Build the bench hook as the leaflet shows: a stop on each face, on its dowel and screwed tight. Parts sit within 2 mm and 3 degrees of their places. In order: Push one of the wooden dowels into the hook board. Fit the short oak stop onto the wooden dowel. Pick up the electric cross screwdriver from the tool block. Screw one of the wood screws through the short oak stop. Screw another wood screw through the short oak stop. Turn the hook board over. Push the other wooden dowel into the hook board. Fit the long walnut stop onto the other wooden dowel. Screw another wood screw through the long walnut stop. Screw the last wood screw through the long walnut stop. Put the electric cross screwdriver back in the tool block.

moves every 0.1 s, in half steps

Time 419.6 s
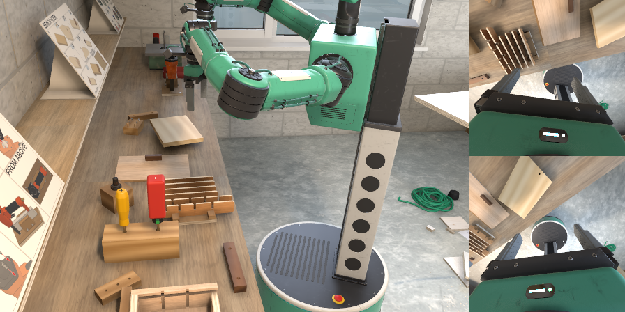C528 R475610667501600500527500596110e535566736 L475625569501600500526500596110e509584483

R502498502 L502498502
R502496502 L502494502
R504486501e498490498 L502486502e496488503
R504472501e498476498 L502472502e496474503
R504460501e498464498 L504460501e496462503
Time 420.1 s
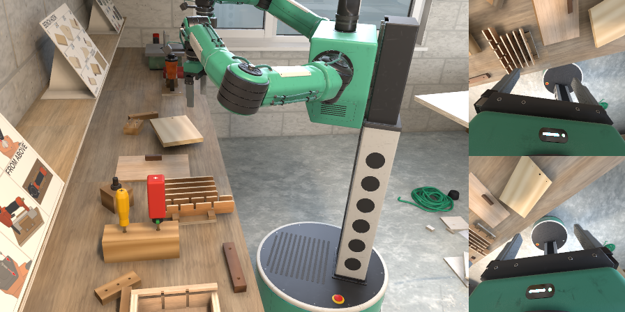C528 R475607667501600500527499596110e535563736 L475622569501600500527500596110e509581483

R504452501e498458498 L504450501e496456503
R502446502e497454496 L502444502e496452503
R502446502e497454496 L502446502e497452505
R502452502e498458498 L502452502e496456503
R502452502e498458498 L502452502e496456503
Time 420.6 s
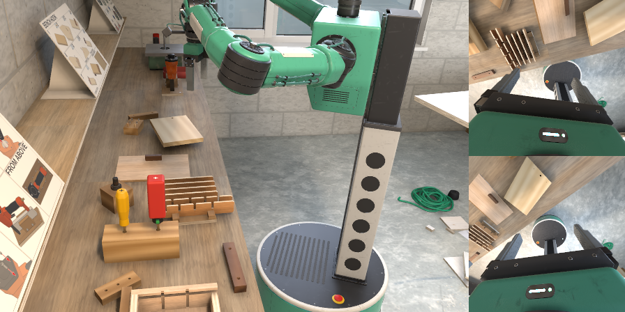C528 R475593667501600500527499596110e535551736 L475608569501600500527500596110e509569483

R502454502e498458498 L502452502e496454503
R504456501e498458498 L504454501e496456503
R504456501e498458498 L504456501e496456503
R503454504e498458498 L502454502e496456503
R502454502e498458498 L502454502e496456503
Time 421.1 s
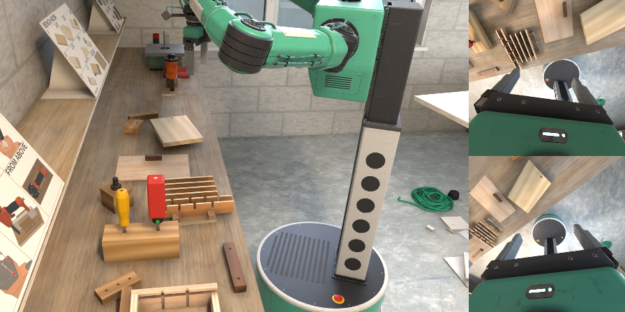C528 R475581667501600500527499596110e535539736 L475596569501600500527500596110e509557483

R502454502e498458498 L502452502e496454503
R504454501e498458498 L502454502e496454503
R504456501e498460498 L504456501e496456503
R502464502e498462500 L504464501e496460503
R502474502e498470500 L502472502e496466503
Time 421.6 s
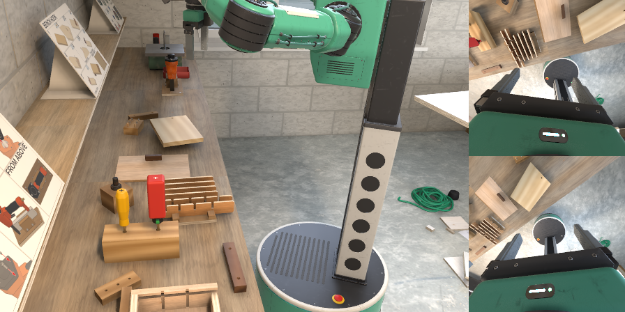C528 R475571667501600500527500596110e535527736 L475586569501600500527500596110e509546483

L502486502
R504496501
hold
hold
hold
B501499501
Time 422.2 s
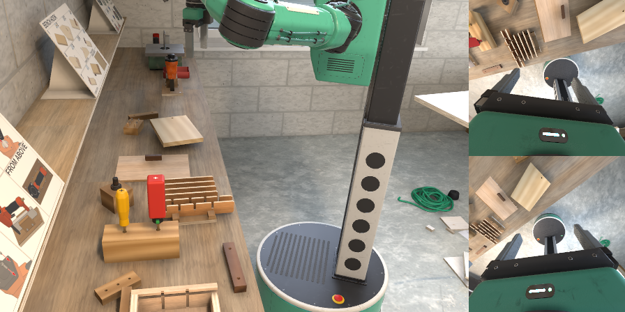C528 R475570667501600500527499596110e535525736 L475584569501600500527500596110e509544483

B505493507
B511484516
R499500508 B517474525
B524465533
B529458539
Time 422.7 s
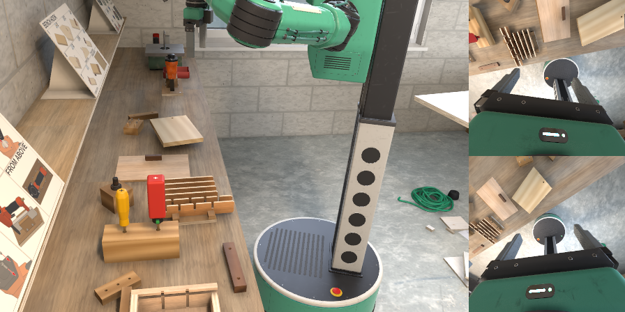C528 R469569668501600501522499598110e523526743 L475584570501600501521499598110e513543488

B534452546
B537448550
B539447552
B540446553
B538447552
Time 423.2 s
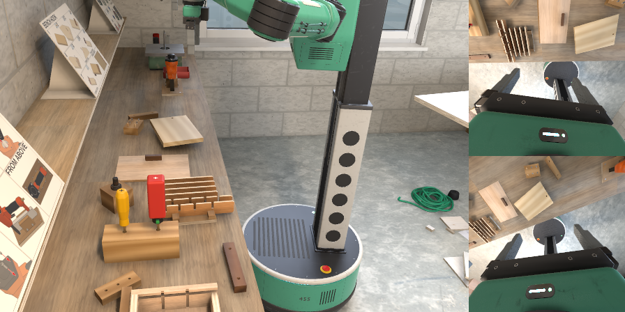C528 R446570673501600500502500600110e487525755 L471584578501600500502500600110e525544503

B536449549
B533454545
B528460538
B522468531
B516476523
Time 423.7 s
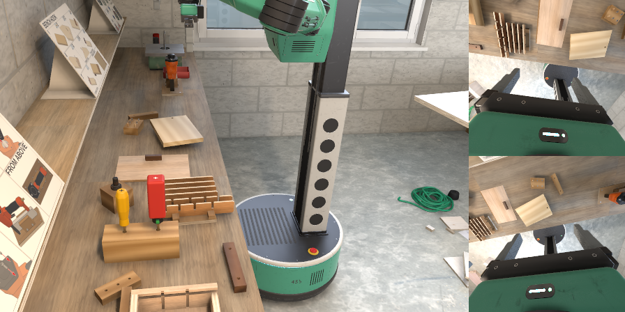C528 R428570674501600500487500599110e456525761 L467584584501600500486500599110e533544518

B509487513
hold
hold
hold
hold
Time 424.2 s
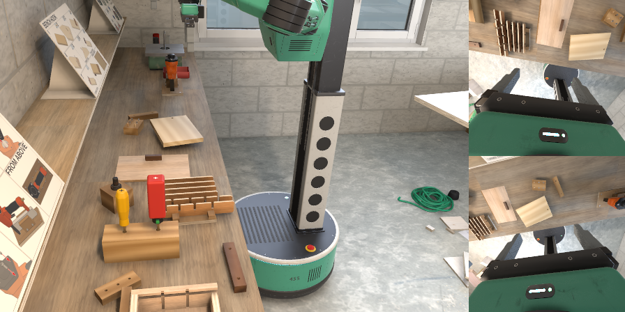C528 R426569673501600501484499599110e452525761 L467584584500600501484499599110e534543520

hold
hold
hold
hold
hold
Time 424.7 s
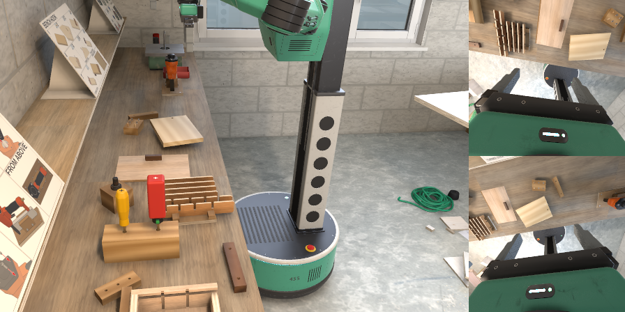C528 R425570673501600501484499599110e452525761 L467584584501600501484500599110e533544520

hold
R498516500 L498512513
R493536495 L494532523502498502500
R486568488500496500500 L490562543507496507500
R481594483500492500500 L484584556511494514500
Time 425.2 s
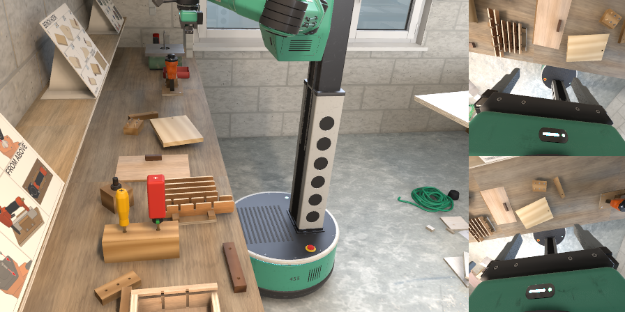C528 R424575672501600501484499599110e450529760 L466589587500600502483498599110e531546520

R478612480500490500500 L480600567515492517500
R476616478498490502500e481556475 L479604571518492519500e474534505
R476618478498492502500 L479604571518492519500
R478618480498492500460 L480604571515492517460
R478618478498492500460 L480604571515492517460
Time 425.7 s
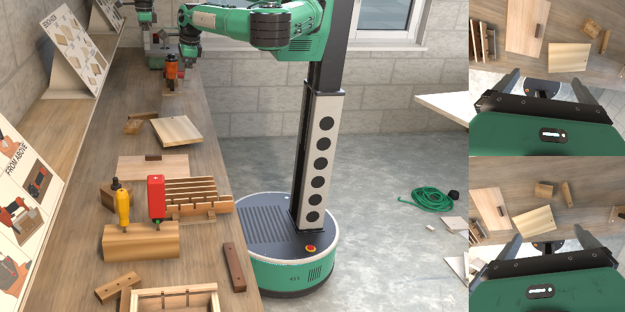C528 R417609665501600501475500597105e445545753 L459619606483597516477481595107e524556522

R474620478498492502460 L479606573517492517460
R476618478500492502460 L479604571517492517460e454558525
R476620478500492502460 L479606571515490517460
R475620476498490502479 L479606571516490519460
R475618476498490502500e500566447 L478604569518490519470
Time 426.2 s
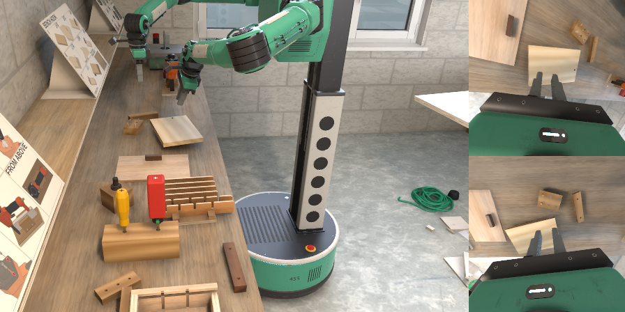C528 R410641659500600501467500595022e443564743 L453648624467590527474464589009e512573529

R476616478498490500500 L480604567518492519500
R478608480498492502500 L481598562515492517500
R483598485 L487590549510494512500
R488580490498498502500 L492578532505496507500e490562534
R495556497 L495558515
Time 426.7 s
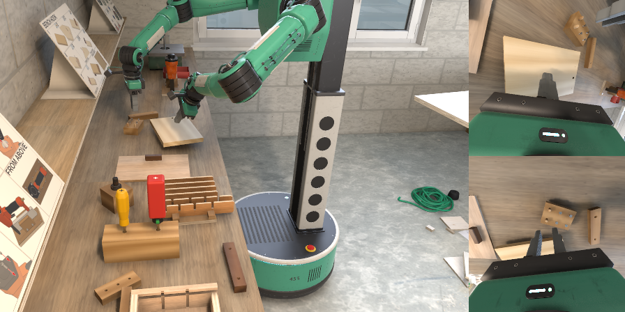C528 R405669654500600500462500592022e445580731 L449673638455582535474451583000e508596538

R500536500 L499542506
R500518502 L502528502
R502506502500500500500 L502516502
L502508502
R500498502 L500502502
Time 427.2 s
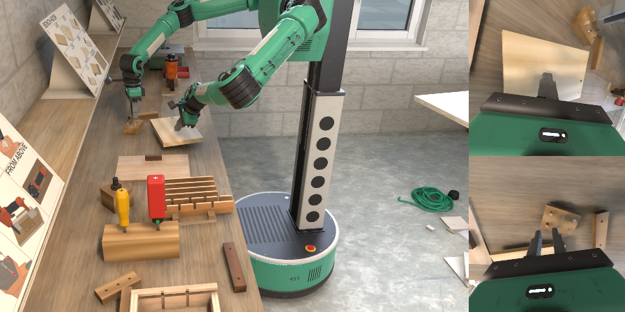C528 R405675653500600500462500592022e446583729 L449680639455582535474450583000e508600540

hold
hold
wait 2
R503498504
R505496505 L503496504
hold
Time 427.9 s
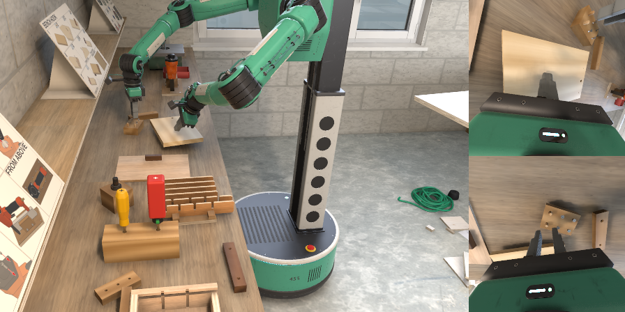C528 R405675654500600500462500592022e446583729 L449680639455582535474450583000e508600540

hold
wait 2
L502504502
L502510502
L502512502
L502512502
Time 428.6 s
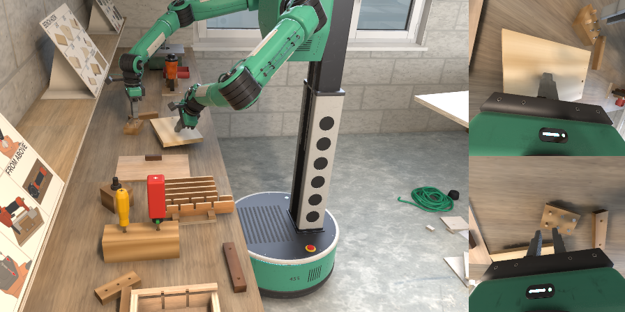C528 R405675654500600500462500592022e446583729 L449682639455582535474450583000e509601541

L502514502
L502518502
hold
hold
R498504502 L502520502
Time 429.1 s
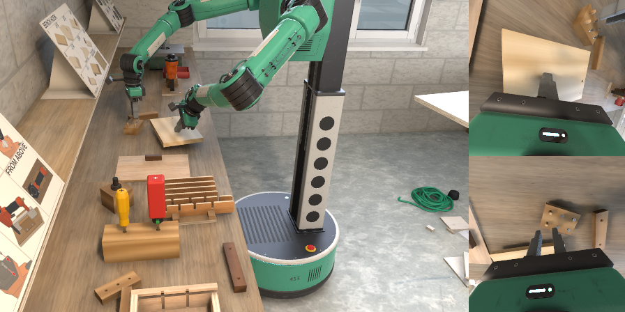C528 R405675654500600500462500592022e446583729 L449682639454581535475450583000e509602541

R498510500 L502522502
R498522500
R496532501 L502524502
R496536501
R500532500
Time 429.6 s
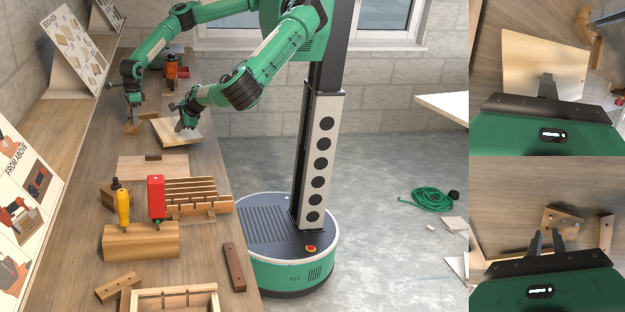C528 R404681653500600500462500592022e447588726 L449682639454581536475449583000e509602541

R500522502 L502522502
R500514502
R500506502
R500502502
hold
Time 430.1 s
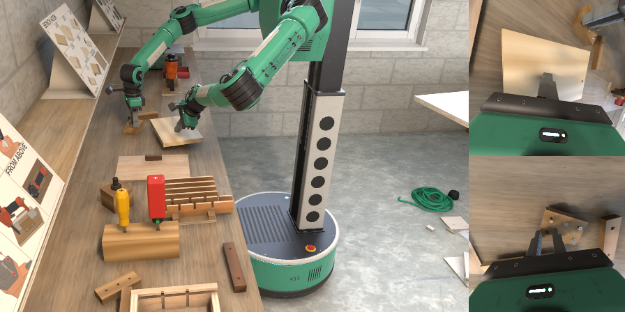C528 R404685653500600500462500592022e448590725 L449682639454581536475449583000e509602541

R500498502500500500478
hold
hold
hold
R500494502
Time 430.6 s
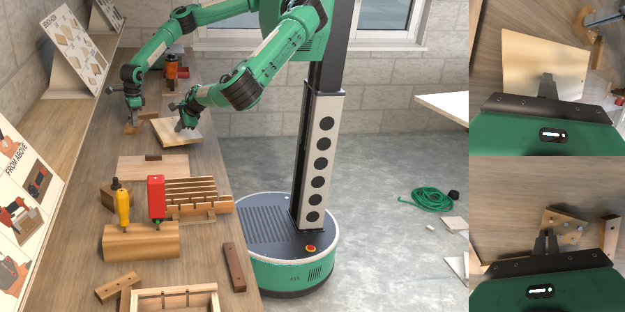C528 R404685653500600500462500592006e448590725 L449682639454581536475449583000e509602541

R500486502
R500474502
R500462502
R500462502500500500500
R500474502
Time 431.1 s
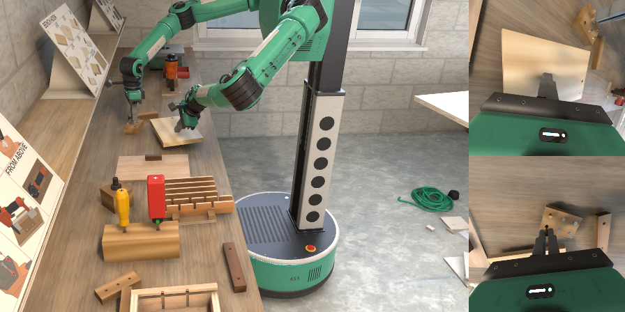C528 R404678653500600500462500592006e447586728 L449682639454581536475449583000e509602541

R500490502
R500496500
hold
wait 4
R498502502
hold
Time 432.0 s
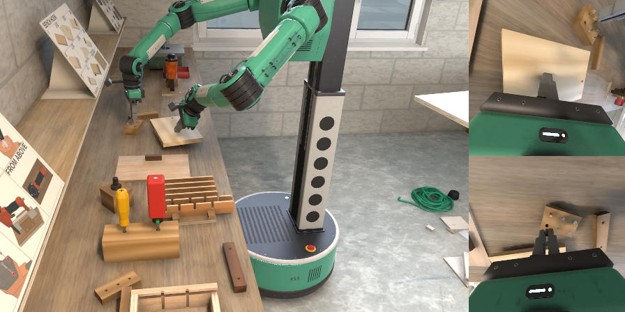C528 R404677653500600500462500592006e446585728 L449682639454581536475449583000e509602541

hold
hold
R514490512
R533482522
R560472540
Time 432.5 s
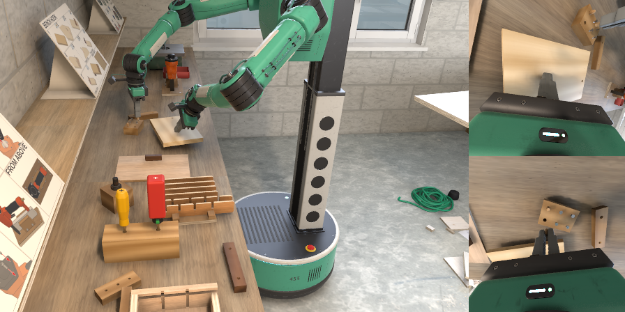C528 R407675655499600500462500592006e446583732 L449682639454581536475449582000e509602541

R585470553
R601478565
R606492568
R603504564
R589514555e508494553
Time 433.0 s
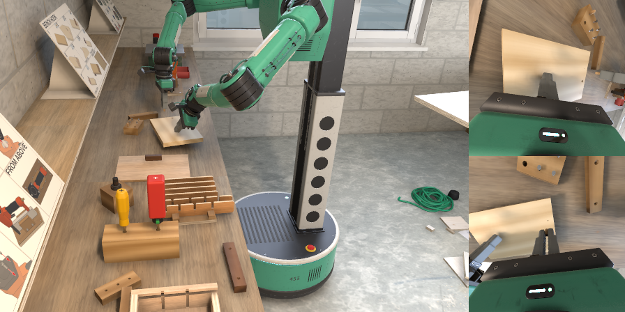C528 R433671671499600500462500592006e446577754 L449682639454581535475450583000e509602541

R555524533
R521532514
R505526505
R500512502
hold
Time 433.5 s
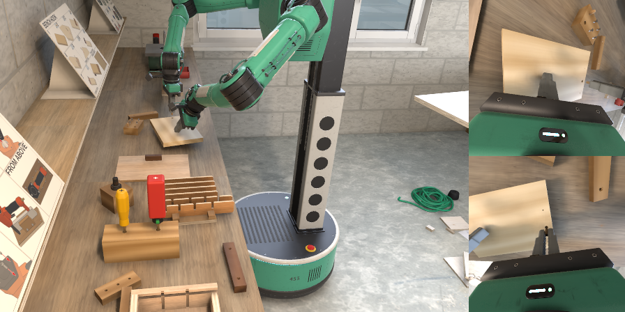C528 R440677675500600500462500592006e447579757 L449682639454581536475450583000e509602541

hold
R500500500
hold
hold
R500500502
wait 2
R500504500
R500508500
R500512500
R498516500
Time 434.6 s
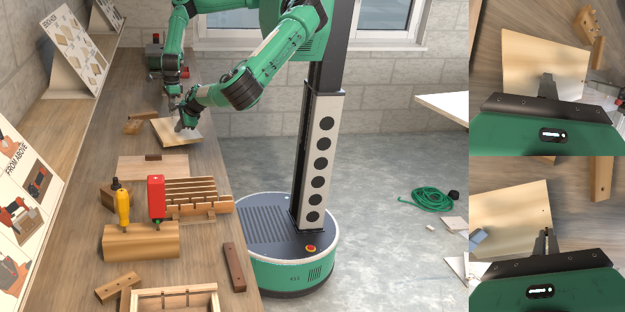C528 R440678675500600500462500592006e447580757 L449682639454581535475450583000e509602541

R498516500
R500514500
R500512500
R500516502
R500518502 L502524502
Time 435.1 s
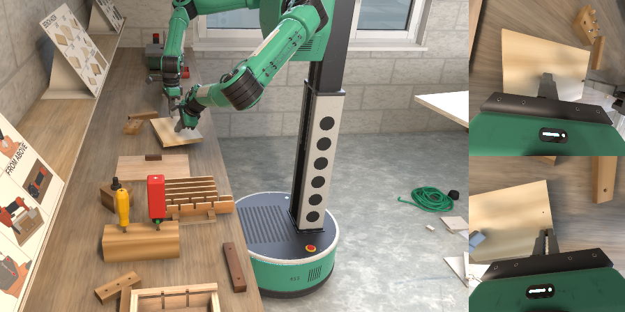C528 R440680675500600500462500592007e447581756 L449682639453581535475450583000e509602541

R500518502
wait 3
R500512502
R500510502
R500504502
R502502502
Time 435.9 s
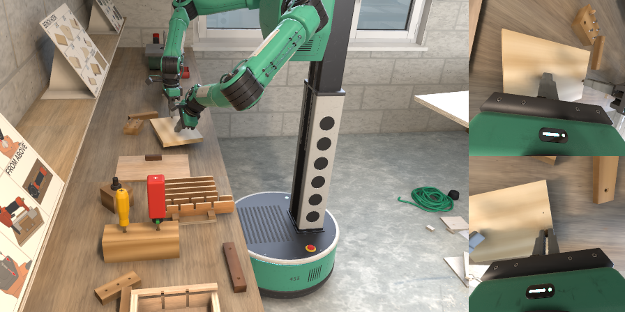C528 R440681675500600500462500592006e447582756 L449682639454581535475449583000e509602541

R503502504
R505504503
R505508503500500500500
R502508502
R500508502
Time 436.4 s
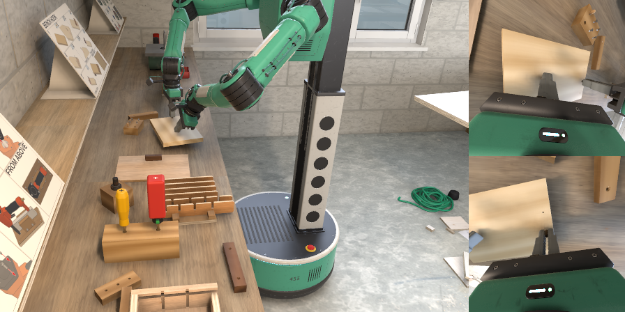C528 R440682675500600500462500592006e447582756 L449682639454581536475449583000e509602541

R500508502
R500508502
hold
hold
R500500502
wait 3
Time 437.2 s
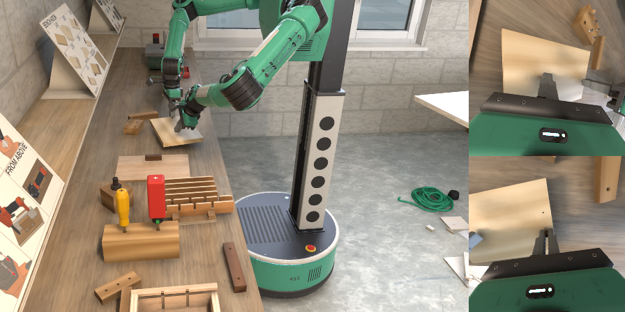C528 R440682675500600500462500592006e447583756 L449682639454581536475449583000e509602541

R500500500500500500510
R500500500500500500509
hold
R500498502
R501494504
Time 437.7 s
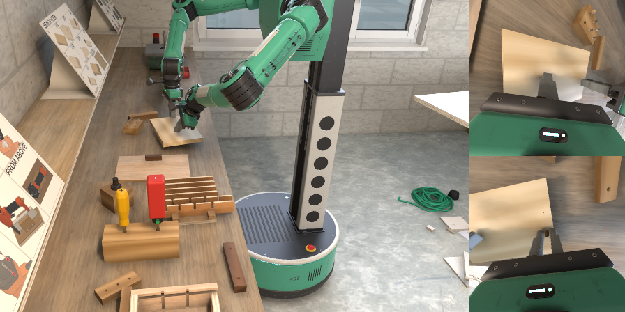C528 R440682675500600500462500592015e447583756 L449682639454581536475449583000e509602541

R500486502
R500480502
R500482502
R500490502
hold
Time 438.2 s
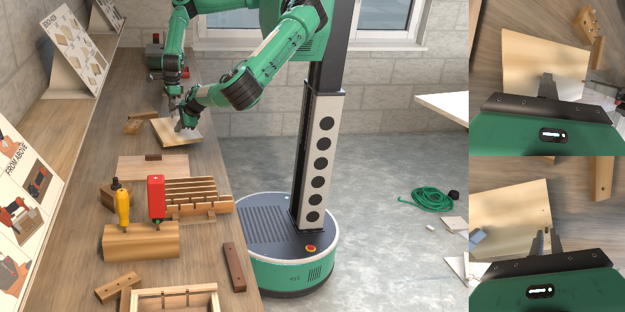C528 R440678675500600500462500592015e447580757 L449682639454581536475449583000e509602541

hold
R498500500500500500485
hold
hold
hold
hold
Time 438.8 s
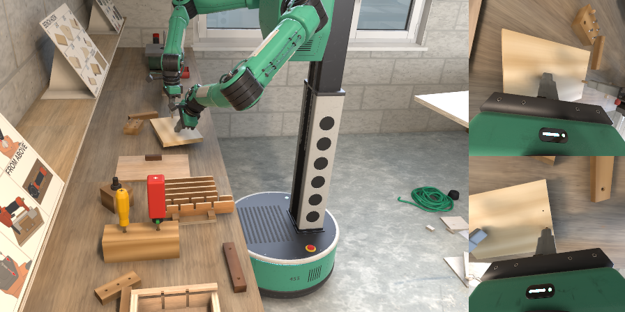C528 R440678675500600500462500592000e447580757 L449682639454581536475449583000e509602541

R500504502
R500508502
R500514502
R500520500
R500526500
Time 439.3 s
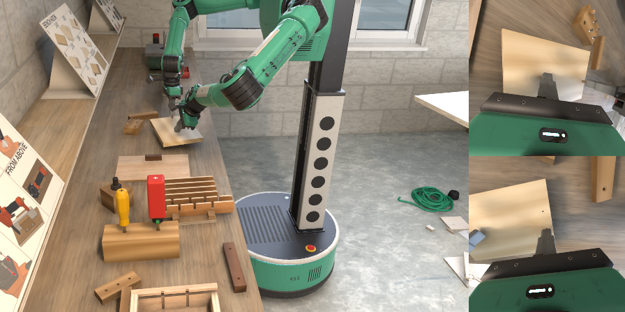C528 R440680675499600500462500592000e447581757 L449682639453581535475450583000e509602541

R500528500
R500530502
R500530502
hold
hold
hold
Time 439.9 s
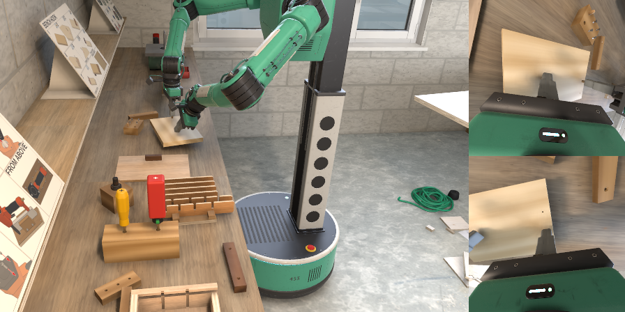C528 R440681675499600500462500592000e447582756 L449682639453581535475450583000e509602541

R502514502
R499496504500500500540
R482470513500498500540
R460450524500496500538
R428460540498494500500 L504522499
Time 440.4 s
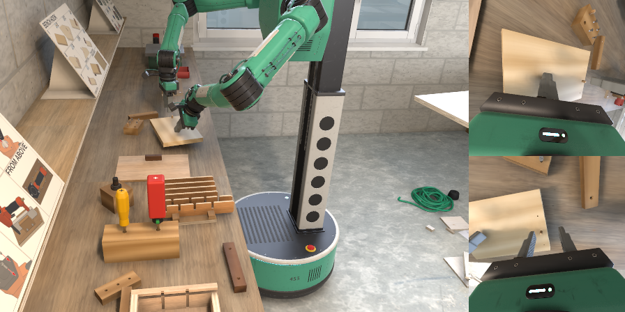C528 R434674679499600500460500591048e447578760 L449682639454581536475449582000e509602541

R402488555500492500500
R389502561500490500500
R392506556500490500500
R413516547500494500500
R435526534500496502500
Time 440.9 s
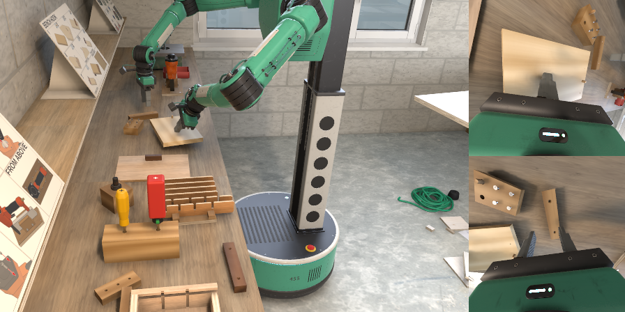C528 R410676692500600500453500588048e448578765 L449682639454581536475450583000e509602541

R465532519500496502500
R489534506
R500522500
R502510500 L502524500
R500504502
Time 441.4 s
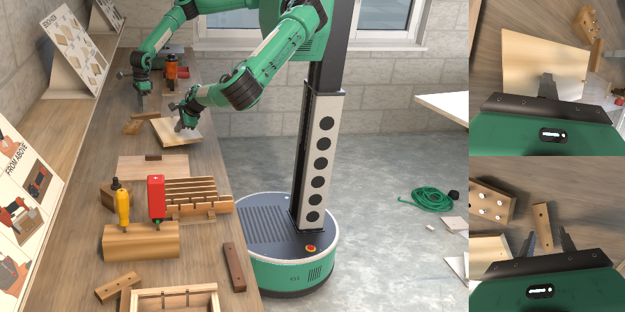C528 R405682694500600500452500588048e448582763 L449682639454581536475449583000e509602541

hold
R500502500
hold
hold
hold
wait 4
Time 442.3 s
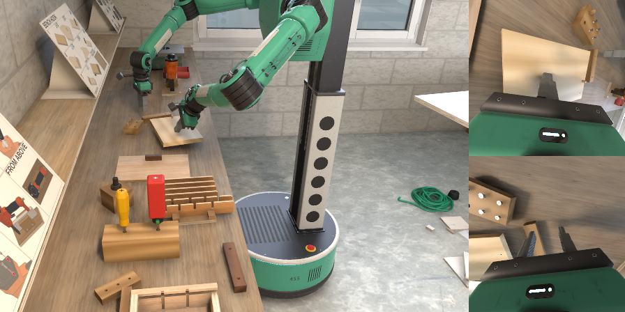C528 R405683694499600500452500588048e448582763 L449682639454581536475449583000e509602541

R510484498
R524472496
R552470493500498500500
R574480491500496498500e502478520
R563504490500496498500
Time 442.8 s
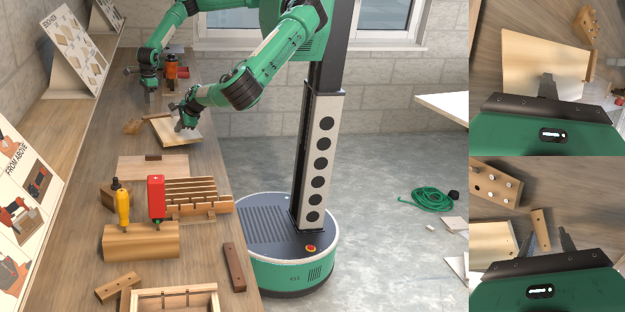C528 R415677692499600500451500587048e449577767 L449682639454581536475449583000e509602541

R540528495
R520528496
R506514499
hold
R500502502
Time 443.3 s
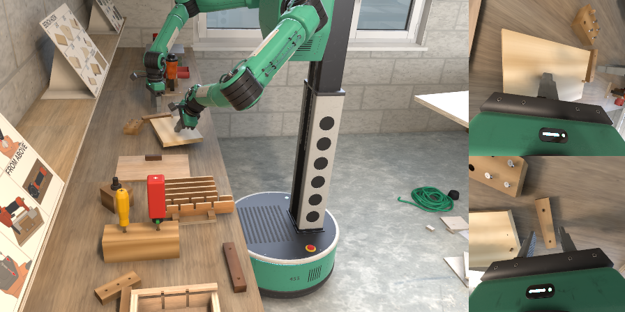C528 R420681691500600500450500587048e449580766 L449682639454581536475449583000e509602541

hold
hold
hold
R498504500500498500500
R498512500
R500526500
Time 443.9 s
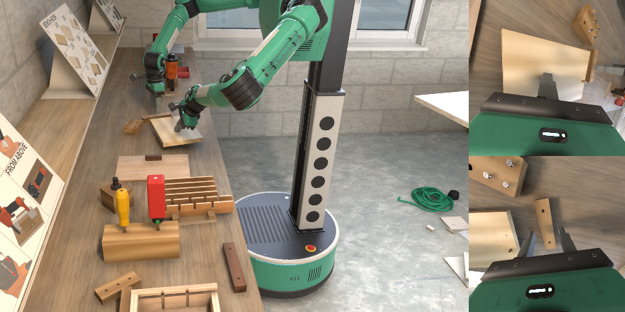C528 R420683692500600500449500586048e449580766 L449682639454581536475449583000e509602541

R500536502
R500540502
R500536500
R500528500
R500520500
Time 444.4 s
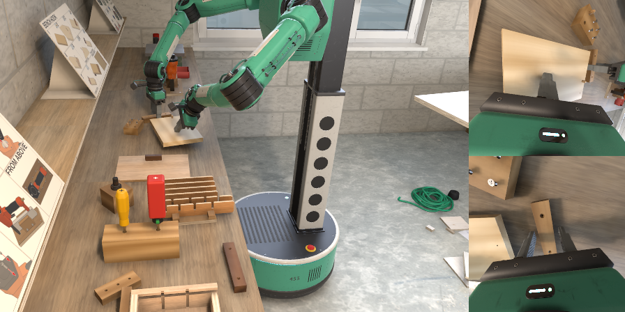C528 R420692692500600500449500586048e450586764 L449682639454581536475449582000e509602541

R500510500
R500504500
hold
R500502500500498500460
R500500500500498500460
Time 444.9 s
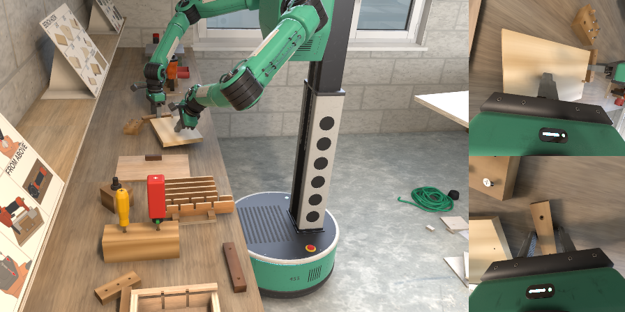C528 R420694692500600500448500586036e450587763 L449682639454581536475449582000e509602541

R500500500500500500460
R500500502500500500471
R500498500
R500490500
R500478500
R500464502
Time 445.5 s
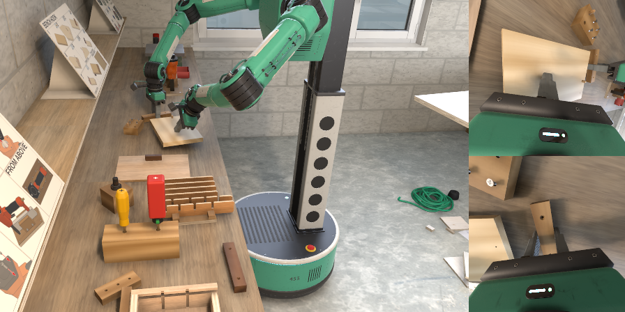C528 R420692692500600500448500586030e450586764 L449682639454581536475449582000e509602541

R500454502
R500464500
R502482500
R500492500
hold
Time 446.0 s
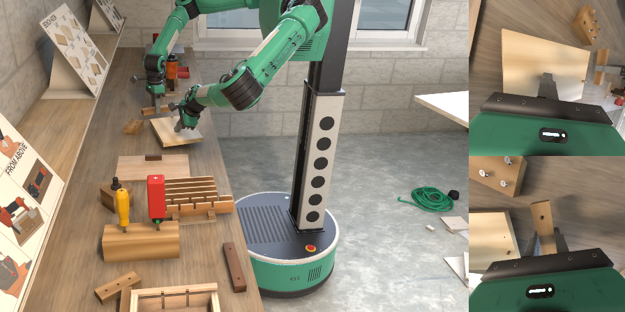C528 R420684692500600500448500586030e449581766 L449682640454581536475449582000e509602541

R500500502
hold
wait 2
R507488493500502500500
R517472483500504500500
R534454463500508500500
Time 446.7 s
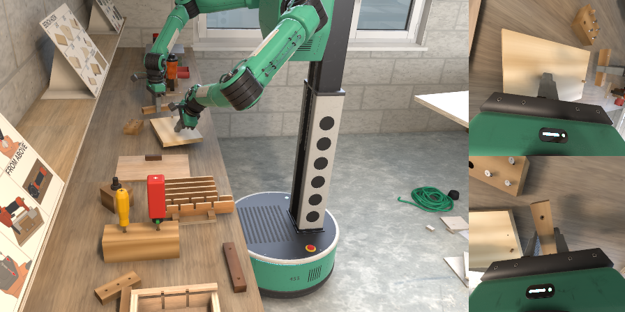C528 R422682690500600500450500586030e449580766 L449682640454581536475449582000e509602541

R551444444500512500500
R568454427500514500500
R575476419502512500500e485494442
R571494422500512500500
R559502434500510500500
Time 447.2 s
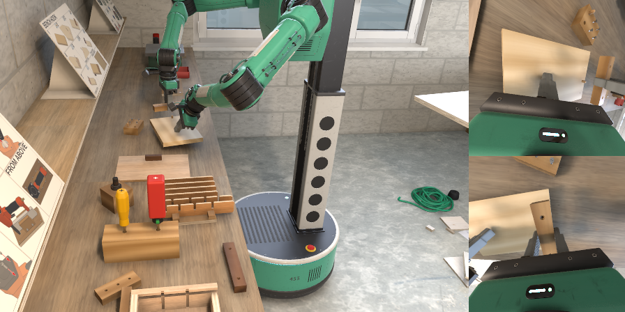C528 R438673672499600501460499592030e446577755 L449682640454581536475449582000e509602541

R536514463500506498500
R514522487
R502518502
R500508502
hold
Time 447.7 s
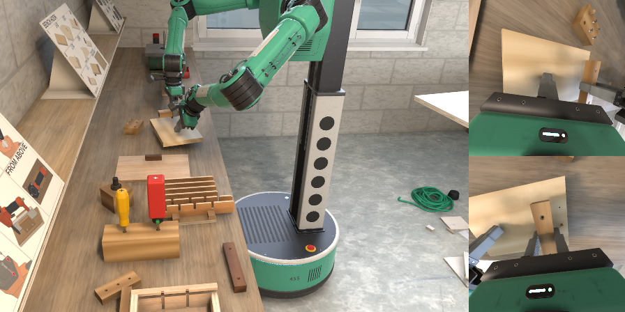C528 R443676667500600501462500593030e446581750 L449682640454581536475449582000e509602541

hold
R500500500
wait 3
R497500507
R493502516
R489506528498500500500
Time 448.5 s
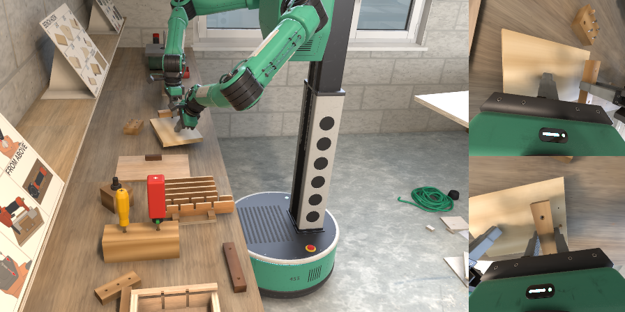C528 R443677668500600501462500593030e446581751 L449682640454581536475449582000e509602541

R486508537498498500500
R488510535
R491510526
R494512513
R497514505
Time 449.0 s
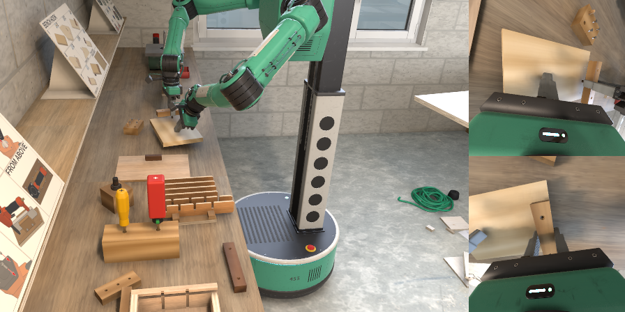C528 R439680675500600499461500592030e447581757 L449682640454581536475449582000e509602541

R500514502
R500510502
R500506502
R498508502
hold
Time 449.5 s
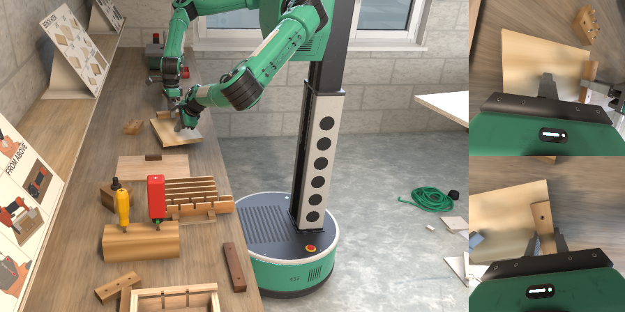C528 R440682675500600500461500592030e447583757 L449682640454581536475449582000e509602541

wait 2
R498506502
R498510502
R498514502
R498518502
R498524502
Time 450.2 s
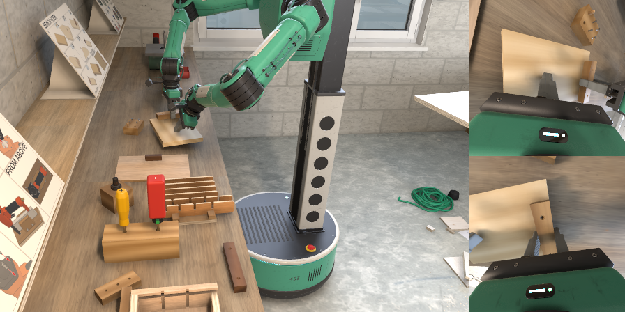C528 R440683675500600500461500592030e447583756 L449682640453581536475449582000e509602541

R498526502
R498526502
R498528502
hold
R500526502
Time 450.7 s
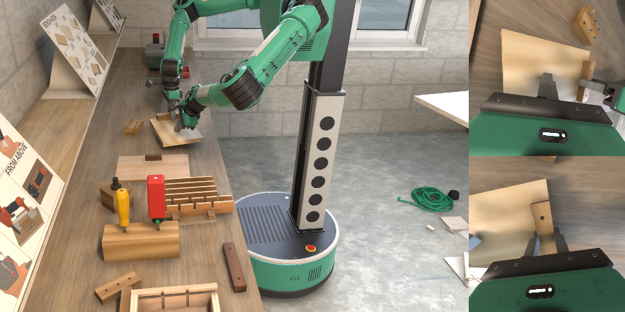C528 R439684675500600500462500592030e447584756 L449682640453581536475449582000e509602541

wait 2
R500524502 L504508499
R500520502 L505490495497500496540
R501514504 L508462476498500498540
R501508504 L507436450498500498540e521442458
R501506504 L509438417495504497540e531418446
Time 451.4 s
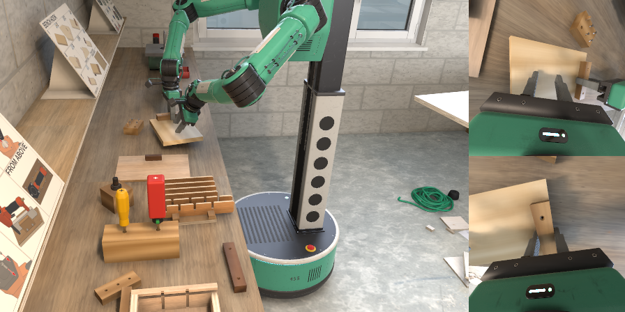C528 R439684675501600498461502592030e448584757 L449677636454582534474451583036e511596536

R501506504505500503517 L508452391493506493527e542408441
L510464378490506490500e547412449
L510464376490506488500
L510466376490506488500
R504506501 L509464372490506488500
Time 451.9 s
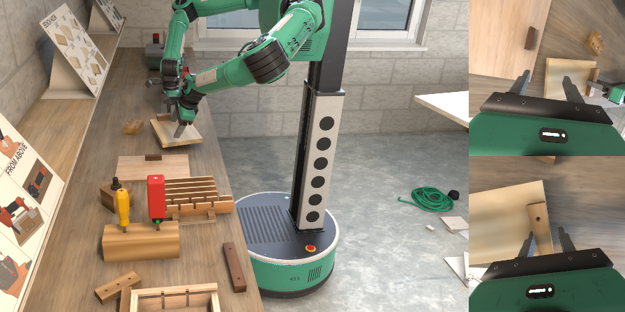C528 R439684675500600500461500592046e447584757 L451664603463588530475460588069e526574522

R504498501 L509464374490506488500
R504486501500500500500 L507464375490504490500e557458479
R502468502 L510464376490504490500e554466484
R500456502 L510462376490506490500e552474486
R502464502 L510464376490506490500
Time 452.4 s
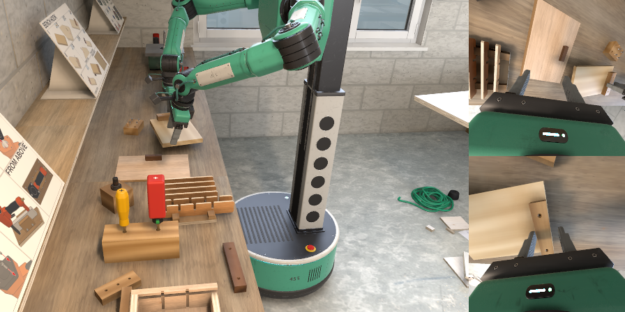C528 R439679675500600500461500592047e447580758 L453656572472593524476469592069e543563516

R502476502 L510464376488506490500
R500486502 L508464377488504490500
R500494502 L508464377490504490500
L510464376490506490500
L510462378488506490500e502490498
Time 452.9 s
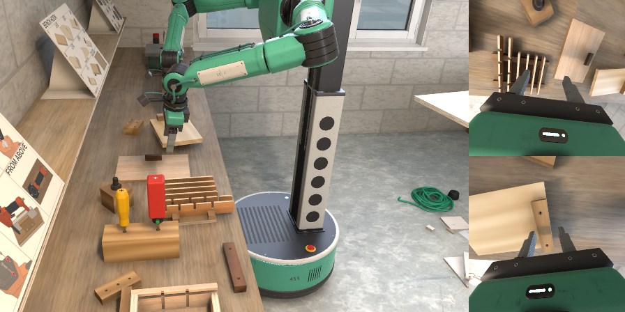C528 R439675675500600500461500592047e447579759 L455645535482597516479480596069e553561515

L510462376488504490500e494488499
L508462377488504490500e486492501
R503500504 L508464379490504490500e478494504
L508462377488506488500e470492503
L509460374486506488500e460490505
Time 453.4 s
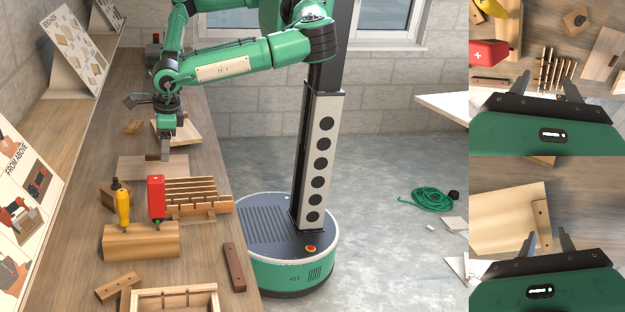C528 R439675675500600500461500592047e447578759 L457636502492599508482491598069e551559515

L508462377486506488500
L509466384488504490500
L506476401493502493500
L503500440495502497500
L502522477
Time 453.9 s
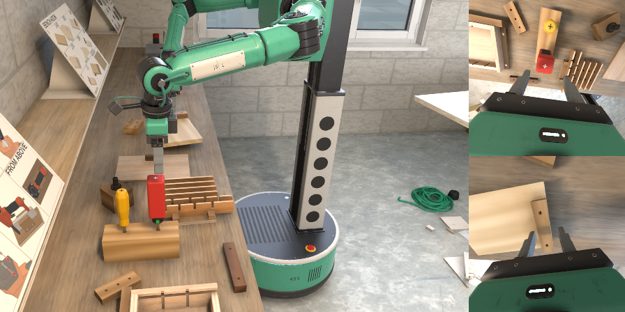C528 R439675675500600500461500592047e447579759 L459629474499600501485499599069e541558517

L502522498
L500508502
hold
L503500504
hold
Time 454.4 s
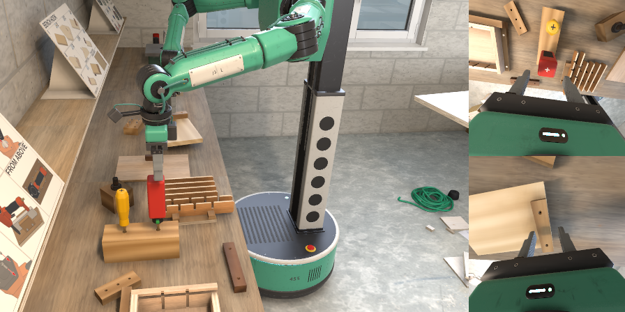C528 R439675675500600500461500592047e447579759 L458633474500600500486500599069e541559517

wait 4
R503498504 L503496504
hold
hold
R502498502 L501496504
hold
hold
L498502502
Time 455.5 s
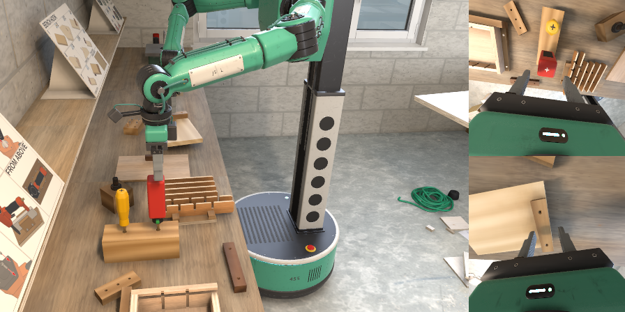C528 R440675675500600500461500592047e447579759 L458633474500600500485500599069e541559517

L494510501500502500500
L490530500
L487546498498502500500
L494560501498502500500e465518508
L498568502
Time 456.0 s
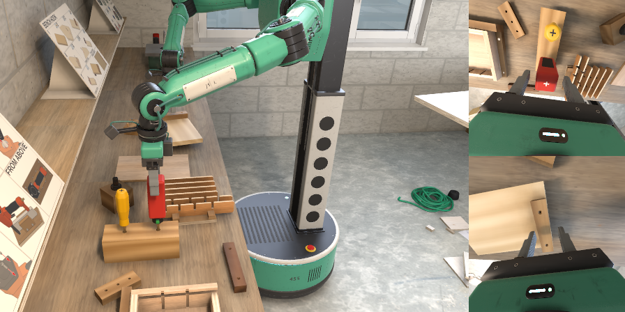C528 R440675675500600500461500592047e447578759 L456645473500600500487500599069e535562518

L502566502
L502560502
L502540502
L503522504
L503506504
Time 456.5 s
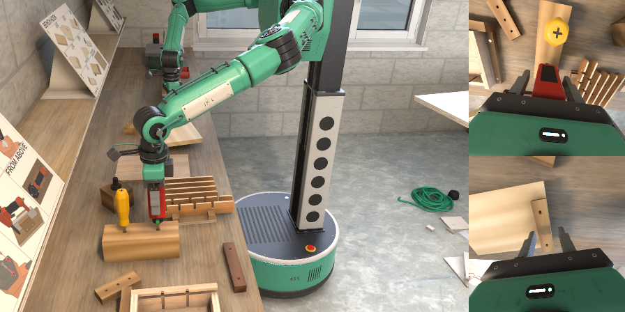C528 R440675675500600500461500592047e447578759 L456657473500600500487500599069e531568520

L501500504
hold
L501498504500500500460
L503498504500500500460
L503496504500500500460
L503496504500500500460
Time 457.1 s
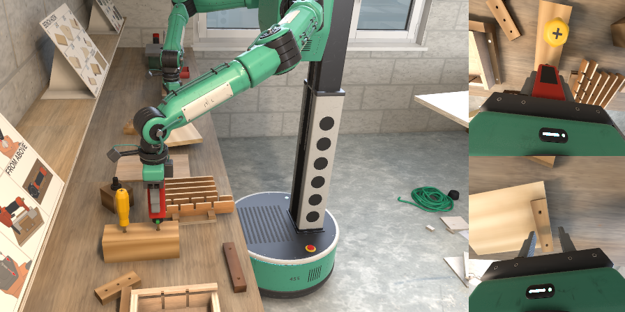C528 R440675675500600500461500592047e447578759 L456657473500600499487501599042e531568520

L503496504500500500490
L503496504500500500490
L503494504500500500490
L501490504
L501472504502500498500
L501446504
L503426504
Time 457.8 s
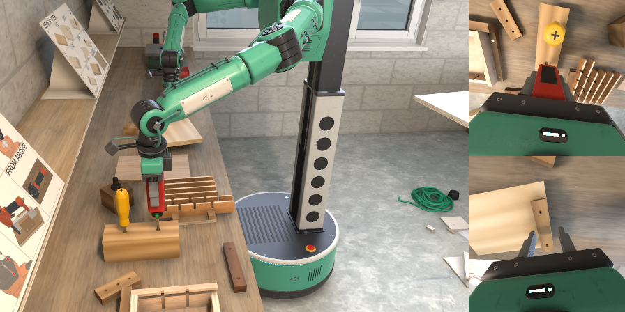C528 R440675675500600500461500592047e447578759 L455653473501600500487500599042e532566520

L505418503e511466496
L503426504
L503442504
L502462502
L502478502
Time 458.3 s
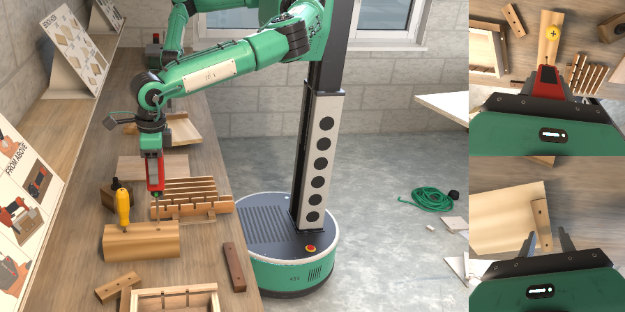C528 R440675675500600500461500592047e447578759 L456637473501600500487500599042e535560518

L501488504
L501492504
hold
L503494504
hold
R502490502
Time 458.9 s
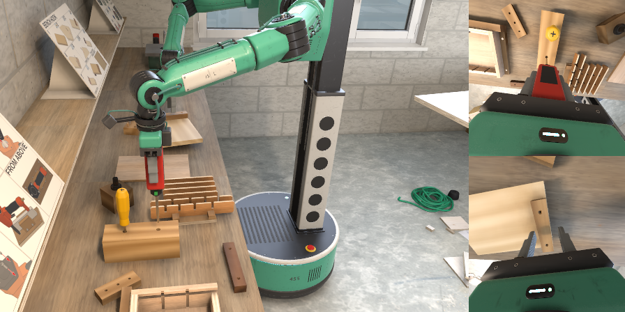C528 R440675675500600500461500592047e447578759 L455636473501600500487500599042e536560518

R503478504
R501456504
R502434502
R502436502
R503458504
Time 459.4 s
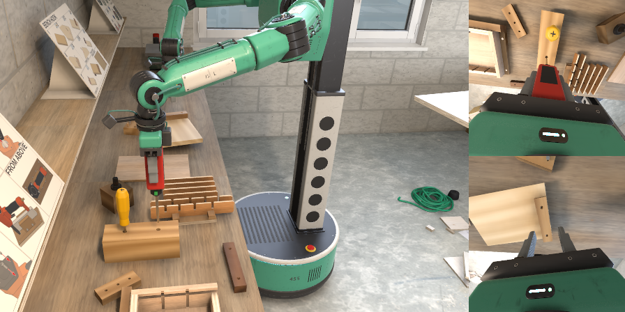C528 R440662675500600500461500592047e446572761 L456636473501600500487500599042e536560518

R502482502
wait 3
R503498504
hold
hold
R504500499498502500500
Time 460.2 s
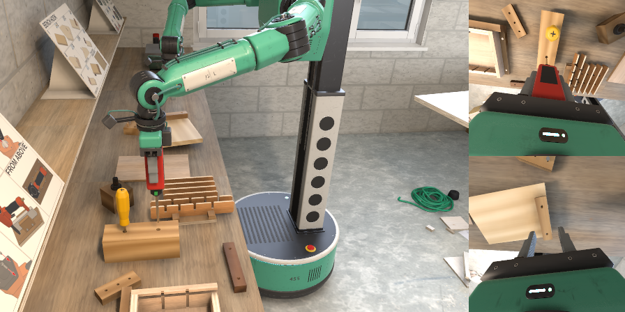C528 R440661675500600500461500592047e446571762 L456636473501600500487500599042e536560518

R514502487493506497500e498504490
R527506473488512492500e498510490
R539506458483520485500e500522490
R553508444476526480500e502532489
R564506429471534475500e504538489
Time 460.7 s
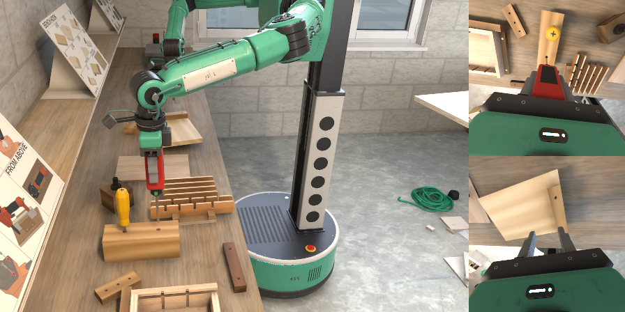C528 R447663666509599487475515596047e446574760 L455636473501600500487500599042e536560518

R576500415468540467500e506546487
R582490406466548459500e508552486
R587478397464554450500e512562486
R589464388462560440500e516568487
R585448387463566430500e520572486
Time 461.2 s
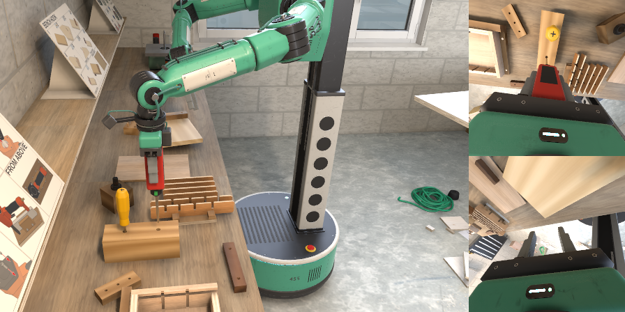C528 R466660643529584454523540589047e449588757 L455636473501600500487500599042e536560518

R577432386462570417500e526578485
R562418393465570409500e530580484
R545406400467570398500
R523400412469570388500
R499400427470568380500
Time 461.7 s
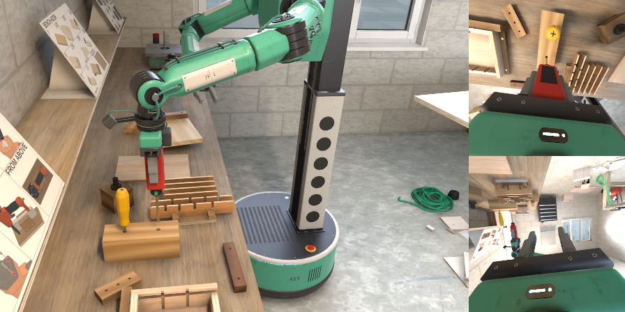C528 R482638612533530410594499534047e456607753 L456636473501600500487500599042e536560518

R474406446469564374500
R453418466466560372500e565596488
R434436484465558366500e571592487
R423458502461556367500e572584485
R417486521460554371500e575578486
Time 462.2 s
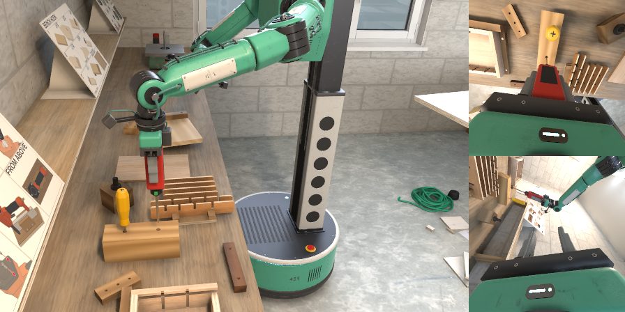C528 R469620603485488402542410505047e471628750 L455636473501600500487500599042e536560518

R417512536456552374500e575572486
R420534549455552378500e573564487
R432554559455552386500e573558487
R447570565456552396500e571550487
R462580568458552404500e567544488
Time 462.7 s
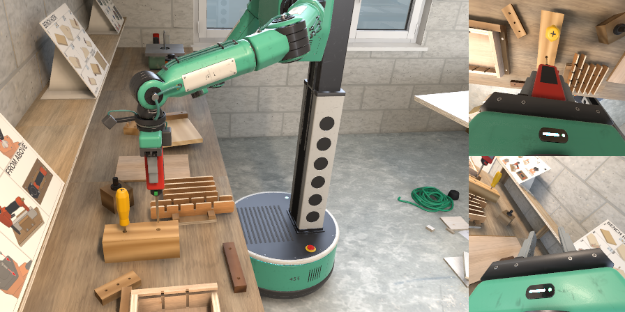C528 R451628613436497423458418539047e489644747 L456636473501600500487500599042e536560518

R476584569462552414500e563538488
R490582567465548423500e559532489
R501580563471546432500e553526490
R511572557475542444500e547520489
R515562548481538453500e539518489
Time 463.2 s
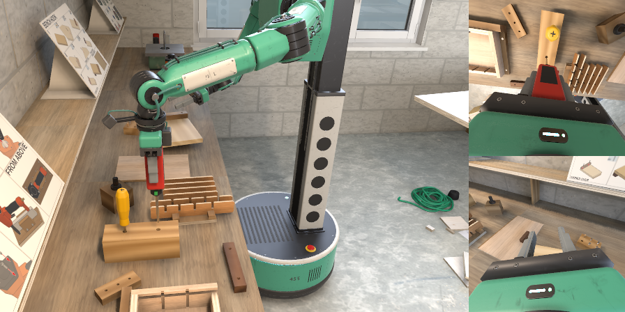C528 R447651631418534454446481582047e504652746 L456636473501600500487500599042e535560518

R517550539485532462500e533514490
R516538532489524472500e523510492
R513526524492516481500e515506495
R507514515496510491500e507504495
hold
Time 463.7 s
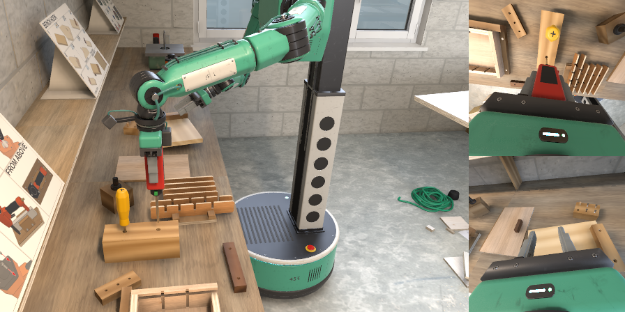C528 R450661638420550467462500592047e510654745 L455636473501600500487500599042e535560518

hold
R502500502 L501494506
R502510502 L498494521
R503524504 L493494540
R503544504 L483494574500498500500
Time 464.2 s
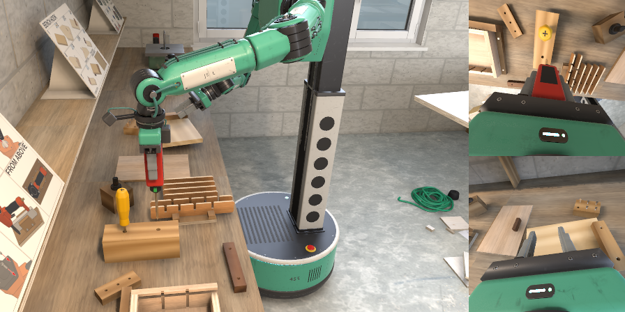C528 R450665638420550467462500592047e511655746 L454636478501600500487500599042e537560518

R503560504 L476494602500496500500e506492499
R503560504 L471496621500496500500e498490500
R503548504 L471496627500494500500e494490503
R502536502 L469496630500494500500e485492505
R500526502500500498474 L468496626500494502500e475494507
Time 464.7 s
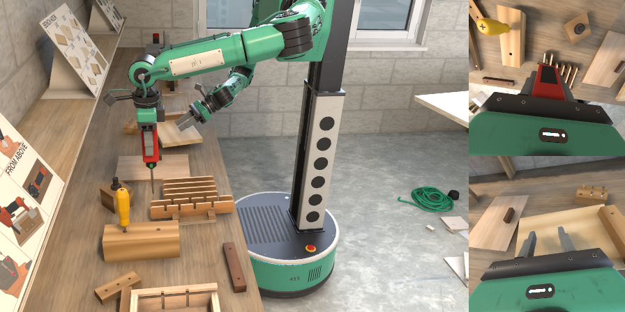C528 R450678638420550467462500592047e514656747 L446636510500600499482501598042e537557518

R502518502 L469498628e467492510
R502512502500500500500 L471498627500496500500
R502504502 L471494627500494500500
L469494630
L469496628502496500500e436492526
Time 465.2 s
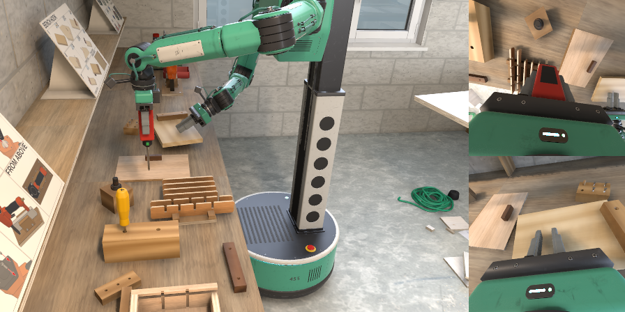C528 R450681638420550467462500592021e515656746 L437637544500600499478501598042e527556521

L469498628502496500500
L469496628500494502500
L471496629
L471496627500496500500e421496547
L469498628500494500500e418496554
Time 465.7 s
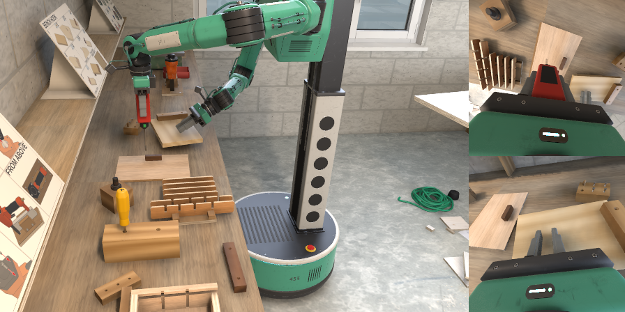C528 R450680638420550467462500592021e515656746 L429637577500600499473501596042e508555530

L469498628e423496557
L471498627500496502500e426502560
L470496625500496502500e427504566
R502498502 L470496625500494500500e425504577
L471498627e428506582
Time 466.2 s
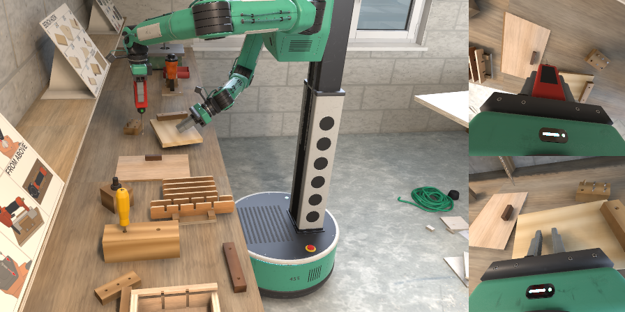C528 R450681638420550467462500592021e515656746 L421638607500600499469501595042e488555548

L471496627500496500500e431510588
L471496627500494502500e437510591
L470498625500494502500e442508596
L470498622500496502500e447508601
L471496621502496502500e454510602
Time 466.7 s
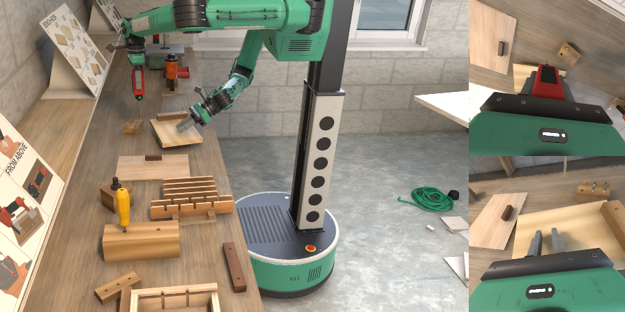C528 R450681638420550467462500592021e515656746 L412638644500600499465501594042e471557573

L475498617500496502500
L475498606500496500500
L480508589
L484518570500498502500
L493528538e492524544
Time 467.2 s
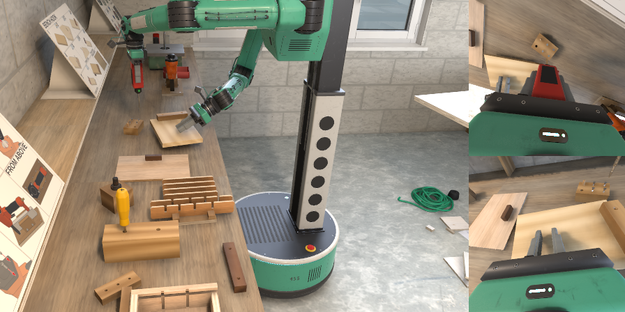C528 R450681638420550467462500592021e515656746 L406642668499600499462501593042e464562597

Re494498501 L498530511e498518523
L502520498e499512506
hold
L504500499
hold
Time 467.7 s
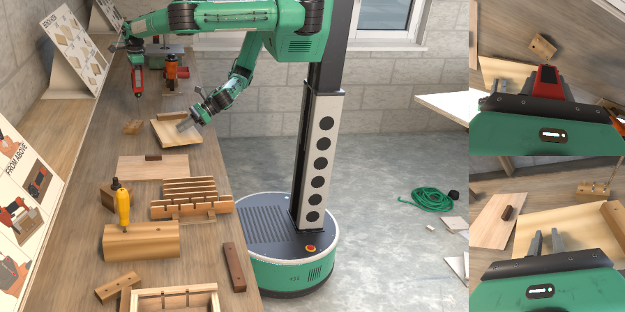C528 R450680638420550467462500592021e514656746 L406646669499600499462500593042e463564599

L502498500
hold
hold
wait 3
L504496497
R502498498
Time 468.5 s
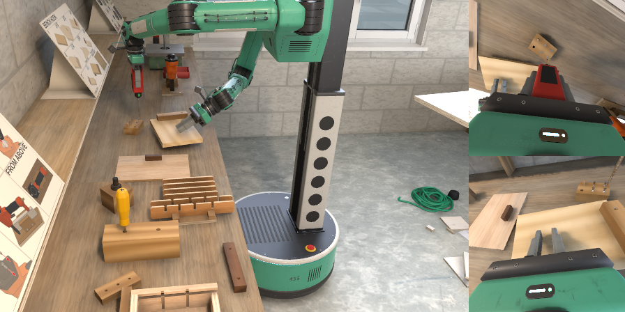C528 R450681638420550467462500592021e515656746 L406646668499600499462500593042e463565599

hold
R502498500
L502496500
hold
R502504500
R502510500
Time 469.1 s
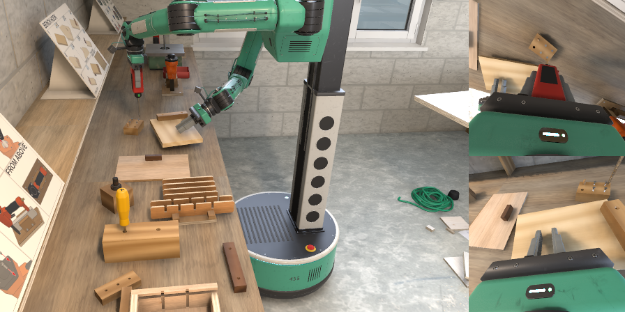C528 R450681638420550467462500592021e515656746 L405646668499600499462500593042e463565599

R502512500
R502514502
R502518502
R502520502
hold
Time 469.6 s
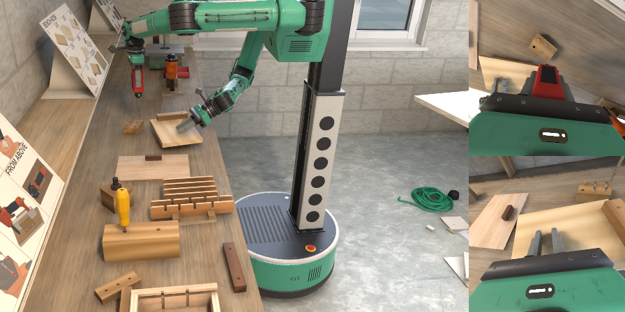C528 R450682638419548466462500592021e515657746 L406646668499600499462500593042e463565599

hold
L500498498
R501524504 L498498498
L496498501
L496498501
hold
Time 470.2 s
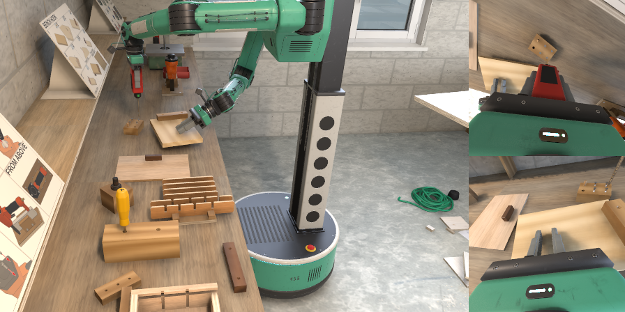C528 R450682638419547466462500592021e515657746 L405646668499600499462500593042e463565600

L500498500
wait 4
L500496498
hold
L500498498
L500498498
hold
hold
hold
L502500500
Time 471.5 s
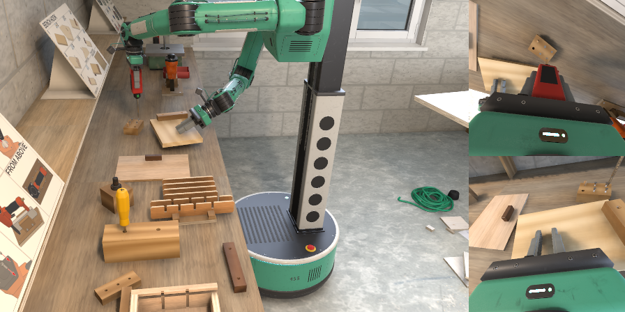C528 R450682638419547466462500592021e515657746 L404647668499600499462500593042e463566600

L502504500
L502506500
L500504500
L500504500
L502506500
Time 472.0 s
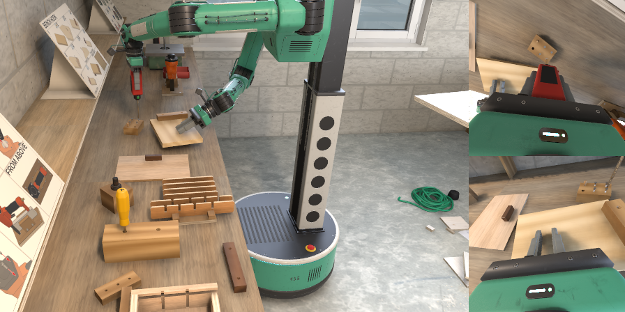C528 R450682638419547466462500592021e515657746 L404649668499600499462500593042e463567600

L502506500
L502508498
hold
L500506498
hold
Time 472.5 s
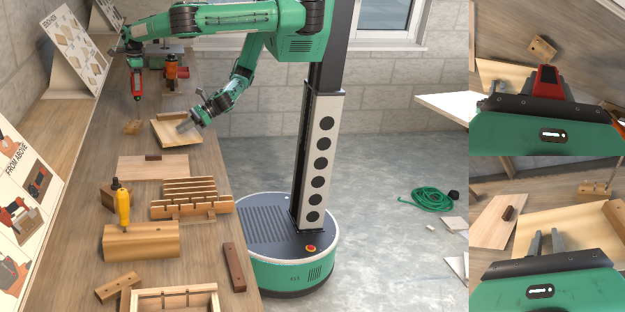C528 R450682638419547466462500592021e515657746 L404649668499600499462500593042e463568601

hold
hold
L502498500
L502488500
L500472500
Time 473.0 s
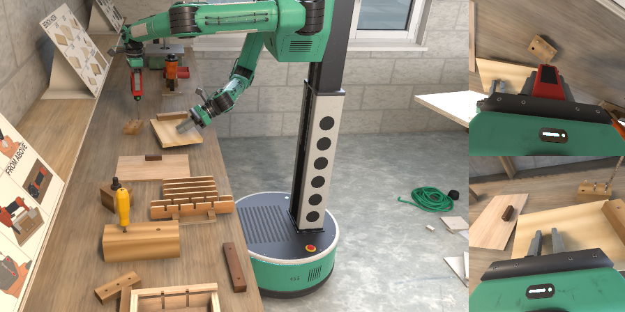C528 R450682638419547466462500592021e515657746 L405649668499600499462500593042e463567600

L500458500
L502454500
L502458498e500472498
L500472498
L500484498
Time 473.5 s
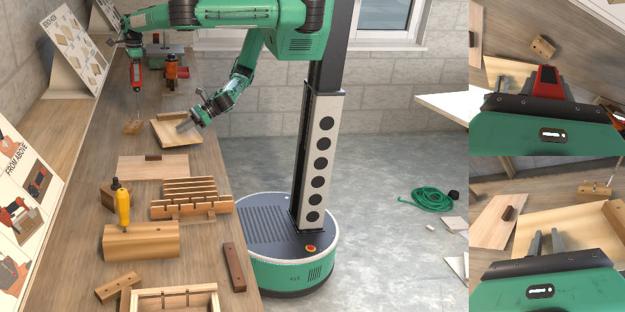C528 R450682638419548466462500592021e516655746 L404639668499600499462500593042e463561599

R503526504
L500496500
hold
hold
L512484500
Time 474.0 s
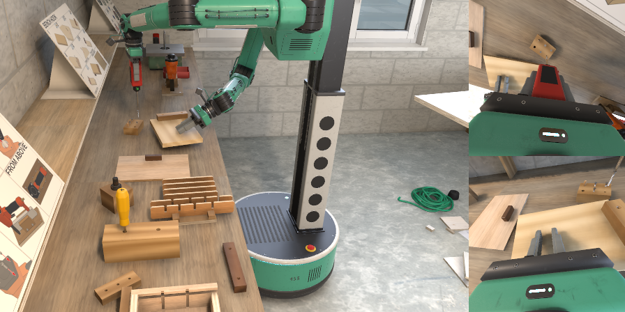C528 R450682638419547466462500592021e516655746 L405639668499600499462500593042e463561599

L531470502
L560456505
L587450510e509458462
L599450510502500500500e511460459
L598464511e510468468
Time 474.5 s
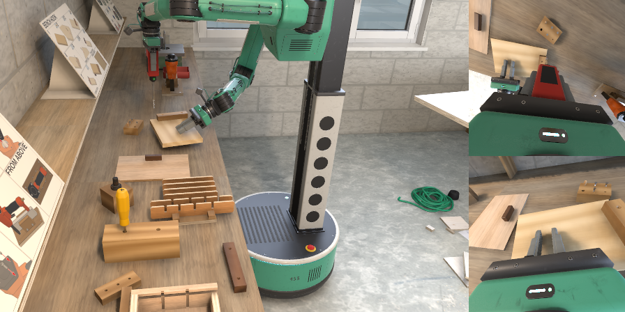C528 R450682638419547466462500592021e516656746 L424628671498600500462499593042e465553590

L562492507
L525516504
L504522501
L500510500
hold
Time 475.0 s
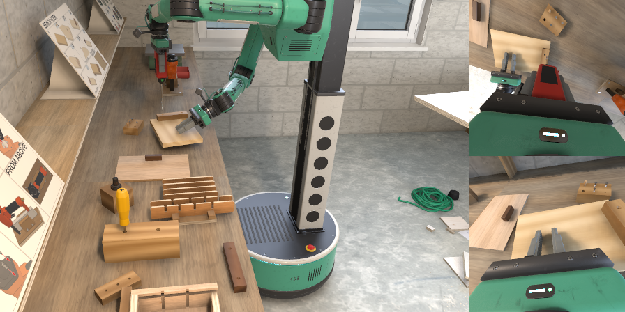C528 R450682638419547466462500592021e515656746 L430631671499600500462500592042e466552588

L502498500
hold
hold
hold
hold
L501500496
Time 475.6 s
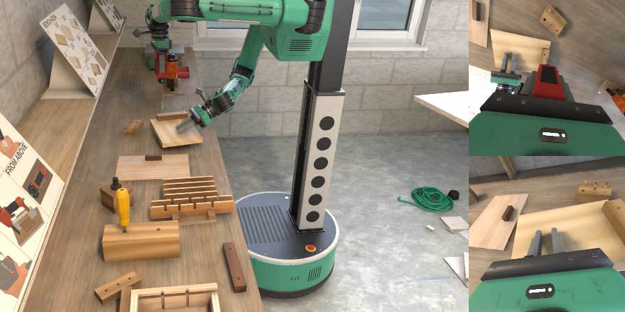C528 R450682638419547466462500592021e516656746 L430631671499600500462500592042e466552588

L501504494
L501508492
L500508490
L501504492
L501502496
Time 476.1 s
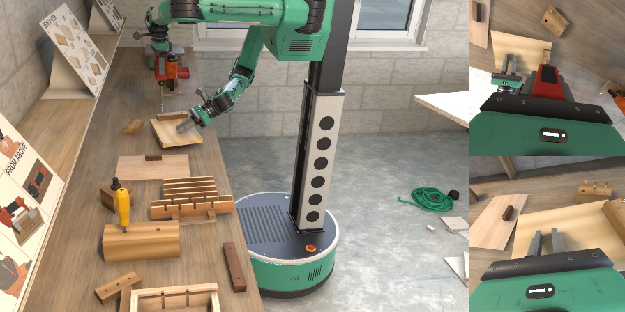C528 R450682638419547466462500592021e516656746 L430633670499600500462500593042e466554587

L502500498
hold
hold
hold
L502498500
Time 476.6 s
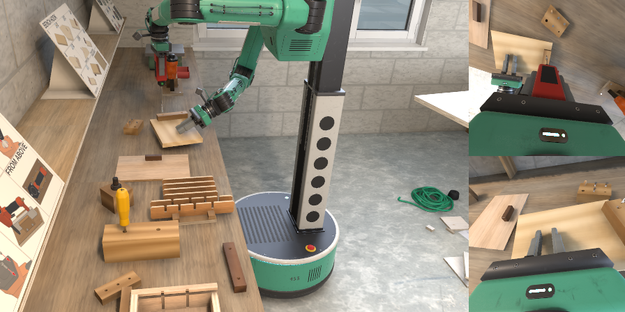C528 R450682638419547466462500592021e516656746 L430633669499600500462500593042e466554586

L502500500
L502506500
L502510498
L502510498
L500508500
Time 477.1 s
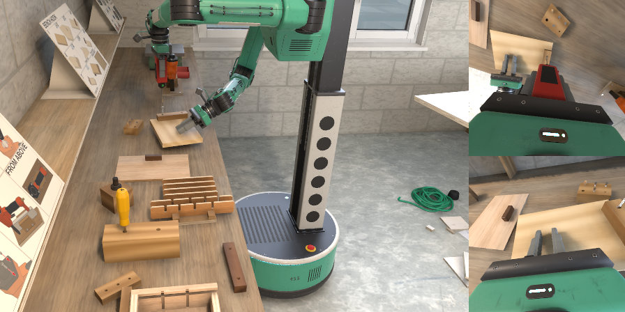C528 R450682638419547466462500592021e516656746 L430635669499600500462500593042e466555586

L500506500
hold
hold
hold
L500508500
L500530500
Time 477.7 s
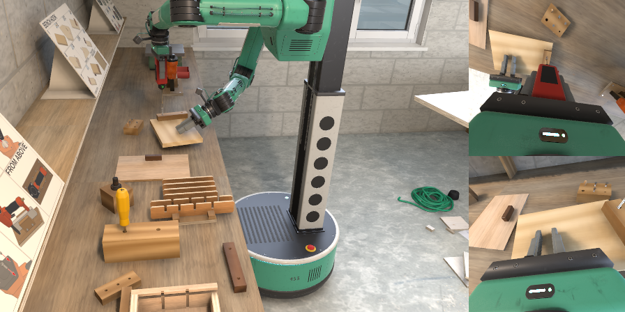C528 R450682638419547466462500592021e516656746 L430637669499600500462500593042e466556587

L500538502
L500526500
L500516500
L502520500
L502524500
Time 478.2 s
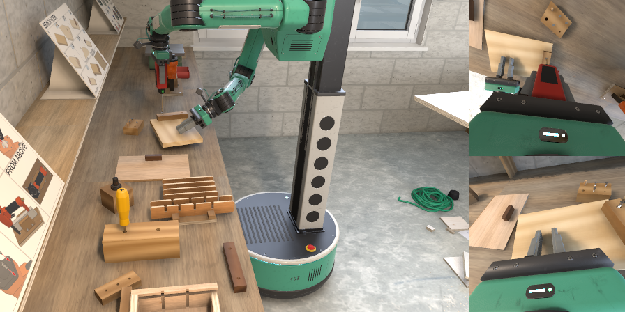C528 R451682638419547466462500592021e516656746 L430641670498600500462499592042e466559588

L502526498
L502528498500500498500
L502528498
L502530498
hold
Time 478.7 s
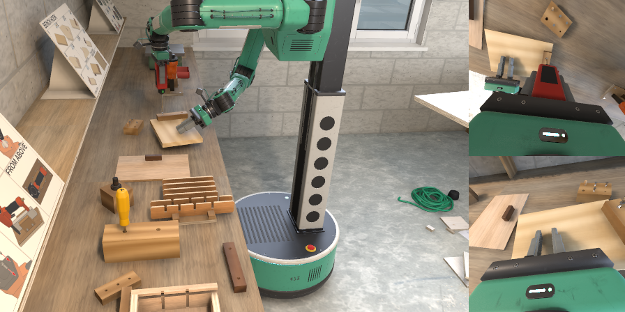C528 R450682638419547466462500592021e515656746 L430642670499600500461500592042e466560588

hold
hold
hold
hold
L502528500
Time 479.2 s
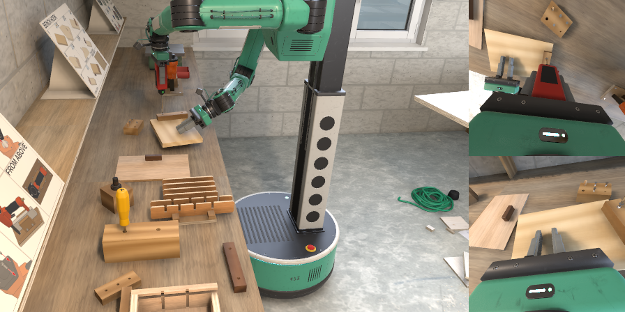C528 R450682638419547466462500592021e515656746 L430642670499600500461500592042e466560588

L502528500
L502528498
L502528498
L502528498
L502528500
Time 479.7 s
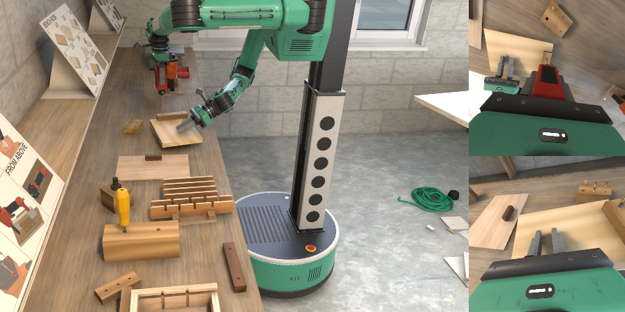C528 R450682638419547466462500592021e515656746 L430643670499600500461500592042e466560588

L502528500
L502530500
hold
hold
L502528498
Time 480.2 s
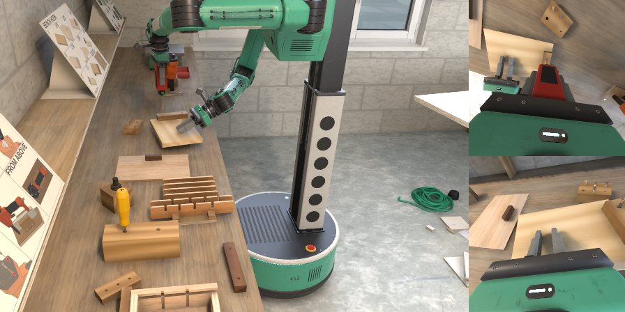C528 R450682638419547466462500592021e515656746 L430643670499600500461500592042e466561588

L502528498
L502528498
L502528500
L502528500
L502530500
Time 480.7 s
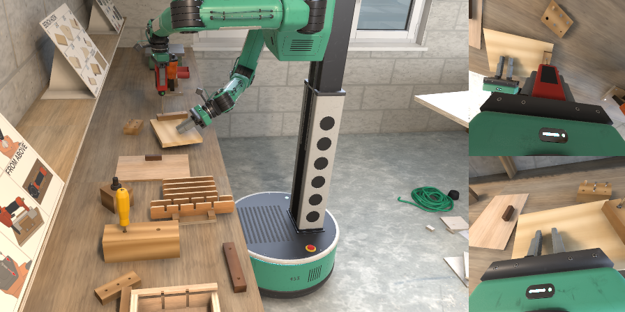C528 R450682638419547466462500592021e515656746 L430644670499600500461500592042e466561588

hold
L502528498
L502528498
L502528498
hold
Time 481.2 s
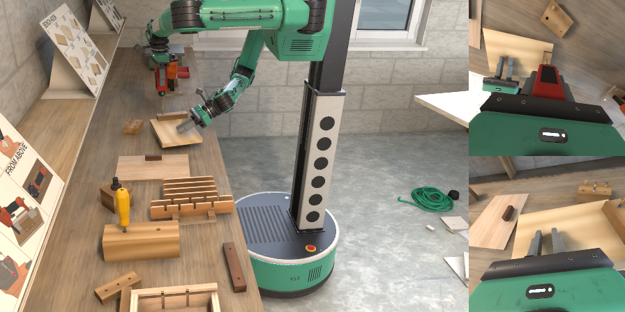C528 R450682638419547466462500592021e515656746 L430644670499600500461500592042e466561588

L502528500
L502530500
hold
hold
hold
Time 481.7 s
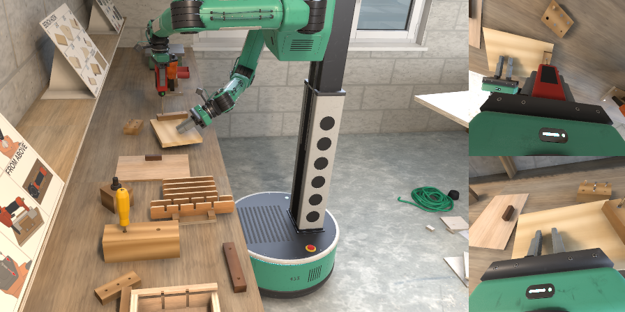C528 R450682638419547466462500592021e515656746 L430644670499600500460500591042e466562588

L502516498
L502502498
L495474497500502500500
L484448493
L447452479
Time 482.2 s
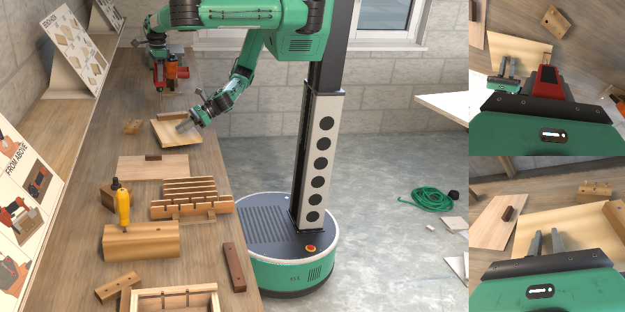C528 R450682638419547466462500592021e515656746 L427638669499600500461500592042e466559587

R505524505 L414480465e496498511
L395498458500502500500e492510522
L400504464500504500500e493512528
R503526504 L437520477
L472532489
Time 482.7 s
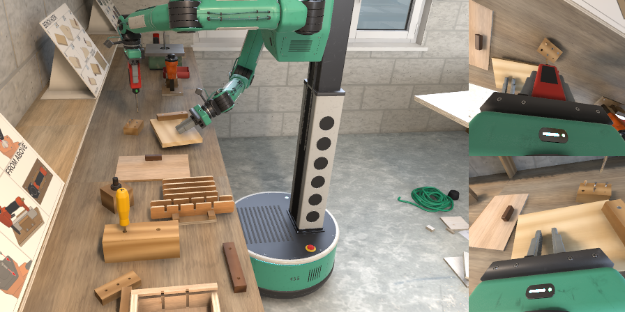C528 R450682638419547466462500592021e515656746 L405639660500600500462500592042e465561592

L496534499
L500524500
L502512500
L502504500
hold
hold
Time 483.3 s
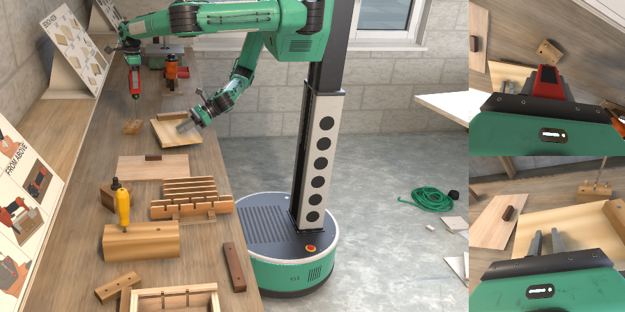C528 R450682637419547466462500592021e516656746 L405645660500600500462500593042e465565593

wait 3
L500500498
hold
L498502500
L496504503
L498506502
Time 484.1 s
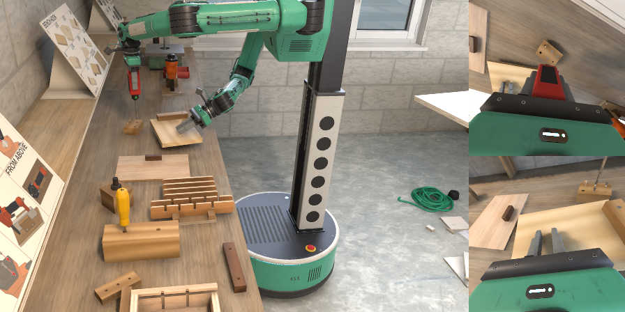C528 R450682637419547466462500592021e516656746 L404646660500600500462500593042e465566593

L500506500
L500506500
L500506500
L502506500
L502508500
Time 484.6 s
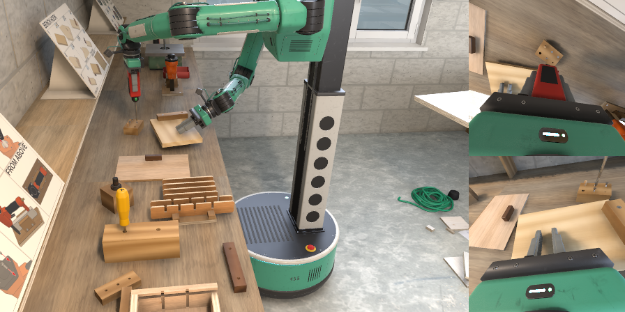C528 R450682637419547466462500592021e516656746 L404648661500600500462500593042e465567594

L502508498
L500506498
L500506500
hold
L502504500
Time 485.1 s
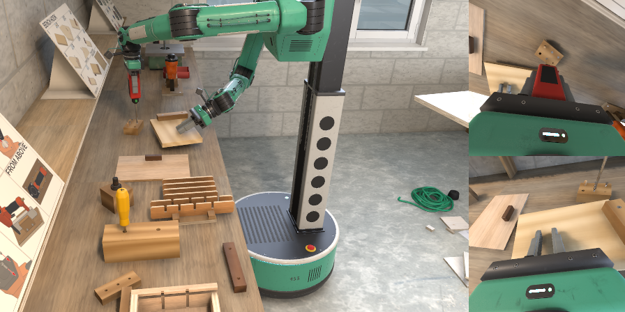C528 R450682638419547466462500592021e516656746 L404649661499600500462500593042e465568594

hold
L500504498
L500506498
hold
L502506500
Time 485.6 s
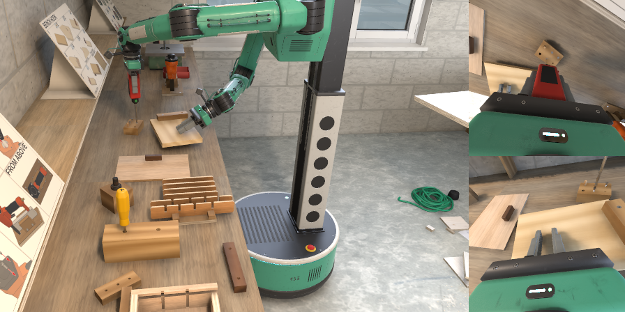C528 R450682638419547466462500592021e516656746 L404649660499600500462500592042e465568594

hold
hold
hold
L502500498
L502492498
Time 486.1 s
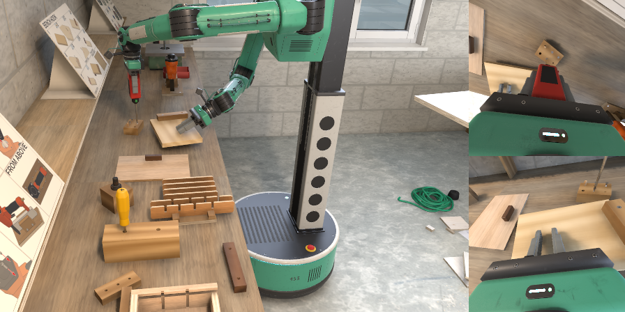C528 R450682637419547466462500592021e516656746 L404649660500600500462500593042e465568594

L500474500
L500456500
L500452500
R503524506 L502460500
L500472500
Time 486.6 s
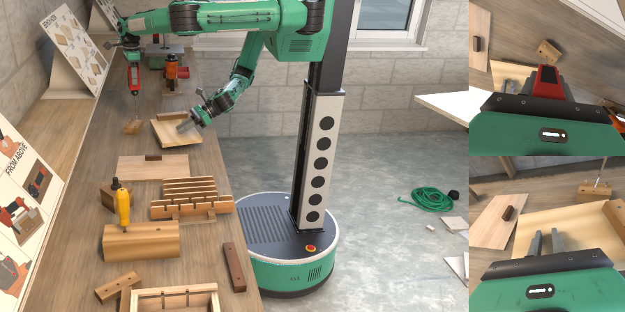C528 R450682638419547466462500592021e516656746 L404640661499600500462500593042e465564593

L500486500e499486504
Le499494504
hold
hold
hold
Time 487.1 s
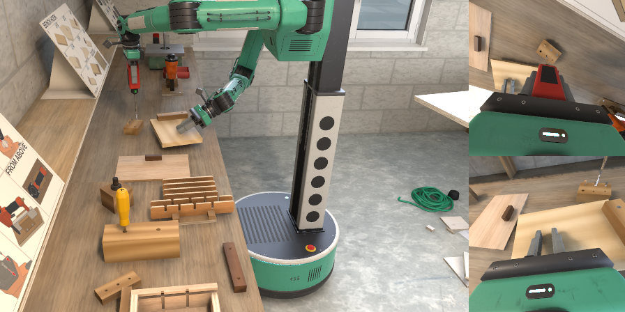C528 R450682638419547466462500592021e516656746 L404639661500600500462500593042e465563593

L515490503
L532480510
R503526504 L559468520500502502500
L585460529e506466477
L602464536e505464483
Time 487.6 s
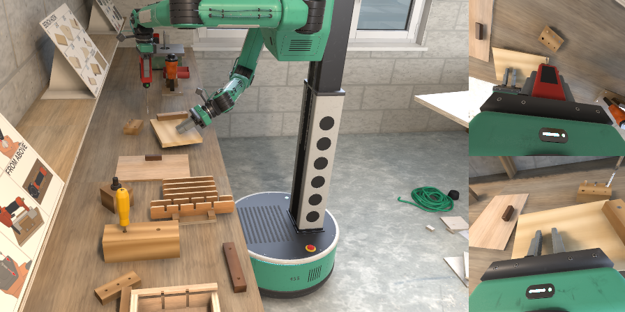C528 R450682637419547466462500592021e516656746 L416634665498600500463500593042e466558588

L611472541e504472489
L611480541e502480498
L607482539500500500500e500484502
L596488535e499488506
L580494528e498492511
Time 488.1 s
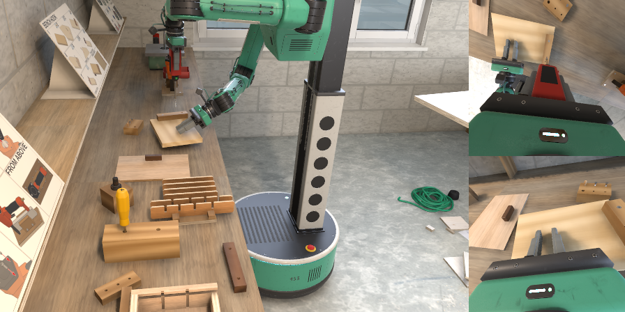C528 R450682638419547466462500592021e516656746 L446629676498600500463500593042e466552587

L546508516
L518520507
L502518502
L498506500
L500500500
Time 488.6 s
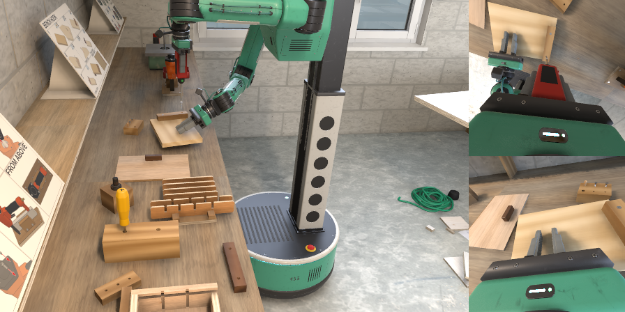C528 R450682637419547466462500592021e516656746 L449632677498600500463500593042e466553588

hold
hold
hold
L500498498
hold
hold
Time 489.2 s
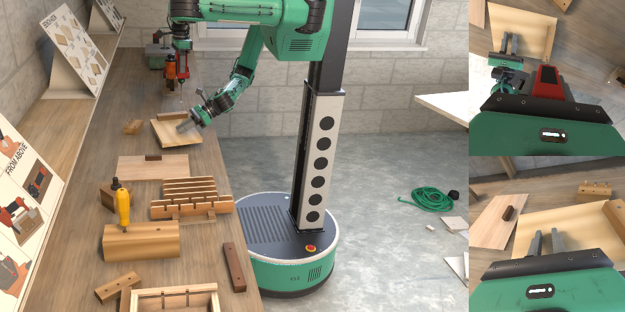C528 R450682638419547466462500592021e516656746 L450632677498600500463500593042e466553588

hold
L502500500
L502502500
L502508500
L502512500
L502514500
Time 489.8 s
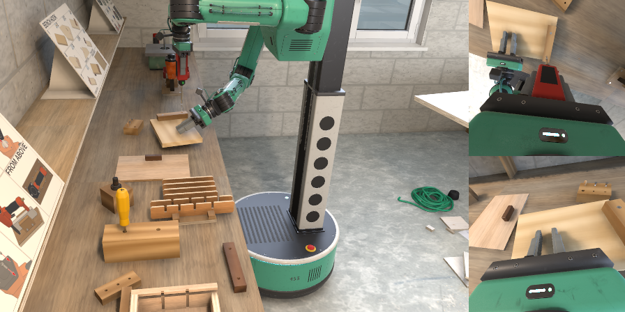C528 R450682638419547466462500592021e516656746 L450635677498600500463500593042e466554589

L500512498
L500506498
hold
L502498500
hold
L500498500
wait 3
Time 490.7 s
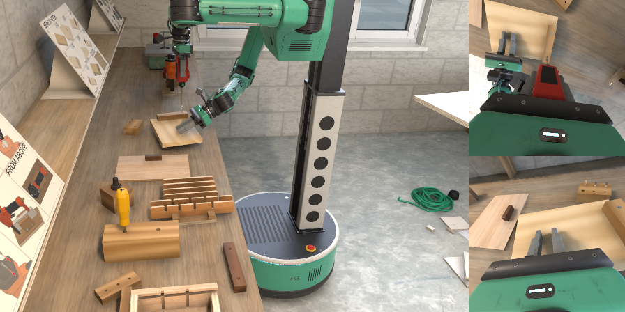C528 R450682638419547466462500592021e516656746 L450636677498600500463500593042e466556589

L500508500
L500528500
L500534500
L500526500
L500514500
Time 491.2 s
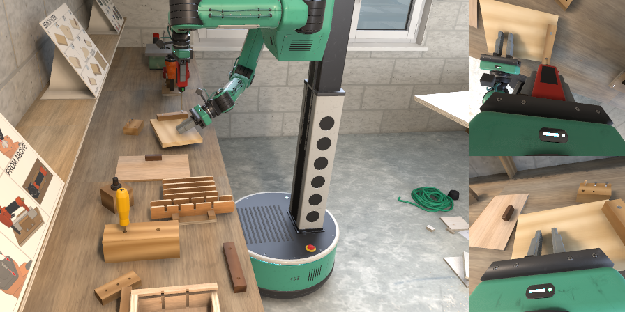C528 R450682638419547466462500592021e516656746 L450641677498600499463500593042e465559590

L502518498
L502522498
L500524498
L499526496
hold
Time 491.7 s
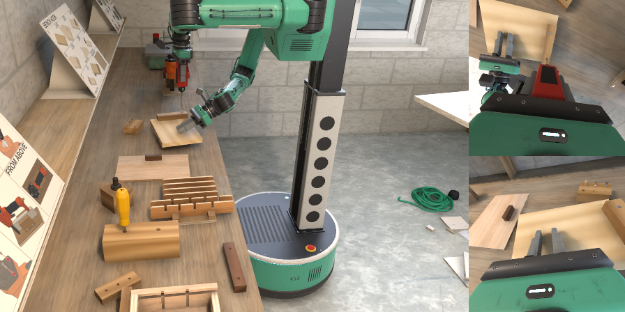C528 R451682637419547466462500592021e516656746 L450642677498600500463500593042e465560590

L502526498
L500526498
L500526498
L500526498
L500526498
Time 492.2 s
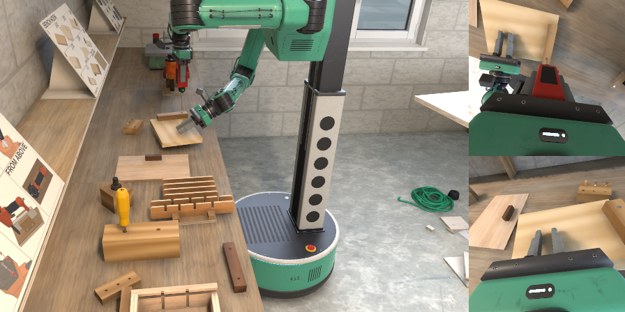C528 R451682637419547466462500592021e516656746 L450642677499600499462500593042e465560590

L500526498
L500526498
hold
L500526498
L500526498
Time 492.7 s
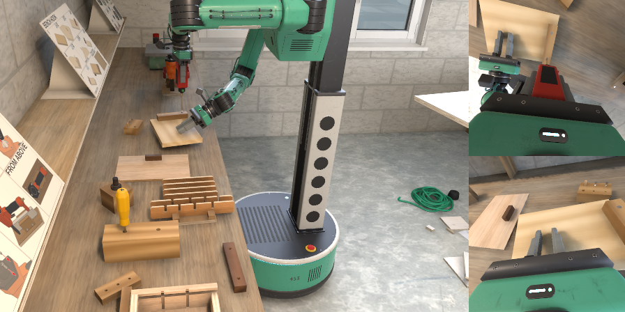C528 R451682637419547466462500592021e516656746 L450643677499600499462500593042e465560590

L500526498
hold
L502526498
L502526498
L500526498
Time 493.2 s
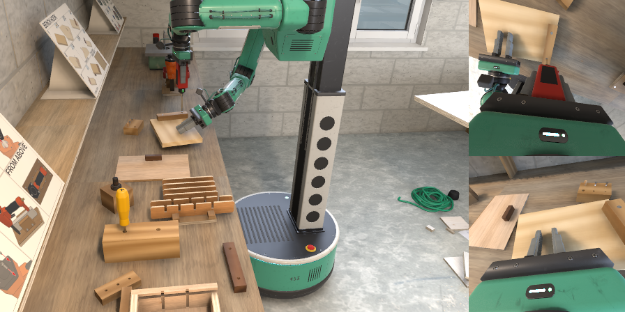C528 R450682637419547466462500592021e516656746 L450643677498600499462500593042e465561590

L500526498
L500526498
hold
L500526498
L500526498
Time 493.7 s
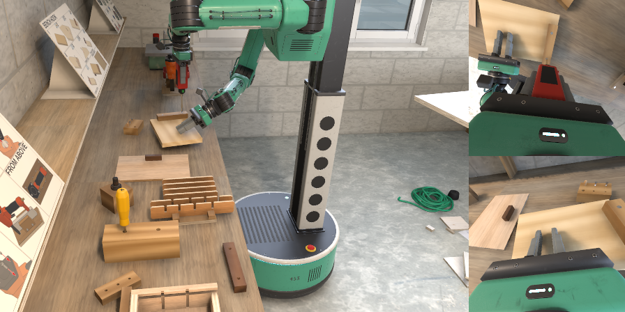C528 R451682637419547466462500592021e516656746 L450644677499600499462500593042e465561590

L500526498
L500526498
L502526498
L502526498
L500526498
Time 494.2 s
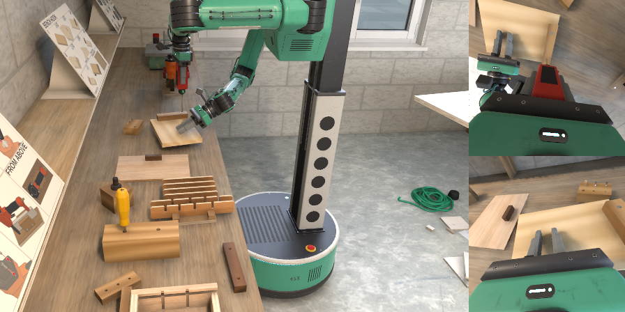C528 R450682637419547466462500592021e516656746 L450644677498600499462500592042e465561590

L500528498
hold
hold
hold
hold
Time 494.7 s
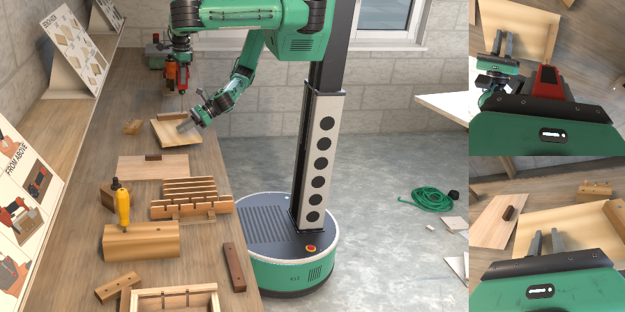C528 R451682637419547466462500592021e516656746 L450644677499600499461500592042e465561590

L500526498
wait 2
L502512498
L501496496
L496468478
L494444454
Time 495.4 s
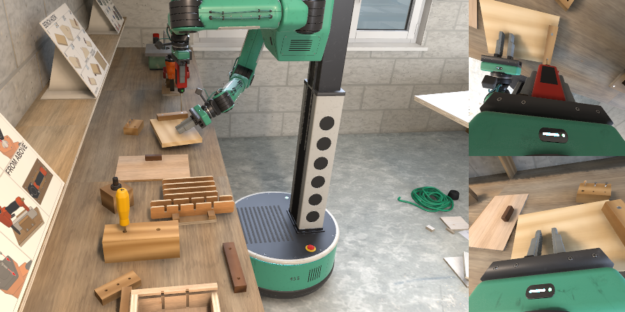C528 R450682638419547466462500592021e516656746 L449640675499600500463499593042e466560587

L489450417e524462431
L484474389498498500500e536474408
L483490375e546488398
L487494372500498498500e554492396
L493492373500498498500e561490399
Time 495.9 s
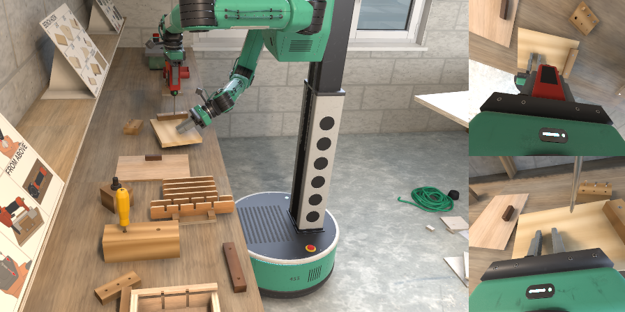C528 R450682637419547466462500592021e516656746 L445635644499600500462500592042e476554564

R501524506 L501490374e567490402
R503516506 L510492376e571490412
R503502506 L516492375
R503462506 L522492378
R501418504e479492498 L527490379
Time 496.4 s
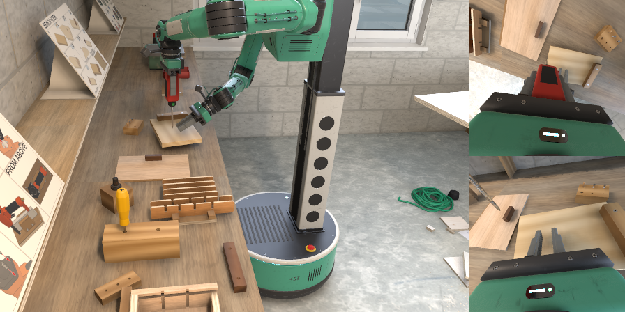C528 R450676638420550467462500592021e515656746 L448633611499600500461500592042e497553539

R502402502e475490495 L535490382
R505416503e478492490 L542490385
R503442504 L546492394
R501464504 L545492402500498498500
R500480502 L545492404e595504462
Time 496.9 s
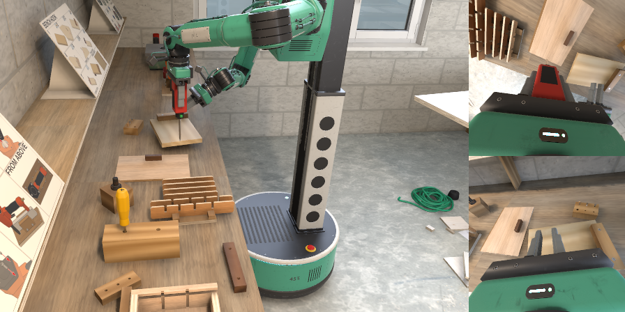C528 R451660638420550467462500592021e511654745 L459632581499600500461499592042e525554522

L546492410e592502469
R502496502 L545494423
L539494436
L527496456
L516494475
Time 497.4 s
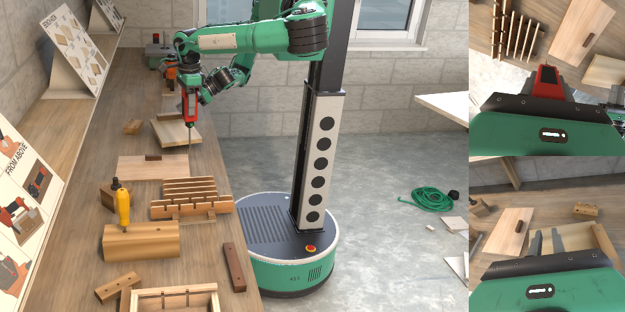C528 R451659638420550467462500592021e511654745 L468631564500600500461499592042e546555516

L508496488
L505496495
hold
hold
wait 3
R501500504 L503496506
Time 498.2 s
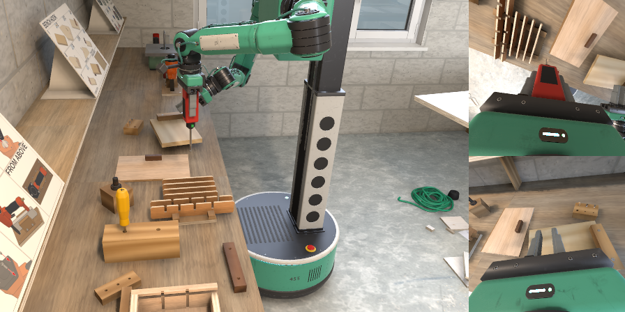C528 R451659638420550467462500592021e511654745 L469631562500600500461500592042e548556516

L503496508
hold
hold
hold
hold
R507496503507494505500
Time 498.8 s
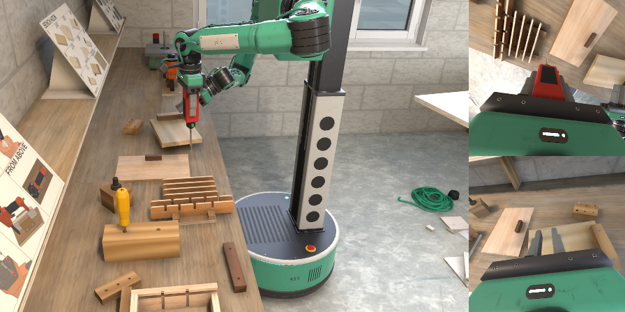C528 R451659638420550467462499592021e511654745 L469631563500600500461500592042e548556516

R515492503521486514500e473494509
R526488507537476526500e456486516
R533486512553470535500e445478524
R539486521565464543500e438468530
R541492533572462548500e431462535
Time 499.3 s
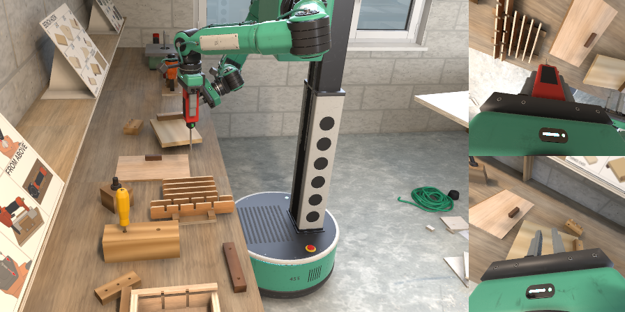C528 R458656641415541466448449568021e500649750 L469631563500600500461500592042e548556516

R539498544576464549500e430456539
R536500554578466551500e432450539
R531502559574472547500e440450538
R523504561564478541500e449456534
R518504554553482533500e460462528
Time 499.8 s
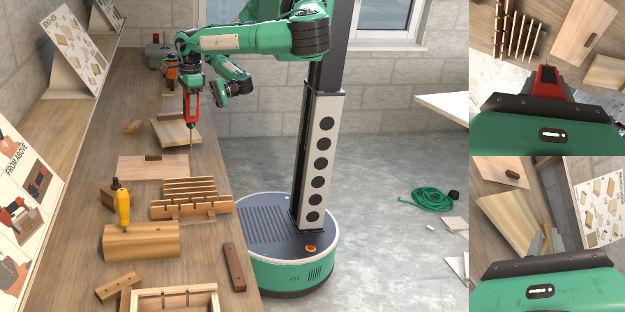C528 R466657656411527464469405506021e484637761 L469631563500600500461500592042e548556516

R512502541539488523500e471470520
R506500523521494512500e485484509
R504500511509498504500
hold
R500498502
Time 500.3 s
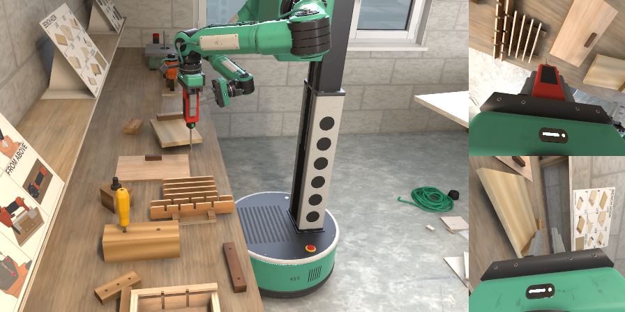C528 R467657660410524463478403490021e480633764 L469631563500600500461500592042e548556516

hold
R500502502498502500540
R502514502498502500540
R502528502500500500540
R502548500500500500540
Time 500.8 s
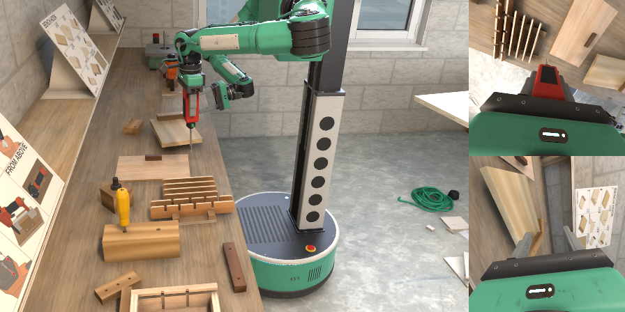C528 R467662660410524464478403491077e481634764 L469631563500600500461500592042e548556516

R500562500e511510494
R500560502e509510492
R500550502e507508495
R503538504
R503528504
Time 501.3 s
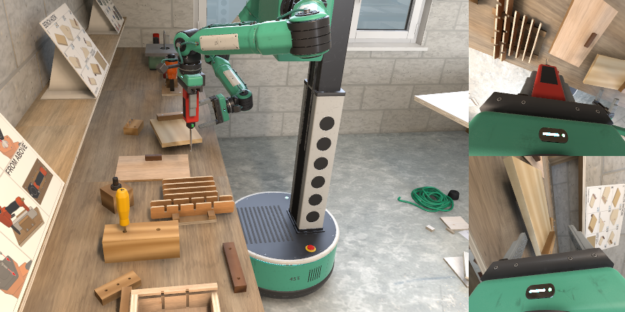C528 R467675659410524464478403491088e484637762 L469631563500600500461500592042e548556516

R502516502
R502506500
hold
hold
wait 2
R501500504
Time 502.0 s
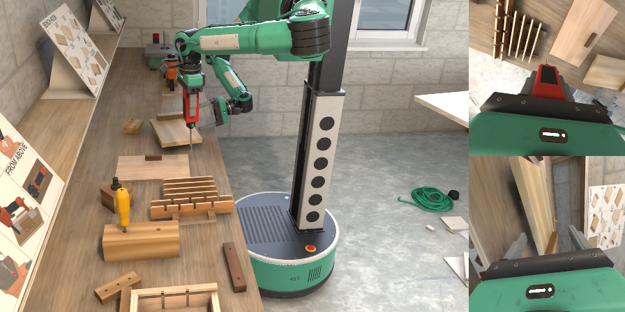C528 R467677659410524464477403491088e485638762 L469631563500600500461500592042e548556516

hold
hold
hold
R498500500
R493502497
R484506491
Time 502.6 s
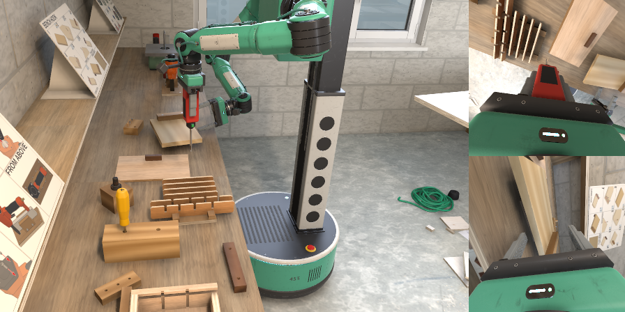C528 R466678659410524464477403491088e485638762 L469631563500600500461500592042e548556516

R475508488
R471506487
R472504489e486492488
R472502491e484490489
R474498493
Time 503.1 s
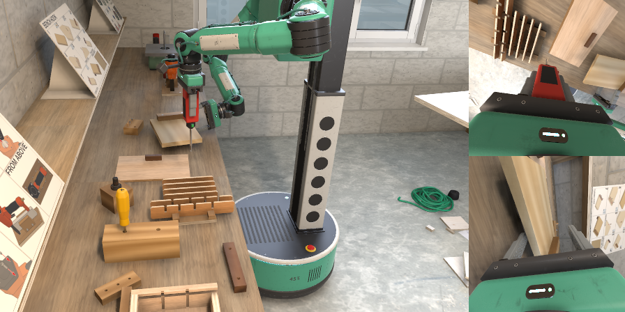C528 R458680655410524464477403491088e482637759 L469631563500600500461500592042e548556516

R480498493
R487498496
R496498499
R500498500
R500498502498500502460
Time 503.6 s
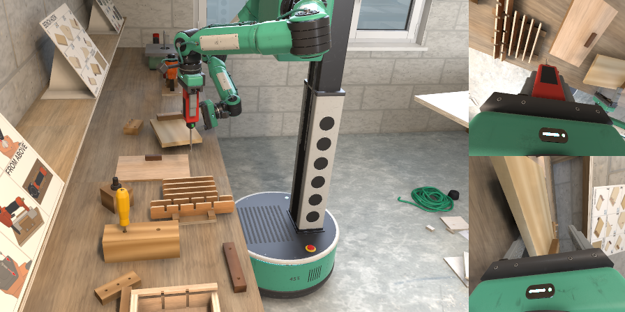C528 R455680654410524464477403491086e481636758 L469631563500600500461500592042e548556516

R500498502498500502460
R500496502500500500460
R502496502500500500460
R502498502500500500464
hold
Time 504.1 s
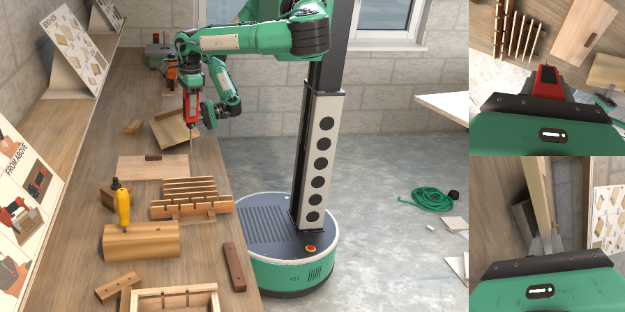C528 R455680654410525464477403491018e481636758 L469631563500600500461500592042e548556516

hold
R502490502
R502484502
R501476504
R501470504
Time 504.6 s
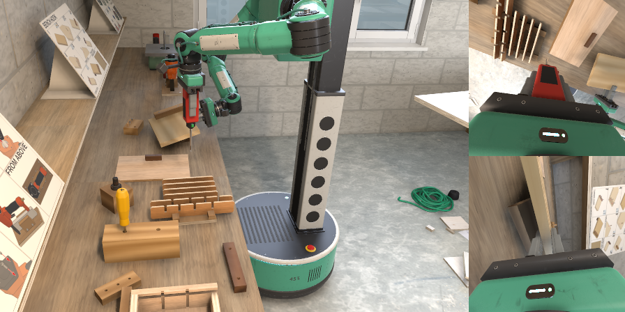C528 R455678654410525464477403491018e481635758 L469631563500600500461500592042e548556516

R502466502
R502470502e488490500
R500478502
R500486502
hold
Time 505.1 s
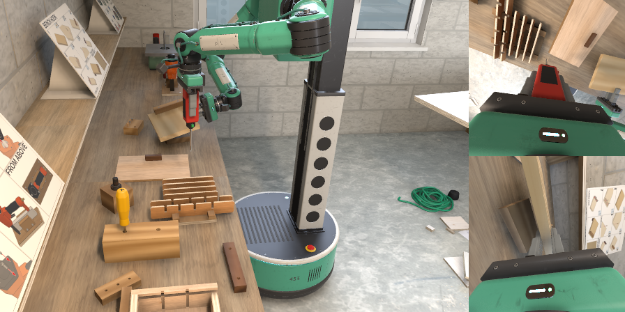C528 R455672654410525464477403491018e479634759 L469631563500600500461500592042e548556516

R503496504497500505500
R503496504
hold
hold
hold
R500486500495502497500
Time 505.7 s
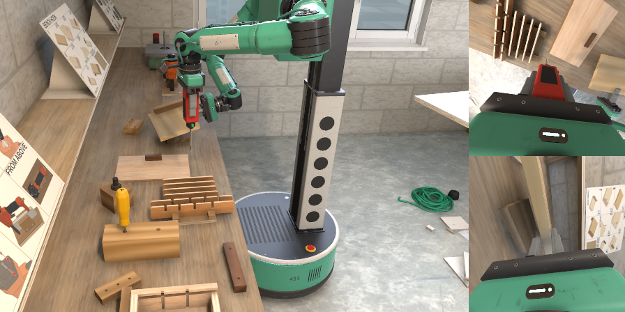C528 R455672654410524464477403492018e479634759 L469631563500600500461500592042e548556516

R496476499492506489500
R491458496484510479500
R486444492478514469500
R486432490475518462500e488492492
R486428488472520460500e485492486
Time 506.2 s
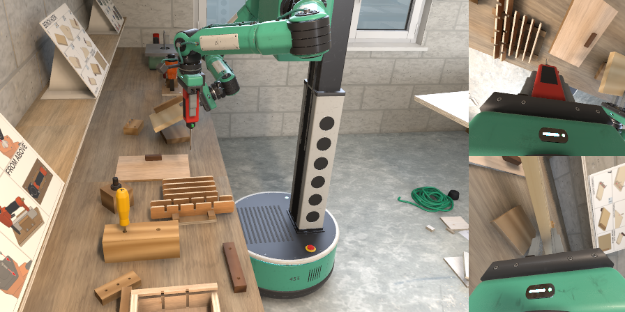C528 R452662652415543469453412509018e478633759 L469631563500600500461500592042e548556516

R486428488472518460500
R488430488472518460500
R490434488472520460500
R494442489473520462500
R496450491473526466500
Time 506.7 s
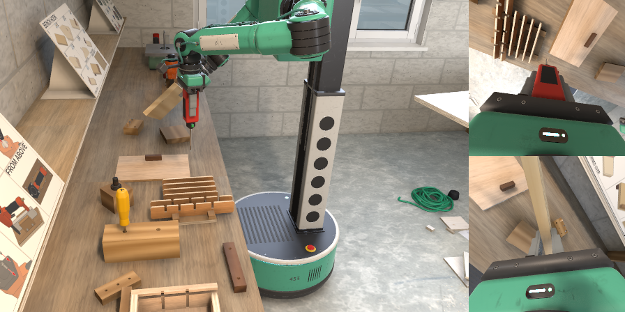C528 R449646648432567471427443538018e476633753 L469631563500600500461500592042e548556516

R498456490472532469500e508514456
R502466489473536473500e514518455
R502472491473536476500e520520454
R507480495473538476500e526524455
R509484494473540474500e530524454
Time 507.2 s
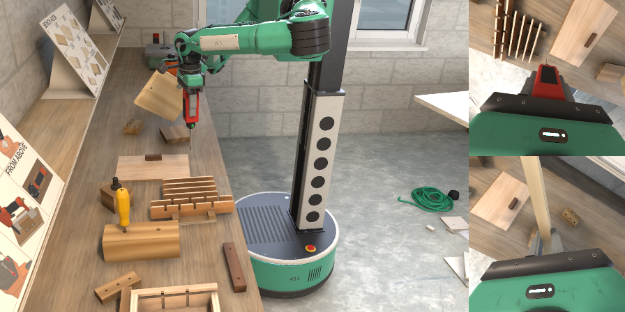C528 R449638646443578474435476572018e481639741 L469631563500600500461500592042e548556516

R513488494473538474500
R513490494471538477500
R513492495468538483500
R513492494464538490500
R513496495463538497500
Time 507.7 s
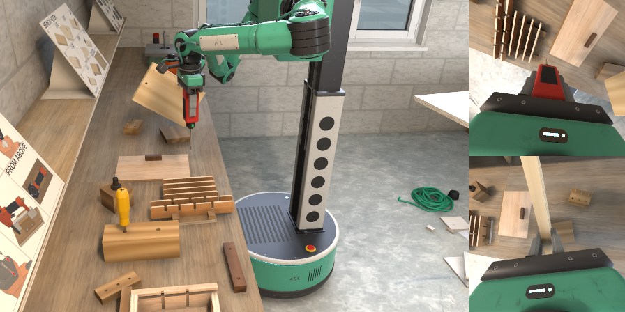C528 R451636643450581471463511592018e493647733 L469631563500600500461500592042e548556516

R516498497461538497500
R518502499461538497500
R518508501460538495500
R521516502460536495500e576526504
R523522504459534497500e584526515
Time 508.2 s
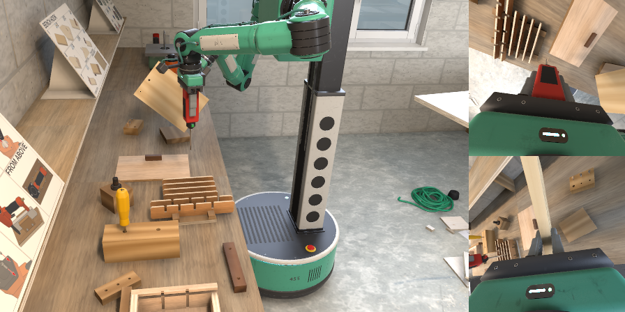C528 R455638642442573463495542591018e513655732 L469631563500600500461500592042e548556516

R525530505455526500500e594522534
R528534507450520503500e601518551
R529540513448520504500e609512559
R531546515448520504500
R533548514448518504500
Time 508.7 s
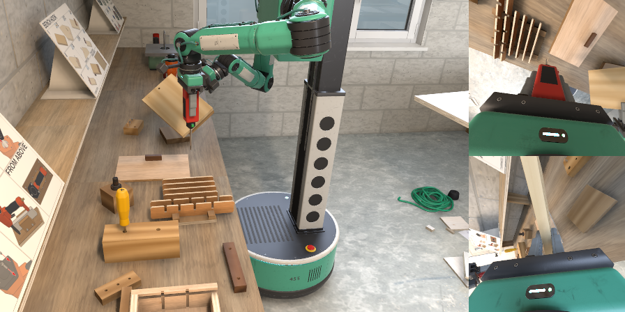C528 R462649644431551449515579559018e542660745 L469631563500600500461500592042e548556516

R533548514448518505500
R529546515450518505500
R525544514452518503500
R521544512464512503500
R518544509480506502500
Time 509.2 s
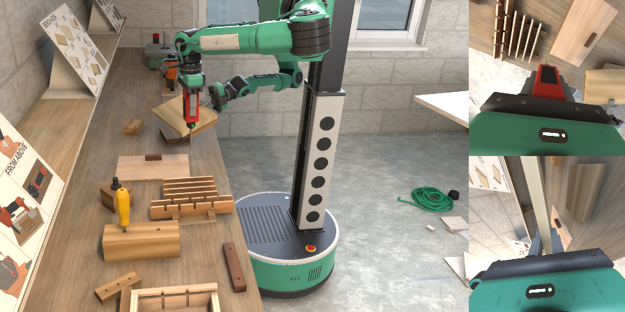C528 R468662647421526444519597518018e575654745 L469631563500600500461500592042e548556516

R511546506490504502500
R505546503
R502544502498500500500
R500540500
R500530502
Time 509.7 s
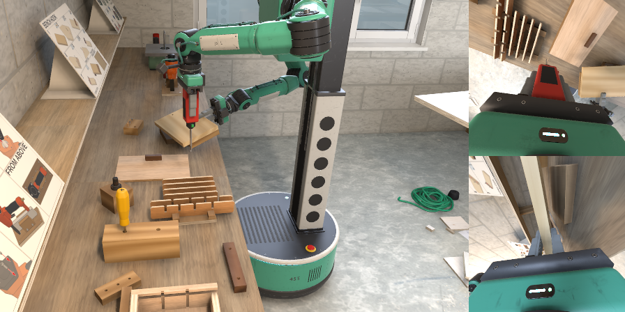C528 R469675647420524444520597514018e582652739 L469631563500600500461500592042e548556516

R500520502
R502512502
R502508502
R502506502
R502504502
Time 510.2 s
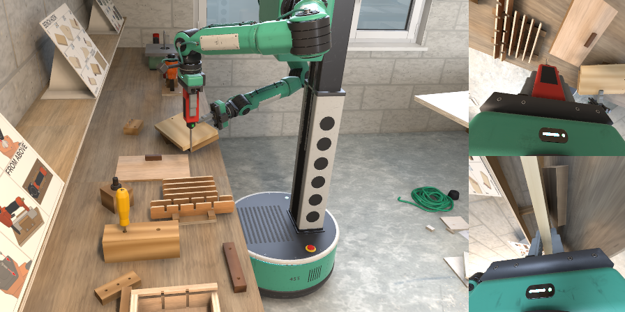C528 R469678647420521444517598513018e584651735 L469631563500600500461500592042e548556516

hold
hold
hold
R502496502498500502500
hold
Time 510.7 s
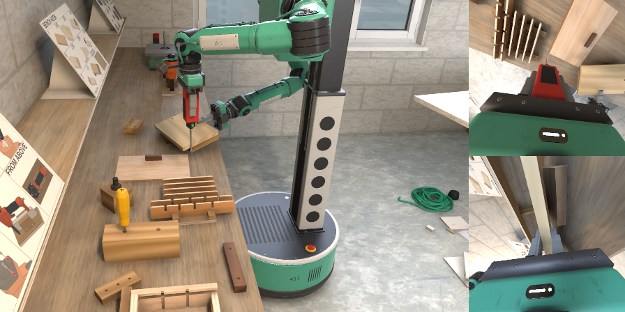C528 R469679647420520444516598512018e585650734 L469631563500600500461500592042e548556516

hold
hold
hold
R500496502498500500540
R500498502500500500540
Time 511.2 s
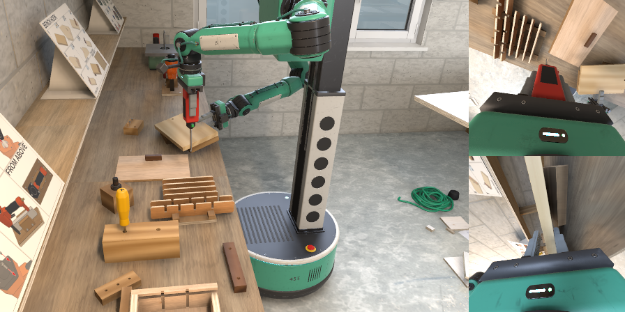C528 R469679647420521444517598512029e585650734 L469631563500600500461500592042e548556516

R500498502500500500540
R502498502500500500540
R503498504500500500528
hold
hold
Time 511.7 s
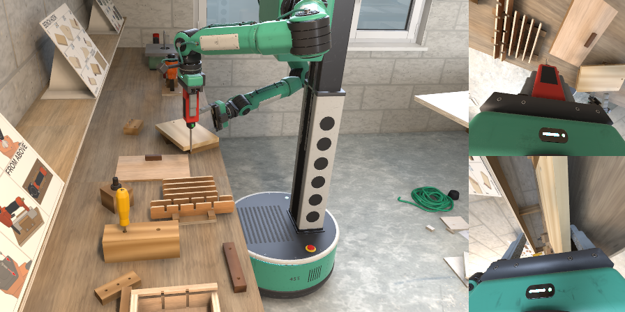C528 R469679647420521444517598513092e585651734 L469631563500600500461500592042e548556516

R507500505500500498500
R512504510501500496500
R524504518
R537502526502500498500
R542482527
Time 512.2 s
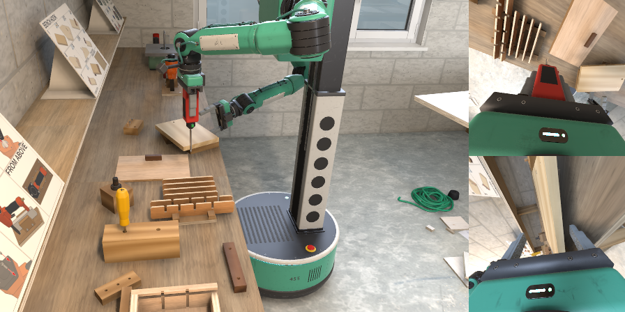C528 R475679651420524445520597514092e589649738 L469631563500600500461500592042e548556516

R533448524
R507434515506494499500
R474440505516484499500e374544611
R443462498526474497500e309552612
R420488496533468494500e289538582
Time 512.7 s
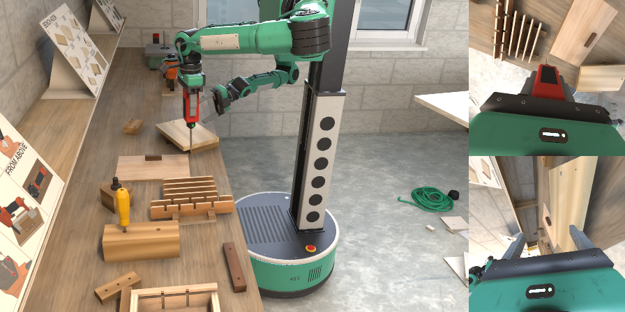C528 R470667653429534439519594530092e570654758 L469631563500600500461500592042e547556516

R413500494537464493500e285516556
R419502492537462493500e287492547
R426500495537462493500e292470540
R435502500539462493460
R439502501539462493460
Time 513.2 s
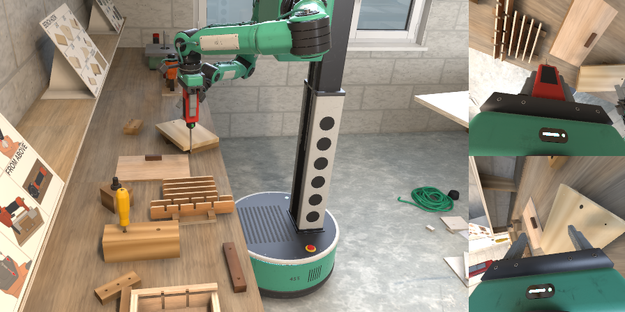C528 R450668651453560436508575565076e517651770 L469631563500600500461500592042e548556516

R435502502539462493460
R433502500539464493460
R429500501539464493476 L502496502
R431498502539462491500
R432498504539462491500
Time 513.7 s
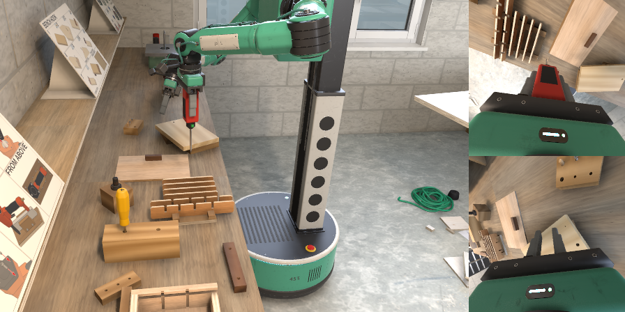C528 R433669651475582448488550586023e481634765 L469631563500600500461500592042e548556516

R436498506537464493500
R442498507537464493500
R438498505537464493500
R428498505535468493500e436434420
R418496505535468493500
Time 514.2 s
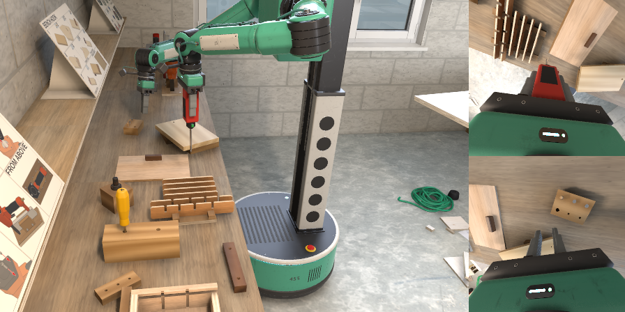C528 R412670652496597477459519589023e462617748 L469631563500600500461500592042e548556516

R414494506536466495500
R424500506534468496500
R442510507528474497500
R467522506518484499500
R487532506508492501500
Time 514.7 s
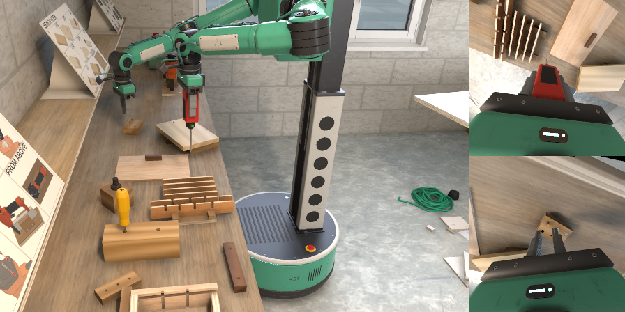C528 R396673653503600501440501580023e454604724 L469631563500600500461500592042e548556516

R499530506
R503516504
hold
R504500501
hold
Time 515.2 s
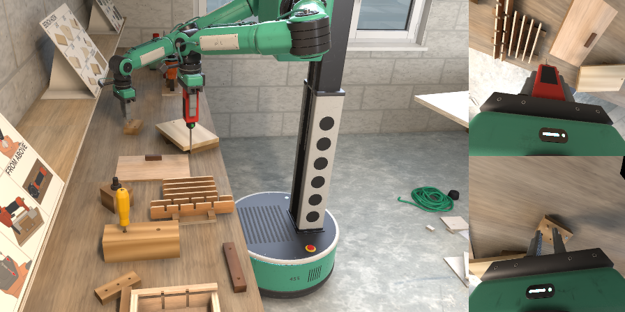C528 R396677653502600501439500579023e455605722 L469631563500600500461500592042e548556516

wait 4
R502496502
hold
hold
hold
R503504504
R503512504498502502500
R503524504497502505500
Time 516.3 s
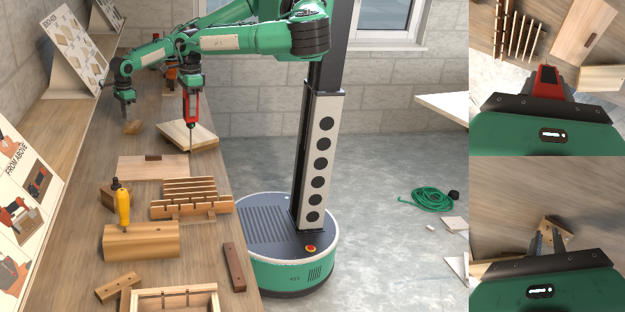C528 R396678653502600501440500580023e455606723 L469631563500600500461500592042e548556516

R503530504
R503528504
R502520502
R502510502
R502504502
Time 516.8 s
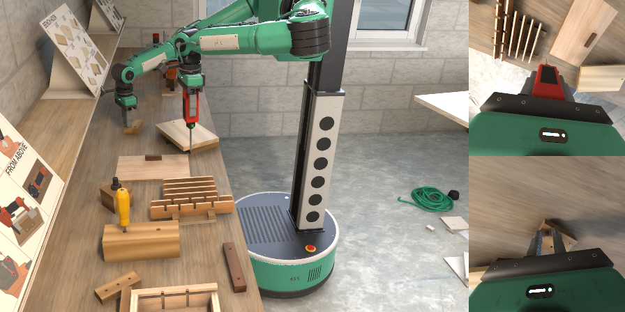C528 R396685653500600500440500580023e457609721 L469631563500600500461500592042e548556516

hold
hold
R503498504500500500478
hold
hold
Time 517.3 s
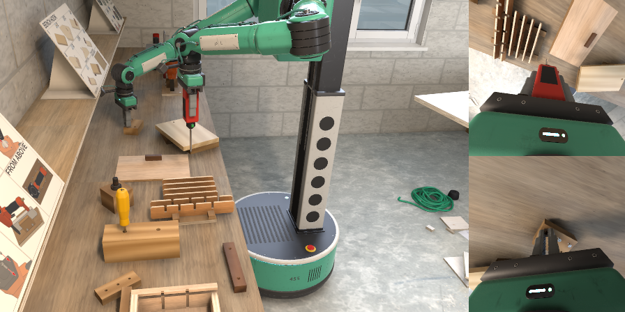C528 R396685653500600500440500580006e457609721 L469631563500600500461500592042e548556516

hold
R502496502
R502488502
R502478502
R501464504
R503456504e488480510
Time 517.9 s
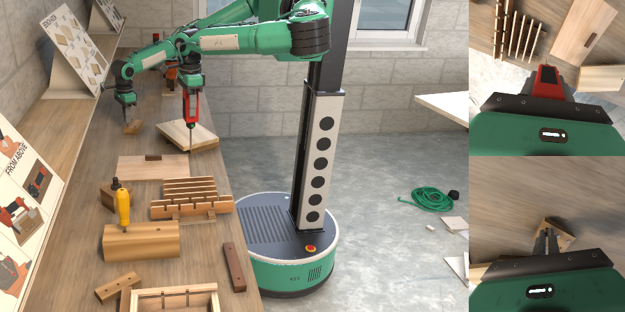C528 R396680653500600500440500580006e456608723 L469631563500600500461500592042e548556516

R502464502
R502480502
hold
hold
hold
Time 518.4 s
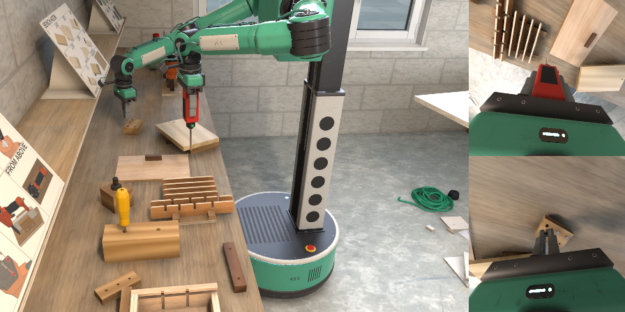C528 R396677653500600500440500580006e455605724 L469631563500600500461500592042e548556516

R516492507
R532484510
R562476515
R587472521
R604478524
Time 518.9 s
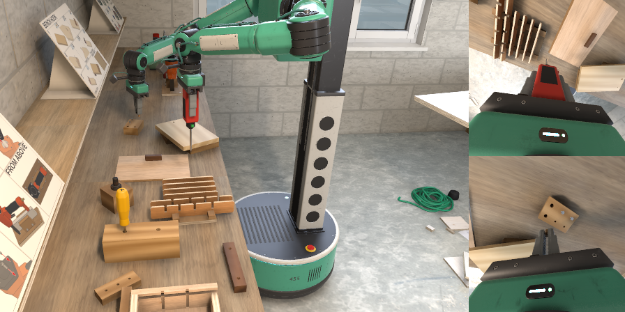C528 R411672656499600500440500580006e456609736 L469631563500600500461500592042e548556516

R612486524500500500500e516524564
R615496526e519524560
R606504525e521526547
R587516519e522526533
R568526514
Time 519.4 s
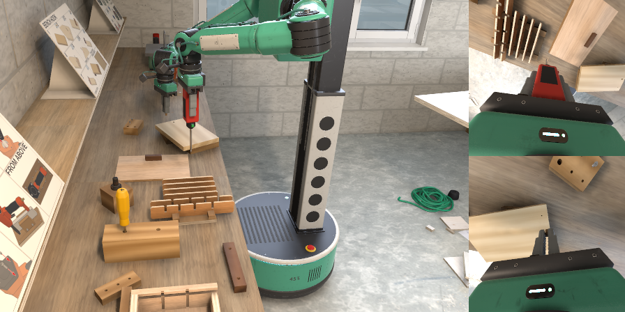C528 R435672661499600500440500580006e461616751 L469631563500600500461500592042e548556516

R538526509
R513522504
R502514502
hold
R502500502
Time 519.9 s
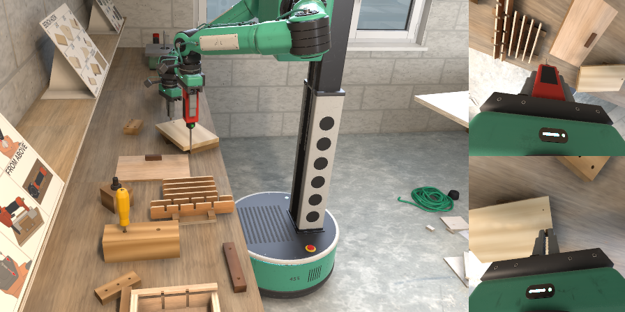C528 R440677662500600500440500580006e463618752 L469631563500600500461500592042e548556516

hold
hold
R500498502
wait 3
R505500503
R507502507498502500500
R512508510
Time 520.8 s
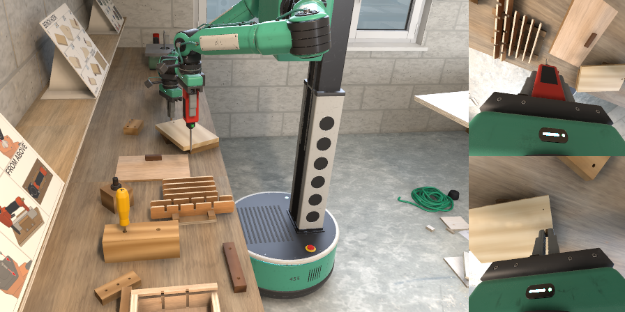C528 R440678663500600500440500580006e464619753 L469631563500600500461500592042e548556516

R512510510500504500500
R510512508
R505512505
R503512504
R502508502
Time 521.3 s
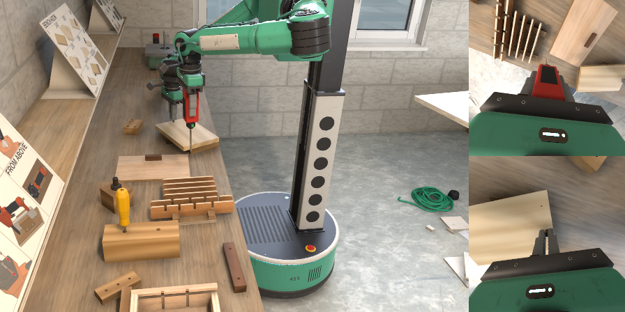C528 R442681664500600500442500581006e465621754 L469631563500600500461500592042e548556516

R500506502
R500506502
hold
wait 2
R500498502
hold
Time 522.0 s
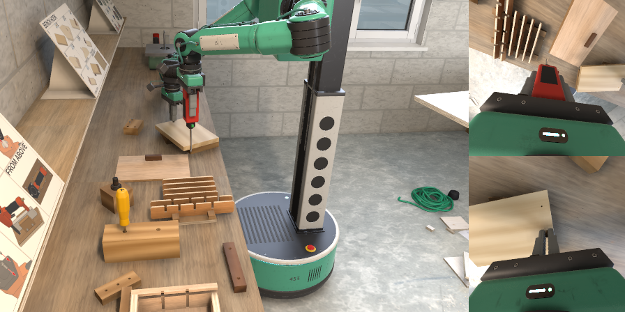C528 R442682664500600500442500581006e465621754 L469631563500600500461500592042e548556516

hold
hold
R502498502500500500510
R502498502500500500509
hold
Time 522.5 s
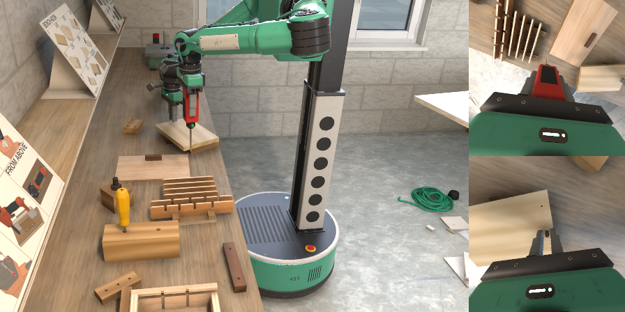C528 R442682664500600500441500581015e465621754 L469631563500600500461500592042e548556516

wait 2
R503494504
R503492504
R501484504
R503478504
R502482502
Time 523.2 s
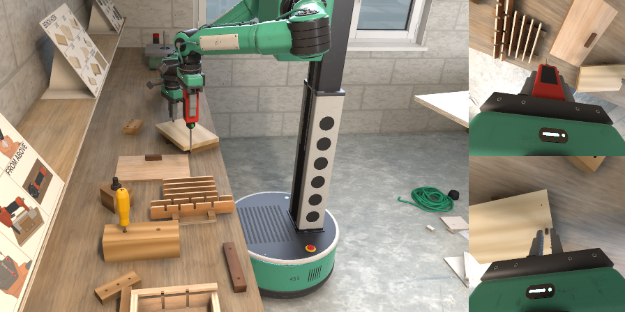C528 R442679664500600500442500581015e465620754 L469631563500600500461500592042e548556516

R502490502
R500494502
hold
R502498502
R502498502498500500485
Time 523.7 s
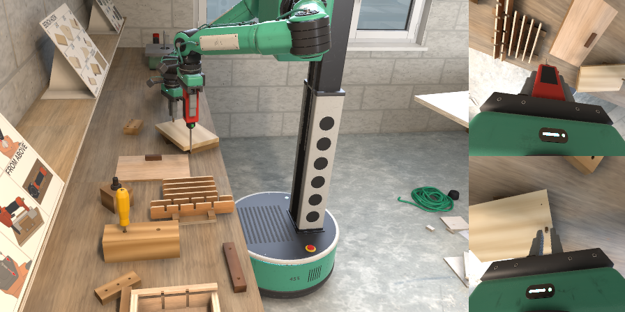C528 R442678664500600500442500581015e464620754 L469631563500600500461500592042e548556516

hold
hold
hold
R502500502
R502502502
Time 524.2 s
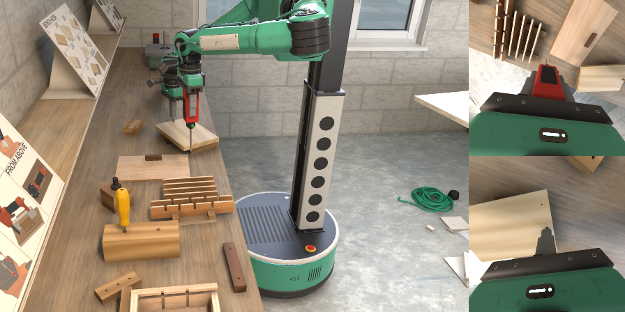C528 R442678664500600499442501581000e464620755 L469631563500600500461500592042e548556516

R502506502
R502512502
R500518502
R501520504
R501526504
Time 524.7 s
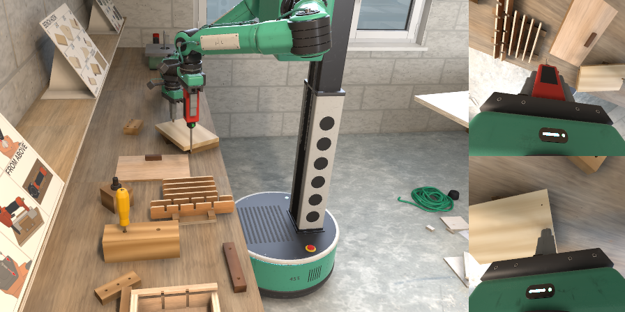C528 R442680664500600499441501581000e465621754 L470631563500600500461500592042e548556516

R501528504
R500526502
R501524504
R501524504
hold
R501524504
hold
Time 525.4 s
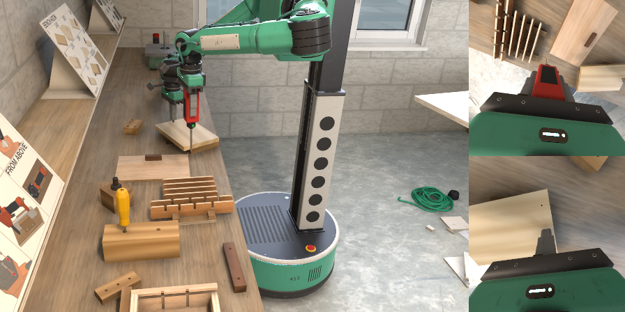C528 R442681664500600499441501581000e465621754 L470631563500600500461500592042e548556516

hold
R501512504
R501496504
R501466504
R503432506
R505416505
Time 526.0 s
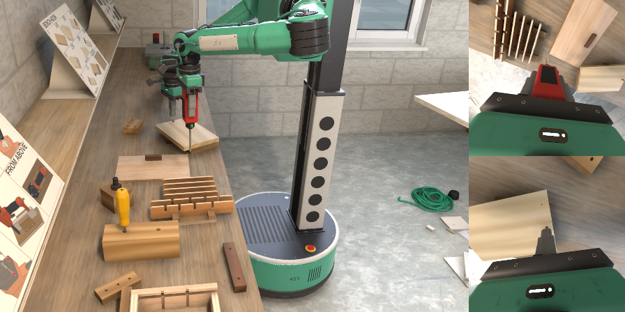C528 R442674664500600499442501581000e464619755 L469631562500600500461500592042e548556516

R505426503e480470500
R502450502
R500474502
hold
hold
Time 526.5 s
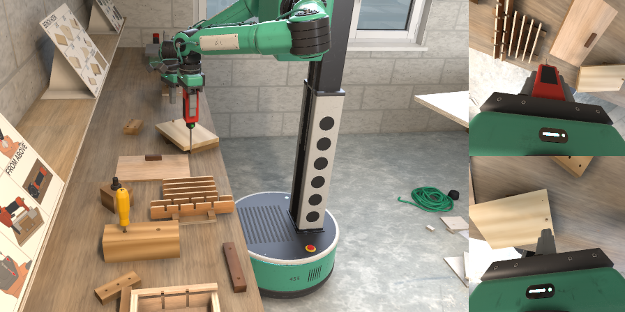C528 R442663664500600499442501581000e461615755 L469631563500600500461500592042e548556516

hold
hold
hold
R502500502
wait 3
B500502501
B501508505
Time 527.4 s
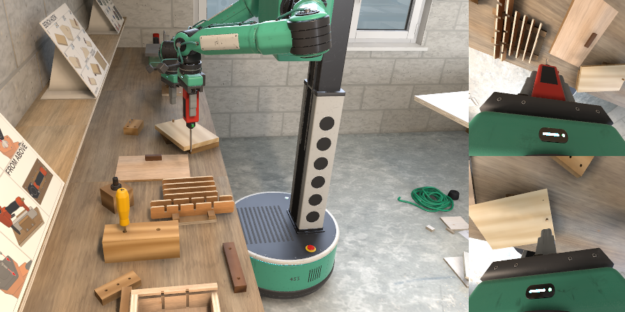C528 R443663664500600499441501581000e461615755 L470631562500600500460500592042e548556515

B503516510
B505524515
B506533521
B507541526
B508547530
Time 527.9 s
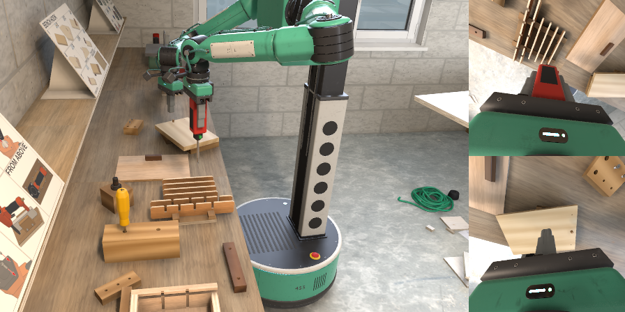C528 R444663638500600499436501576000e456615733 L478631538500600500454500589042e559556500

R504498499 B509553534
B510558536
B511563539
B511567542
B510568543
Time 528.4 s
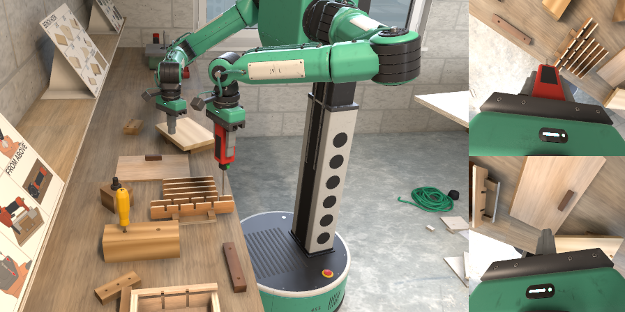C528 R452663586500600499425501566000e451615685 L500631493500600500442500581042e585556468

B511569544
B511569544
B511568543
B510566542
B510563540
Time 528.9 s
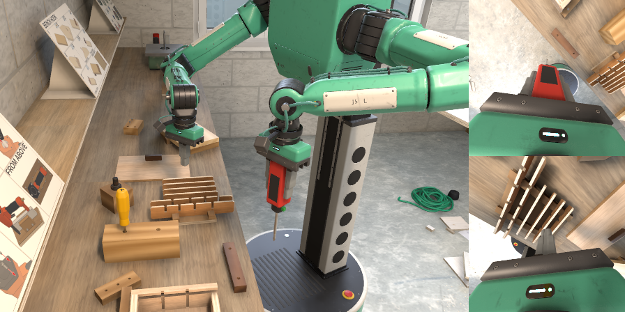C528 R470663532500600499416501554000e453615629 L532631448500600500429500571042e620556436

B510559537
B509554534
B508547530
B507540526
B506533521
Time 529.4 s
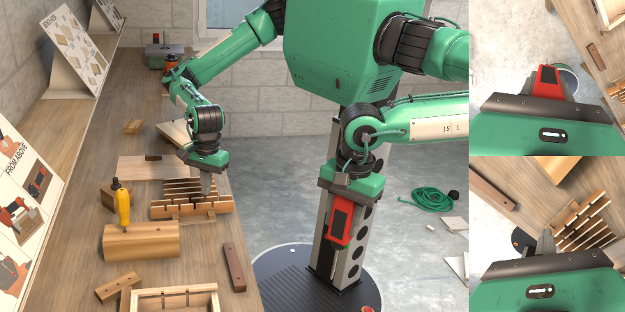C528 R488663496500600499410500544000e460615588 L559631419500600500422500562042e649556416

B504525516
B503516510
hold
hold
hold
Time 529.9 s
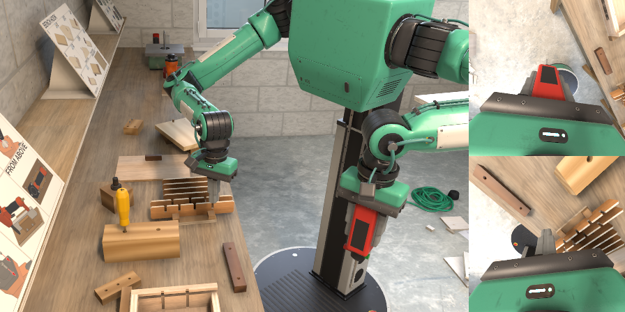C528 R492663489500600499409501542000e463615577 L565631414500600500420500560042e657556411

hold
hold
R508502488500494500540
R512508477500486500540
R522514455500472500540
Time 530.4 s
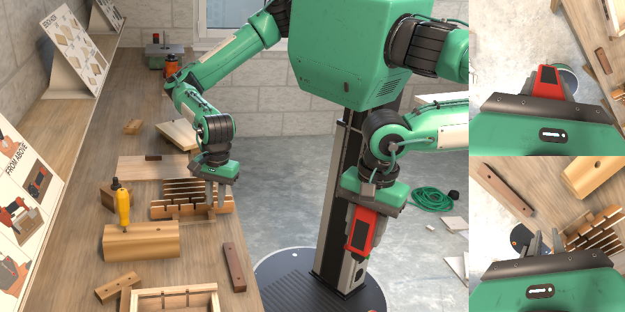C528 R493664486500600499407501537021e464615574 L565631413500600500420500560042e657556412

R531520435500460500527
R538524422500454502500
R542526417500452502500 L500496502
R542526417500450502500
R538528422498452500500
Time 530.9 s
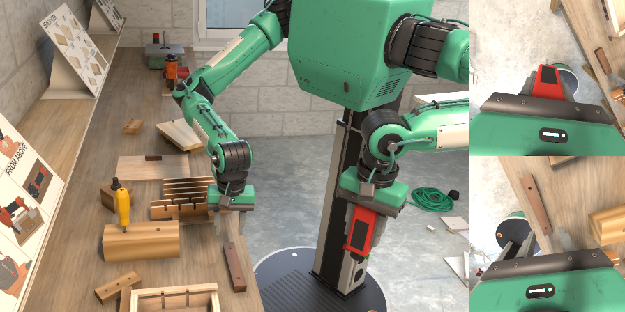C528 R504672463500600501400500492048e474613553 L565631413500600500420500560042e657556411

R526532444498466500500
R515536471498482500500
R506534489498492500500
R502528500
R500516502
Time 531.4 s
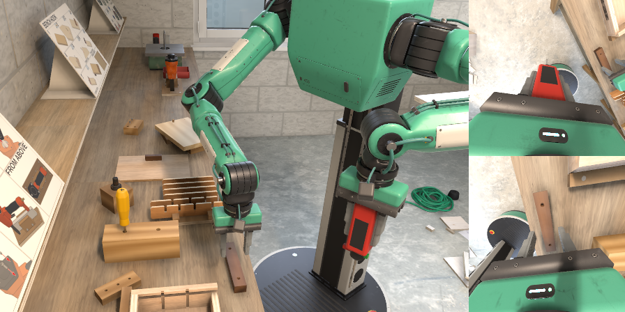C528 R507680457500600500402500479048e481614545 L565631414500600500420500561042e657556411

R500506502
hold
R501500504
hold
hold
hold
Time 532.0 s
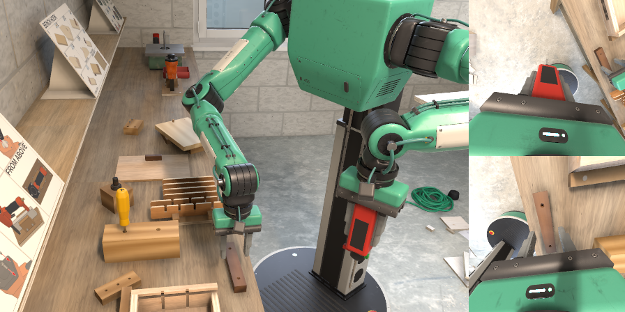C528 R507682457500600500402500479048e481614545 L565631413500600500420500561042e657556411

hold
hold
R500496502
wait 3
R501504504
R501510504e503498495
R499522506
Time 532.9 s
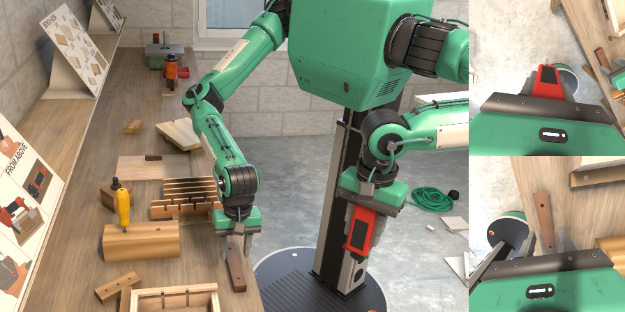C528 R507683457500600500402500479048e481614545 L565631413500600500420500561042e657556411

R499530506
R501536506
R501536504
R500528502500502500500
R500516502
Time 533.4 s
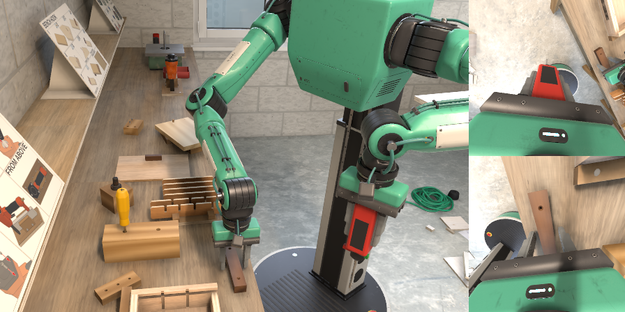C528 R507691457500600500402500480048e484617545 L565631413500600500420500561042e657556411

R500508502
hold
hold
R501498504500500500460
R501498504500500500460
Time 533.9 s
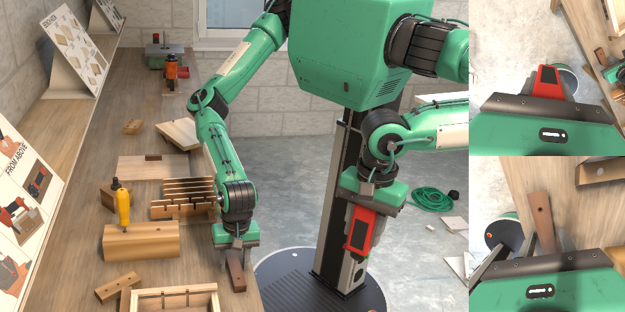C528 R507693457500600500402500480048e485618545 L565631413500600500420500561042e657556411

R501498504500500500460
R500498502500500500490
R500496502500500500490
R500488502498500500490
R500478502
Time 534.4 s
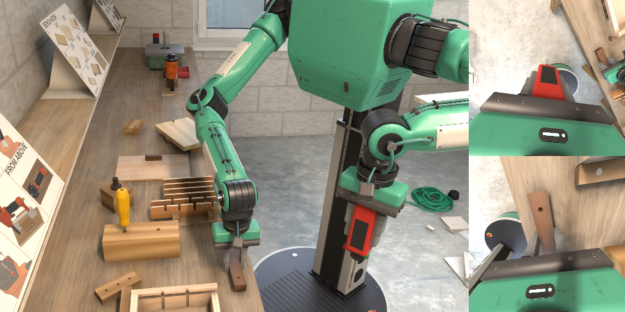C528 R507693457500600500402500480030e485618545 L565631413500600500420500561042e657556411

R501458504
R501440504
R500420502e477468494
R500408502e474462491
R501408504
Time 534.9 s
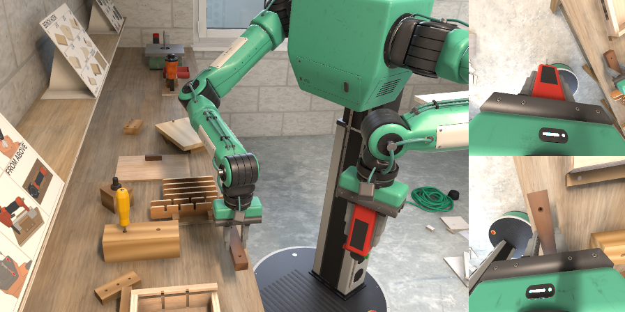C528 R507673457500600499402499480030e479612546 L565631413500600500420500561042e657556411

R501420504 L501494504
R500446502
R501474504
R501490504
hold
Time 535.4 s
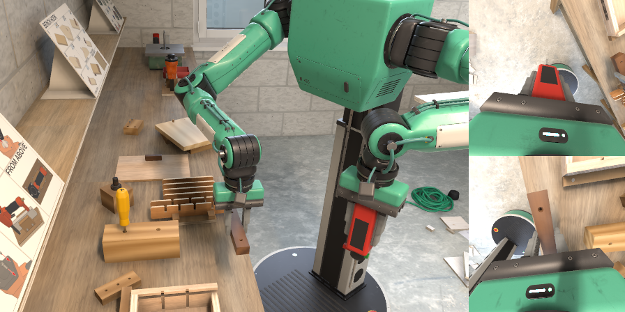C528 R507664457500600500402500480030e476608545 L565631414500600500420500561042e657556411

hold
hold
L501496504 B499495497
B498487491
B496477484
R496496509 B494468477
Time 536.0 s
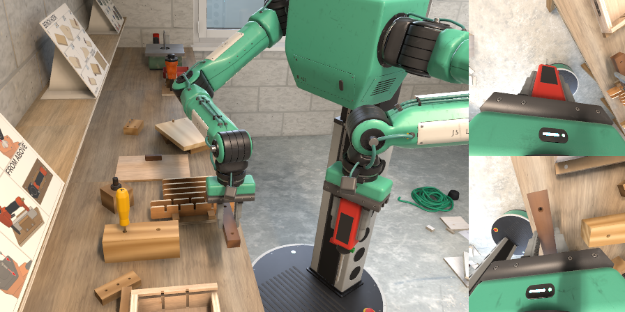C528 R500664466500600500401500483030e473608553 L557631420499600500422499563042e651556414

B493459471
B491452465
B490446461
B488440457
B487436454
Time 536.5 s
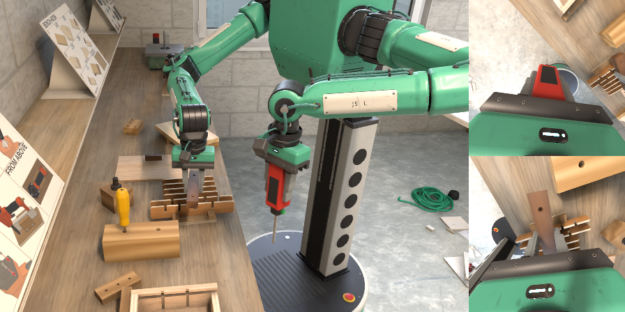C528 R478664501500600500400500496030e461608593 L528631449500600500431500572042e619556433

B486433451
B486432451
B486430450
B487432451
B487434452
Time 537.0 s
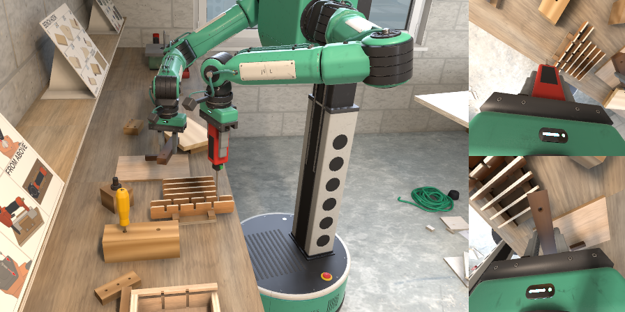C528 R451664563500600500401500516030e453608650 L490631502500600500447500585042e579556464

B488438455
B489443459
B490449463
B492457469
B493464475
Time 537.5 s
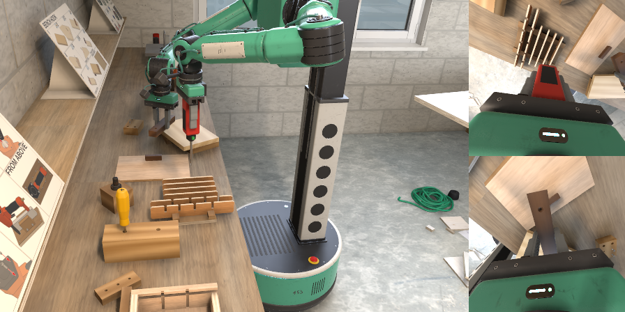C528 R440664605500600500404500528030e454608697 L472631539500600500458500591042e552556494

B495474482
B497483488
B499492494
hold
hold
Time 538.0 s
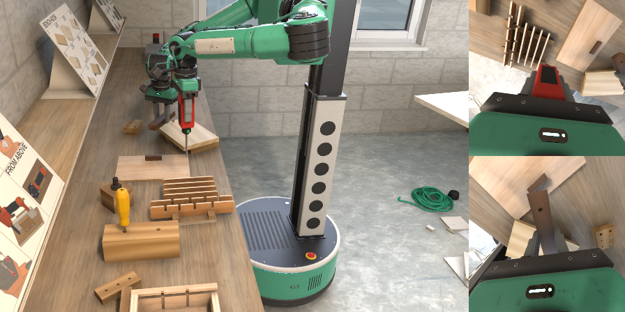C528 R438664618500600500405500532030e456608709 L467631551500600500461500592042e545556503

hold
hold
hold
hold
hold
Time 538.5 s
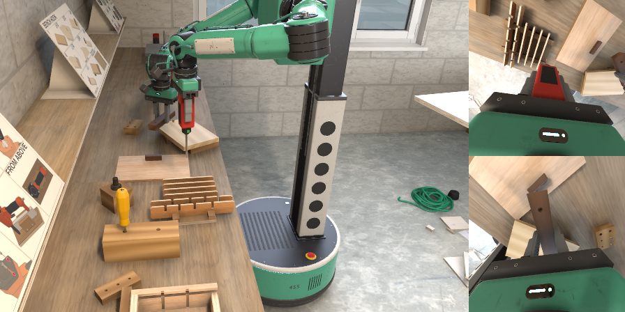C528 R438664618500600500405500532030e456608710 L467631551500600500461500592042e545556503

hold
R505500517500508500500
R509504539500516500500
R515510570500530500500
R519514594500542500500
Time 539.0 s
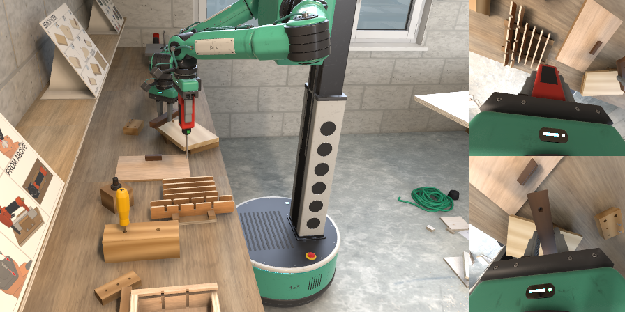C528 R440666628499600500412500547030e456610717 L467631551500600500461500592042e545556503

R524518609500550500500
R527518613500552500500
R526520607500550498500e529526600
R522524596500546498500e530520588
R513528561500528500500
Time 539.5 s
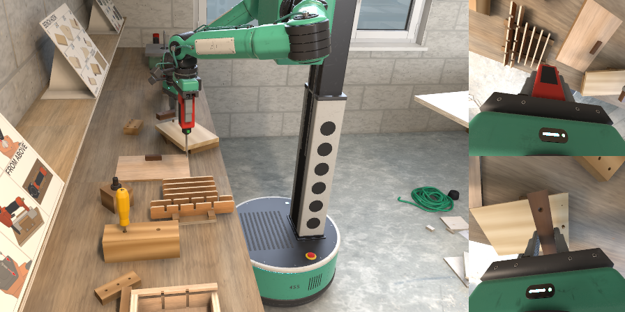C528 R446672655500600500440500580030e463618744 L467631551500600500461500592042e546556503

R507530527
R503522508
R500508502
R500500500500500500500
R502498502
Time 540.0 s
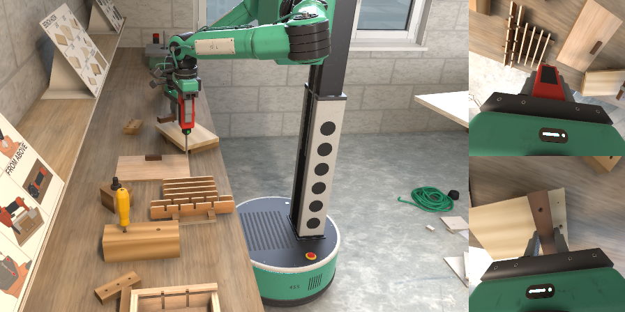C528 R447676656500600500442500581030e465620747 L467631551500600500461500592042e545556503

hold
hold
hold
R497500507
R495502515
R489504527
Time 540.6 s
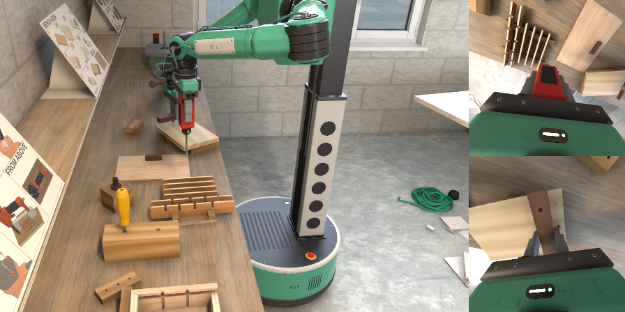C528 R446676658500600500441500581030e466620748 L467631551500600500461500592042e545556503

R484504533
R483508532500498500500
R488510525
R496512513
R501512506
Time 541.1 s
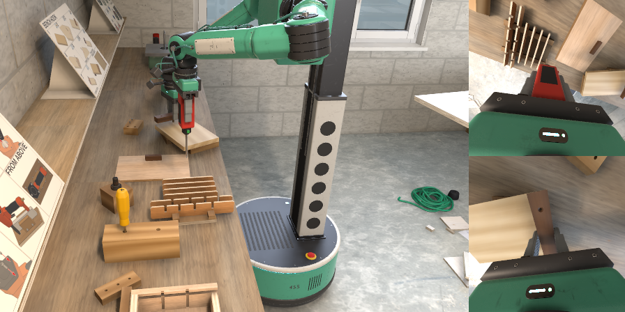C528 R442679664500600500441500580030e467619753 L467631551500600500461500592042e545556503

R502510502
R502508502
R502506502
hold
R502502502
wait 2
R502504502
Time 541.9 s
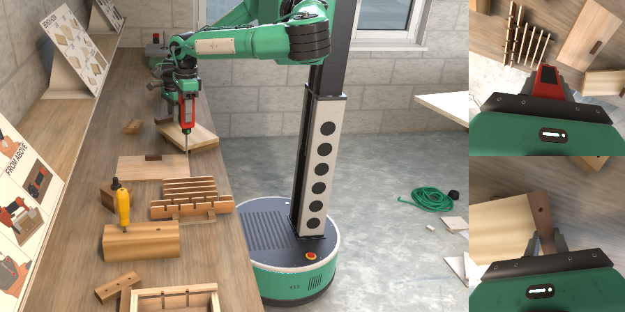C528 R442681664500600500441500580030e467620753 L467631551500600500461500592042e545556503

R502506502
R502510502
R502516502
R502520502
R502522502
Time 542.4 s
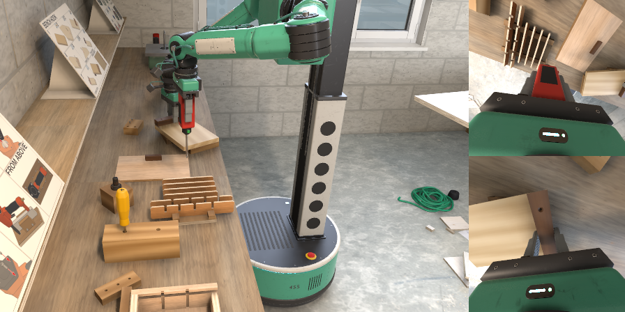C528 R442682664500600500441500581030e467621752 L467631551500600500461500592042e545556503

R502524502
R502524502
hold
R502522502
hold
hold
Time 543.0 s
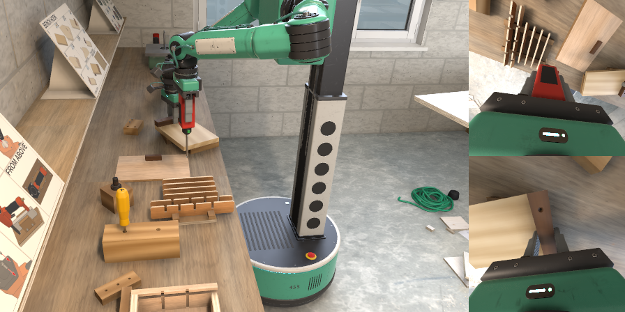C528 R442683664500600500441500580030e468621752 L467631551500600500461500592042e545556503

hold
R503518504 L491496518
R503516504 L479498539
R503510504 L459500566500498500500
R503506504 L444500592500494500500
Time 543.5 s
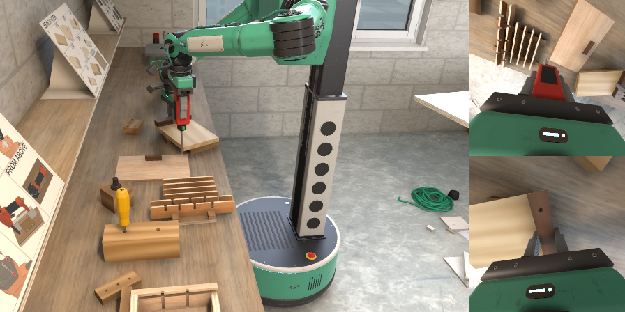C528 R442683664500600500441500580030e468621753 L461631561500600500460500592042e536555505

L436500607500492500500e378488543
R503506504500500500517e498498500 L436500614500492502500e374488554
L436500614500494502500e381492561
R503504504 L434502616500494502500e381496571
L434502614500494502500e387502580
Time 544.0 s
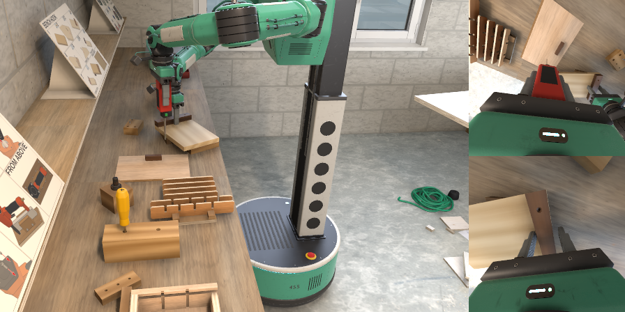C528 R442684664500600500441500580047e467621753 L443633590500600499454500589042e504553519

R503500504 L434502614500494502500e396504584
R503488504 L436502614500494502500e404508589
R504472501498500502500 L434502614500494500500e410510596
R510454490495500507500 L434502614500492500500e415514603
R518448478490500514500 L434502614500492502500e424514608
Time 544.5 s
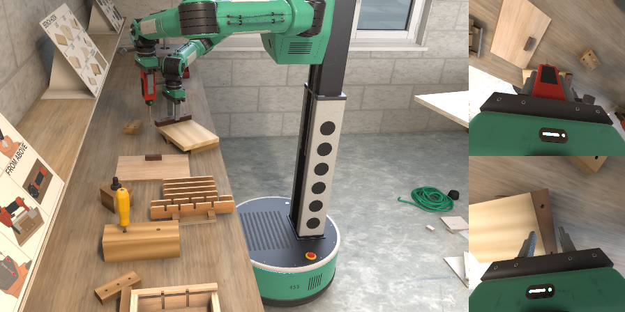C528 R443679663498600498441500580047e467619754 L427634618500600499449501586042e479555544

R529464460482500526500 L435504612500494502500e435514610
R539484446474500535500 L435502610500494502500e442516614
R544494439471500540500 L433500610500494502500e449520619
R542494439469500540500 L433500610500494502500e456520624
R544494439469500540500e520522498 L434504608500492502500e465524632
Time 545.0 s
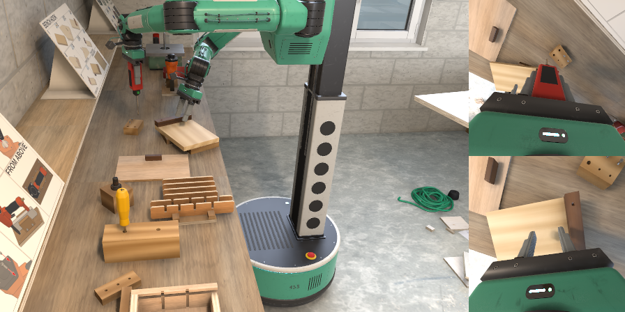C528 R452674650468592477441500581047e473626755 L409636647500600499444501583042e464559575

R544494439469500540474e545548488 L436504603500492502500e474528635
R543494437471500542500e560562483 L445512587e486530623
R546498443473500540500e557558479 L461522564500498502500e496532600
R538510452477500531500e544540484 L480530532e499530563
R523528469485500519500 L493532505
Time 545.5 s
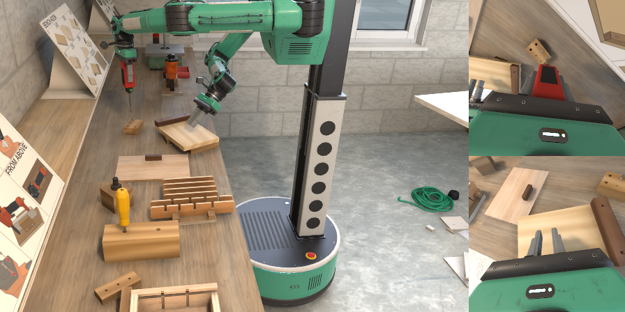C528 R463674635441568456441501581021e485638750 L396641669500600499441501581042e461566603

R511534484494500509500 L499522492
R507532493 L501508494
R502522500
R502514502
hold
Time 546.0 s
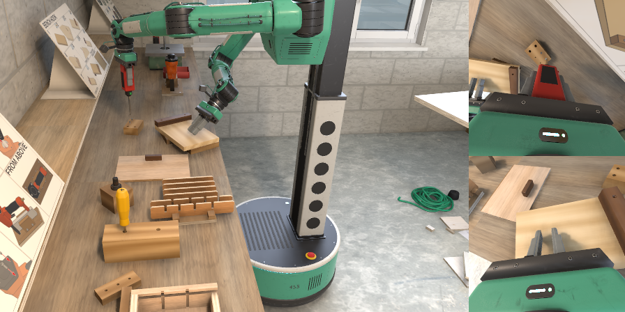C528 R464681633438564454441500581021e489641750 L396645668499600499441500581042e461568603

R502502498 L504498497
R502500498
hold
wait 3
L504494497
R502500498 L503494495
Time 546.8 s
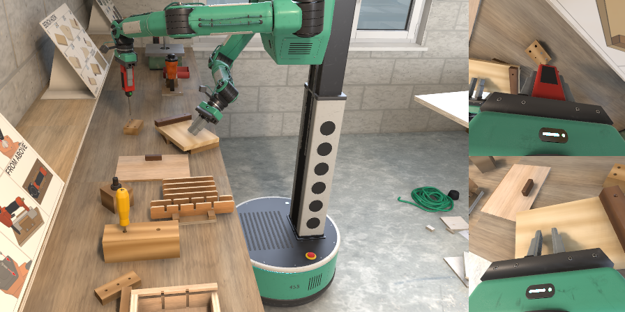C528 R464681633438564454441501581021e489641750 L396645668499600499441500581042e461568603

hold
hold
hold
R502502500
R502506500
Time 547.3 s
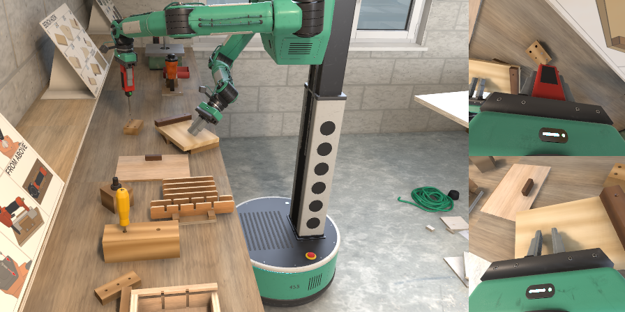C528 R464682633438564454441500581021e489641749 L396645668499600499441500581042e461568603

R504510499
R504516499 L504496499
R502518502
R500520502
R500522502
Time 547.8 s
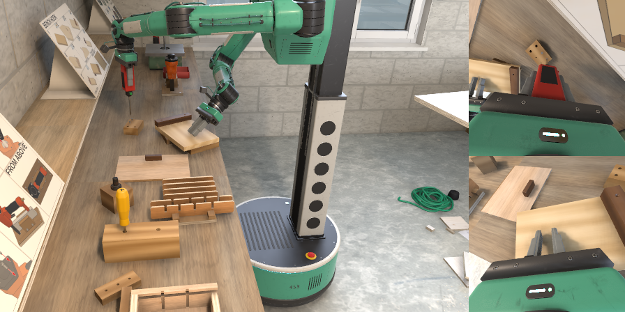C528 R464682632437562453441500581021e490642749 L396645668499600499441500581042e461568603

hold
hold
L502498500
R503524504 L504502501
L504504501
L504504501
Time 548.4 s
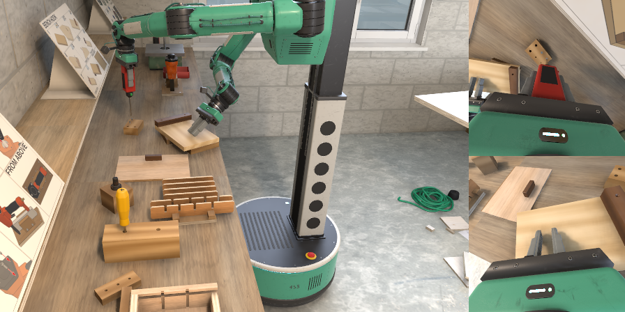C528 R464682632437562453441500581021e490642749 L397646668499600499441500581042e461569603

L504502501
hold
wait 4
L500498498
hold
hold
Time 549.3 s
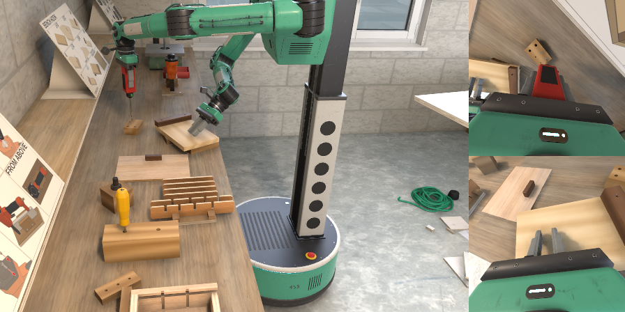C528 R464682632437562453441500581021e490642749 L397647669499600499441500581042e461570604

L502496498
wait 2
L502500498
L502504498
L502506498
L502504500
L502504500
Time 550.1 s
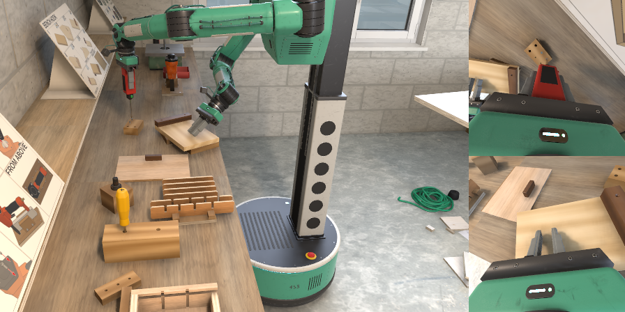C528 R464682632437562453441500581021e490642749 L397648668499600499441500581042e461571604

L502504498
L502504498
L502506498
hold
hold
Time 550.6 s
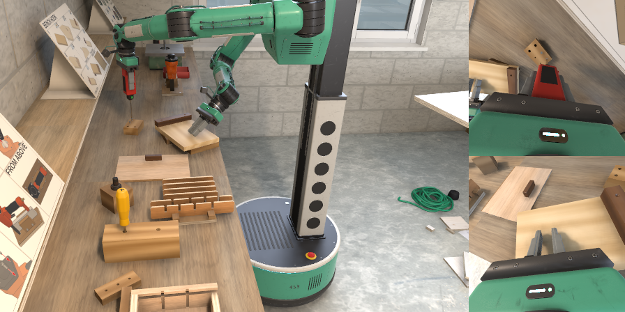C528 R465682632437562453441500581021e490642749 L397649669499600499441500581042e461571604

hold
hold
hold
hold
L502496498
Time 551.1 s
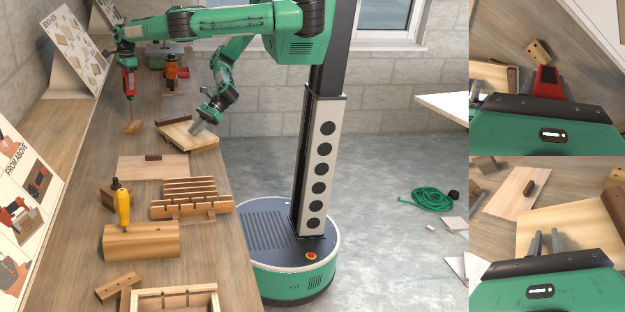C528 R464682632437562453441500581021e490642749 L397649669499600499441500581042e461572604

L502486498
L500470498
L502456498
L502454498
L502460498
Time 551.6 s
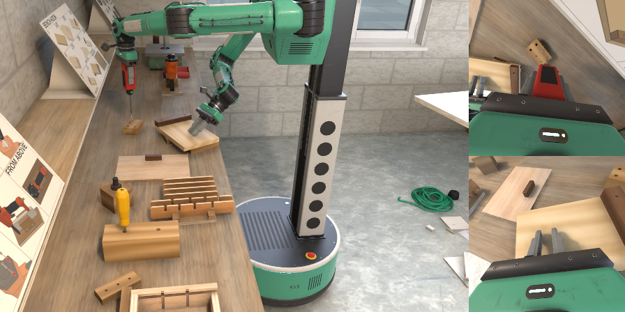C528 R464682632437562453441500581021e490642749 L397643669499600499441500581042e461568602

L502474498
L502486500
L502494500
hold
hold
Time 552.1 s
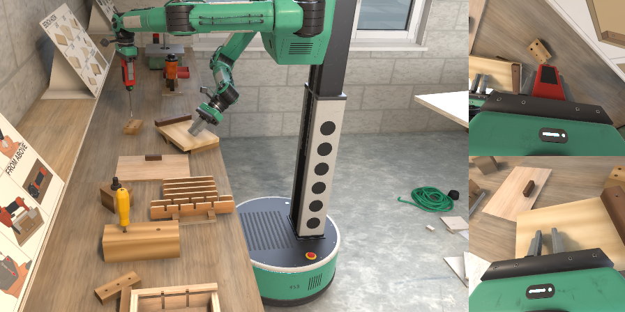C528 R464682632437562453441500581021e490642749 L397639669499600499441500581042e461566602

L513486494
L530476488
L559462477e501462439
L583454466
L600458459500500500500
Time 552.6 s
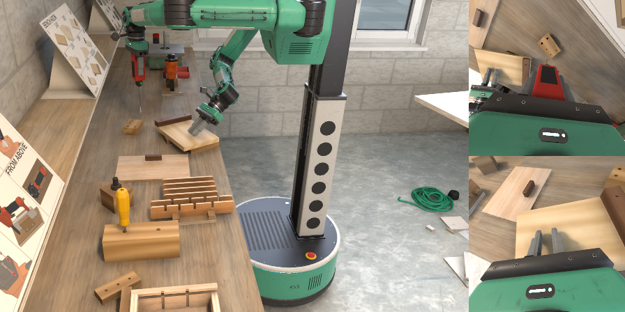C528 R464682632437562453441500581021e490642749 L408632665498600499441500581042e461559589

L608468458500500500500
L601474461e520472421
L583482466e516480444
L551502480e510494468
L519520492e502508491
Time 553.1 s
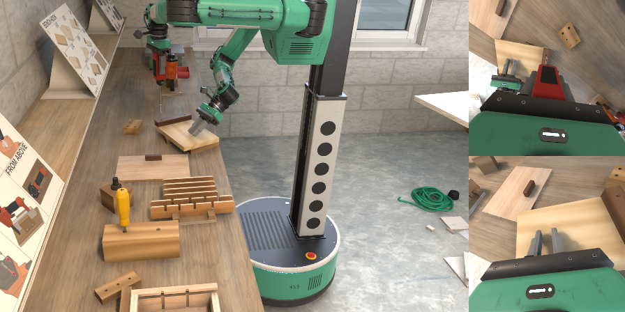C528 R465682632437562453441500581021e490642749 L431629656498600499441500581042e466553571

L502518500
hold
L502500500
hold
hold
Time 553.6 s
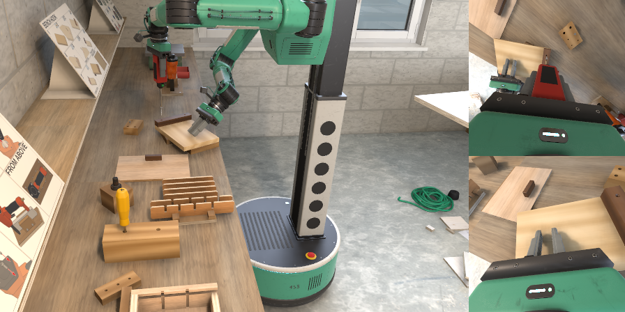C528 R464682632437562453441500581021e490642749 L431631656499600499441500581042e465554571

R501524504 L500498500
hold
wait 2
L502500498
L500502498
L500508498
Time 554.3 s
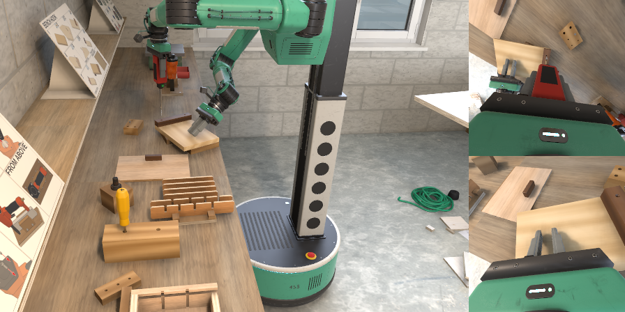C528 R464682632437562453441500581021e490642749 L431631656499600499441500581042e465555571

L500512498
L499516496
L500516498
L502516498
L502514500
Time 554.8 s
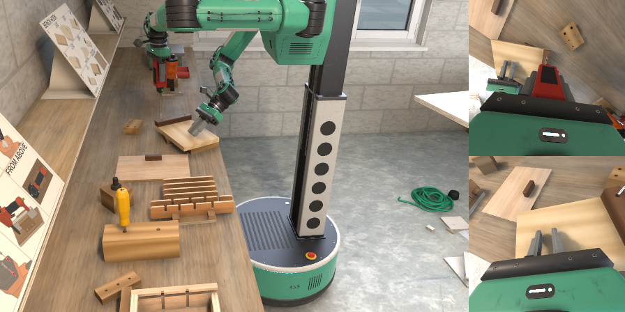C528 R464682632437562453441500581021e490642749 L431635655499600499441500581042e465558572

L502510500
hold
hold
L500498498
hold
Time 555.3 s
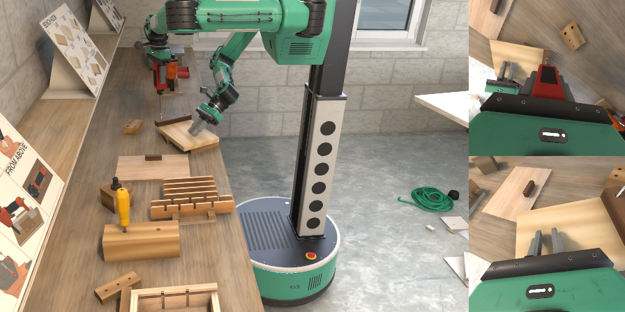C528 R464682632437562453441500581021e490642749 L431637655499600499441500581042e465559572

hold
hold
L502496500
hold
hold
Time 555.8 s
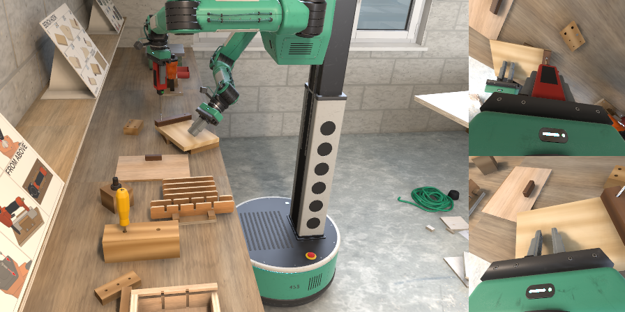C528 R464682632437562453441500581021e490642749 L431637655499600499441500581042e465559572

L500508500
L502526500
L502532500
L502524498
L502518498
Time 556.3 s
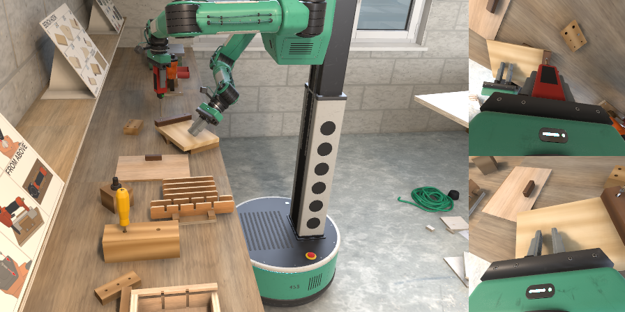C528 R464682632437562453441500581021e490642749 L431641656499600499441500581042e465561572

L502522498
L502526498
L501528496
L501528496
L501528496500500500500
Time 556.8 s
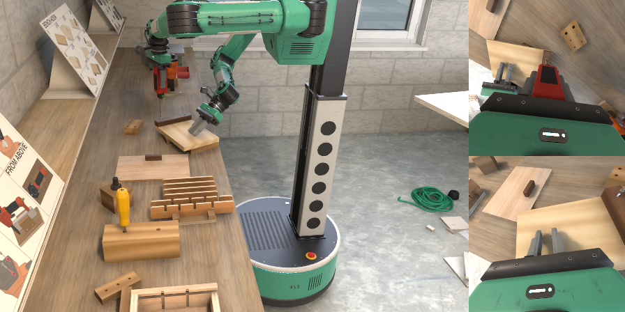C528 R465682632437562453441500581021e490642749 L431642656498600499441500581042e465562572

hold
L500528498
L500528498
hold
L502528498
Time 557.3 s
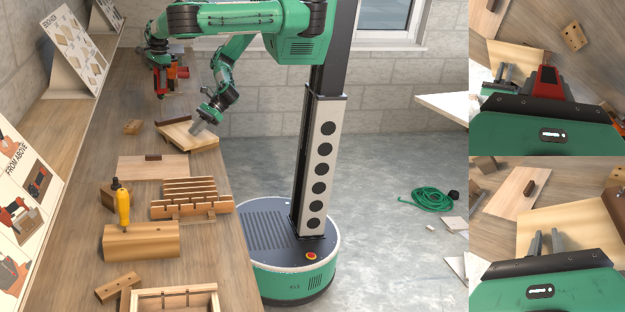C528 R465682632437562453441500581021e490642749 L431642656499600499440500580042e465562573

hold
L500528498
hold
hold
L502528498
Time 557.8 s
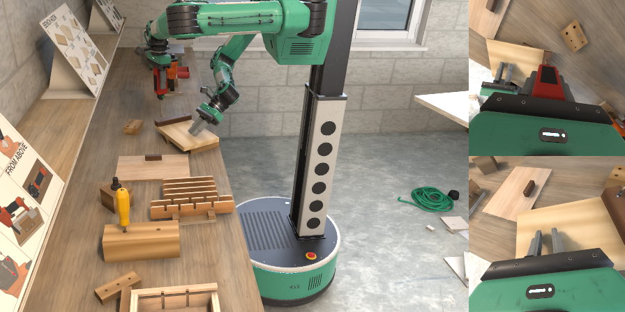C528 R465682632437562453441500581021e490642749 L431643656499600499440500580042e465562573

hold
hold
L500528498
hold
L500528498
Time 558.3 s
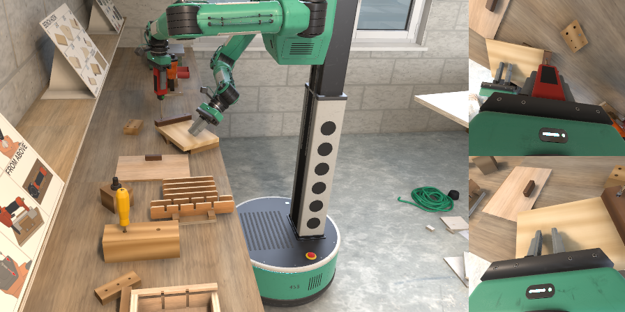C528 R465682632437562453441500581021e490642749 L431643656499600499440500580042e465563573

hold
L502528498
L502528498
hold
L500528498
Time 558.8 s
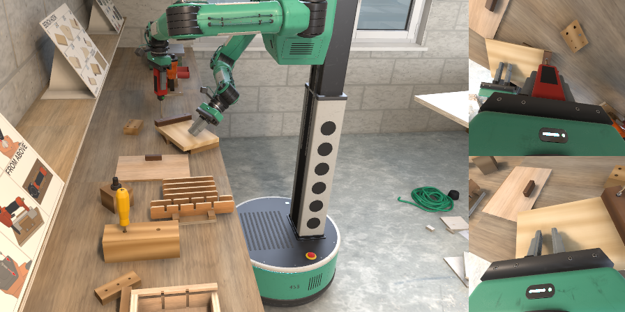C528 R465682632437562453441500581021e490642749 L431644656499600499440500580042e465563573

L500528498
L500528498
L502528498
L502528498
L502530498
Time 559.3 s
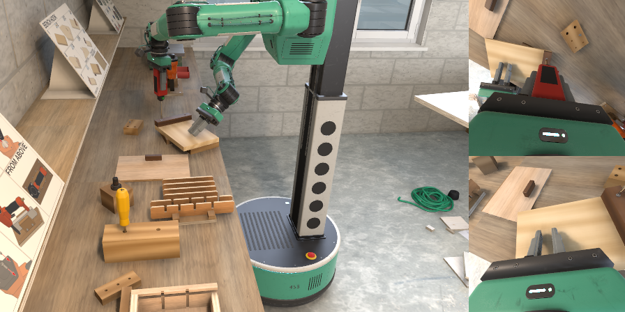C528 R465682632437562453441500581021e490642749 L431644656499600499440500580042e465563573

hold
hold
hold
L500528498
L500530498
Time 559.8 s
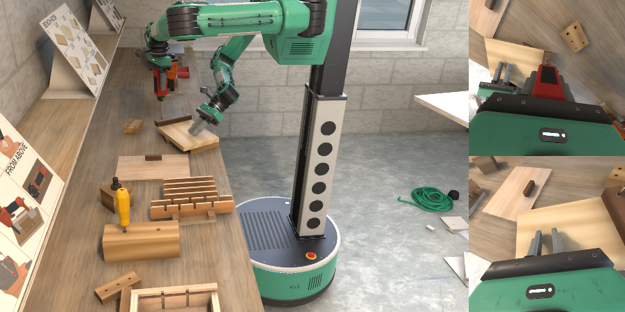C528 R465682632437562453441500581021e490642749 L431644656499600499439500579042e465564573

hold
hold
R499526504 L502516498
L500500498
L484472499
L462448503500500502500
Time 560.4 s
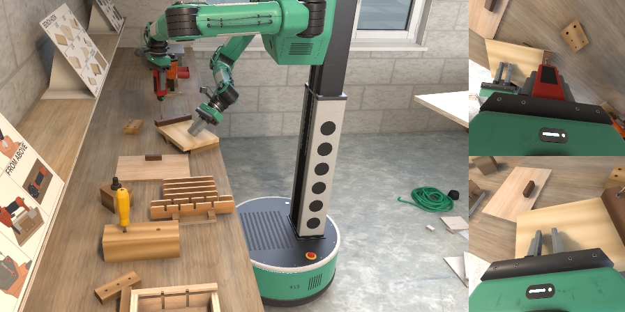C528 R464682632437562453441500581021e490642749 L430643656501600499441501581042e465563573

L423452510e488478537
R505524505 L399480517e483502562
L386496519e483518574
R501524504 L391504516500500500500e486518580
L417514511
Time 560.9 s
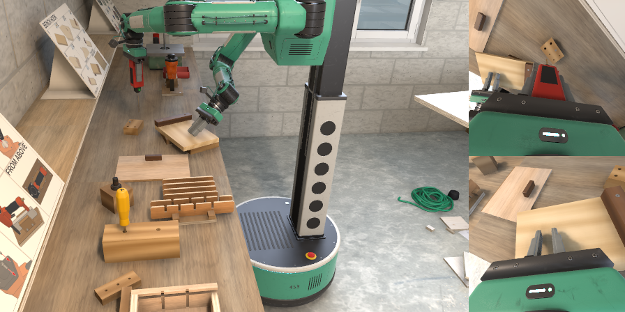C528 R464682632437562453441500581021e490643749 L404637659499600499440500580042e462563587

L446524506500502502500
L474532503
L492528499
L500518498
L502506500
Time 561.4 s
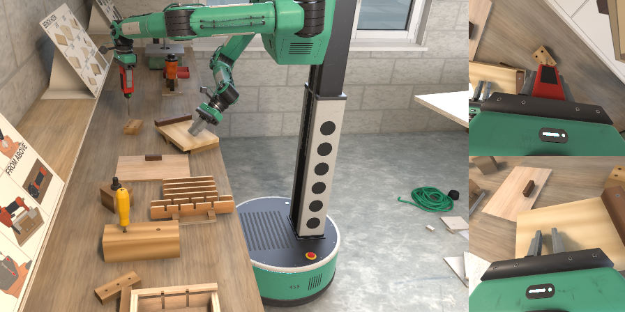C528 R464682632437562453441500581021e490642749 L397644661498600499440500580042e461568595

L502500500
hold
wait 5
L502500500
hold
hold
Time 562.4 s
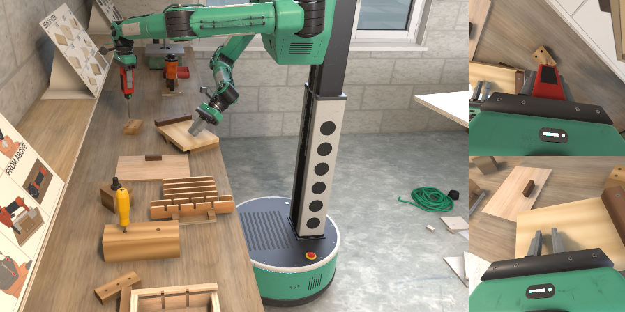C528 R464682632437562453441500581021e490642749 L397645661498600499440500580042e461569595

hold
L502500498
L500502500
L500506500
L502506502
L502506500
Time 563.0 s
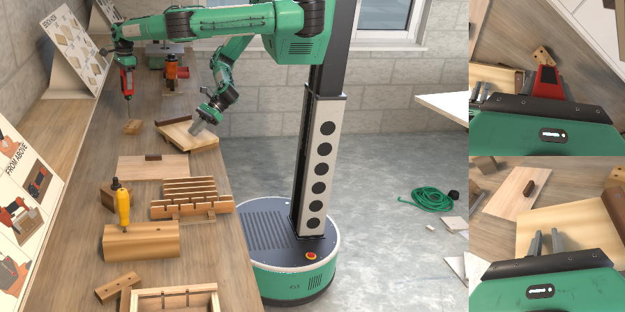C528 R464682632437562453441500581021e490642749 L397646661498600499440500580042e461570596

L502506498
L502506498
L502506498
L500506498
L500506498
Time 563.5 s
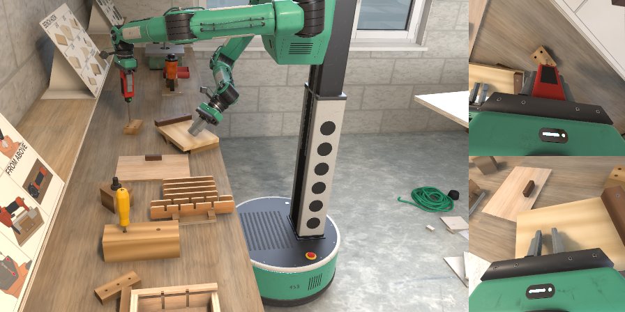C528 R464682632437562453441500581021e490642749 L397649661498600499440500580042e461571596

L502504498
L502504498
L502506498
hold
hold
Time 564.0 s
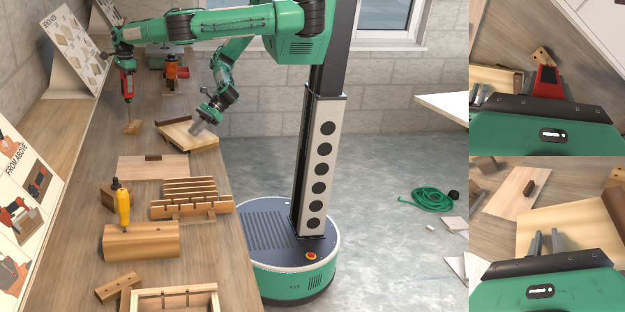C528 R464682632437562453441500581021e490642749 L397649661498600499440499580042e461572596

hold
hold
hold
L502500498
L502492500
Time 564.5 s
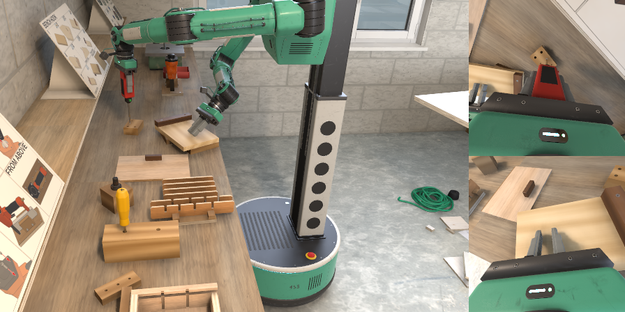C528 R464682632437562453441500581021e490642749 L397649661498600499440500580042e461572596

L502476500
L502458500
L502452498
L502458498
L502474500
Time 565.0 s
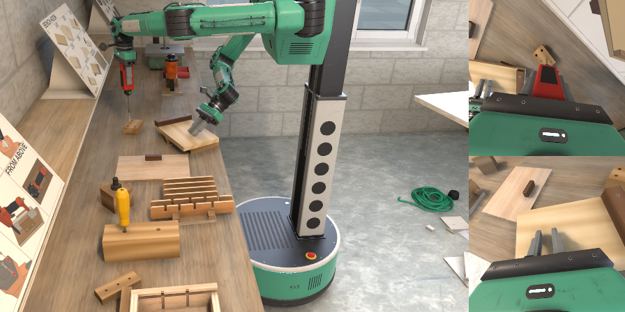C528 R464682632437562453441500581021e490642749 L397640661498600499440499580042e461568595

L500484498
hold
hold
L502498500
hold
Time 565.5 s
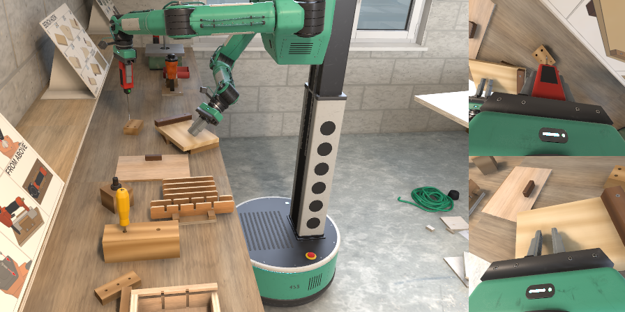C528 R464682632437562453441500581021e490642749 L397639661498600499440500580042e461567594

hold
L514492501
L533484504
L561472509e500474469
L586466515e503468461
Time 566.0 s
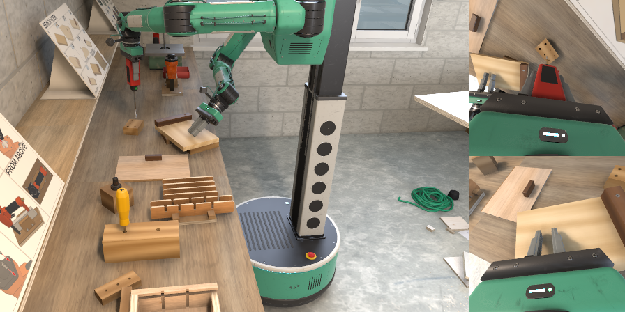C528 R464682632437562453441500581021e490642749 L406636663498600499440499580042e461564590

L605466517e505468458
L613470520e506476464
L618478521e505482473
L618484521e504488479
L611484520e502484491
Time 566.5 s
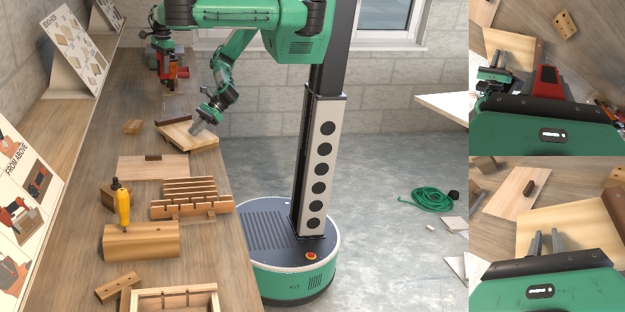C528 R464682632437562453441500581021e491641749 L433631668498600499440499580042e463558581

L601484518e501486496
L588492516e500496500
L570500514e499500504
L542514507e499510504
L514518501e499512504
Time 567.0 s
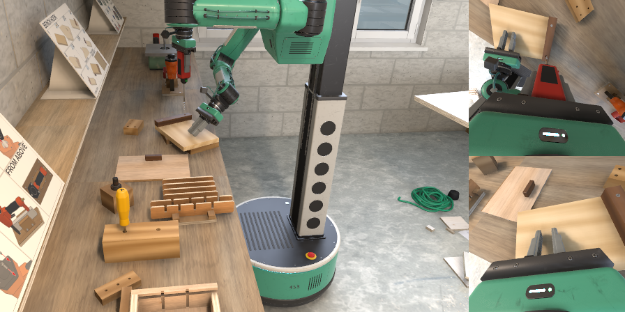C528 R464682632437562453441500581021e490642749 L453631672499600499440500580042e463556581

L502512500e500506500
L500504498
L502500498
hold
hold
hold
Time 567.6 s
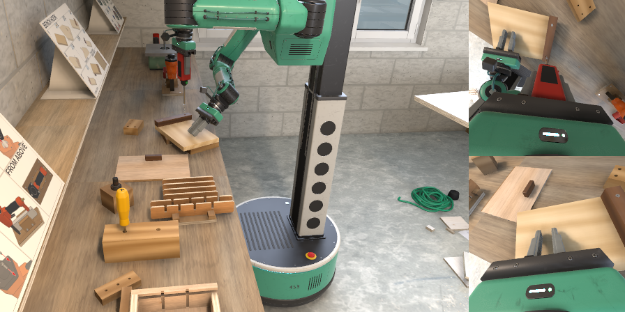C528 R464682632437562453441500581021e490643749 L453632672499600499440500580042e463557581

hold
L502500498
L504502497
L504508497
L502514498
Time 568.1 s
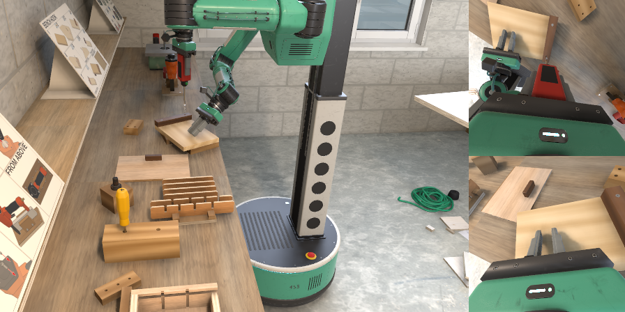C528 R464682632437562453441500581021e490643749 L454633671499600499440500580042e463558581

L502516498
L502514500
L502508500
hold
L500498498
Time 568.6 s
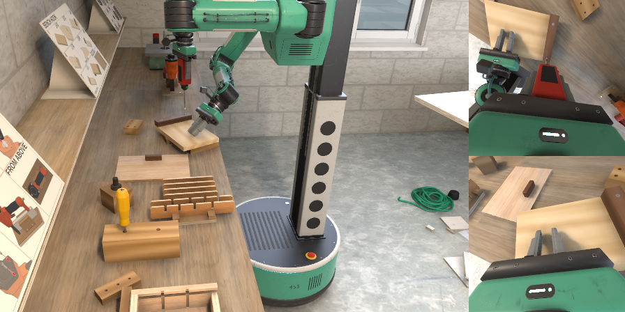C528 R464682632437562453441500581021e490643749 L454637671499600499440500580042e463560581

hold
hold
hold
L502508500
L500526500
L500534498
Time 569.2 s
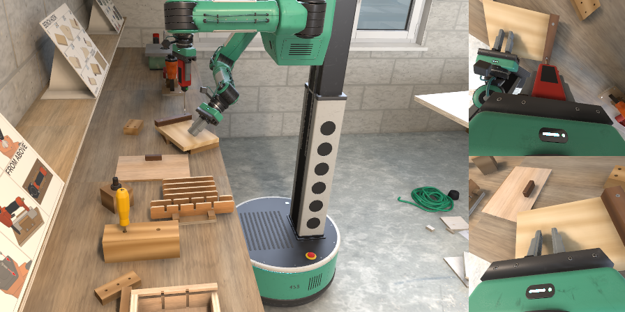C528 R464682632437562453441500581021e490643749 L454640672499600499440500580042e462562582

L500524498
L502516498
L502520498
L500524498
L499526496
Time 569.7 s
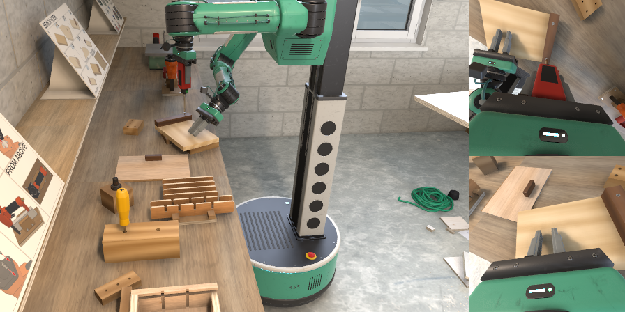C528 R465682632437562453441500581021e490643749 L453642672499600500440499580042e462563582

hold
hold
L502526498
L502526498
hold
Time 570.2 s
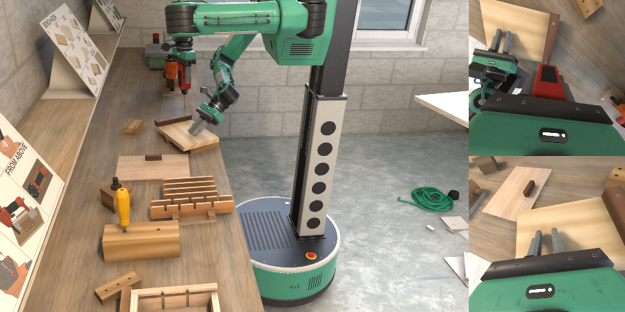C528 R464682632437562453441500581021e490643749 L454642672499600499440500580042e462564582

L500526498
hold
L502526498
hold
L501526496
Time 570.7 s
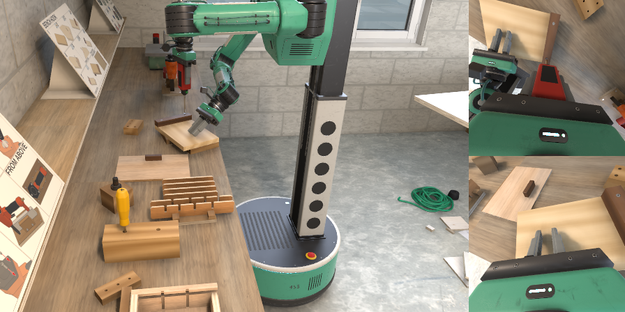C528 R464682632437562453441500581021e490643749 L454642672499600499440500580042e462564582

hold
L500526498
L502526498
L502526498
hold
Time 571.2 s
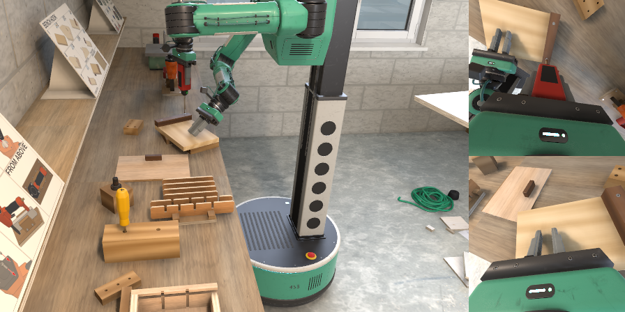C528 R464682632437562453441500581021e490643749 L454643672499600499440500580042e462564582

L500526498
L500526498
L502526498
L502526498
hold
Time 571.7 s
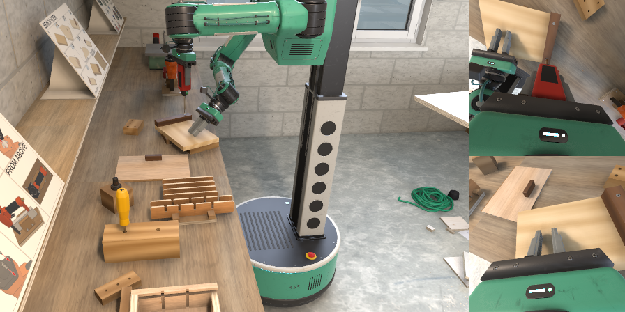C528 R464682632437562453441500581021e490643749 L453643672499600499440500580042e462565582

L502526498
L502526498
hold
L500526498
L500526498
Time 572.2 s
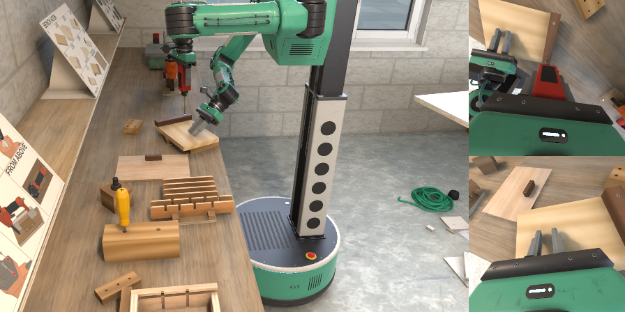C528 R464682632437562453441500581021e490643749 L453644672499600499439500580042e462565582

L502526498
L502526498
hold
L499526496
hold
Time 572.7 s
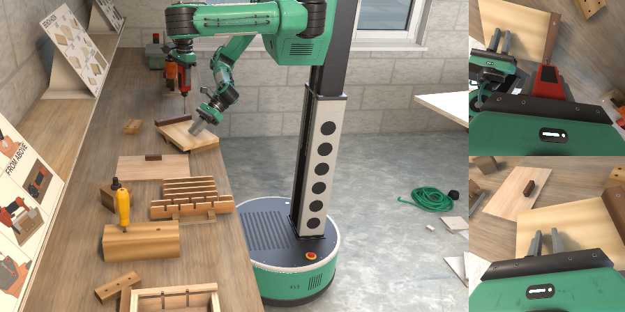C528 R464682632437562453441500581021e490643749 L453644672499600499439500579042e462565582

L502528498
hold
hold
hold
L499512496
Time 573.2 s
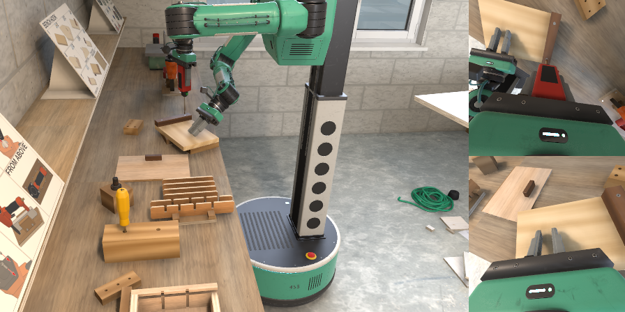C528 R464682632437562453441500581021e490643749 L454644672499600499439500579042e462565582

L501494494
L502464477500506500500
L502438453e510456453
R504520501 L503440416498506500500e521454427
R505512503 L504460387498508500500e535466394
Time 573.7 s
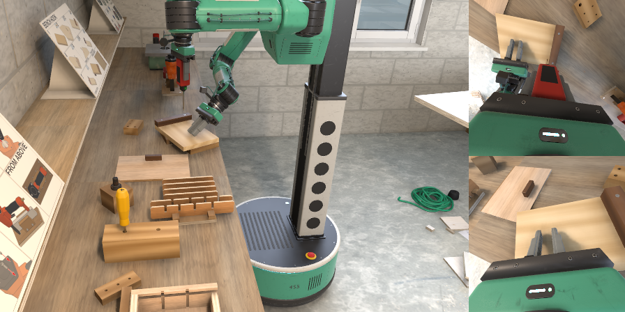C528 R464682632437562453441500581021e490642749 L454634659499600500443500582042e465558572

R505488503 L505476371500508500500e548478385
R505460505502500498540e484488503 L502476369500508500500e558478382
R510434512500500498540 L503476371500508500500e565480390
R521424527500500500540 L505476371498508500500e572482395
R531426547500500500534 L507480373498508500500e581490398
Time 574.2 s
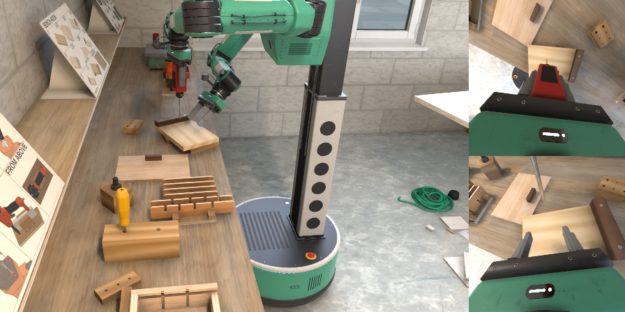C528 R467668637438564454441501580074e487640752 L454629625499600500449500586042e481553541

R535428559 L503480373500508500500e588492402
R535438557 L503486371500510498500e592494412
R529450548 L503488371498510498500e595496419
R521466535 L503490373498510500500e593502432
R512476522 L503490371498510500500e596504438
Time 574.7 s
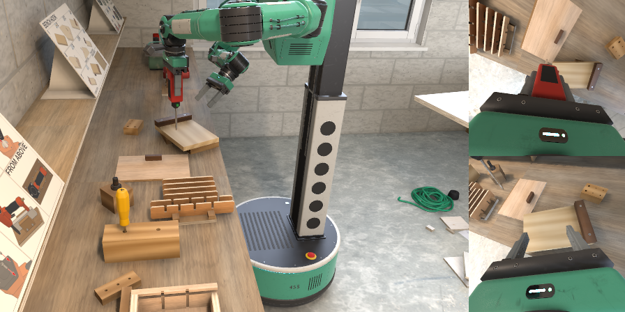C528 R474655648438564454441501580080e488636762 L454626594499600500457499590042e506552518

R508488511 L503492371498508500500e592502448
R505498507 L503494373498508500500e588504457
L503494373498510500500
L503496373500510500500
L503496375500510500500
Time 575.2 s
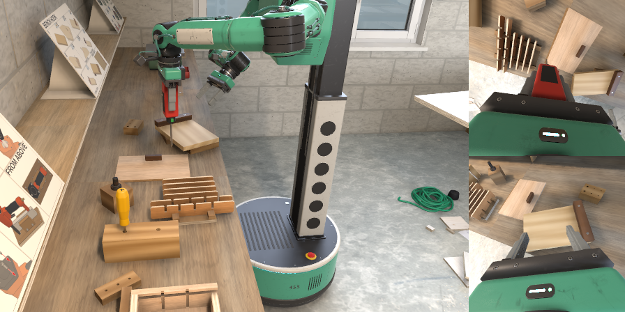C528 R475654650438564454441501581080e488635763 L454625556499600501466499594042e531554507

L503496375498510500500
L502498376498510500500e549502489
L502500378498508500500
L503502384498508500500
L504504389498508500500
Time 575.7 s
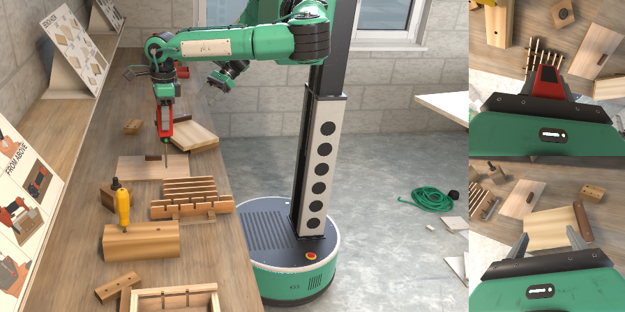C528 R475654650438564454441501581080e488635764 L455626523499600500474499597042e545556503

L503504394498508500500
L501506396498508500500
L501506394500508500500e494500501
L501508394500508500500e492498501
L501508396498508500500e486498503
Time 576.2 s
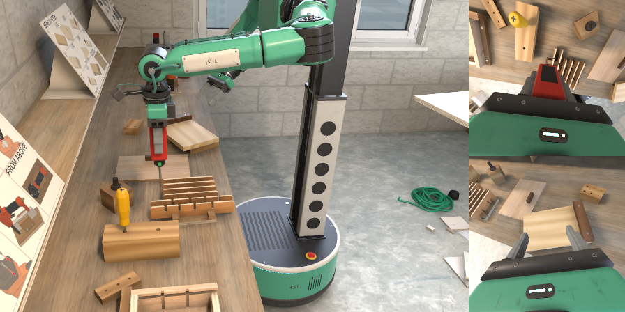C528 R475654650438564454441501581080e488635764 L455629493499600501481499598042e548557503

L503510396498508500500
L502512400498508500500
L502516410498508500500
L498522447
L499526482
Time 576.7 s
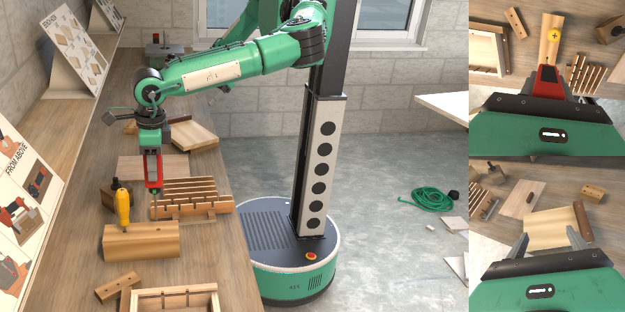C528 R475654649438564454441501581080e488635764 L455634472499600501487499599042e542559504

L498516502
L501504504
L503498504
R502498502 L503498504
hold
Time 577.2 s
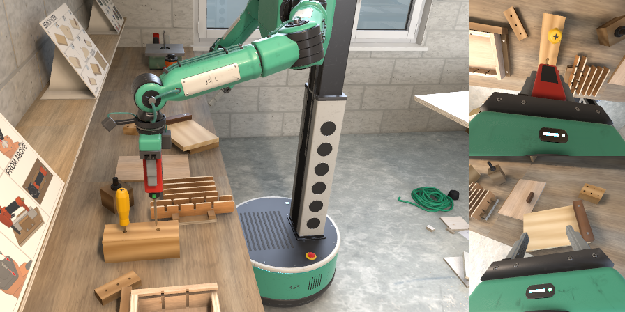C528 R475654650438564454441501581080e488635764 L455637472499600500487500599042e541560504

hold
hold
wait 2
R501498504 L501492506
R501498506 L501492508
hold
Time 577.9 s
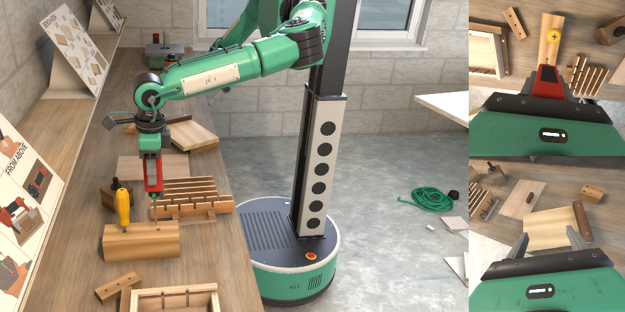C528 R475654650438564454441501581080e488635764 L455637472499600500487500599042e541560504

hold
hold
L503498504
L505502505
L507510507
L510518508
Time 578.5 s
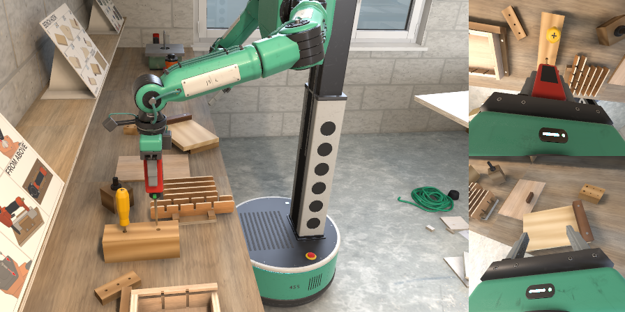C528 R475654650438564454441501581080e488635764 L455639473499600500487500599042e542560504

L507522507
L503522504
L501526504
L500534502
L500540502e476506504
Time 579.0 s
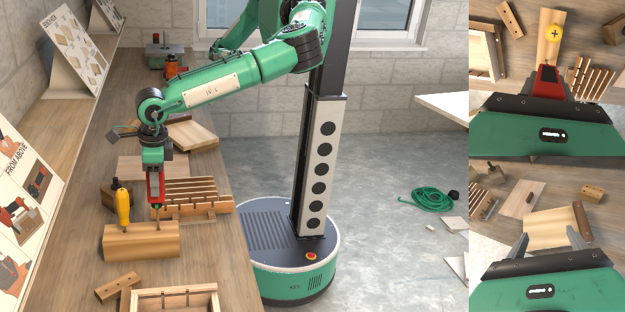C528 R475654650438564454441501581080e488635764 L456646473499600500487500599042e540562504

L503544504
L503536504
L503526504
L502512502
L503502504
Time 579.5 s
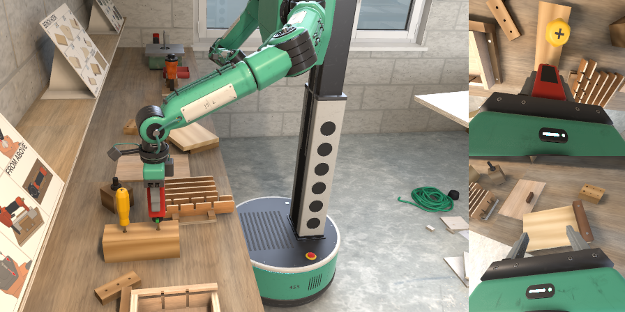C528 R475654650438564454441501581080e488635764 L456657473499600500487500599042e537565505

L503496504
hold
hold
L500496502500500500522
hold
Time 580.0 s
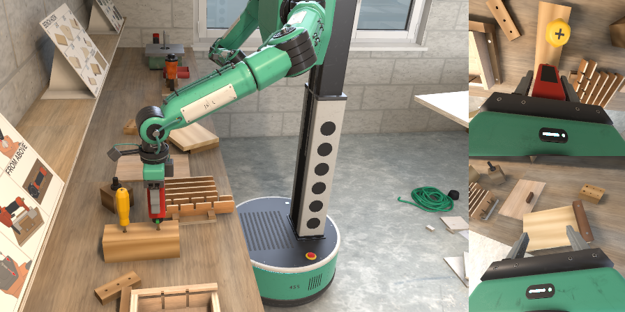C528 R475653650438564454441501581080e488635764 L456657473499600500487500599064e537565505

L503498504
hold
L502492502
L502478502
L502458502
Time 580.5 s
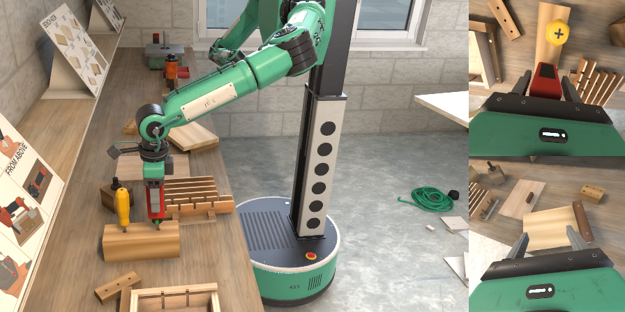C528 R475654650438564454441501581080e488635764 L456655473499600500487500599064e538564505

L503434504
L503418504
L500410502
L509412502500500500526
L521414506
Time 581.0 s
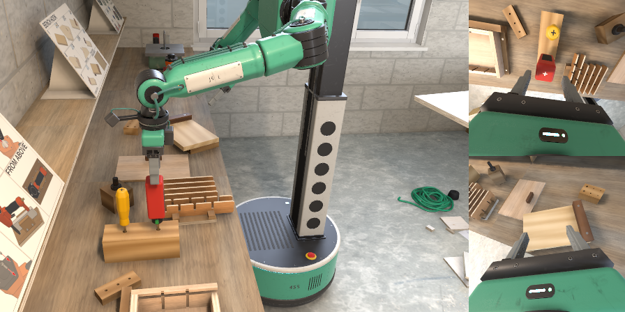C528 R475654650438564454441501581080e488635764 L457633473499600500487500599076e544559503

L536428508
L547448510
L544468508
L532480506
L519488505
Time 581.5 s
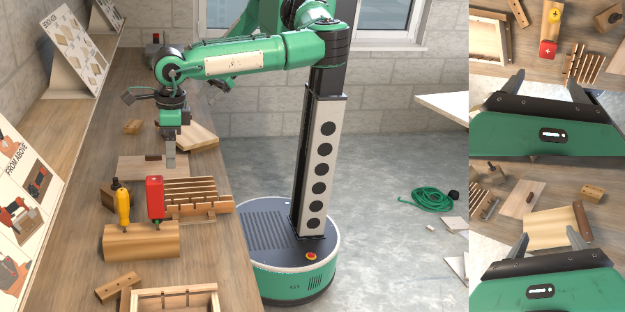C528 R475653650438564454441501581080e488635764 L466623475498600500487500599090e556558502

R500500502 L509494504
hold
hold
hold
hold
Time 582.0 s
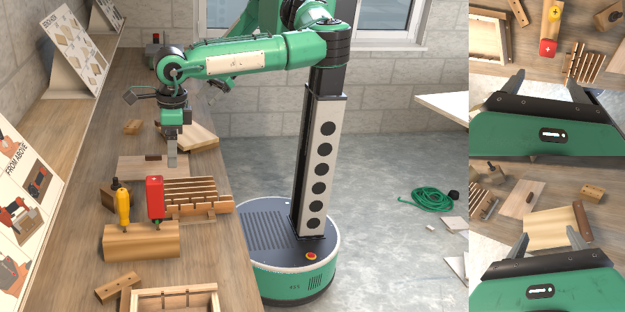C528 R475654650438564454441501581080e488635764 L467623475499600500487500599090e557558502

hold
hold
hold
hold
hold
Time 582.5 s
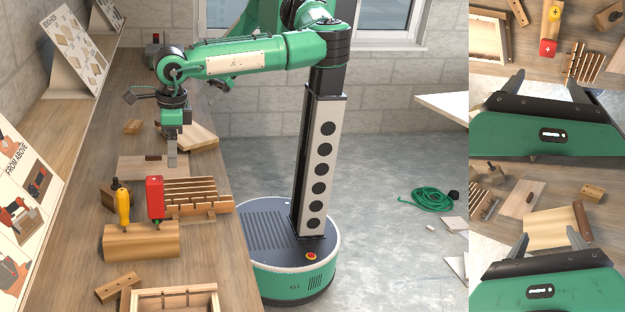C528 R475654650438564454441501581080e488635764 L467623475499600500487500599090e557558502

done
